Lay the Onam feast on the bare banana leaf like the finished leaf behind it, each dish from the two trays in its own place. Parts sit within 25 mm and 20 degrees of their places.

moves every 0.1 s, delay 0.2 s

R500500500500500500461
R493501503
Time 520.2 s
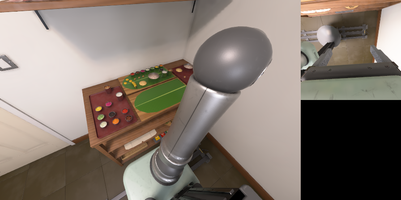C549 R593609349500600500587500549110e532522288

R482502507
R468504511
R457506515501501501500
R450507518502501501500
R449507518
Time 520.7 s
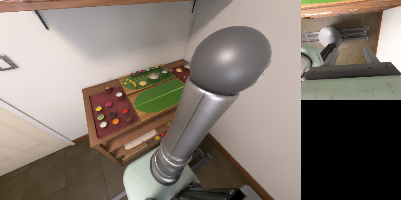C549 R583610353500600500588500548071e530521287

R449507518502500501500
R450507518502501502500
R450507518
R450506519501501501500
R450507518502500501500
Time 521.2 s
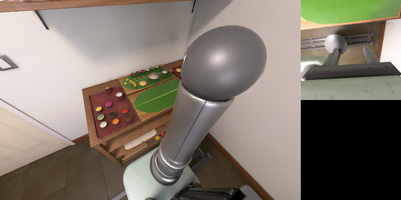C549 R555614363498600503588500547071e525520283

R450507517502500501500
R449507518502501501500
R449507519
R450507519502500501500
R450507518502500502500
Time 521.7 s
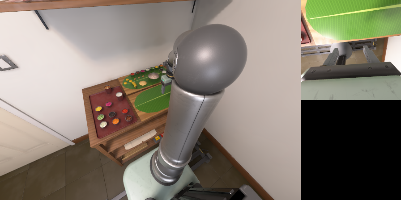C549 R527618373497600506589500546071e522521287

R450506518502501502500
R450507518
R450507518502501501500
R449507518
R450506518502500501500
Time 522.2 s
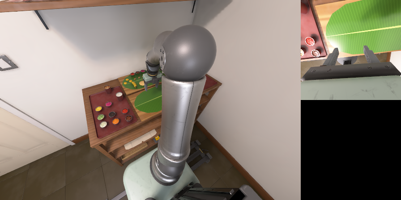C549 R499622383496600509589500545071e518523296

R450507519502500501500
R450507518502501501500
R449507518502501501500
R450506518502501501500
R450506518502500501500
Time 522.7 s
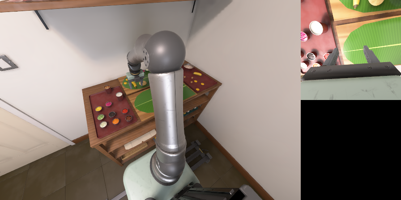C549 R471626392495599512590500543071e509528309

R450507518502500501500
R450507519502501501500
R450507519502501501500
R450507518
R449508518502500502500
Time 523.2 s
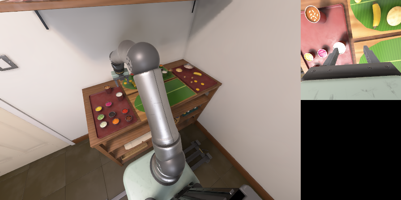C549 R444629403494599515591499542071e495538322

R450508518502501502500
R451508518502501501500
R452509518502500501500
R460509515502500501500
R472508510
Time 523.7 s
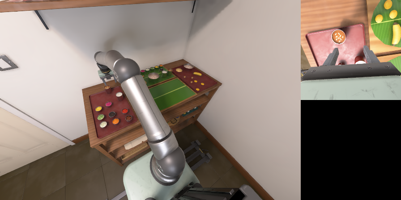C549 R416633412492598518591500541071e478555332

R484505506
hold
hold
hold
R500502500
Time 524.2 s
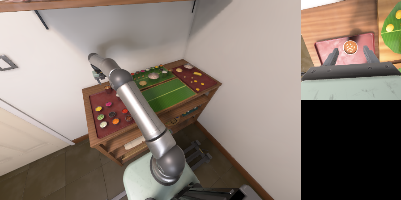C549 R405637416492598519591500541071e469569337

R499509500
R497518500
R497528500
R499533500
R500528500
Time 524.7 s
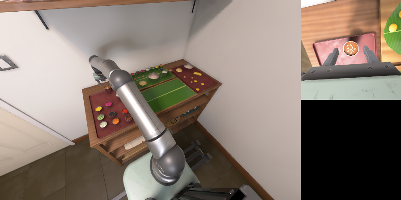C549 R405642416491598519591500541071e468570337

R500518500
R500511499
R500507499
R500503500
hold
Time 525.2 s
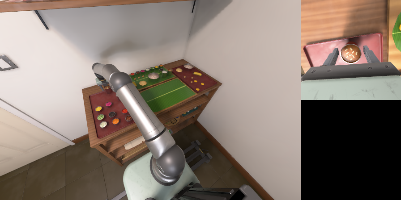C549 R405654416492598519591500541071e467574338

R500500500500500500476
hold
hold
hold
R500499500
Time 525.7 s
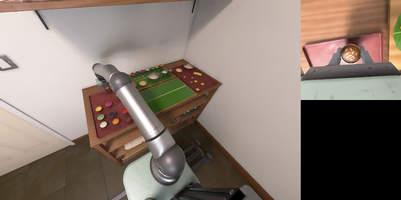C549 R405654416491598519591500541051e467574339

R500492500500500500495
R500485500
R500482500
R500484500
R500489500
hold
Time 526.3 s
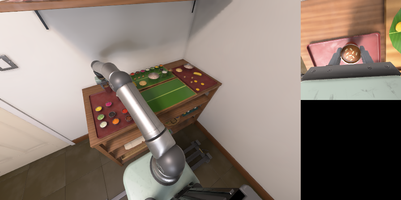C549 R405648416492598519591500541051e468572338

hold
hold
R510494500
R522489500
R537489500
R547493500
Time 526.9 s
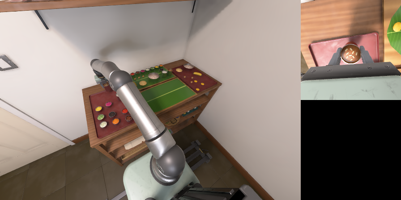C549 R406646416492598519591500541051e469570337

R552495499
R553496499e534473496
R553498499
R553499499
R553499499
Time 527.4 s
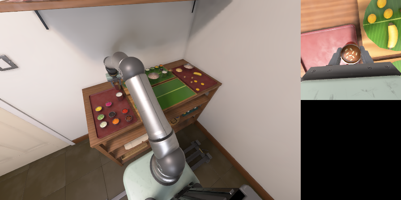C549 R431642416491598519591500541051e485554335

R553499500
R553499500
R552500499
R552500499
R553499499
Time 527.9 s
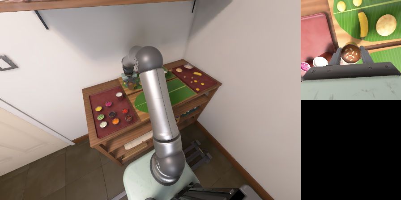C549 R460642416491598519591500541051e501544331

R553499500
R553500499
R553500500
R553499500
R553500499
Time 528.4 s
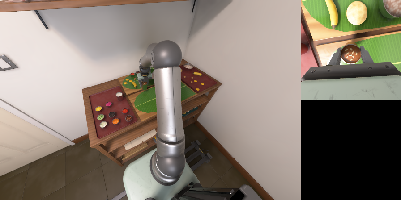C549 R489642415491598519591500541051e515539328

R552499499
R553499500
R553500500
R553500499
R552500499
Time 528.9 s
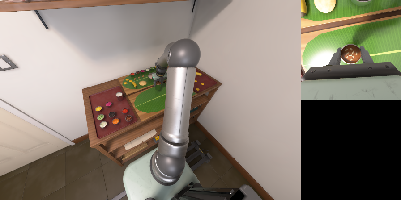C549 R519642415491598519591500541051e528538327

R552499500
R553500500
R553501499
R553501499
R552502500
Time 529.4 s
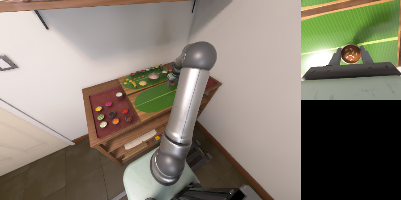C549 R548642415491598519591500541051e540540327

R552505499
R551509499
R548513500
R535515500
R520515500
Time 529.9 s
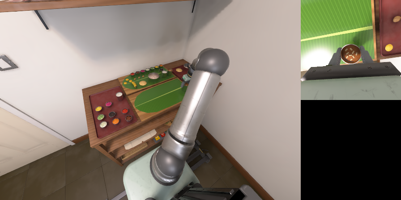C549 R577644415491598519591500541051e553546328

R509512500
R503508500500501500513
hold
R500501500500500500500
hold
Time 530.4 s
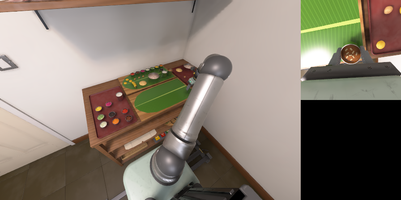C549 R588652415491598519591500541062e560552331

hold
hold
R499487500
R497475499500501500500
R484469497499503499500
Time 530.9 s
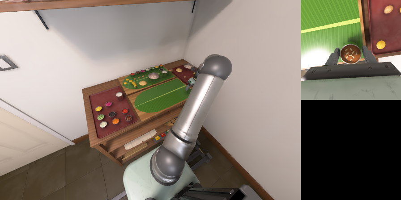C549 R588651415491598519591501541064e560552331

R468471495498504499507
R456478494498505499500
R451488493498505499500
R447495493498505500500
R446498493498505500500e476488493
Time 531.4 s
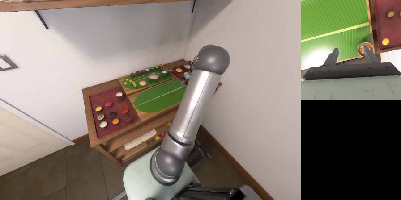C549 R573637413494598517594500534071e550542326

R448499492497505499500e477490494
R447500493497505499500
R446500493498505500500
R447500492498505500500
R448500492498505500500
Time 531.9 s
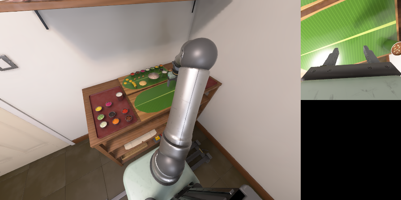C549 R543636408497599514597500525071e535535322

R447500493498505500500
R447500493498505500500
R447500493498505500500
R447500492497505500500
R447500492497505500500
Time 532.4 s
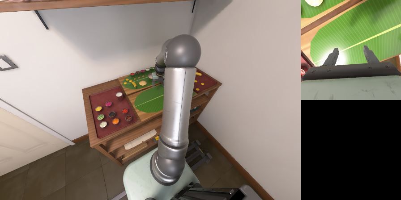C549 R514636404499599510599500515071e523533320

R446500493498505500500
R446500493498505500500
R447500492498505500500
R447501492498505500500
R447501493498505500500
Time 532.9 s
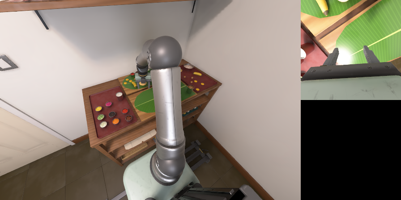C549 R484636400500600506600500505071e510534321

R447501493498505501500
R447502493498505501500
R447503492498505500500
R448506493498505500500
R452508493498505501500
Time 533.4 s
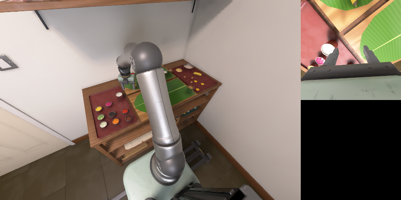C549 R455637396500600502600500495071e497539323

R465511495
R479512497
R491508499500500500500
hold
hold
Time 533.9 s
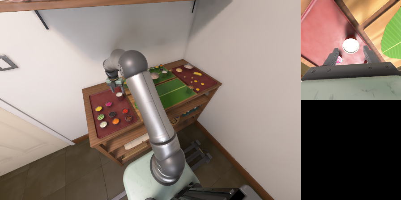C549 R436642393500600500599500490071e486546327

hold
hold
R501511501
R502521501
R502525501
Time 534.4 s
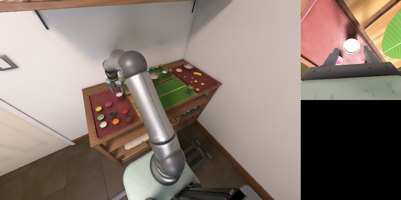C549 R436643393500600500599500490071e485546327

R501522500e500507508
R500516500
R500509500
hold
R500501500
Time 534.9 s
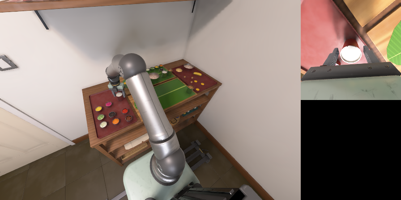C549 R436654393500600500599500490071e484550331

R500500500500500500476
hold
hold
R500500500
R500499500
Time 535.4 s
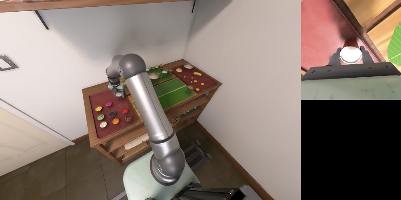C549 R436654393500600500599500490052e484550331

R500493500500500500492
R500486500
R500482500
R500483500
R500489500
hold
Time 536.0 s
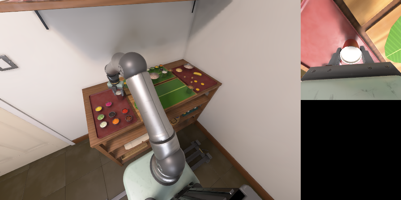C549 R436649393500600500599500490052e485548330

hold
hold
R511497501
R524494502
R538493503500501500500
R547495504
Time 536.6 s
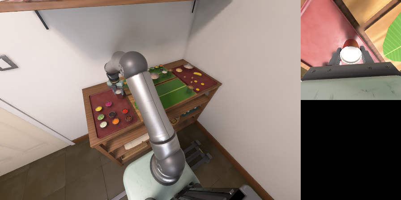C549 R438647393500600500600500490052e487547329

R553497504500501500500
R553498504500501500500
R552499504500501500500
R553499504
R553499505500501500500
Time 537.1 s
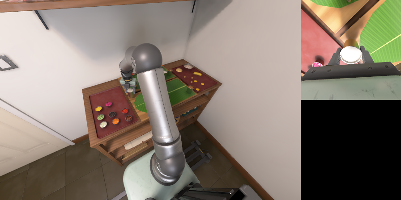C549 R463644395500600500599500488052e499540326

R553499505500502500500
R552500504
R552500504500501499500
R552499505500501499500
R553500504
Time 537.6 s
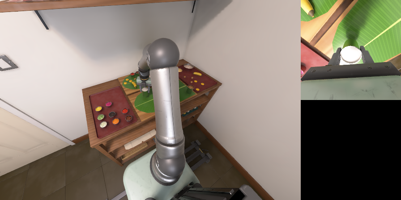C549 R492644398499600500599501486052e511536324

R553500504500501500500
R552500504500501500500
R552499504500501500500
R552499504500501500500
R552500505500502500500
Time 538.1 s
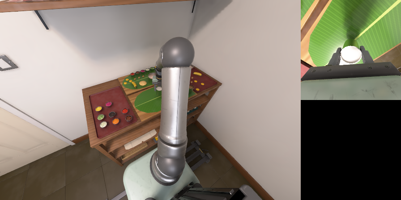C549 R521644400500600500599500485052e522536325

R552501505e524507505
R553502504500501499500
R552503504
R550507504500501500500
R548510504
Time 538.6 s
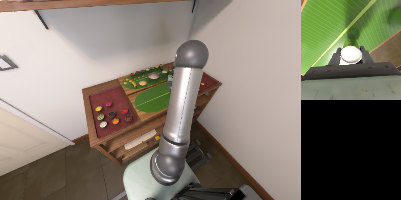C549 R550645403500600500598500482052e534539327

R537511503
R523512502
R511510501
R504507500500500500511
R501503500
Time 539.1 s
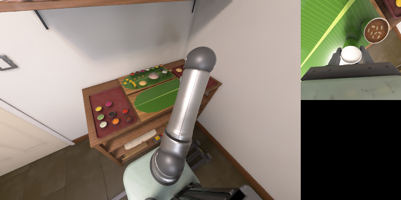C549 R572650405500600500598500481052e544545332

hold
hold
hold
hold
R499488500
R497475499
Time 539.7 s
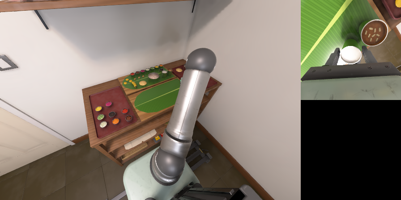C549 R573652405500600500598500481063e545546333

R485470492501500499500
R470472485502500499500
R459480480502500500500
R454489477502500500500
R452496476502500500500
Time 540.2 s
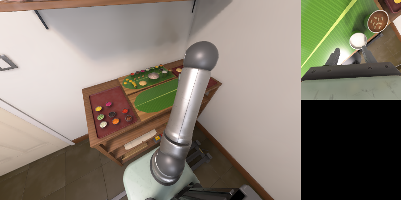C549 R564639400501600502598500481063e540539326

R452498476502500500500
R452499476502500500500
R452499476
R452500476501500500500
R452500476502500500500
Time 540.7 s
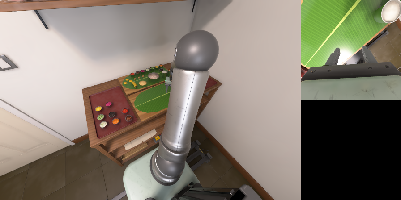C549 R538637387501600506598500481063e528528311

R452500475502500499500
R452500476502500499500
R452500477502500500500
R452499476
R453500476501500500500
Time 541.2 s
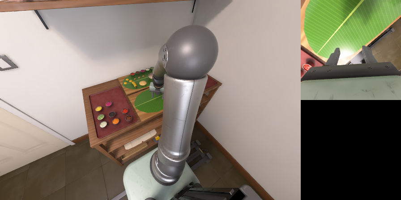C549 R512638373502599510598499481063e519523298

R452500476502500500500
R452500476502500500500
R452500476502500500500
R452500477502500500500
R452500476502500500500
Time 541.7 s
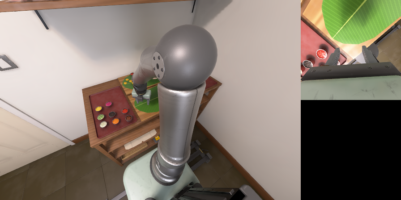C549 R485637360503599514598500481063e514522290

R452502476502500500500
R452504476
R453507476501500500500
R454510477502500500500
R457518478502500500500e477508517
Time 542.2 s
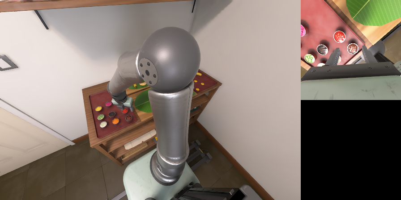C549 R459638347504598517598500481063e508522289

R463524482502500500500
R476524489
R488520494
R497512498
hold
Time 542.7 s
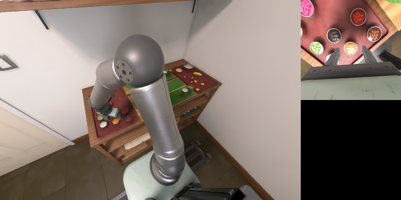C549 R440649338504598520598500481063e495527297

hold
hold
R500507501
R501515501
R501517500
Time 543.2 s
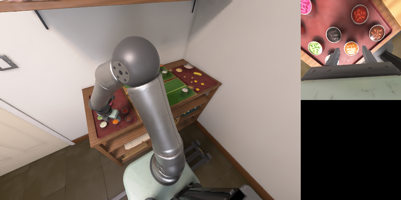C549 R440652337504598520598500481063e493528298

R500514499
R500510500
R500506501
hold
hold
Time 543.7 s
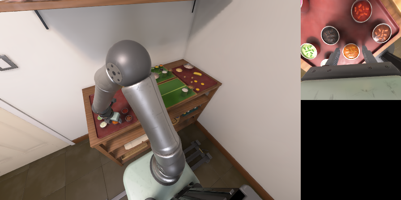C549 R440659337504598520598500481063e489530301

R500500500500500500479
hold
hold
hold
R500499500
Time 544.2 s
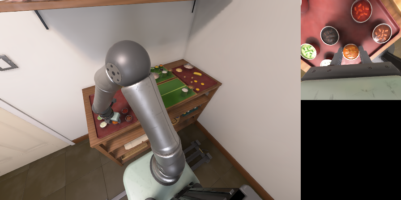C549 R440659337504598520598500481045e488531302

R500493500500500500496
R500486500
R500483500
R500484500
R500490500
hold
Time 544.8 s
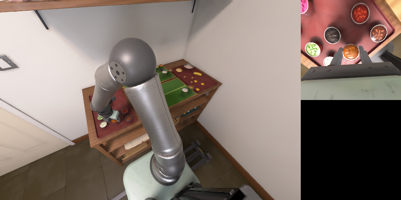C549 R440653337504598520598500481045e491529300

R500500500
hold
R501499501
R507493506
R515486513
R526486523
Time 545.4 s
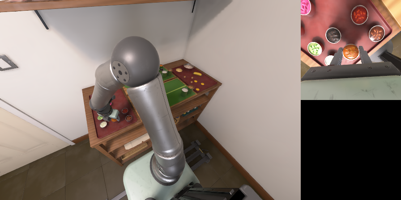C549 R441651338504598520598500481045e493528298

R535490532
R540493536
R540496536
R540498536
R540499537
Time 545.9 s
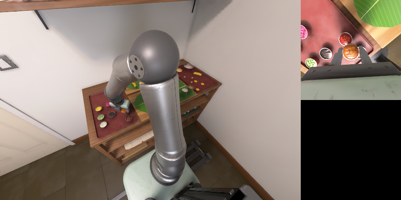C549 R457646353504598520598500481045e502525297

R540499536
R540500536
R540500536
R540500536e516505518
R540499536
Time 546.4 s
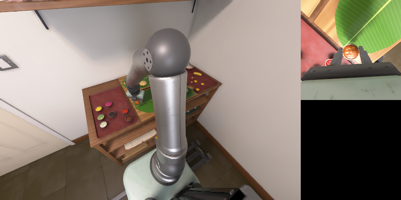C549 R479645373504598520598500481045e509526303

R540500536
R539500536
R540500536
R541500536
R540500536
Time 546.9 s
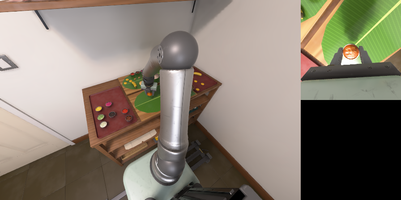C549 R501645393504598520598500481045e518529313

R540500536
R540500537
R540500537
R540500536e522519521
R540499535e523521521
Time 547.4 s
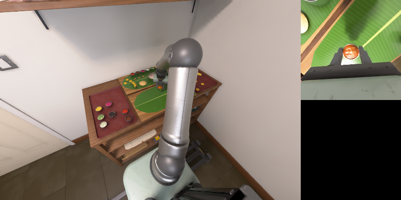C549 R524645413504598520598500481045e527537325

R540500536
R540501536
R541502536
R540504536
R539507536
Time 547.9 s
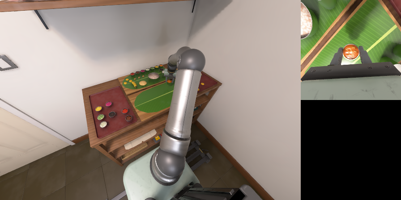C549 R546645433504598520598500481045e538549338

R538512535
R536516532
R526518524
R514518514
R506513507
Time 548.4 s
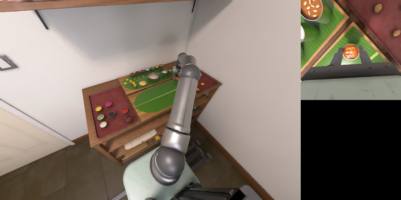C549 R566652451504598519598500481045e547572352

R502509503501500500511
hold
hold
hold
hold
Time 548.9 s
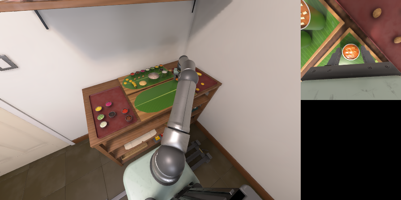C549 R569657454504598521598500481056e549580356

hold
R498489498
R493478494
R478477484499500500500
R464484474498500500508
R457491469497500500500
R457496467e485464480
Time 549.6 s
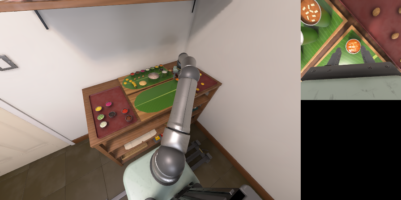C549 R564650451504598520598500481056e547572352

R457500468498500501500
R457499467498500501500
R456500468497500501500
R455500467
R456500468497500500500
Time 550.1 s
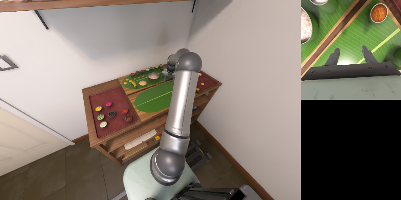C549 R541648433503598517598500481064e537552341

R456500468
R456500468498499501500
R457500467498500501500
R457500468497500501500
R456500468
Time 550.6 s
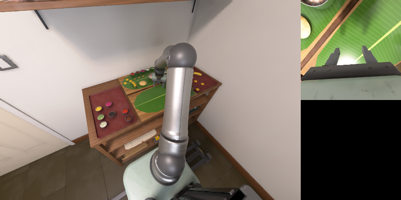C549 R516648415503599513598500481064e526541332

R456500468498500500500e485490487
R455500467497500500500
R457500468497500501500
R456500468498500501500
R456500468498500500500
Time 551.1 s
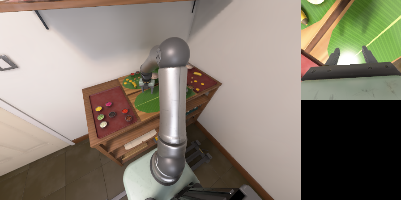C549 R492648397502600509598500481064e516535324

R456500468498500500500
R457500467498500501500
R457500467497500501500
R456500468
R456501468498500501500
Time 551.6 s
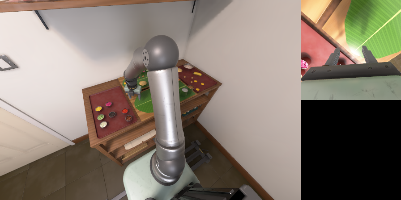C549 R468648379501600506598500481064e507533317

R456501468498500501500
R457502468498500500500e484504498
R457504468498500500500e483505500
R460505471498500501500
R469507478
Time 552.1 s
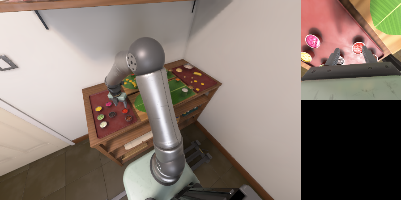C549 R444648361501600502598500481064e497533314

R481508486
R491505494
hold
R500500500
hold
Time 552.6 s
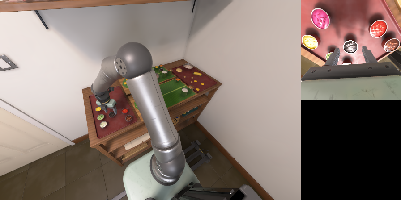C549 R430652351500600500598500481064e490536314

R500502500
R500508500
R500514500
R500515500
R500514500
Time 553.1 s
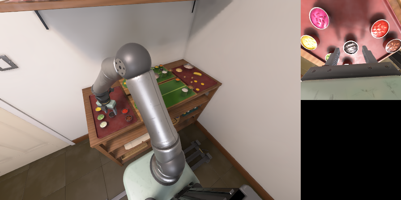C549 R430654351500600500598500481064e489536315

R500510500
R500506500
R500503500
hold
hold
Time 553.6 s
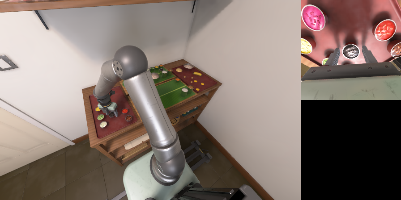C549 R430660351500600500598500481064e486539317

R500500500500499500478
hold
hold
hold
R500499500
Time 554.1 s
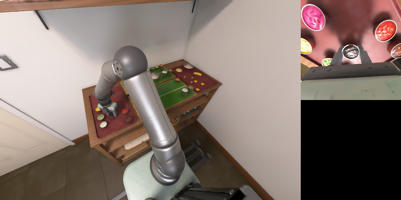C549 R430660351500600500598500482045e486539317

R500493500500501500496
R500486500
R501482499
R500483500
R500490500
hold
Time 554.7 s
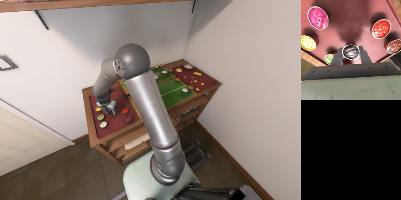C549 R430654351500600500598500481045e488537315

hold
hold
R508493505
R517486510500499500500
R530486517
R540490524499499500500
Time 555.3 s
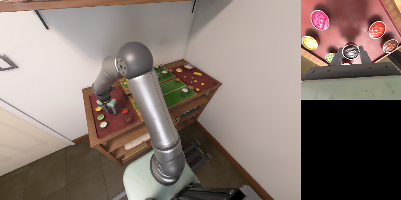C549 R432650352500600500598500481045e490535314

R546493527499498500500
R547495527500498500500
R546498526501498499500
R546499527
R546500527500499500500e521500508
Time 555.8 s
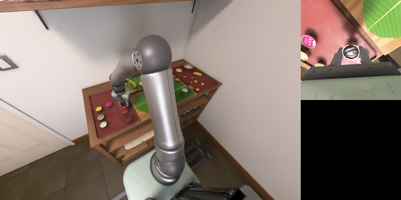C549 R455646365499600500599500484045e502531313

R547500527500498500500e521502509
R546500527e519503508
R545500526500498499500
R546500527
R547500527500498500500
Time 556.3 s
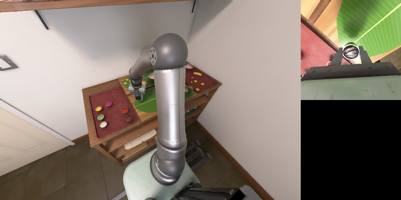C549 R480646380500600500599500487045e513531317

R547500527
R546500527500499500500
R545500527500498500500
R546500527
R546500526501499500500
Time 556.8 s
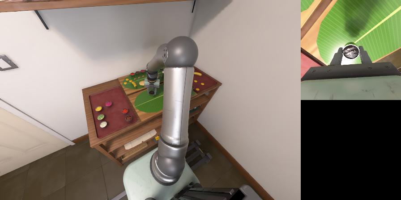C549 R506646395500600499600500490045e522535323

R546500527501498500500
R546500527500498499500
R546500527500498499500e523517516
R546501526
R547502526500499500500
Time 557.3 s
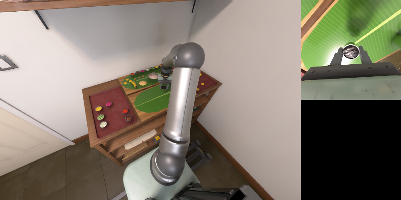C549 R531646410500600499600500494045e532541331

R545504527500498500500
R545507527
R544512525501499500500
R541517524501498500500
R529519517
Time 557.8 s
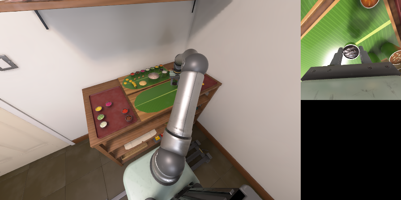C549 R556648425500600499600500497045e544554341

R516519510
R507513504
R503509501500500500511
hold
hold
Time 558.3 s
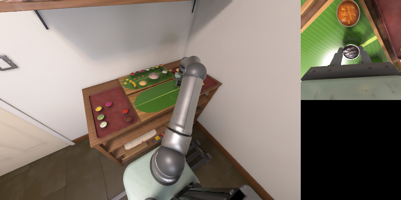C549 R568657431500600500600500498047e551567348

R499500500
hold
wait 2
R498489499500499500500
R492478497500498500500
R476477491500494500500
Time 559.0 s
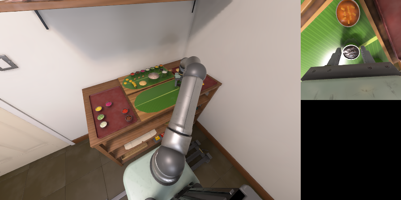C549 R568658431500600500600500498056e551568348

R461483485500489500508
R453489481500486500500
R451495480500486500500e485476485
R451499480500486500500e486480487
R451500480500486500500
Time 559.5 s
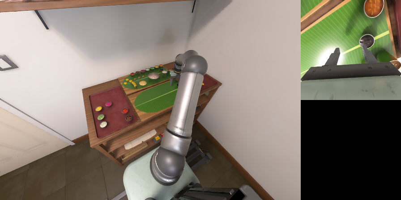C549 R553648426500600500599500514064e545555342

R450500480499487500500
R450500480499487500500
R451500480500486500500
R451499480500486500500
R451500480500487500500
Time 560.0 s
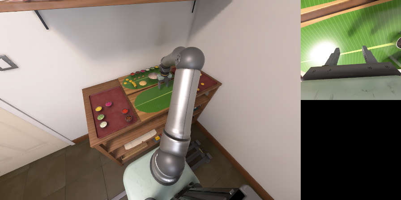C549 R525648414500600500592500539064e535546335

R451500480499487500500
R450500480499486501500
R450500481500486501500e487496497
R451499481500487500500e486497497
R451500480500487500500
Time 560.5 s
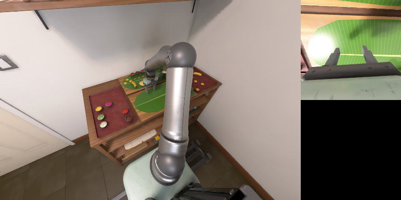C549 R498648403500600500579500561064e525541332

R450500480500486500500
R451500480500486500500
R451500480500487500500
R451500480500487500500
R451500480500486500500
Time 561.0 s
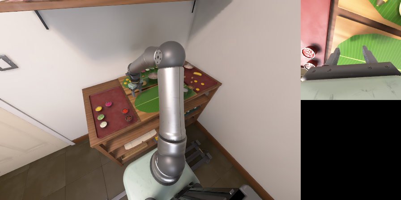C549 R471648392500600500560500580064e516540330

R451500480499486501500
R450500481500487501500
R451500481500487500500e478510505
R451500480500486500500e477511506
R451501481500487500500e475512505
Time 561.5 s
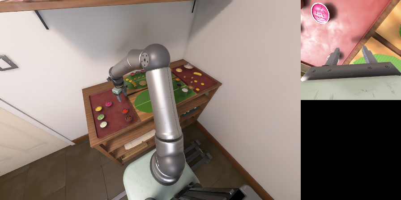C549 R444648381500600500538500592064e503543331

R450501480500487500500
R451502480500486501500
R452504480500487501500
R455506482500488500500
R466508487500493500500
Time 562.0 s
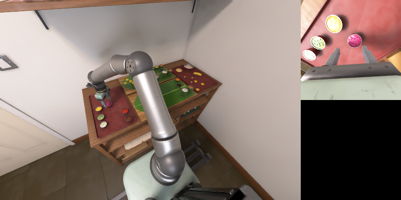C549 R417648370500600500513500599064e489550334

R479508492
R491505496
R497502499
hold
hold
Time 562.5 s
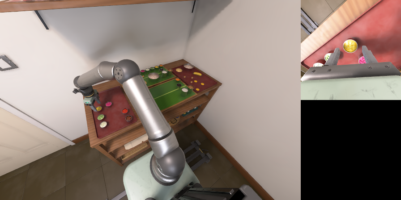C549 R401652363500600500502500600064e478557334

R500507499
R500514498
R500516498
R500514499
R500510500
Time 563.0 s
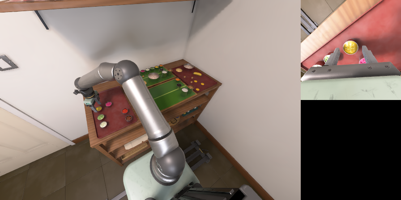C549 R401655363500600500502500600064e477558334

R500507500
hold
hold
R499500501500499500478
hold
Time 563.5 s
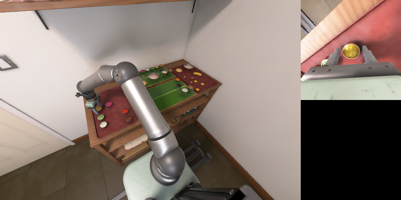C549 R401660363500600500502500600064e476560335

R500500500
hold
R500498500
R500492500500500500495
R500486500
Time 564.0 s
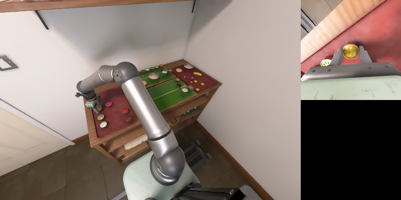C549 R401660363500600500501500600046e476560335

R500483500
R500484500
R500490500
hold
hold
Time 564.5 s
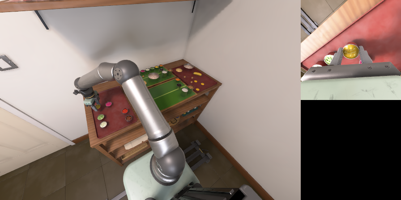C549 R401653363500600500501500600046e478557334

R509493504
R519486510
R532485517e527487503
R541489522e532487505
R548493526
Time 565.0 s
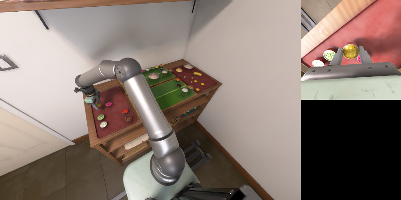C549 R405649365500600500501500600046e481554333

R548496525
R548498525
R548499526
R548500526
R548500526
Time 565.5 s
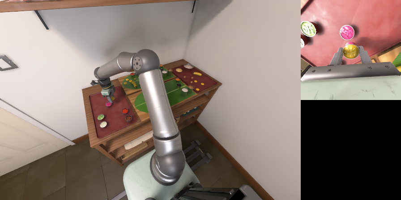C549 R429646379500600500501500600046e498548335

R548499525e528498503
R548500525e528499503
R548500526e526501503
R548500526e525502503
R548500526
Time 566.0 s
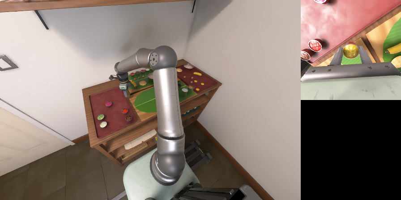C549 R456646393500600500501500600046e514546337

R548500526
R548500526
R548500526
R548500525
R548500525
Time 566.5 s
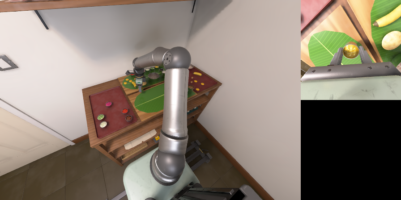C549 R482646407500600500501500600046e526548339

R548500525
R548500526e522514508
R548500526e521516509
R548501526e518517509
R547501525e517520510
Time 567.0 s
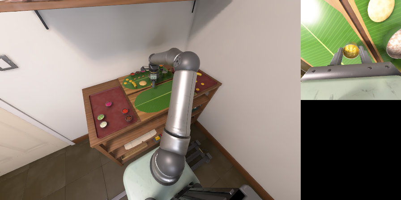C549 R509646421500600499501501600046e538554343

R548502526
R548504526501501500500
R547507525
R547511524
R543516523
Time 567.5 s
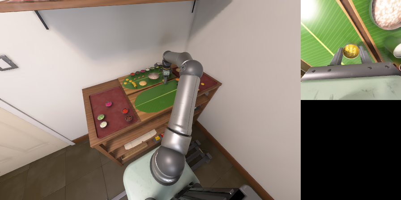C549 R535647436500600499501501600046e547566349

R531519517
R518519510
R508514505
R502510502500500500511
hold
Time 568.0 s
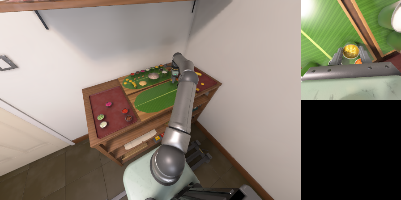C549 R555655446500600500502500600046e550584356

hold
hold
hold
hold
R498488498
R492477495
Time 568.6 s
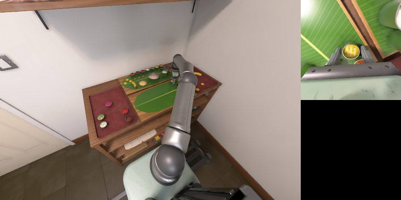C549 R555658446500600500502500600057e550586357

R478476485
R463484474500500500508
R456490469e497457478
R455496468e494465480
R455499468e490470483
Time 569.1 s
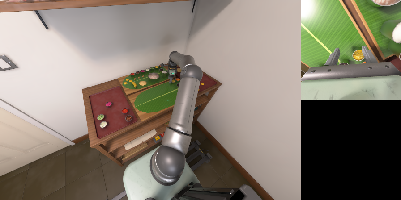C549 R544649438500600500502500600065e549572351

R454499468e487473485
R454500468e485476486
R454501468e484479487
R454500468e483481488
R454499469e482483489
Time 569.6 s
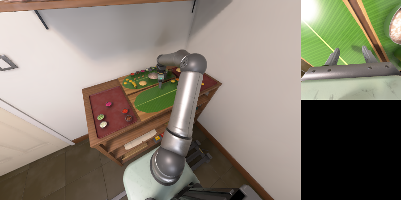C549 R519648420500600500502500600065e544554341

R455499469e481485490
R455500468e481486490
R455500468
R455500468
R454500469
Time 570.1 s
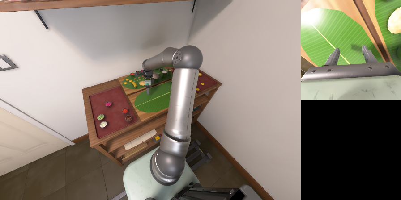C549 R494648403500600500502500600065e534545335

R454500469
R455500468
R455500468
R454500469
R454500469e479499498
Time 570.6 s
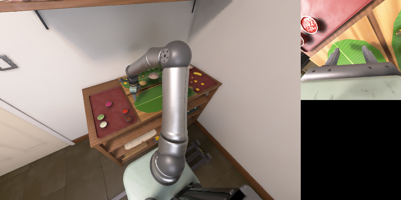C549 R469648385500600500502500600065e521540330

R455499468
R455500468
R454500468
R455500469
R455501469
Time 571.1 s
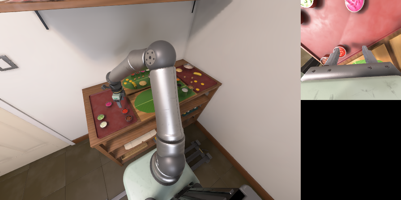C549 R443648368500600500502500600065e509539328

R454502469
R455504469
R458505471
R469508478e478511502
R480509486
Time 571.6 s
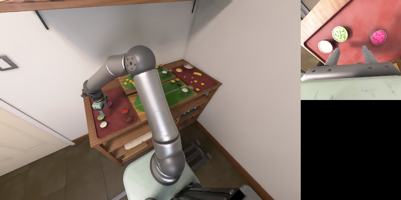C549 R419649350500600500502500600065e493542325

R491506494
R497501498
hold
hold
R500508499
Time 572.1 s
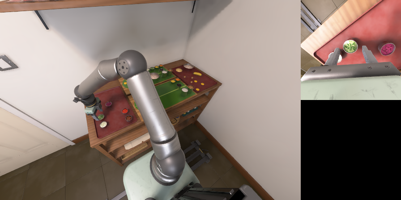C549 R411652345500600500502500600065e485545326

R500515499
R500516499
R500513499
R500510500
R500507500
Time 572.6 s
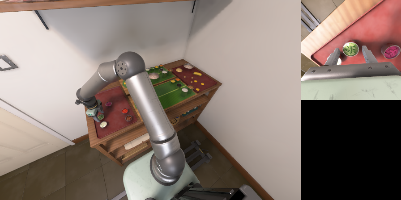C549 R411658345500600500502500600065e484547327

R500503500
hold
R500500500500500500477
hold
hold
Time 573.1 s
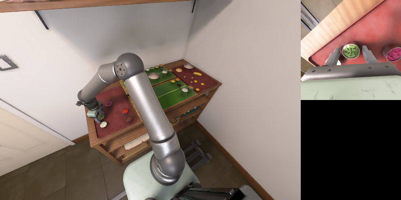C549 R411660345500600500502500600065e483548328

hold
R500499500
R500492500500500500494
R500486500
R500483500
R500484500
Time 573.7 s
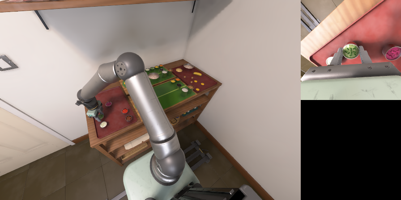C549 R411658345500600500502500600046e483548327

R500489500
hold
hold
hold
R508495506
R518490513
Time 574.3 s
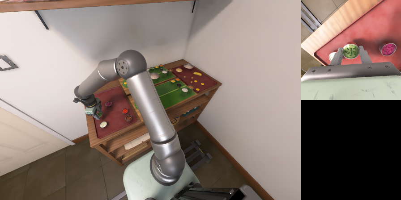C549 R411652344500600500502500600046e485545325

R530490522
R539493528
R544495531
R544497530e529496505
R543499531500500499500
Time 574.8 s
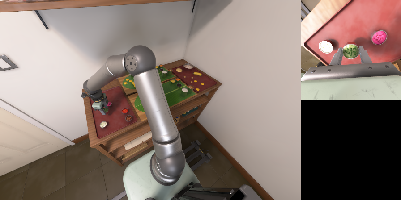C549 R423649353499600500502500600046e495541325

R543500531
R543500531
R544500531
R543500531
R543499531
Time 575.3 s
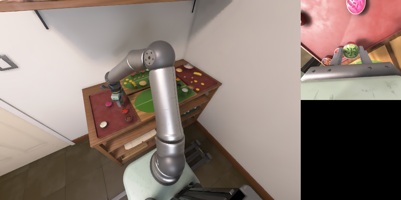C549 R447648371500600500502500600046e509539328

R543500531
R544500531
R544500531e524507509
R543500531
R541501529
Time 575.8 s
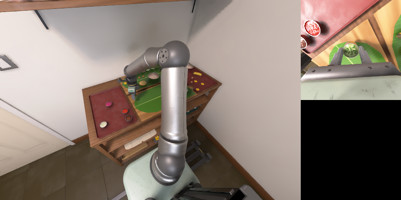C549 R471648388500600500502500600041e521540330

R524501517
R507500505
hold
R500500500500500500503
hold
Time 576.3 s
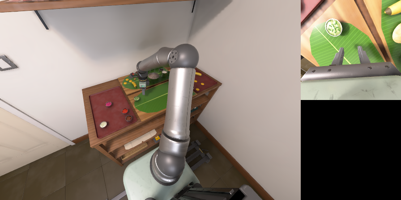C549 R487648399500600500502500600040e529543334

hold
R492500494500500500522
R483499487
R473500481
R468501478
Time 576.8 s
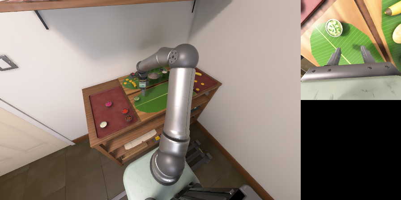C549 R486648398500600500502500600065e529543333

R474504481
R484506488
R493505495
hold
hold
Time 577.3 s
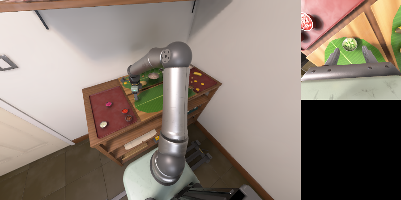C549 R473649389500600500502500600065e522541332

hold
R500507500
R499514501
R499516501
R500514500
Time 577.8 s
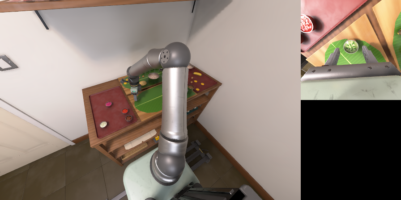C549 R472652388500600500502500600065e522542332

R500510500
R500506500
hold
hold
R500500500500500500477
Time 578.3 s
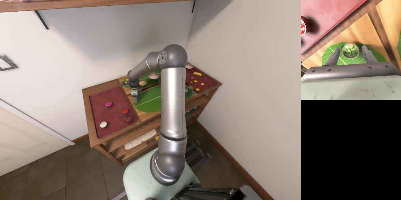C549 R472658389500600500502500600065e521544335

hold
hold
hold
R500499500
R500493500500500500496
R500486500
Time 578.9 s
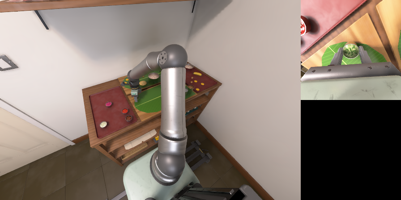C549 R472658389500600500502500600045e521544335

R500483500
R500484500
R500490500
hold
hold
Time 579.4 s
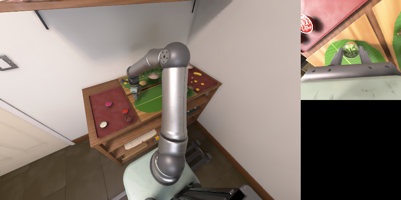C549 R472650389500600500502500600045e521542332

R500500500
R502500501
R509499506
R518499513
R529499521
R538499527e522508507
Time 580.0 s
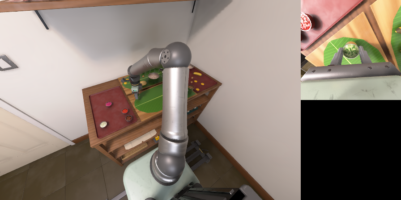C549 R475650390500600500502500600045e522541332

R542499529
R542500529
R541500529501500500500
R541500530
R541500530
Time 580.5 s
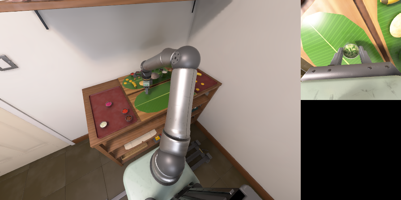C549 R495650405500600500502500600045e532546336

R541501529
R541501529
R541501529
R541503529
R541504529e516526514
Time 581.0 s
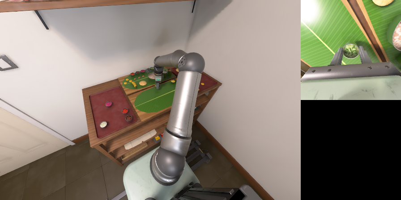C549 R518650422500600500502500600045e541554342

R539507528
R537510526
R527512519
R516512512
R507509506
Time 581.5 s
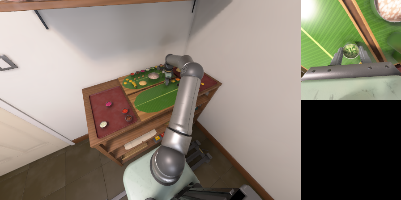C549 R539654437500600500502500600045e549568349

R502507502500499500512
R500504500
R500501500
hold
hold
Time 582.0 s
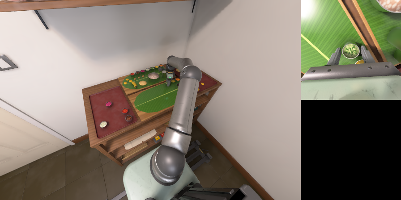C549 R542657439500600500501500600057e550574352

hold
R498488498
R493477494
R480477482
R467484471500500500508
R460490465
R458495463
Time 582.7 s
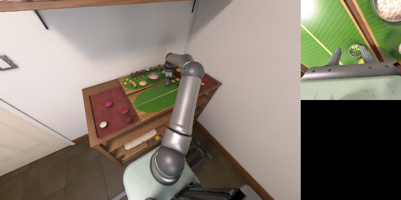C549 R536650433500600500501500600057e548567349

R458499463e490474482
R458500463
R459500464
R458500464
R459500464
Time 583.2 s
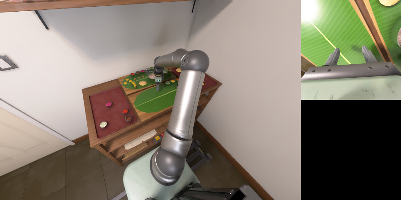C549 R513648413500600501501499600065e542550338

R459500463
R459499463
R459499464
R459500464e483490489
R459500464e483491490
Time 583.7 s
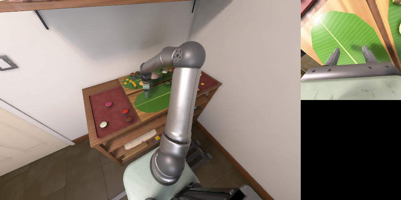C549 R491648393500600500501500600065e532540329

R459500464e481492490
R458500464e480493490
R459500463e480494491
R459499463e480495492
R459500464
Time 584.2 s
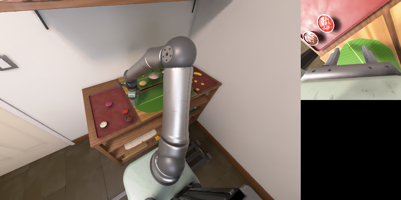C549 R468648373500600500501500600065e521535323

R459500464
R459500463
R458500464
R458501464
R459502464
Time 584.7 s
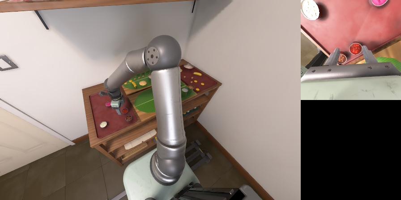C549 R445648352500600500501500600065e509533319

R460504464
R462506467
R471507475
R482508484e486507504
R492506492
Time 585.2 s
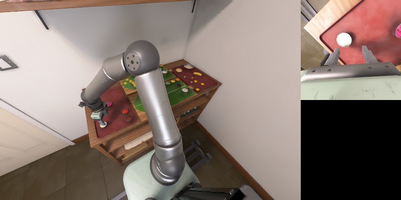C549 R424650333500600500501500600065e495535317

hold
hold
hold
R499507500
R498514499
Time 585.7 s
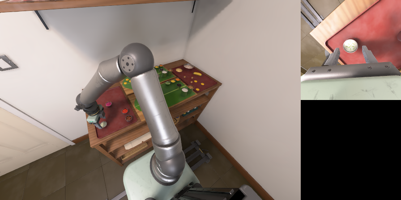C549 R421652330500600500501500600065e491537318

R499517499
R500514500500501500500
R500510500
R500506500
hold
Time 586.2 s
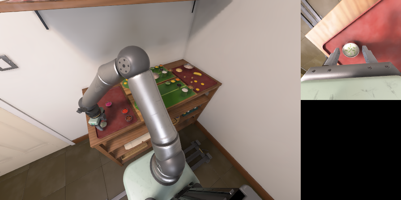C549 R420659330500600500502500600065e488540320

R500501500
R500500501500500500477
R500500500
hold
R500500500
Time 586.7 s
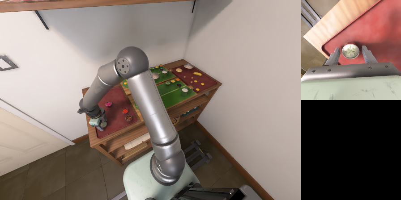C549 R420660330500600500502500600047e487541321

R500499500
R500493500500500500496
R500486500
R500483500
R500484500
R500490500
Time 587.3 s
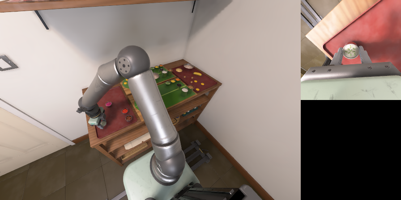C549 R420657330500600500502500600045e488539319

hold
hold
hold
R508494507
R516489515
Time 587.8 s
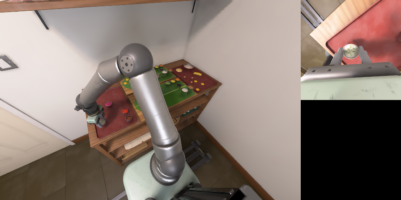C549 R420652330500600500502500600045e490537318

R527490525
R535494532
R539495536
R539496536e526497505
R539499536e525499507
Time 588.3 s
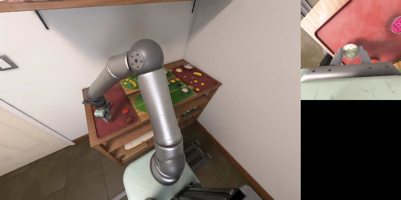C549 R431649340500600500502500600045e499534317

R540500536e523500506
R539500536
R539500536
R539500536
R539500536
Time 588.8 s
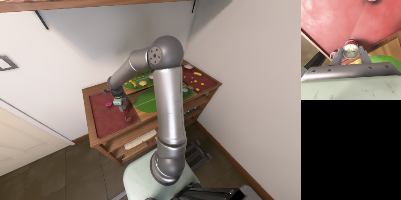C549 R453648360499600500502500600045e513534321

R538500536
R539500536
R539500536
R539500536e521510512
R539500536e521512512
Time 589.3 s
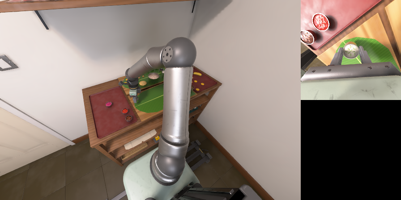C549 R474648380500600500502500600045e523536325

R539500536e519512512
R538500536e517513513
R539500536e517515514
R540501536
R539501536
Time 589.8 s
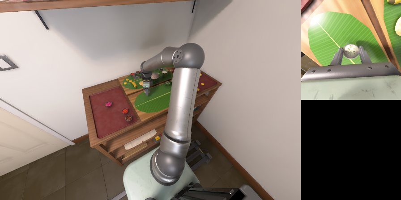C549 R495648400499600500502500600045e534543332

R539503536
R539505536
R538509535
R534513532
R525516524
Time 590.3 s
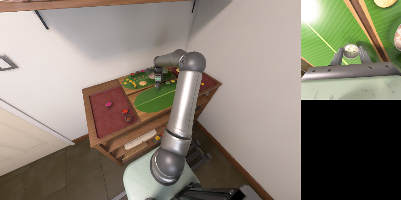C549 R517649420500600500502500600045e542554341

R515516514
R507512507
R503508503501500500512
hold
hold
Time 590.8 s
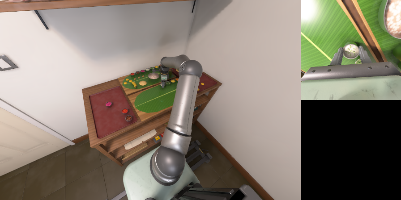C549 R529657431500600500502500600045e546565349

hold
hold
hold
R497489498
R491478496
R476477488e493483491
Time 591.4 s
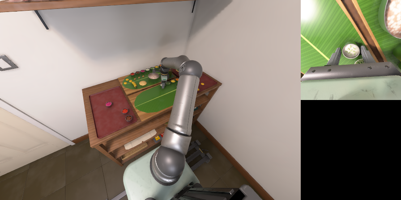C549 R529657431499600500502500600057e546565349

R460484480499500500508e487480489
R452490476e482480490
R451495476e481483491
R451499476e480486493
R451500476500500500500e480488494
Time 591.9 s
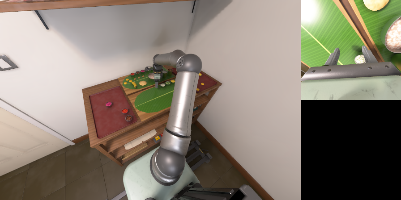C549 R511648422500600500502500600065e540556344

R450500475e479490494
R451500475e478492495
R451500476e478493496
R451500476
R451500476
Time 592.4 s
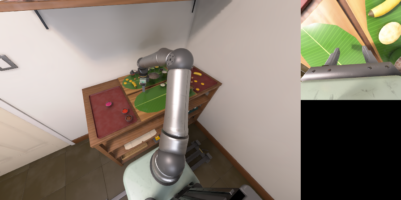C549 R484648409500600500502500600065e529549340

R451500475
R451500475
R450500476
R451500476
R451500476
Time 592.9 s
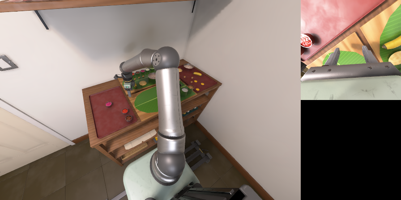C549 R457648395500600500502500600065e515547338

R451501476e474506500
R451502476e474508501
R452504476
R454505477
R466508483
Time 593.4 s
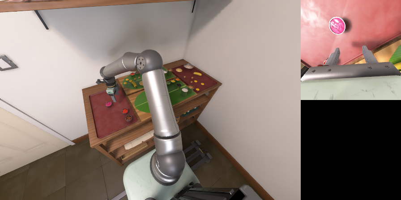C549 R430648382500600500502500600065e500550337

R479508490
R491505495
R497502499
R500500500
hold
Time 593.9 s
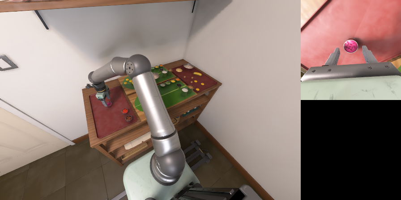C549 R417652375500600500502500600065e489554337

R500501500
R500507500
R500514500
R500516500
R500514500
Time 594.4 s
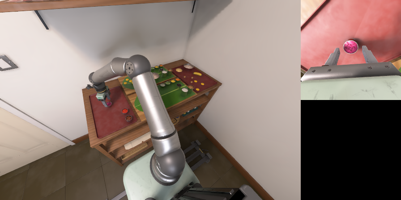C549 R417654375500600500502500600065e489554337

R500510500
R500507500
hold
hold
R500500500500500500478
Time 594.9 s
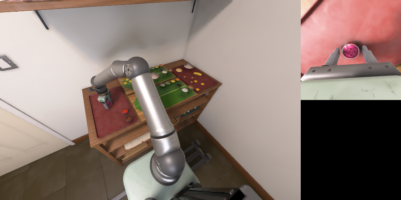C549 R417660375500600500502500600065e487557339

hold
hold
hold
R500499500
R500493500500500500497
R500486500
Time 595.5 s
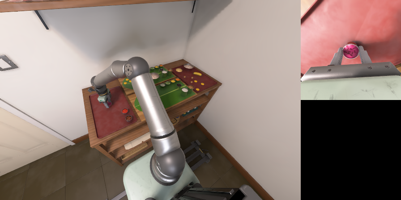C549 R417660375500600500502500600045e487557339

R501482500
R500483500
R500490500
hold
hold
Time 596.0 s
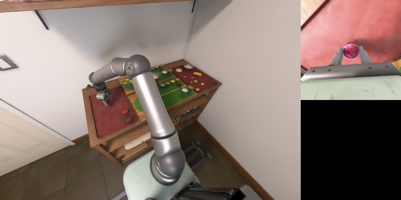C549 R417652375500600500502500600045e489554337

hold
R509497504
R520494510
R533493516
R542496520e529492504
R546498522
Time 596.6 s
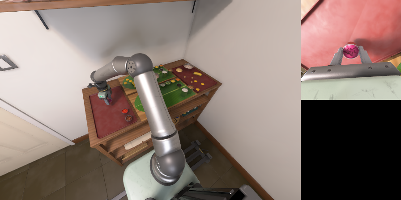C549 R421651377500600500502500600045e492552337

R547498523
R546499522
R546499523
R546500523
R546500523
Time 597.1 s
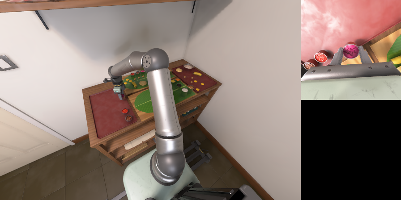C549 R445650389500600500502500600045e507548338

R547500523
R547500523e526503503
R546500522e525505504
R546500522
R546500522
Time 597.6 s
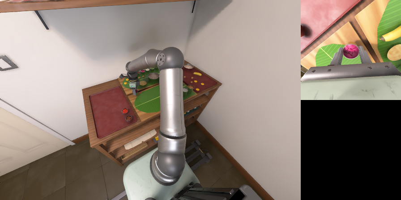C549 R471650402500600500502500600045e521548339

R546501523
R546503523
R545505523
R544507522
R542510520
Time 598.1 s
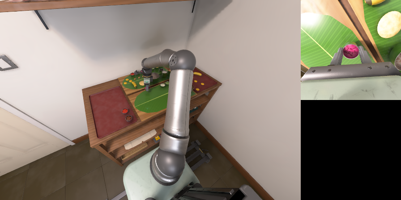C549 R496650414500600500502500600045e533552342

R532512515
R519512510
R508510505
R504507502500500499512
hold
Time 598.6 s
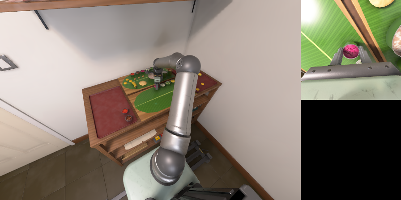C549 R515656424499600500502500600045e541559346

hold
hold
hold
hold
R498489498e504495495
R495478493500502500500
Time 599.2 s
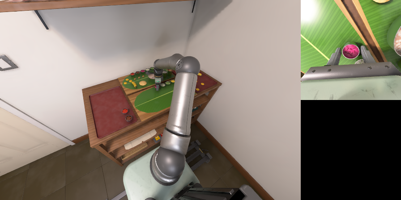C549 R516658424500600500502500600057e541560346

R486477479500508501500
R476483466500514501508
R472490458500517500500
R471496456500517500500
R470499456500517500500
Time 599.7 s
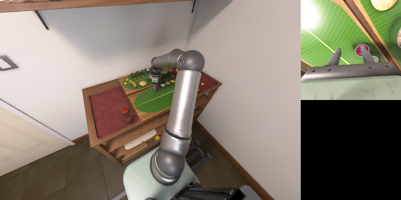C549 R509649413500600500517500599057e539551339

R470499456499517500500
R470499456499517500500
R470500457500517500500
R470500457500517500500
R470500456499517500500
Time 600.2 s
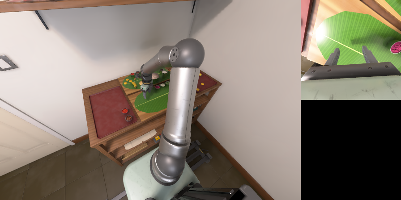C549 R492648389500600501548500588065e529537326

R471500456499517500500
R471501456500517500500
R470501456500517501500
R470502457499516501500
R471504458499516500500e488495485
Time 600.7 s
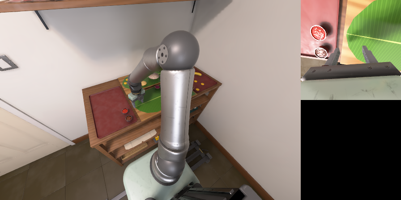C549 R476648364500600501573499568065e518529312

R473505460500515500500e489497488
R480507469500509500500e490499494
R487508481
R494506492
hold
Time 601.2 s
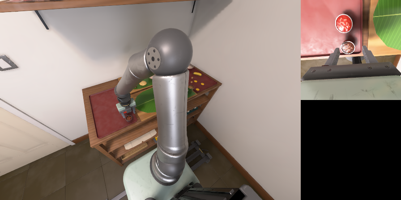C549 R463651345500600501587499549065e511526305

R500500500
hold
R500501500
R499508500
R499514500
R500516500
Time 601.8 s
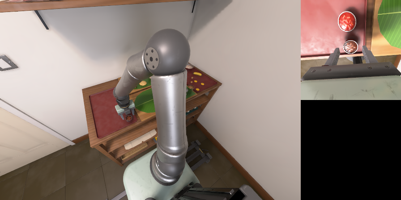C549 R462652343500600501587500549065e510526305

R500514500
R500510500
R500506500
hold
hold
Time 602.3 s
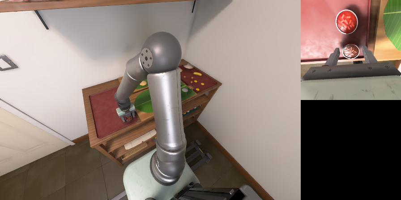C549 R462660343500600500587500549065e507529311

R500500500500500500477
hold
hold
hold
R500498500
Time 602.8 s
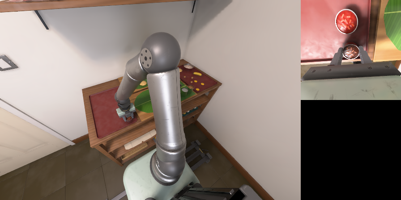C549 R462660343500600500587500549045e507529311

R500492500500500500495
R500486500
R500483500
R500484500
R500490500
hold
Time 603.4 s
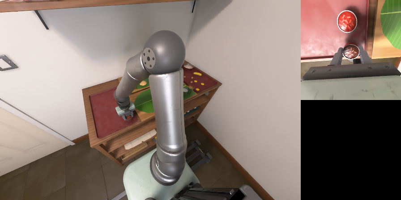C549 R462655343500600500587500549045e509527307

hold
hold
R506497511500501500500
R513494523500503500500
R520495535499509500500
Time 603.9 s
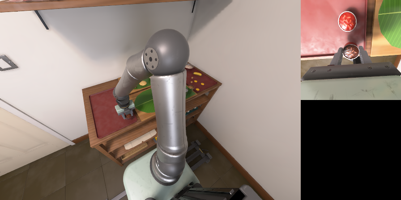C549 R462652343500600500587500549045e509527305

R525496544500514500500
R527498548500516500500
R528499548500516500500
R527499549501516500500
R527499548501516500500
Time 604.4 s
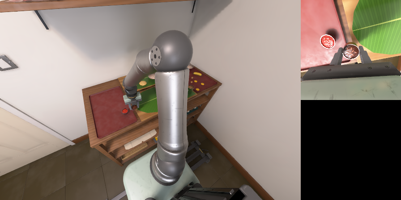C549 R473650363500600499595500532045e514529312

R528500548500516500500
R527501549500516500500e510516526
R527502549501516500500e510518527
R527504548501516500500
R527506547500516500500
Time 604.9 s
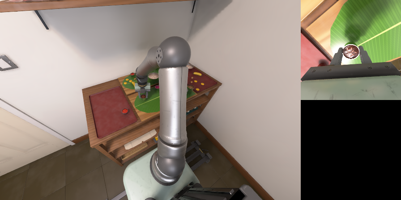C549 R488650390500600499600500502045e518536325

R526509545500515500500
R520512535501510500500
R513513523501506499500
R506511512
R502508505500500500511
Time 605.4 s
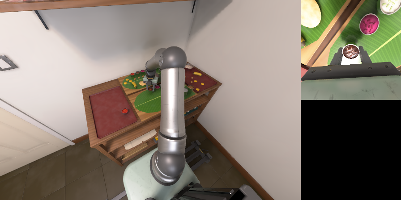C549 R501654414499600499597500475045e521548339

hold
R500501500
hold
hold
hold
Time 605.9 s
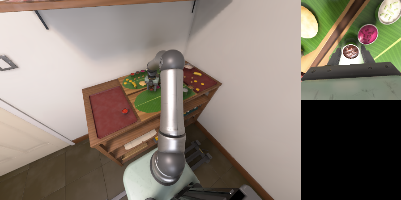C549 R503658417500600500596500473056e522552343

R498488497
R494477493
R482477480
R471484467500500500508
R464490460
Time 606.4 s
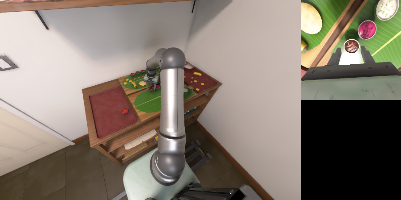C549 R501651415500600500596500473056e521549340

R464495458e488482477
R464499459e489485479
R464500459
R463500458
R464500458
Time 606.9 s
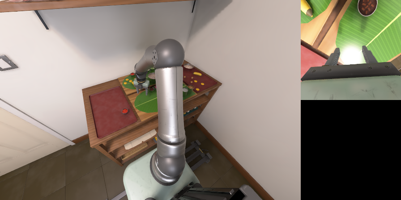C549 R482648393500600500596500473064e514538327

R464501459
R464502460
R464504460
R467505462
R475507471
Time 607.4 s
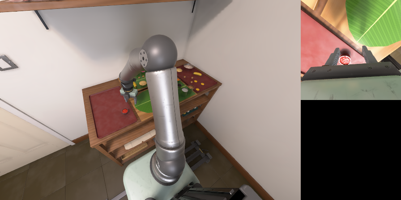C549 R462649370500600500596500473064e506532316

R484508482
R492506491
hold
hold
hold
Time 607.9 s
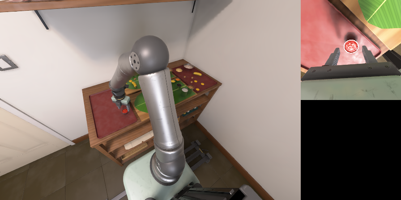C549 R452652358500600500596500473064e500531313

R501508501
R501515501
R500517501
R500514500e498506510
R500510500
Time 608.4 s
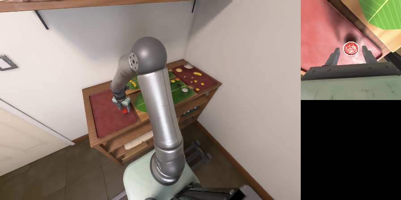C549 R452656359500600500596500473064e499533314

R501506500
R500502500
hold
R500500500500500500478
R500500500
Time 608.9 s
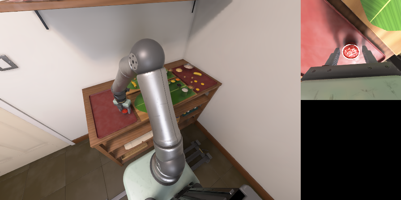C549 R452660359500600500596500473064e498535318

hold
hold
R500499500
R500493500500500500495
R500486500
R500483500
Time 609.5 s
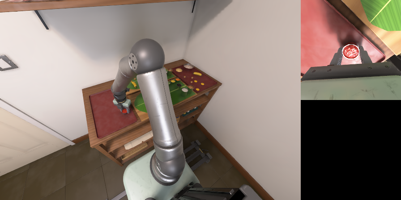C549 R452660359500600500596500473046e498535318

R500484500
R500490500
hold
R500500500
hold
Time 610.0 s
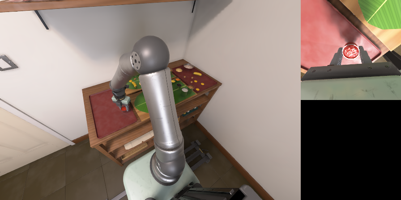C549 R452652359500600500596500473045e501532314

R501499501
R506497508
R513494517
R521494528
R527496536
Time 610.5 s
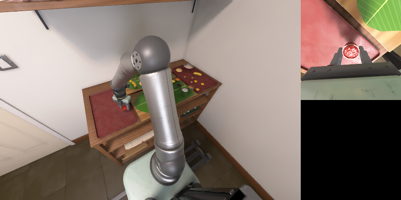C549 R454651361500600500596500473045e501532314

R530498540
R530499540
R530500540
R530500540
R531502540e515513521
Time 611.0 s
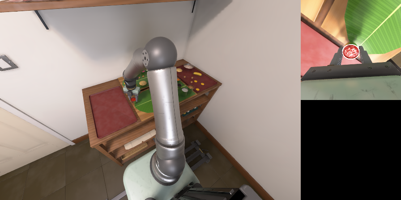C549 R469650381500600499596500473045e507535321

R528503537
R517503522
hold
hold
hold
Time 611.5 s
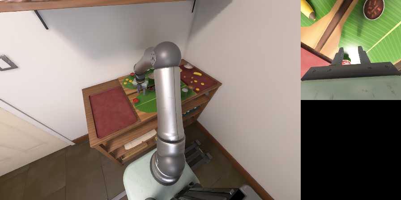C549 R482651398500600499596500473041e513541331

R495495493500500500524
R489490485
R481492475
R476498469
R479503473
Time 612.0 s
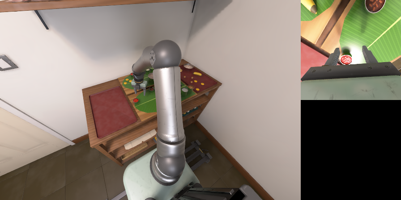C549 R479648394500600500596500473065e513539328

R487506483
R494504493
hold
hold
hold
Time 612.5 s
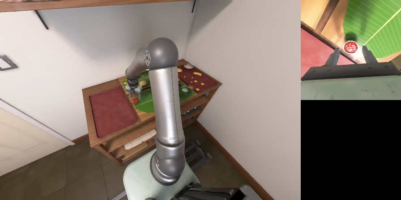C549 R471650384500600500596500473065e509536323

R500508499
R500515499
R499517500
R499514500
R500510500
R500506500
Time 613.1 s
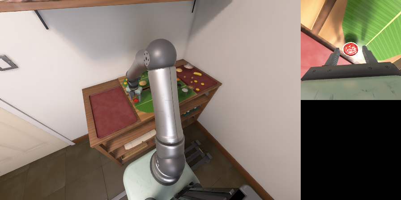C549 R471655383500600500596500473065e508537325

R500503500
hold
hold
R500500500500500500477
hold
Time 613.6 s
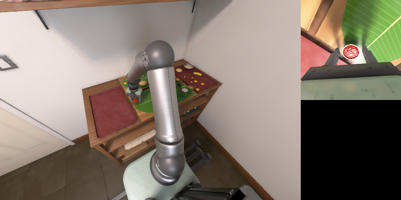C549 R471658383500600500596500473065e507539327

hold
hold
R500496500
R500489500500500500496
R500484500
R500482500
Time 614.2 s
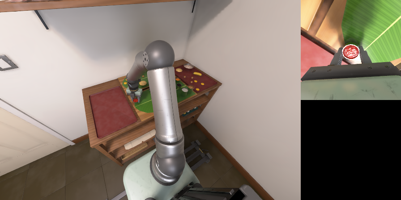C549 R471657383500600500596500473045e507538326

R500486500
hold
hold
hold
R507499509
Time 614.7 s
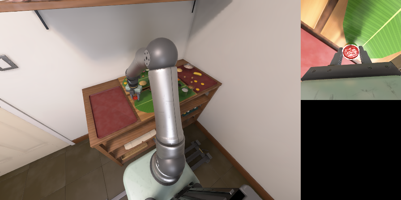C549 R471650383500600500596500473045e508536323

R515498520
R524499532
R530500539e514513520
R532504541501501500500e515516523
R530509539
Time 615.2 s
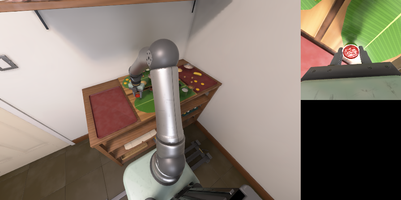C549 R477650392500600500596500473045e511538327

R521514528
R513516516
R505513507
R501509502500500500512
R500504500
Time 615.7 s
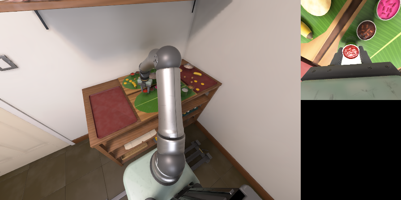C549 R490655409500600500596500472045e516547338

hold
hold
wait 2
R500488499
R501476496500499500500
R506465488500498500500
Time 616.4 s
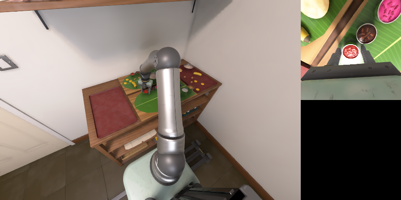C549 R490658409500600500596500472057e516548339

R512463478500498499485
R517469467500497499500
R520479459500497500500
R523490456500497500500
R523496454499497500500
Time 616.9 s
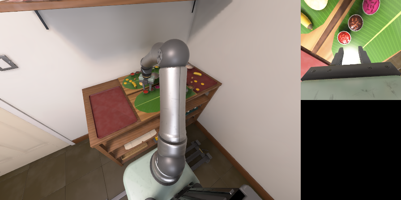C549 R495641400500600501597500476042e519536325

R522499455499498500500
R522500457500498500500
R517500466
R511500478
R506501490499500500500
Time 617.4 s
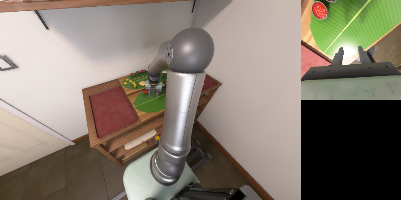C549 R507638376500600501598500480042e522525304

hold
hold
hold
hold
B500496500
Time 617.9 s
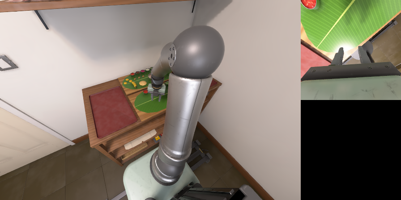C549 R511638370500600500598500481042e523524299

B500488500
B500478500
B500469500
B500462500
B500455500
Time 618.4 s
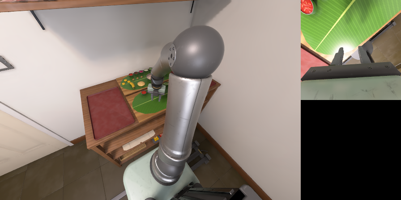C549 R511638370500600500598500481042e521524298

R500500500 B500448500
B500443500
B500439500
B500435500
B500432500
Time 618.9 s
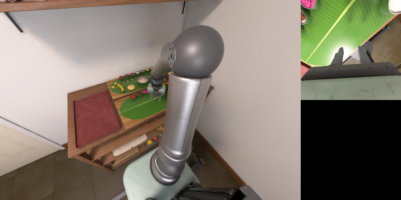C549 R511638370500600500598500481042e520524298

B500431501
B500431501
B500432500
B500434500
B500437500
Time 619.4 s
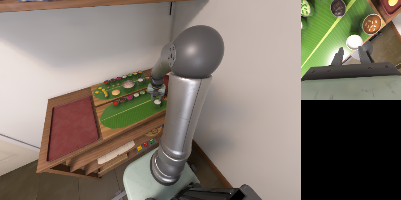C549 R510638370500600500598500481042e519524297

B500442500
B500447500
B500454500
B500461500
B500468500
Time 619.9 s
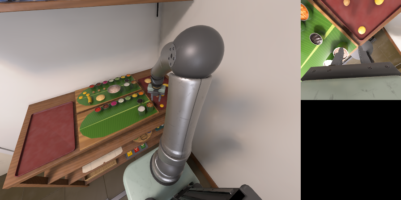C549 R510638370500600500598500481042e520524298

B500476500
B500485500
hold
hold
hold
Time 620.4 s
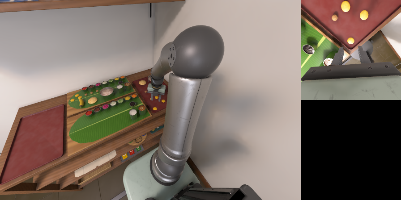C549 R510638370500600500598500481042e522524299

hold
hold
hold
R500509500
R500520500
R500530500
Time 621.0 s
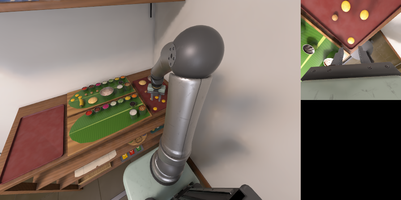C549 R510638370500600500598500481042e523524299

R499535499
R500530499
R500520500
R500510500
hold
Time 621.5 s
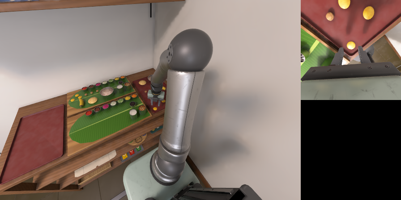C549 R510653369500600500598500481042e523528310

hold
hold
R500507501
R500515501
R500517501
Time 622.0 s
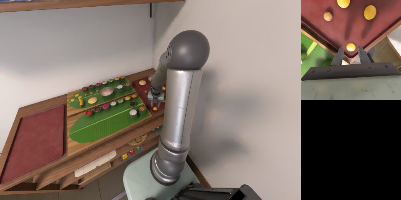C549 R510656370500600501598500481042e523529312

R501514501
R501510500
R500506500
R499503500
R499502500
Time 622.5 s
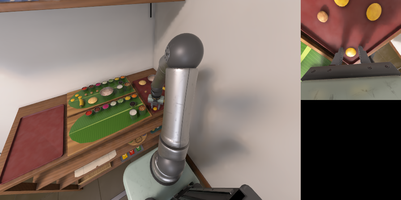C549 R511664370500600500598500481042e523532318

hold
hold
R499500500
R499498500500500500492
hold
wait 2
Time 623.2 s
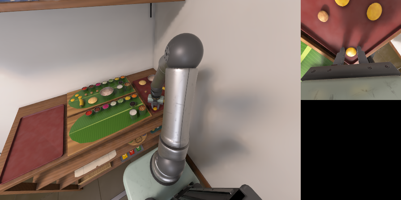C549 R510663370500600500598500481034e523532318

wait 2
R500496500500500500497
R500489500
R500484500
R500483500
R500487500
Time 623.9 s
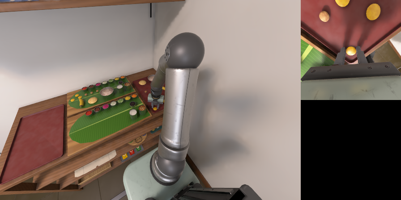C549 R510661370500600500598500481031e523531316

hold
R501499500
hold
hold
R500501500500500500511
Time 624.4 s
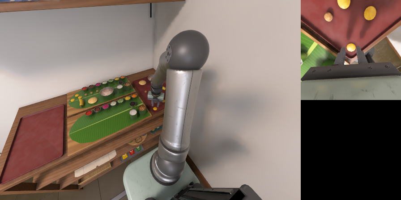C549 R510656370500600500598500481031e523529312

R500502501
hold
hold
hold
hold
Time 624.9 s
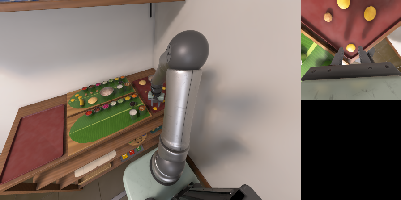C549 R510656370500600500598500481042e523529312

hold
R500507499
R500515499
R500517500499500500500
R499514500
R499510500
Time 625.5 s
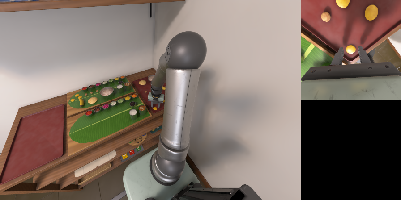C549 R511660370500600500598500481042e523530314

R500506500
R501503500
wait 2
R501500500
R501499500500500500492
R500499500
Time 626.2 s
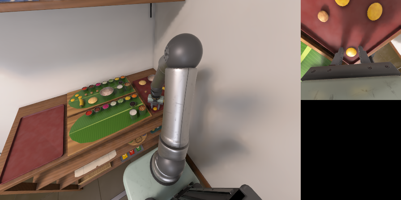C549 R510664370500600500598500481042e523532318

hold
hold
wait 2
R500499500500500500497
R500496500
R500489500
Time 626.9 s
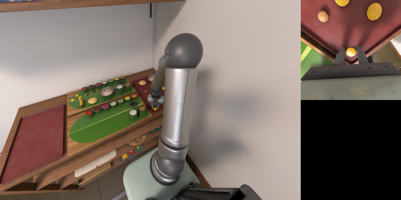C549 R510663370500600500598500481034e523532318

R500484500
R500483500
R500487500
hold
hold
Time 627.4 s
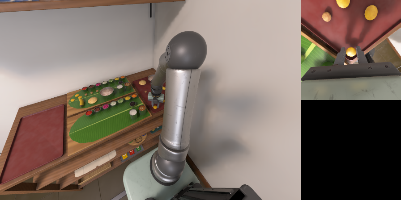C549 R510657370500600500598500481031e523529313

hold
R498488500
R493476498
R481469493
R468468490
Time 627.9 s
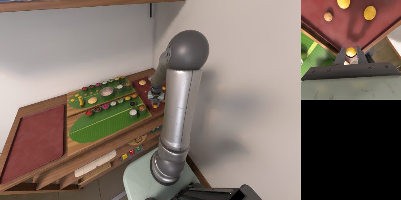C549 R510654370500600500598500481031e523528310

R458473487
R453482484
R450489483
R450493483
R450497484
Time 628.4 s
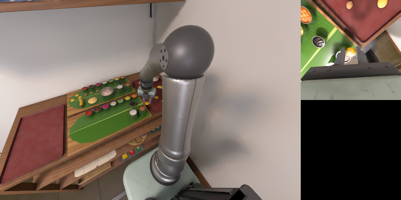C549 R492639364500600500598500481031e517523298

R449499484e490503507
R449500483
R450500483
R449500483
R449500483
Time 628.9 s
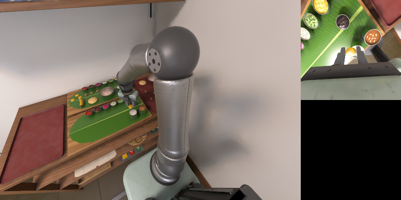C549 R464637354501600500598499481031e511524299

R449500483
R449500484
R449500483
R450500483
R450500483
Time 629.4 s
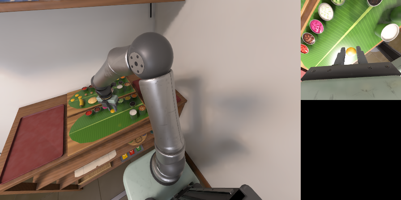C549 R436637345500600500598500481031e500528305

R449501484e472515511
R449501483
R450502483
R450505483
R450510484
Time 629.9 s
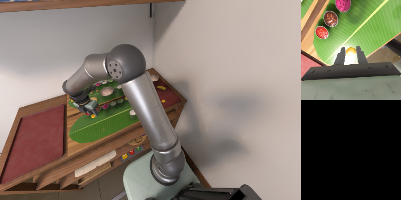C549 R408637336501600500598499481031e484536310

R452516484
R455522485
R462531488
R471538491e472531504
R483535494
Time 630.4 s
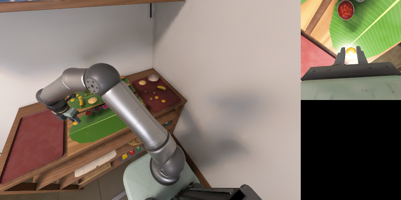C549 R382644327501600500598499481031e463550311

R492526498
R497516499
R500509500500500501510
R501504500
R500501500
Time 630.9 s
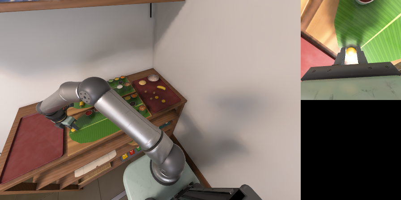C549 R373660324500600500598500481031e453561312

hold
hold
hold
R505489503
R513479507
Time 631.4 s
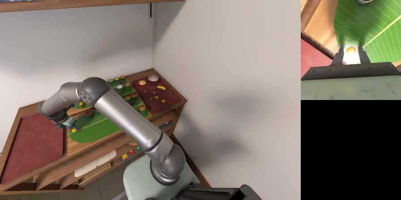C549 R373661324500600500598500481041e453562312

R527476514
R539481521
R545486524
R547491525
R548495525e533481509
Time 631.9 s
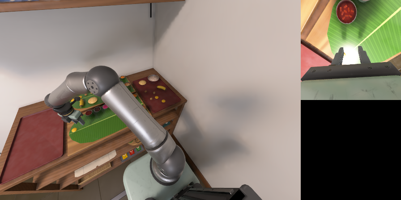C549 R386651331499600500598501481041e463552313

R548498526e532484509
R548499526e530486505
R548499525e529487503
R548500525e528489503
R548501525500500499500e527490503
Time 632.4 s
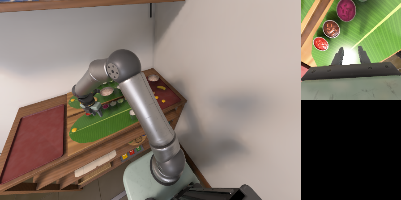C549 R413649345499600500598501481041e481541317

R547500525
R547499526
R548500526
R549500525
R548500525
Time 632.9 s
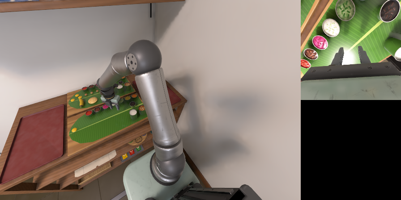C549 R439649359500600500598500481041e496536318

R548500526
R548501525
R548501525e524500505
R548500526
R548500526
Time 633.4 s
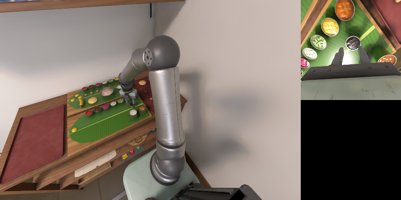C549 R465650373500600500598500481041e509533319

R547500525
R548501525
R548502526
R547504526
R547507525
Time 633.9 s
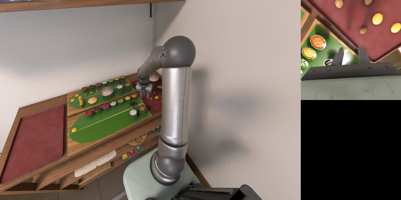C549 R492650387500600500598500481041e520534322

R544510522e522512514
R531512516
R518513510
R507508504
R502503501
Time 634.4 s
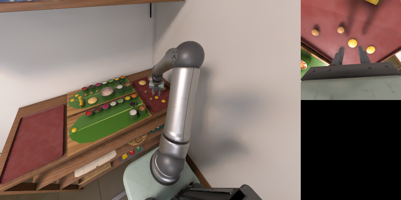C549 R513655399500600500598500481041e531540329

R500500500
hold
R500501500
R499506501
R499512501
R500514501
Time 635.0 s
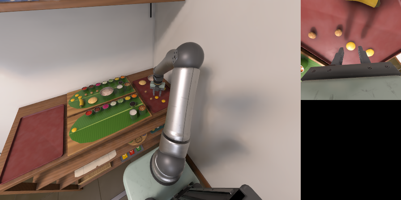C549 R514657399500600500598500481041e532541331

R501513500
R500509500
R499505500
hold
R500501500
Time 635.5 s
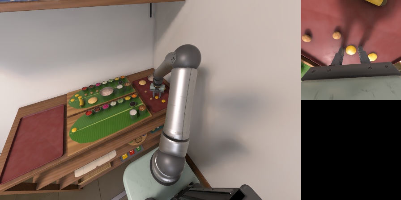C549 R514663400500600500598500481041e532544334

R500500500500500500492
hold
R500500500
hold
hold
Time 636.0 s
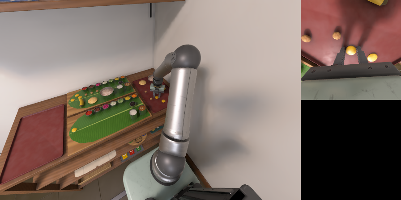C549 R514663400500600500598500481033e531544334

hold
hold
R500500500500500500497
R500496500
R500489500
R500484500
R500483500
R500487500
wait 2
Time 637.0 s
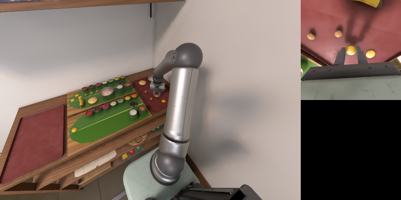C549 R514657400500600500598500481031e531542331

hold
R494491497
R485483493
R471482486500499500500
R459486482
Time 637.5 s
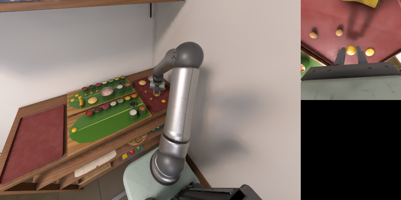C549 R513654399500600500598500481031e531540329

R454491479500499500500
R452494479e483494492
R452497479
R453498479500499500500
R452499478
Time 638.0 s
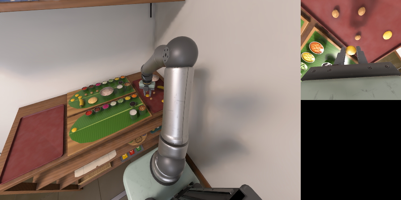C549 R492647389500600500598500482031e522535323

R452499479500499500500
R453500479
R453500479499499501500
R452500479
R452500479500499500500e481504502
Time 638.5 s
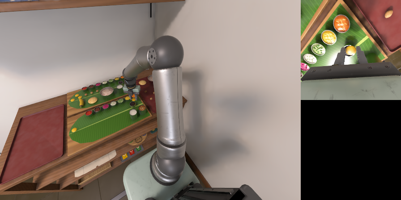C549 R466647377501600500599500484031e510534320

R452500478
R453500478500499500500
R452500478
R452500479500499501500
R452500479
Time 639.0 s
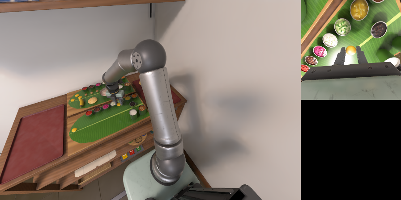C549 R440647365500600500599499485031e498537321

R452500478500499500500
R452500478500499500500
R453501479500499501500e473515501
R453502479e472517501
R452503479500499500500e469519499
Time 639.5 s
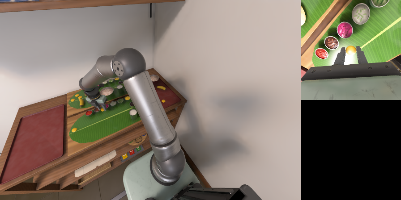C549 R413647353500600500599500487031e483542320

R452505478
R454508479500499501500
R456514481500499501500
R461520483500499500500
R475523489
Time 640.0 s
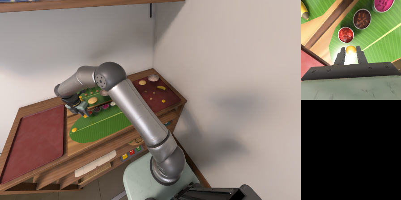C549 R387649342500600500599500489031e466553319

R489521495
R497515499
R500510500500500500511
hold
hold
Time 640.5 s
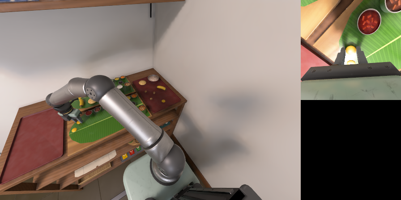C549 R375660336500600500599500489031e455564318

hold
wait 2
R504489502
R512477504
R527473509500499501500e527474504
R541477514e536469506
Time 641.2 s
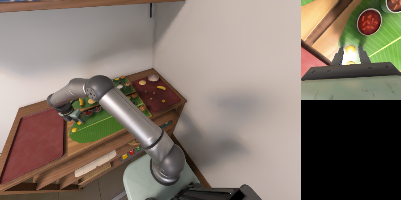C549 R376659337500600500599500490042e456563318

R549483517500499500500e538470504
R551489516e537473502
R552494517
R553497518500499499500
R553499518
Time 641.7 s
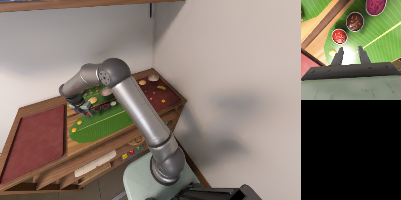C549 R398648344499600500600501491042e474547319

R552499518500499500500
R552500518500499500500
R552500517
R552500518e530489498
R553500518500499499500e530491498
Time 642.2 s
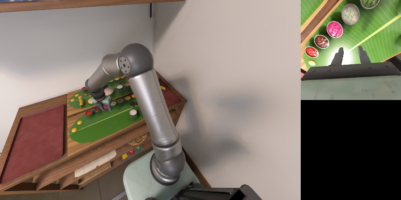C549 R426647354499600500600501493042e492537318

R553500518
R552500517500499500500
R552500518500499500500
R553500518
R553500518500499499500
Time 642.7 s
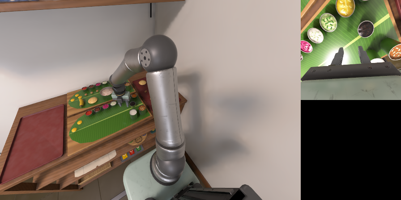C549 R455647364500600500600500494042e507532316

R552500518
R552500517500499500500
R552500517
R553501518500499500500e523502503
R552502518e523503505
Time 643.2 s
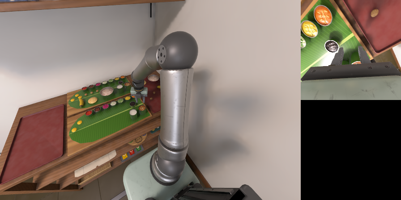C549 R484647374500600500600500496042e519530314

R553503518e521504506
R552505518500499499500e520506508
R551509517
R546513515
R533516511
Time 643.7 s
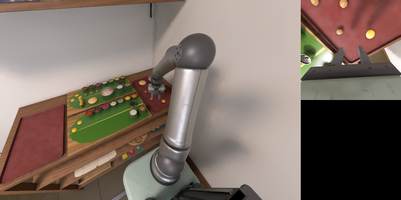C549 R514649384500600500600500498042e531532317

R518517507
R507510503
hold
hold
hold
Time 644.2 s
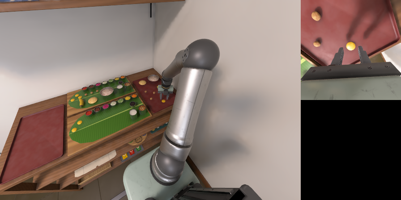C549 R529656389500600500600500498042e538536323

hold
hold
hold
R499500500
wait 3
R500507499
R499513499
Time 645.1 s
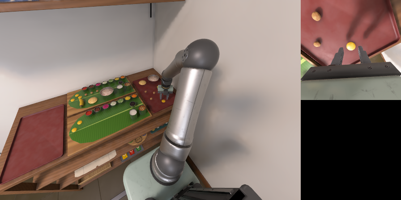C549 R529656389500600500600500498042e537536323

R499515500
R500512501500499500500
R501509500
R501506500
hold
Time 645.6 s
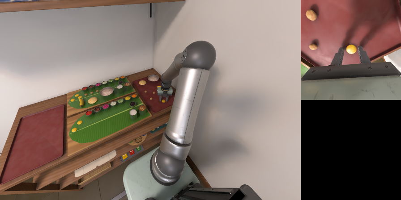C549 R528662389500600500600500499042e538539326

hold
R500500500500500500491
hold
hold
hold
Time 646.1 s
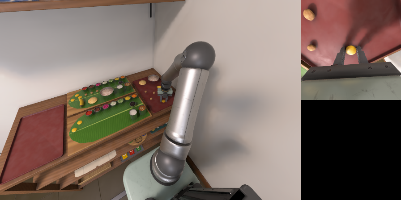C549 R528663389500600500600500499033e538539327

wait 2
R500496500500500500497
R500489500
R500484500
R500483500
R500487500
R500494500
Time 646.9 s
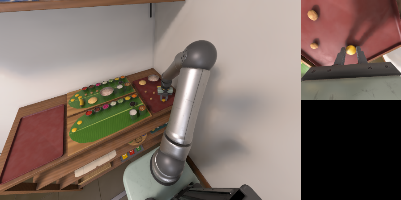C549 R528659389500600500600500499031e537538324

hold
hold
hold
R496488498
R489477495500499500500
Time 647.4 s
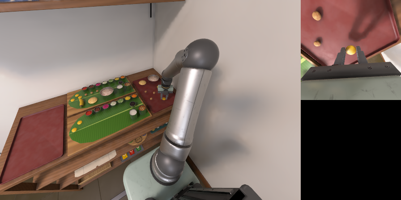C549 R528656389500600500600500499031e537536323

R475472489500496500500
R462475485500494500500
R454481482500493500500e485489482
R451488480500492500500
R450493480500492500500
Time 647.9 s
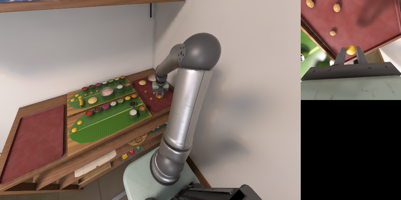C549 R516644384500600500600500505031e532531314

R449496480500492500500
R449498480499492501500
R449500480499493501500
R449500480500493500500
R449500480500492500500
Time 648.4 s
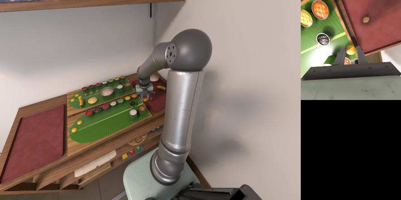C549 R488641372500600500598500520031e523527309

R449500480500492500500e486503506
R449500480500492501500
R449500480500492501500
R449500479500493500500
R449500480500493500500
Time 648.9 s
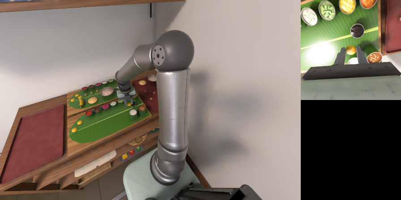C549 R460641361500600500594500535031e514528311

R450500480500492500500
R450500480500492501500
R449500480500492501500
R449500480500492500500e473514512
R449501480500493500500e472516512
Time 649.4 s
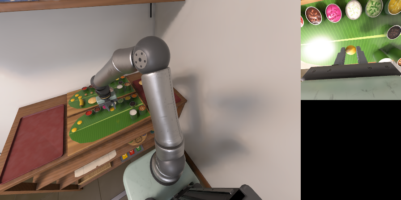C549 R432641350500600500588500548031e501533315

R449503480500493501500
R450505480500492501500
R451510480500492500500
R452515481500493500500
R456524483500492500500
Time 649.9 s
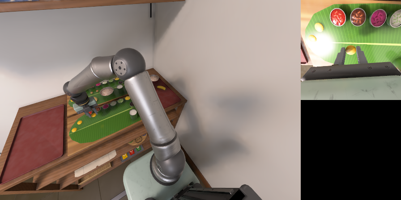C549 R404643338500600500580500560031e484542320

R463531486500492501500
R477531491500495501500
R489526495
R496518498e494511505
R499511500500499500511
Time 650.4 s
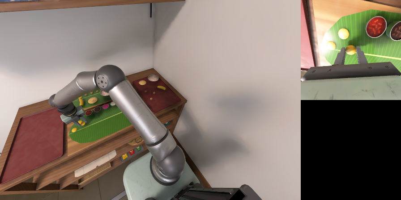C549 R385657331500600500572500569031e466556322

hold
hold
hold
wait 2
R504489503
R511479507
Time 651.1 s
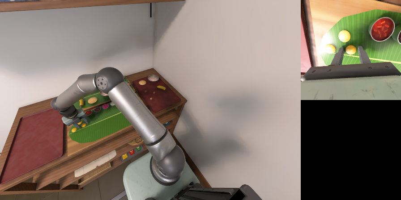C549 R384661331500600500572500570042e464559323

R524475515500499500500
R535478524500498500500
R542484530500497500500
R544490530500496500500
R545495530500496500500e535487509
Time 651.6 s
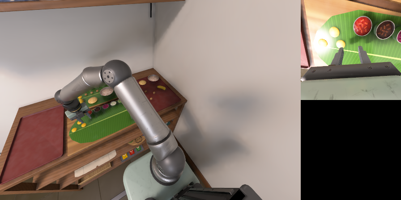C549 R394651337500600500570500571042e474551324

R545497531500497500500
R545499531500497499500
R545500530500497499500
R545500531500497500500
R545500531500497500500
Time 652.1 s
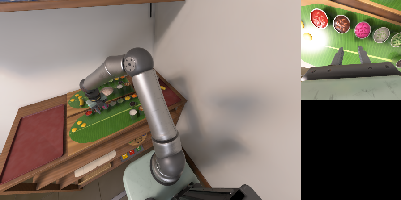C549 R419648354500600500566500576042e492544328

R545500531500497500500e529497506
R545501530500497500500e529499507
R545501531500497500500e527500505
R544500530500497499500e525501504
R545500530500497499500e525502505
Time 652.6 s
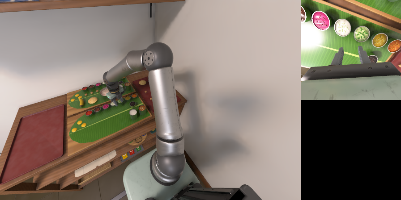C549 R443648371499600500561501579042e508541330

R545500531500497500500
R545500532500497500500
R545500531500497500500
R545500530500497500500
R545500530500497499500
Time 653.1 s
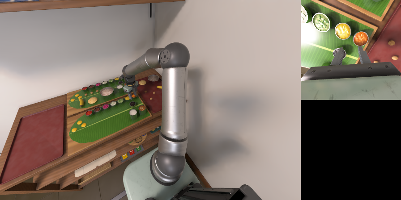C549 R468648388499600500556501583042e522542333

R544500531501497499500e523510508
R545500531501497500500
R546501531500497500500
R545501531500497500500
R544501531500497500500
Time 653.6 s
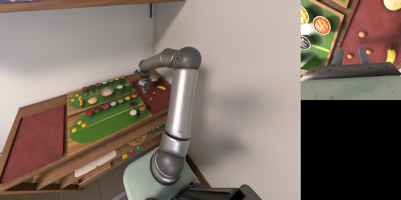C549 R493648405500600500551500586042e535547337

R545502530500497500500
R544504530501497500500
R541506528501497500500e517522511
R531508521e513520510
R519509513e507514508
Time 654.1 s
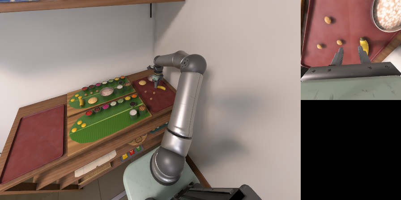C549 R518649422499600500546501589042e545557343

R509505506
hold
hold
hold
R499510500
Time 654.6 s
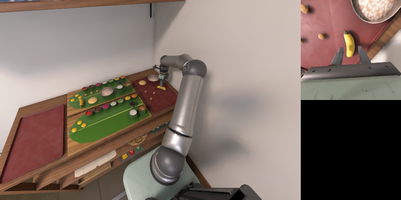C549 R527652429499600500544500590042e549563346

R498519499
R499521499
R500518500
R501513500
R500508500
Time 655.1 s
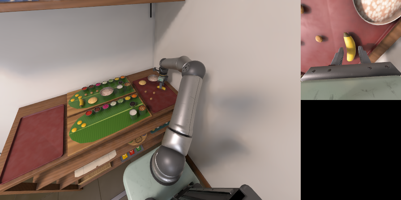C549 R527659428499600500544500590042e549565348

hold
hold
R500500500500499499484
hold
R500500500500500500500
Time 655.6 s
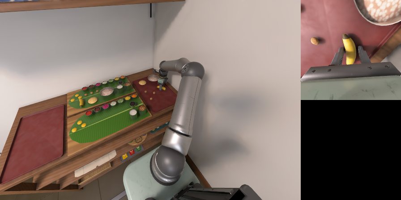C549 R527663429499600500544500590042e549567349

hold
R500499500
R500493500500500500497
R500486500
R500482500
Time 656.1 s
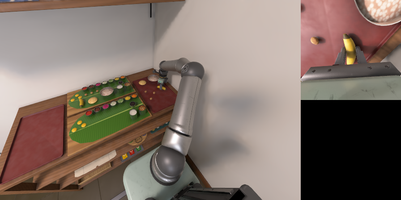C549 R527663429500600500544500590028e549567349

R500483500
R500490500
R500497500
hold
hold
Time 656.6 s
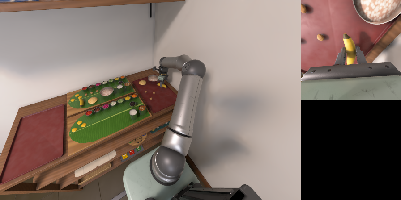C549 R527655429500600500544500590028e548564347

R497489498
R492478493500501500500
R482472483500503500500e495479486
R471474474500504500500e492474482
R464480469500505500500
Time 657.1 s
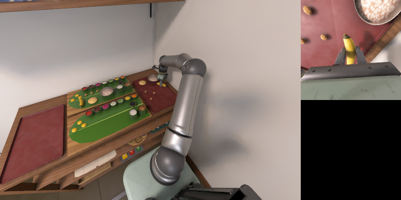C549 R525650427500600500544500590028e547561345

R461487466499505500500
R460493465499505500500
R460496465500506500500
R460498465500506500500
R460499465499505501500e484485486
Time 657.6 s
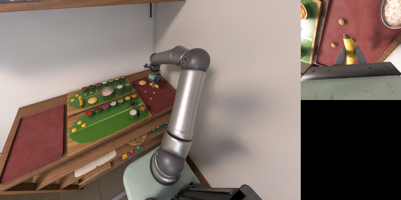C549 R506641410500600500553500585028e540546334

R460499465499505500500e485487487
R460499465500505500500
R459500465500505500500
R460500465500505500500
R460500465500505500500
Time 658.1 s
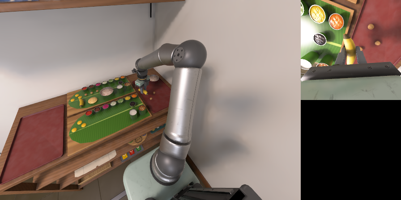C549 R484640391500600500561500579028e530538326

R460500465499505501500
R460500465499505501500
R460499465500505500500e483496493
R460499465500505500500
R461500466499505500500
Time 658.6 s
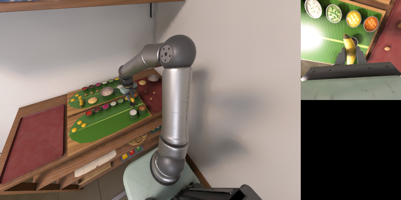C549 R462641371500600500569500573028e519533320

R460500465499505500500
R460500464500506500500
R460500465500506500500
R460500466500505501500
R460500466500505501500
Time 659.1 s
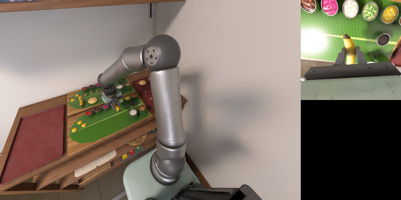C549 R440640352500600500576500565028e507532317

R460501465500505500500e476506500
R460503465500505500500e474509501
R461506465500505500500
R461510466500505500500
R462516468499505501500
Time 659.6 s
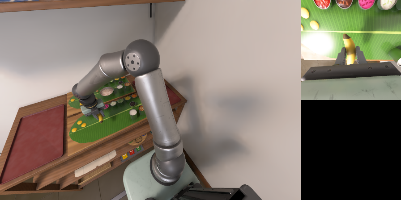C549 R418641333500600500582500557028e493535315

R467525471499505501500
R473531476500505500500
R482530484
R492524493500502501500
R498515498500501501500
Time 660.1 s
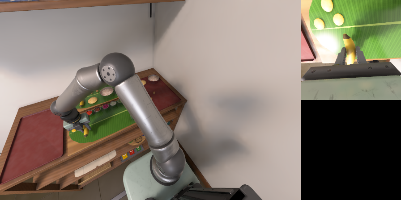C549 R399652316501600500587500549028e475543314

R499509499500500500512
R500504500
hold
hold
hold
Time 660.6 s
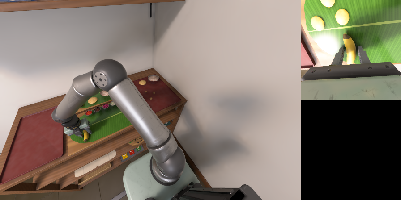C549 R397660314500600500588500547040e470547315

hold
R500487501e507495501
R503475503500502500500e514489498
R516474514500507501500e523483498
R531481526500510500494e530481500
R539488535500512500500e532483501
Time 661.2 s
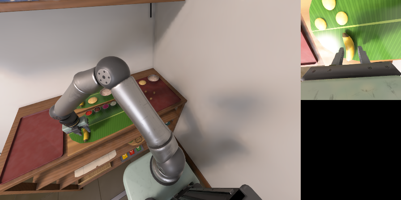C549 R399653315500600500589500545040e473545315

R541494536500512500500e530486502
R541498536500512500500e528489502
R542499537500512499500
R542500537500512499500
R542500537500512500500
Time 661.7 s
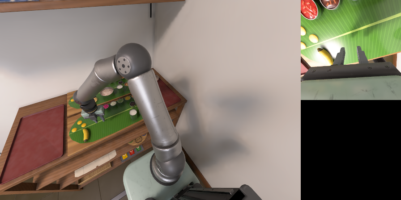C549 R420649334499600500597501524034e489536315

R542500536500512500500
R541500536500512500500
R541500536500512500500
R542500537500512499500e520500507
R542500537500512499500
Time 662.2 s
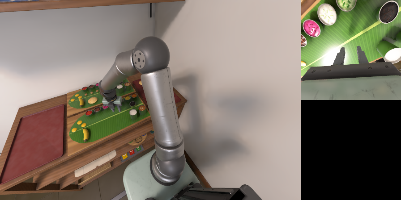C549 R443649354499600500600501501034e501533316

R542501537500512500500
R541500536500512500500
R542500537500512500500
R542500537501512500500
R542500536501512500500
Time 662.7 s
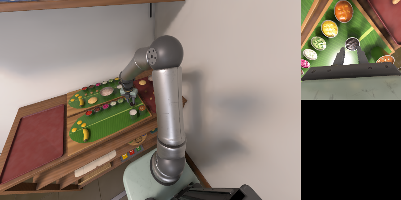C549 R466649375500600499598500478034e511534320

R541501536500512499500e517508515
R541501537500512499500
R542502537500512500500
R542503536500512500500
R541506536500512500500
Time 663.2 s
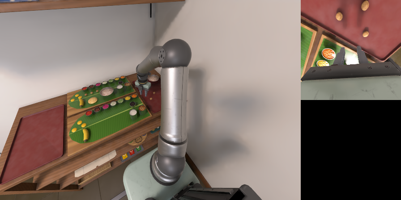C549 R489649395500600500590500456034e520538327

R538509533501511500500
R528511524501506500500
R516512515
R506508507
hold
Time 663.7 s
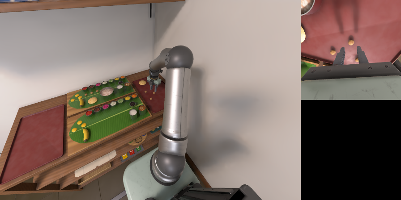C549 R508654411499600500581500442034e526546337

hold
hold
R500507500
R501514500
R501517500
R500514500
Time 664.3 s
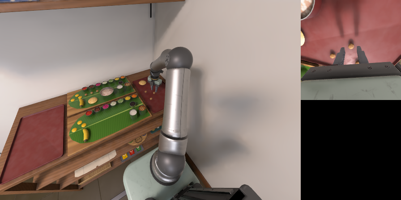C549 R509656413500600500581500442034e527548339

R499510500500501500500e502506504
R500506500e503504503
R501503500
hold
hold
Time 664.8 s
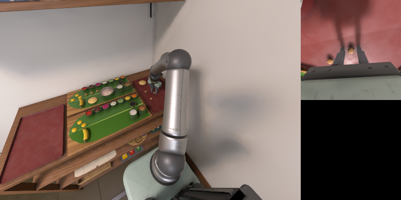C549 R509662413500600500581500441034e528551341

R500500500500500500484
hold
hold
hold
R500499500500500500496
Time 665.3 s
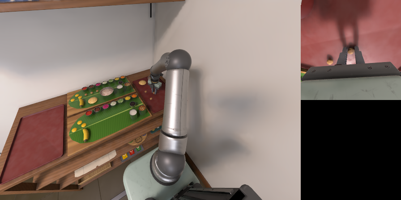C549 R509663413500600500581500441021e528551342

R500493500
R500486500
R500483500
R500484500
R500490500
hold
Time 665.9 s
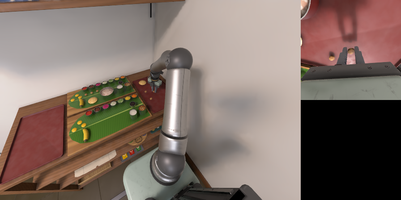C549 R509657413500600500581500441021e528549340

hold
hold
R492492495
R483486489
R470485480
R461490474
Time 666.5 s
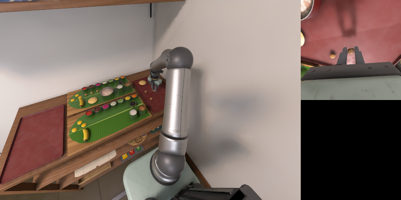C549 R508654412500600500581500441021e527547337

R456494471
R455496471e483490488
R455498471e484492489
R456499471
R455499471
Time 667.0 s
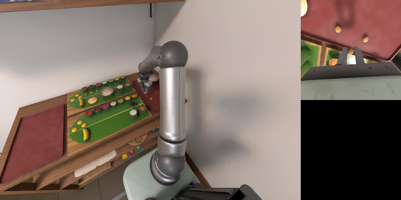C549 R487649398500600500581500441021e518540330

R455500471
R455500471
R455500471
R456500471
R455500471e482501495
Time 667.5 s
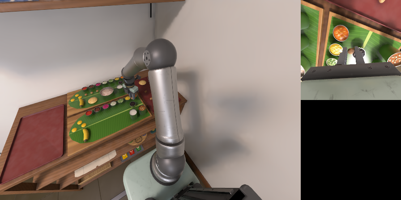C549 R462649382500600500581500441021e507537324

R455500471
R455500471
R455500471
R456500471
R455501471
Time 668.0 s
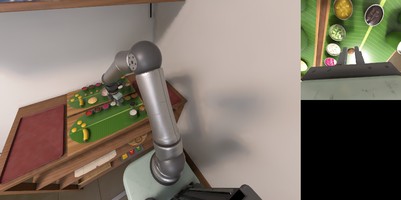C549 R438649366500600500581500441021e495537320

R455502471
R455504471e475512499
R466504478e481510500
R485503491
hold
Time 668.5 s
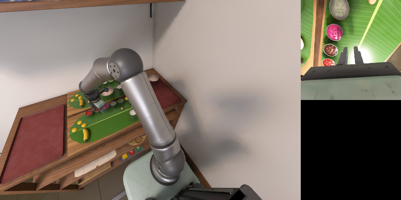C549 R413649350500600500581500441017e482541317

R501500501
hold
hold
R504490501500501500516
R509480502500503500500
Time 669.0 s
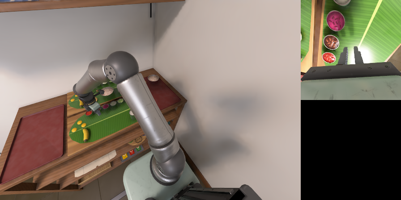C549 R409650347500600500581500441017e479542317

R517478503500509500500
R523482504500515500500
R528487505500518500500
R531490506500518500500
R531493506500518500500
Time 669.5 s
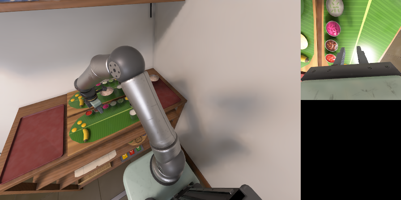C549 R416642349500600500572501431033e485537313

R532495506500518499500
R531497505499518499500
R532498506500518500500
R532499507500519500500
R532499506500518500500
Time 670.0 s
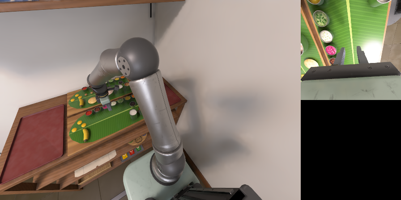C549 R433638352500600500544500410033e494530307

R532500506500518500500
R532500506500518500500
R531501506500518500500
R532501506500518499500
R532501506500518499500
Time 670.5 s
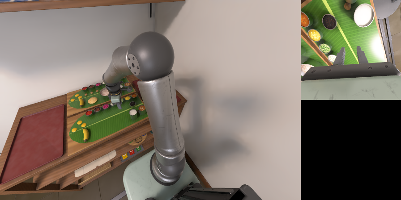C549 R451638355499600500511500401033e502526301

R531502506500518500500
R531503506500518500500
R530505505500516500500
R525507505500510500500
R518508504
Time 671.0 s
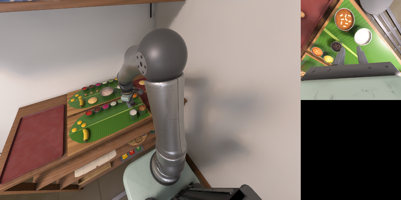C549 R468639359500600500476500403033e507524298

R510506502
hold
hold
hold
R498507502496505500496
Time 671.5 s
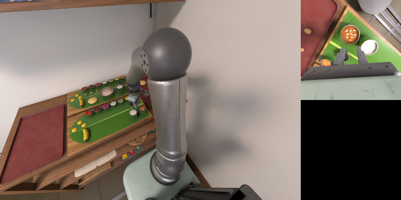C549 R477642360500600500467500405033e508524299

R496516504493510500500e495509525
R497524504493509500500
R499526501495507500500
R500525498
R501523497
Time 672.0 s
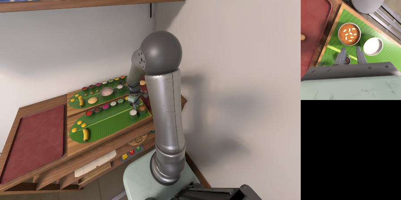C549 R475650361500600492457492410029e506528307

R504517496
R504512497
R504508498
R503505498
R502502499
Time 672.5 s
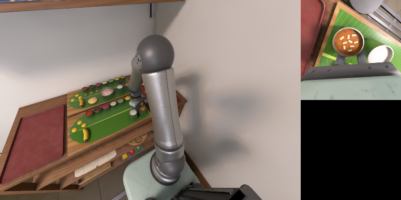C549 R477660360500600491455491411029e504531314

hold
hold
R500500500500501500489
hold
hold
hold
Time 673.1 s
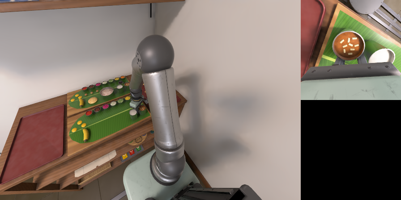C549 R477661360499600491455492411021e504532314

R499498502500500500495
R497495505
R496489509501499499500
R496483512503499498500
R497482512505500498500
R498485509505500498500
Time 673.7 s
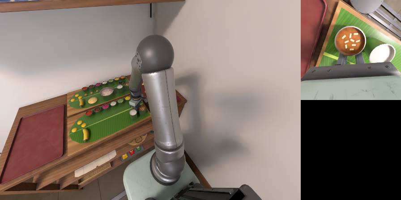C549 R476658362500600491455492411021e503531314

R499491505504500498500
R499496502
hold
hold
hold
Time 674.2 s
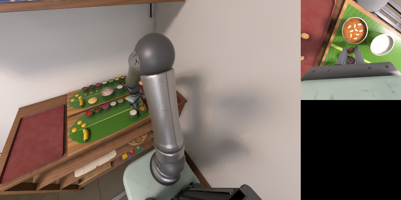C549 R475651366503600499455500411021e503529309

hold
hold
R501501500
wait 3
R498489499500499500500
R494480498500497500500
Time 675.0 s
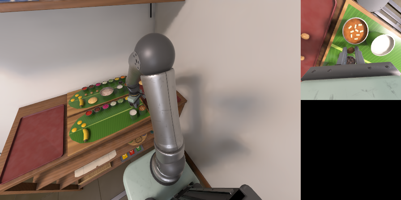C549 R476652366503600498455500411021e503529309

R485480495500490500500
R477487492499484500500
R473492490500482500500
R472495490500481500500
R472497490500481500500
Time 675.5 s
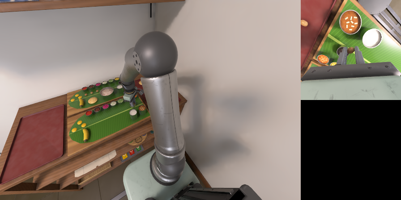C549 R468644363503600499471500404021e503527305

R471499490500481500500
R471499490500481500500
R471500490500481500500
R472500490500481501500e494504506
R472500490500482501500
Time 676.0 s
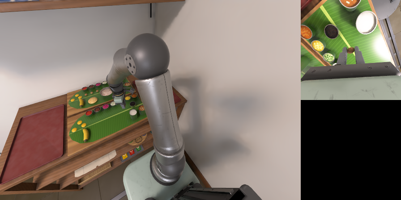C549 R452643358504600500507500400021e499528305

R472500490500482500500
R471501489500481500500
R472500490500481500500
R472500490500481500500
R471501490500481500500
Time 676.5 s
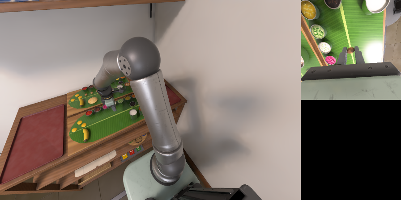C549 R437643352503600502542500409021e494531307

R471501490500481501500
R472502490500481501500
R472502490500481500500
R471503490500482500500
R472505490500482500500
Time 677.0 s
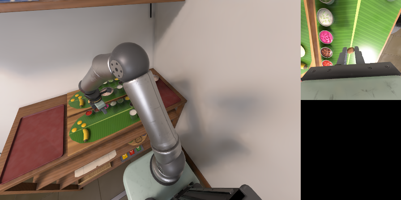C549 R421643346502600503572500430021e488534310

R472507489500481500500
R473508490500481500500e485514510
R473511491500481500500
R475514492500482501500
R477517492500482501500
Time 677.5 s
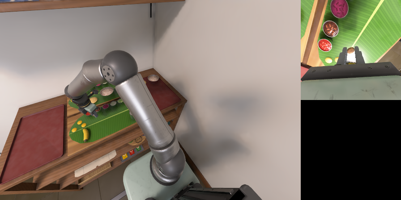C549 R406647341502600503592500460021e479540314

R481520493500482500500
R487522495500487500500
R492520497500494501500
R497514498500498500500
R499509500500499500510
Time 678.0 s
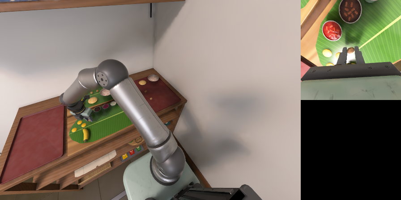C549 R396657337501600503599500489021e470549318

R500504500500500500509
hold
R500500500
hold
hold
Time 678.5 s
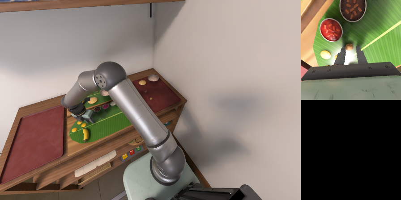C549 R395660337501600503599500490030e468551319

hold
hold
R501487502
R504474505500500500540
R511464514501501500540
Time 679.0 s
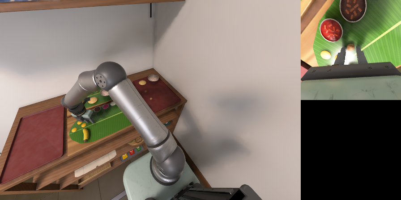C549 R395660337501600503599500490030e468551319

R518462524502502500540
R526467534502503500500e526485503
R531477539501503499500e525490507
R533486543501503499500e522493508
R533491543502503500500e520495508
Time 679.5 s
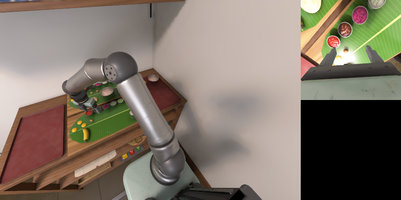C549 R404642349501600506599500486085e478543318

R534496544502503500500e518498509
R534498544502503499500e516500511
R534499544502503499500e515502512
R534500544502503499500e515503512
R534500545502503500500
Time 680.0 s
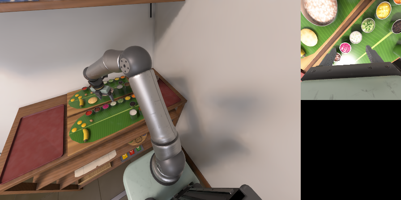C549 R423638373502600509598500481085e489541323

R534500545502503500500
R534501545502503499500
R534501544502502499500
R535500544503502499500
R534499544503503500500
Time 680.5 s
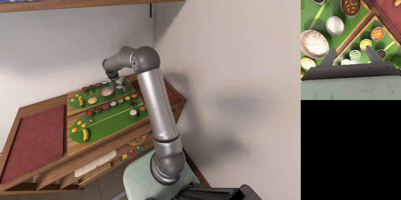C549 R441639398503599512597500475085e497544330

R533500544502503500500e513515519
R534501545502503499500e513518521
R534502544502503499500
R534504543502503499500
R534509544502503499500
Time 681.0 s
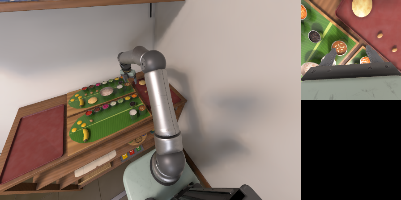C549 R460638422505599515595500470085e503551340

R533513543502503500500
R530521538502503500500
R526528532502502499500
R515528521502501499500
R507523510
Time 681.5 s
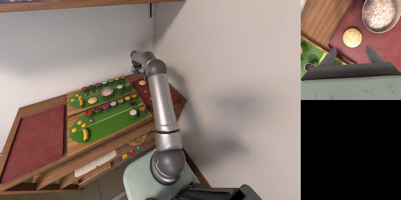C549 R478646445507598518594500465085e507566352

R502512502
hold
hold
hold
hold
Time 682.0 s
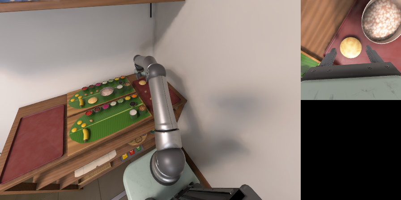C549 R481654449508598519593500464085e508573356

R499508500
R499515501
R499517501
R500513500
R500510499
R500507500
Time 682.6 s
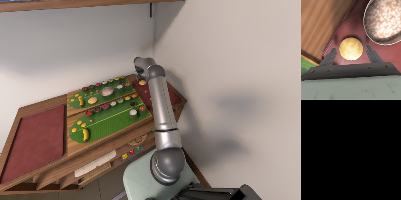C549 R481659449508598519593500465085e507575357

hold
hold
R500500500500500500484
hold
hold
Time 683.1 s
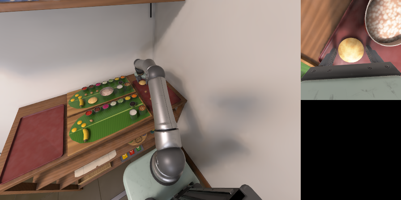C549 R481662449508598519593500465085e507576357

hold
R500498500
R500492500500500500497
R500486500
R500483500
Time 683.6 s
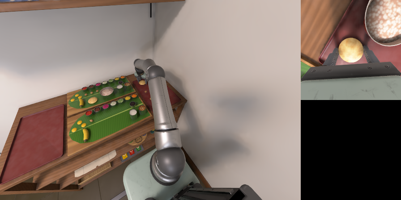C549 R481662449508598519593500465071e507576357

R500484500
R500490500
hold
hold
R498489498e504495498
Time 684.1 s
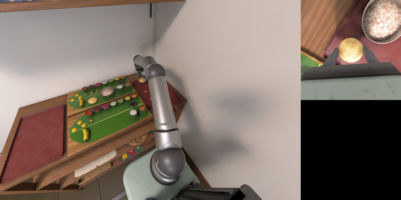C549 R481655449508598519593500464070e507573356

R496478493
R491471481
R484471469
R480476460
R478484456
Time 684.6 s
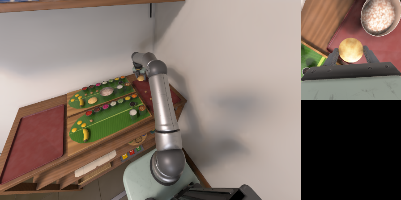C549 R478646443508598519594500465070e508567353

R477490454
R477494454
R476497453
R476499453
R477499454
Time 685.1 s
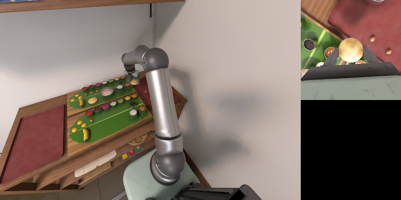C549 R465639419508598520593500464070e505548337

R477500454e495484477
R476500453e495486478
R476500453
R476500453
R477500454
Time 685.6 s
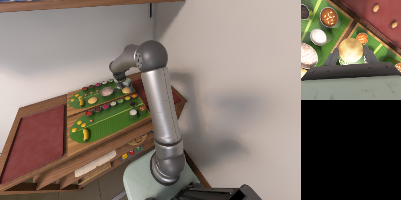C549 R452638393508598520593500464070e501538324

R477500454
R476500453
R476500453
R476500453
R477501454
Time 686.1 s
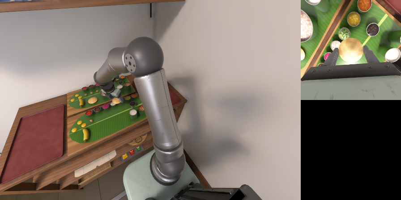C549 R440638367508598520593500464070e497532311

R477502454e493497488
R477504454
R476508454
R477514455
R479520458
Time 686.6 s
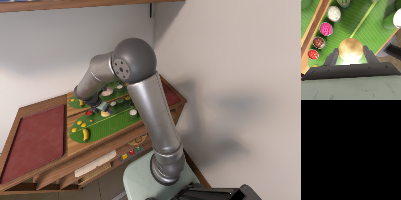C549 R427640341508598520593500464070e492530303

R482528464
R486534472
R492532483
R496525492
R498516497
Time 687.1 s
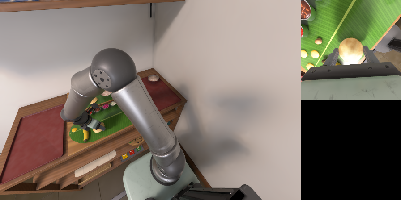C549 R417654322508598519593499465070e480534301

R500509500500500501513
hold
R500500500500500500500
hold
hold
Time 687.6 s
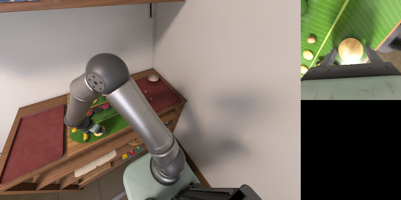C549 R417660321507598519593500464083e475537302

hold
R502489503
R505478507500501500500e517491500
R515477520499502501500
R526482534498504501460
R532488540497505501460
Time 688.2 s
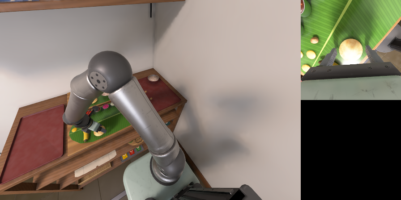C549 R418655322507598519593500464083e478535302

R533493541497505501462
R532496542497504501500
R532498542498504501500
R532499543498505501500
R532500542498505501500
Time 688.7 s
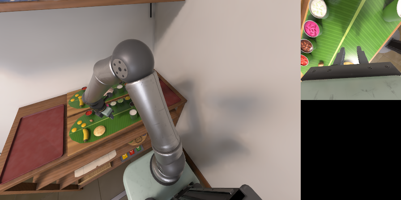C549 R434649343507599514590500457034e492531306

R533500542498504501500e518504518
R533500542498504501500
R533500543498505501500
R532501542498505501500
R532500542498504501500
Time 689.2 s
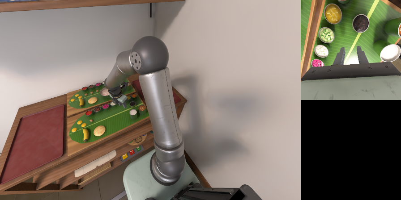C549 R452649366505599509586500449034e501533315

R532500542498504502500
R532501542498505502500
R533501542498505501500e518514524
R532502542498504501500
R533504542498504502500
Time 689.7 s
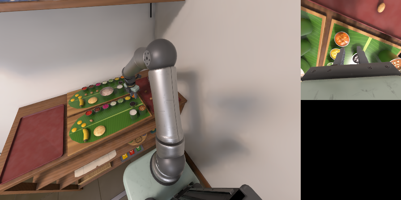C549 R469649389503600504581500442034e509538326

R531506541498505502500
R530509538499505501500
R521511527
R512512516
R505507508500500500500
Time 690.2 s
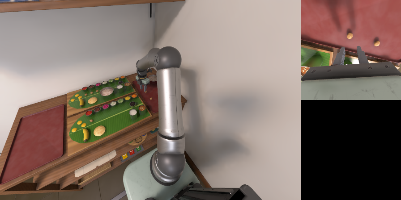C549 R487652412500600500576500435034e517548339

hold
R500500500
hold
R500501500
R500507499
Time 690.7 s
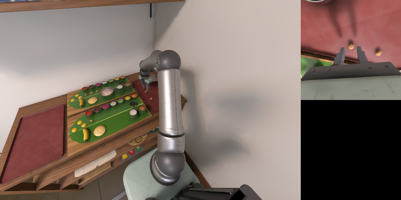C549 R490655416500600500575500434034e518552343

R500514499
R500516500
R500514499
R500510500
R500506500
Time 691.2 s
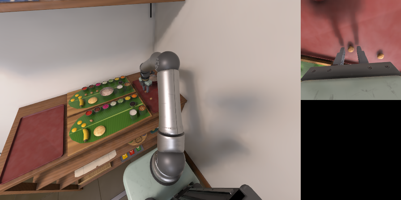C549 R490661416500600500575500434034e518554344

R500503500
hold
hold
R500500500500500500484
hold
hold
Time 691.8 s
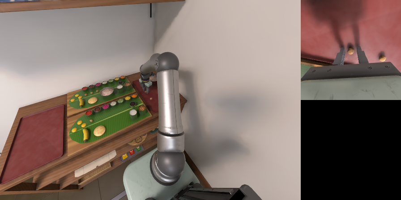C549 R490663416500600500575500434034e518555345

hold
R500496500
R500489500500500500496
R500484500
R500483500
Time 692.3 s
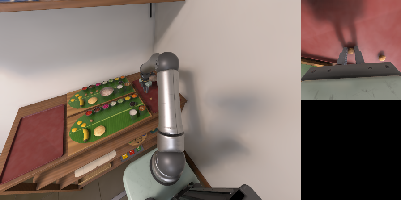C549 R490662416500600500575500434020e518555345

R499487500
R500494500
hold
R500500500
hold
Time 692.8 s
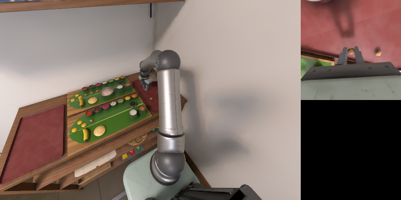C549 R490656416500600500575500434020e518552343

R497495497
R491487493e501492493
R481482484
R470484474
R461488468
R460493466
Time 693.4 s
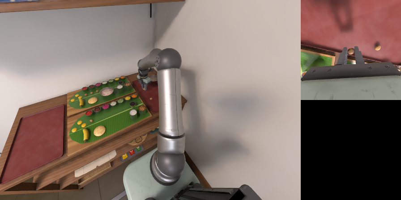C549 R486651413500600500575500434020e517549340

R460496465
R459497465
R459499465e485493487
R459500465
R459500465
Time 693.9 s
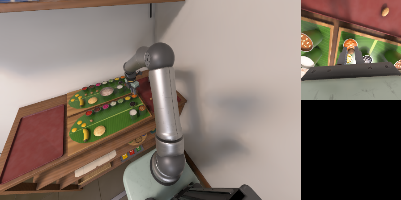C549 R464647394500600500575500434020e507541330

R458500465
R460500466
R460500466
R459500465
R459502465e482502493
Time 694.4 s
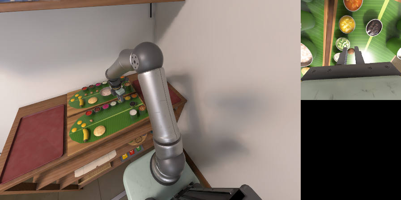C549 R442647375501600500575500434020e497539323

R459504466e481505495
R459507466e477506495
R460511466e475508495
R462518468
R470522475500500501500
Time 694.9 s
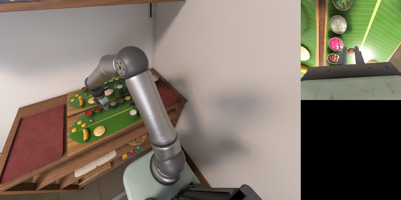C549 R419649355500600500575500434020e485540319

R482522484
R492518493
R497512498
R499506499500500500510
hold
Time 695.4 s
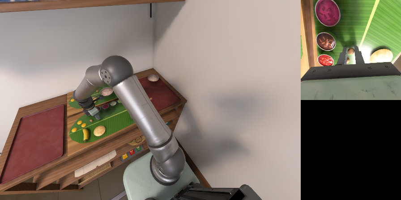C549 R406659344500600500575500434020e474547319

hold
hold
hold
hold
R504489502
R510478505
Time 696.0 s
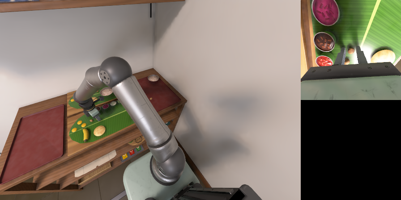C549 R405661344500600500575500434030e473547319

R524474512
R536477519500501500503
R544482523
R546489524500501500500e532487501
R547494525
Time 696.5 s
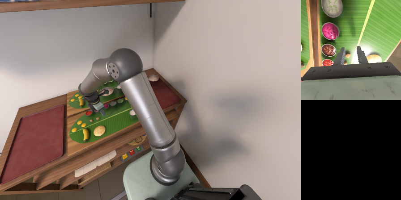C549 R417650350499600500575501434033e482540317

R548496525500502499500
R548498524
R548500525499501500500
R548500525500501500500
R548500525500501500500
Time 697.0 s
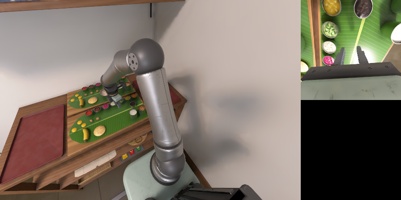C549 R444647364500600500573500432033e498534317

R547500524500502500500e522498505
R547500525e522500506
R547501525500501499500
R547502525500501499500
R548503524500501500500
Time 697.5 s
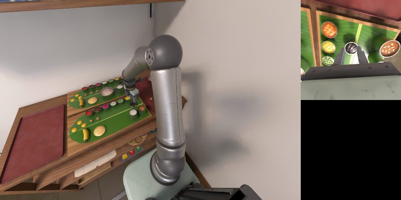C549 R470647377499600500572500430033e510533318

R548504524500502500500
R546508524
R542513522
R530515515
R517515509
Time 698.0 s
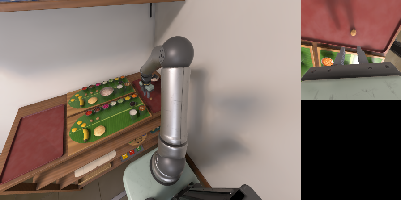C549 R496650391500600500570500429033e520535323

R507509504
R502503501
hold
R499500499500501500500
hold
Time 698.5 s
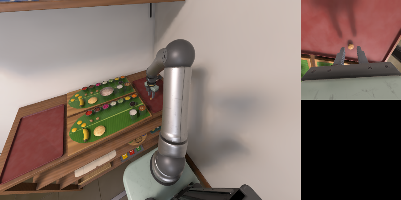C549 R502655394500600500570500429033e523538328

hold
R500507501e503504505
R500515501e503507509
R500517501
R499514500
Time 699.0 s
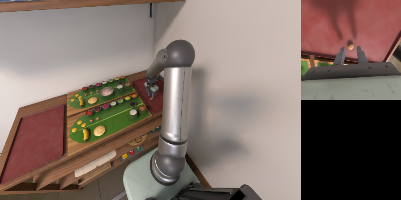C549 R502657394500600500569500428033e523539329

R500510500
R500506500
hold
hold
R500500500500500500484
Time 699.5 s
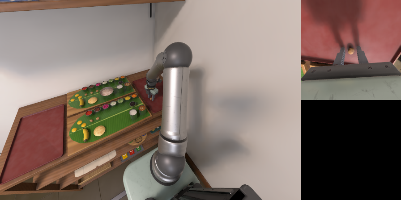C549 R502663394500600500569500428033e523542332

hold
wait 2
R500499500500500500497
R500493500
R500486500
R500483500
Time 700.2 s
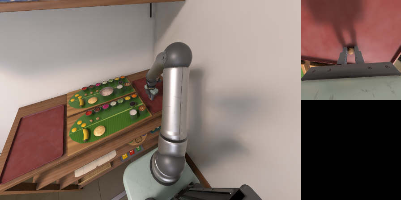C549 R502663394500600500569500428020e523542332

R500484500
R500490500
hold
hold
hold
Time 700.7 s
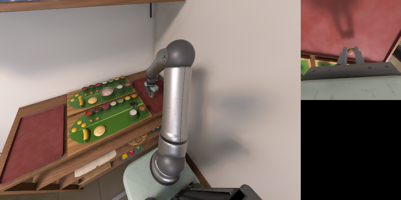C549 R502655394500600500569500428020e523538328

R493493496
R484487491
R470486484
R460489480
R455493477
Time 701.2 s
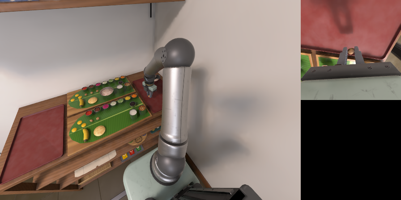C549 R497652392500600500569500428020e522537326

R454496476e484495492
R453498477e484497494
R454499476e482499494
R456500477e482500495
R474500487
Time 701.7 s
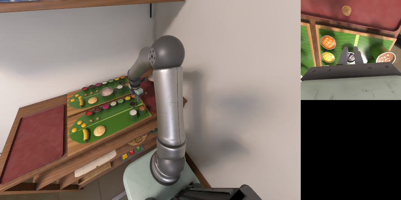C549 R472649379500600500569500428017e512534320

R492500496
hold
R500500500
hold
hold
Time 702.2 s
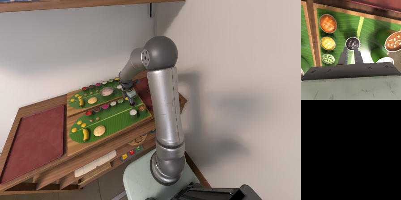C549 R463649374500600500569500428017e507533319

R509501509500499500517
R518502518500497500500
R526502525500491500500
R529502528500484500500
R531502530500481500500
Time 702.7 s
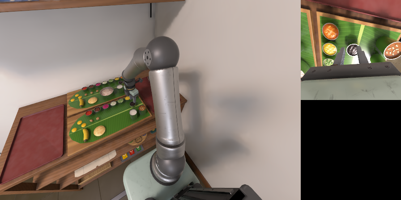C549 R468649379500600500572500431034e509534321

R531503530500481500500
R530503529500482500500
R531503529501482500500e521512516
R531503530501481500500
R531502530500481500500
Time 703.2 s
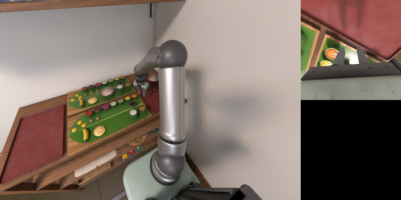C549 R485651395500600499591500460034e518539329

R530503530500481500500
R531504530500481500500
R530504529500482500500
R529505528501484500500
R523506522501490500500
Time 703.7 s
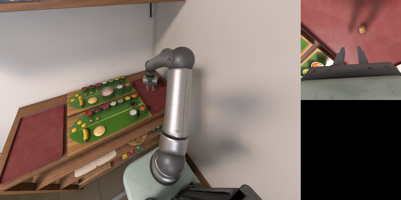C549 R502652412500600499600500495034e529547338

R516506516
R508504509
hold
hold
hold
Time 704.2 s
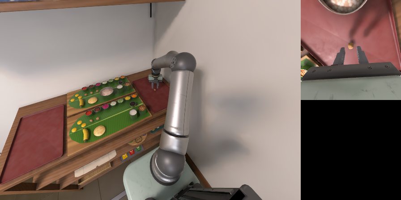C549 R511655421499600500600501507034e534555344

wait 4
R500499500
hold
hold
hold
R500505502500501500500
R500510504500504500500
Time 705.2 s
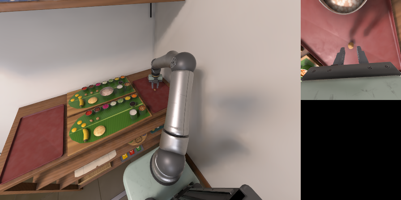C549 R511655421500600500600500507034e534554344

R500513504500509500500
R500512502500511499500e499506505
R500510500500509499500
R500508500500506500500
R500507499
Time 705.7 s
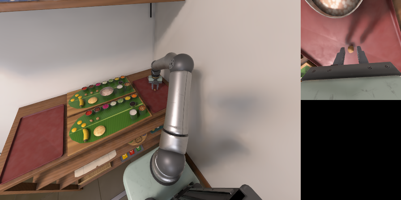C549 R511659422500600500600500496034e533557346

R500506500500501500500
hold
hold
R500499500500500500484
hold
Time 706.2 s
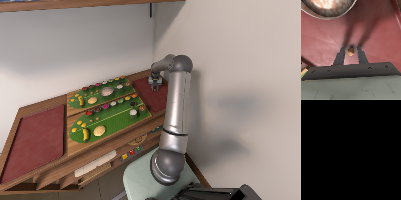C549 R511663422500600500599500490034e533559347

R500500500
hold
R500499500
R500493500
R500486500
R500483500
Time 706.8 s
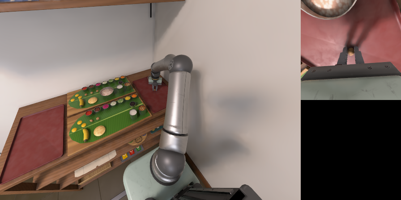C549 R511663422500600500599500490019e533559347

R500484500
R500490500
hold
hold
hold
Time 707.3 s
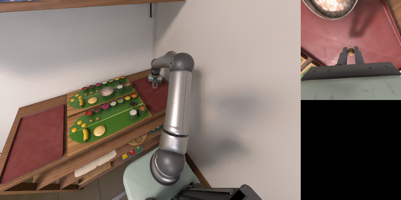C549 R511655422500600500599500490019e533555345

hold
R493493495
R485487489500501500500
R473486480500505500500
R464490473500508500500
R459492469500509500500
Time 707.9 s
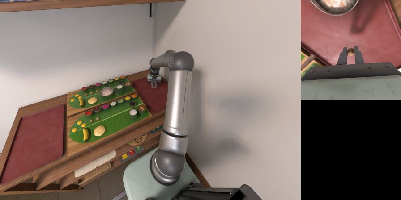C549 R508653420500600500599500489019e531553343

R459495468500510500500
R460498469499510500500e483487486
R459499469499509500500e484490488
R459499469500509500500
R458499468500510501500
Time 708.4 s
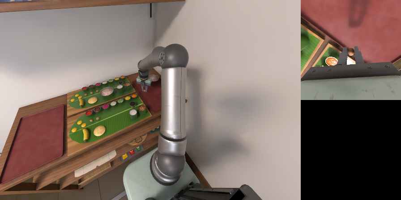C549 R486649403500600500596499472019e521543334

R459500469500510501500
R459500469500509500500
R459500468499509500500
R459500469499509500500
R459500470500510500500e481498491
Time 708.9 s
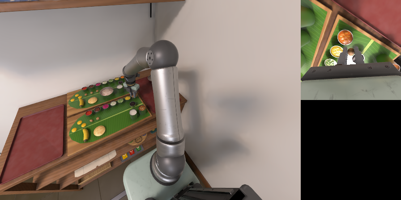C549 R464649386500600500589500455019e509538327

R458500469500510500500
R459501469500509500500
R459502469500509501500
R459504468500510501500
R460507469500510500500
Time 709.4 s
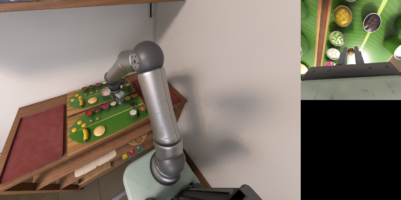C549 R441649369500600500580499440019e497537321

R461513470500509500500
R465517473500508500500e475511500
R475519481500506500500
R486518490
R494513496
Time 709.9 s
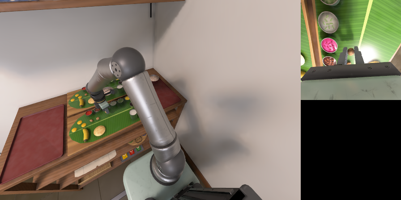C549 R420654352500600500568500426019e483541318

R498508499500500500511
hold
hold
hold
R500500500
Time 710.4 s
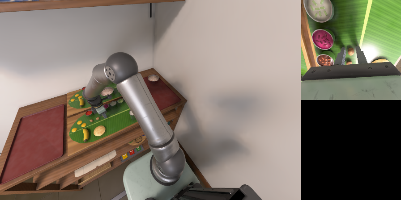C549 R416661349500600500566500425030e479544319

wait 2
R503488503
R508476507
R518470517500501501500
R528472527500502500488
R536479535
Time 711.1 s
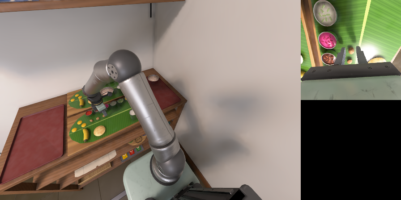C549 R418654352500600500566500425030e481542318

R538486537500501500500
R540492538
R540496538500502500500e521501513
R540499539
R540500539500501500500
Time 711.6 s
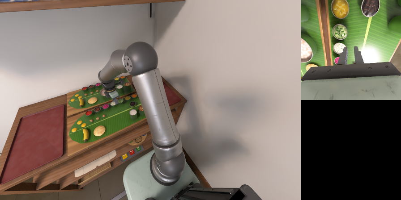C549 R438645371500600500564500423018e494537319

R540499538500502500500
R541500539
R541501539500501500500
R540501539500501500500
R540500539500502499500e517512518
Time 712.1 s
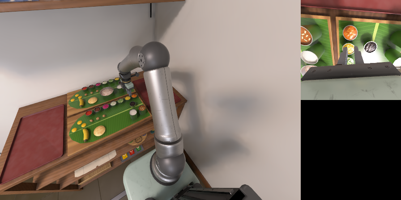C549 R461645393500600500562500421018e504540327

R540500539
R540500538501501500500
R539500538501502500500
R539500539500502500500
R540501539
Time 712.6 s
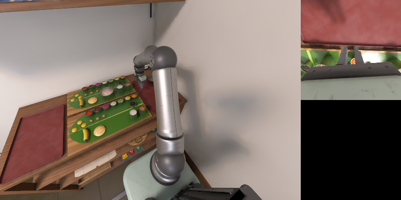C549 R483645414500600500559500420018e512546337

R541502538500501500500
R540502538501502500500
R539504538e516533523
R537506536500501500500
R529508527500501500500
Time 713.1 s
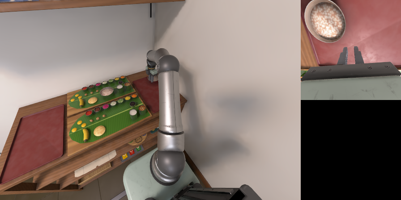C549 R505645435500600500557500418018e520559349

R517509517
R508505508
hold
hold
R499500500
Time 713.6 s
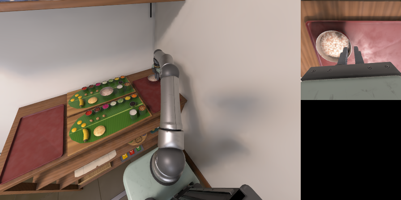C549 R516649446500600499556500417018e524574357

hold
hold
R500507500
R500513500
R500515500
R500513499
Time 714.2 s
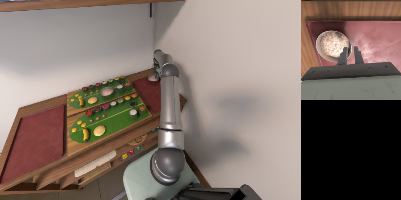C549 R515650446500600500556500417018e524575358

R500510499
R500506500
hold
hold
R500500500501500500482
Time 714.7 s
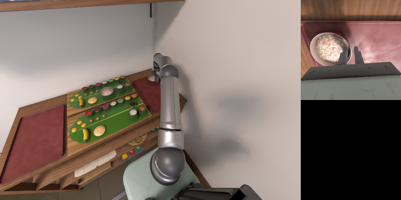C549 R516656446500600500556500417018e524576358

hold
hold
hold
R500499500
R500493500
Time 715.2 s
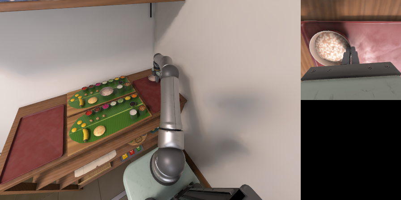C549 R516656446500600500556500417003e525576358

R500486500
R500481500500500500500
R500482500
R499489501
R499496500
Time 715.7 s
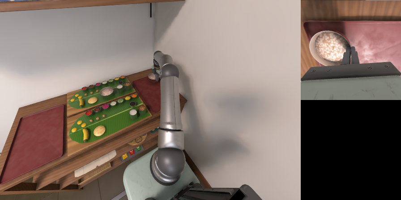C549 R516650446500600500556500417003e524574357

hold
hold
R499487498
R497474494
R490466482
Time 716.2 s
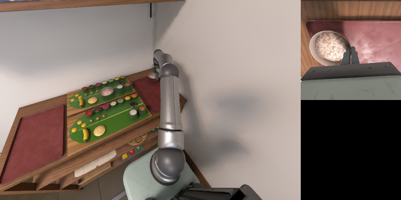C549 R515648445500600499556499417003e524574357

R483467469500499500500
R477472460
R475481456e498456465
R474489453500499501500
R474492452
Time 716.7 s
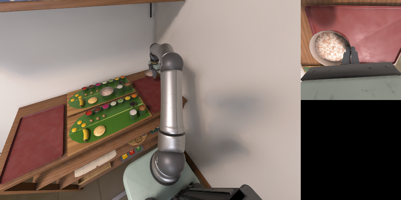C549 R507632431500600500557500418003e522556346

R473495452500499500500
R473498453500499500500
R474499452
R474499452500499500500
R473499453
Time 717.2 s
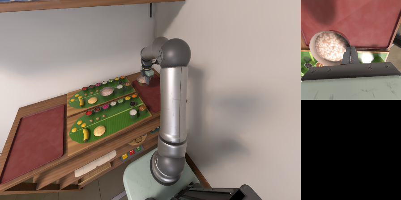C549 R493630405500600501558500419003e519537327

R473500453499499500500
R473500452
R474499452500499501500
R474499452
R474499453500499500500
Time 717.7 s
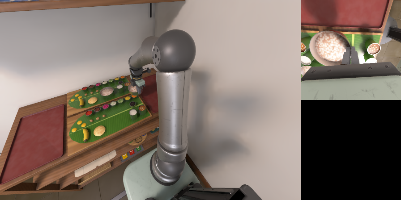C549 R478630378500600500560500420003e514528309

R473499453
R473499452500499500500
R473501452500499501500
R473503453500499501500
R475511455500499500500
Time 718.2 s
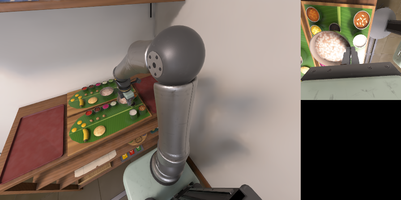C549 R464630351500600500561500421003e512523294

R477521459500499500500
R482534468e490504515
R488542478500499501500e487508527
R494538489e486509526
R497528496e487508519
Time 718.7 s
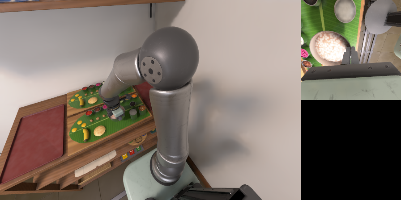C549 R452642330500600500562500422003e508522291

R500517499
R501509500500500500512
R500503500
R499501501
hold
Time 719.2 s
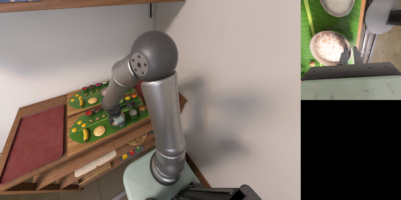C549 R451654328500600500563500422015e503526301

hold
hold
R501491500
R501480500
R500467500
R500459500500500500540
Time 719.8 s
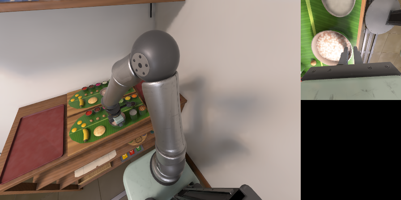C549 R451651328500600500563500422015e503526300

R500456500500500500540
R500460499500500500540
R500469500500500500516
R500480500
R500491501
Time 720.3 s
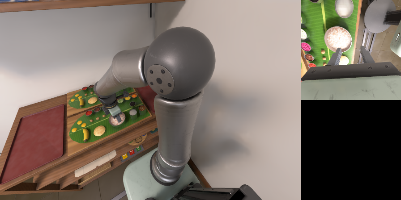C549 R451630328499600501563501422060e511521284

R500498500
hold
hold
hold
hold
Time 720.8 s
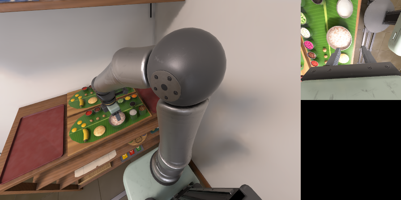C549 R451626328500600500563501422060e512520280

hold
hold
hold
hold
hold
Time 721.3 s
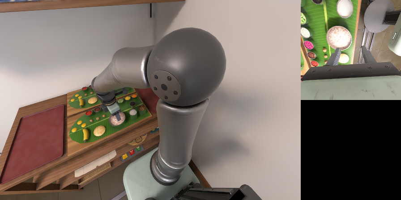C549 R451626328500600500563501422060e512520280

done
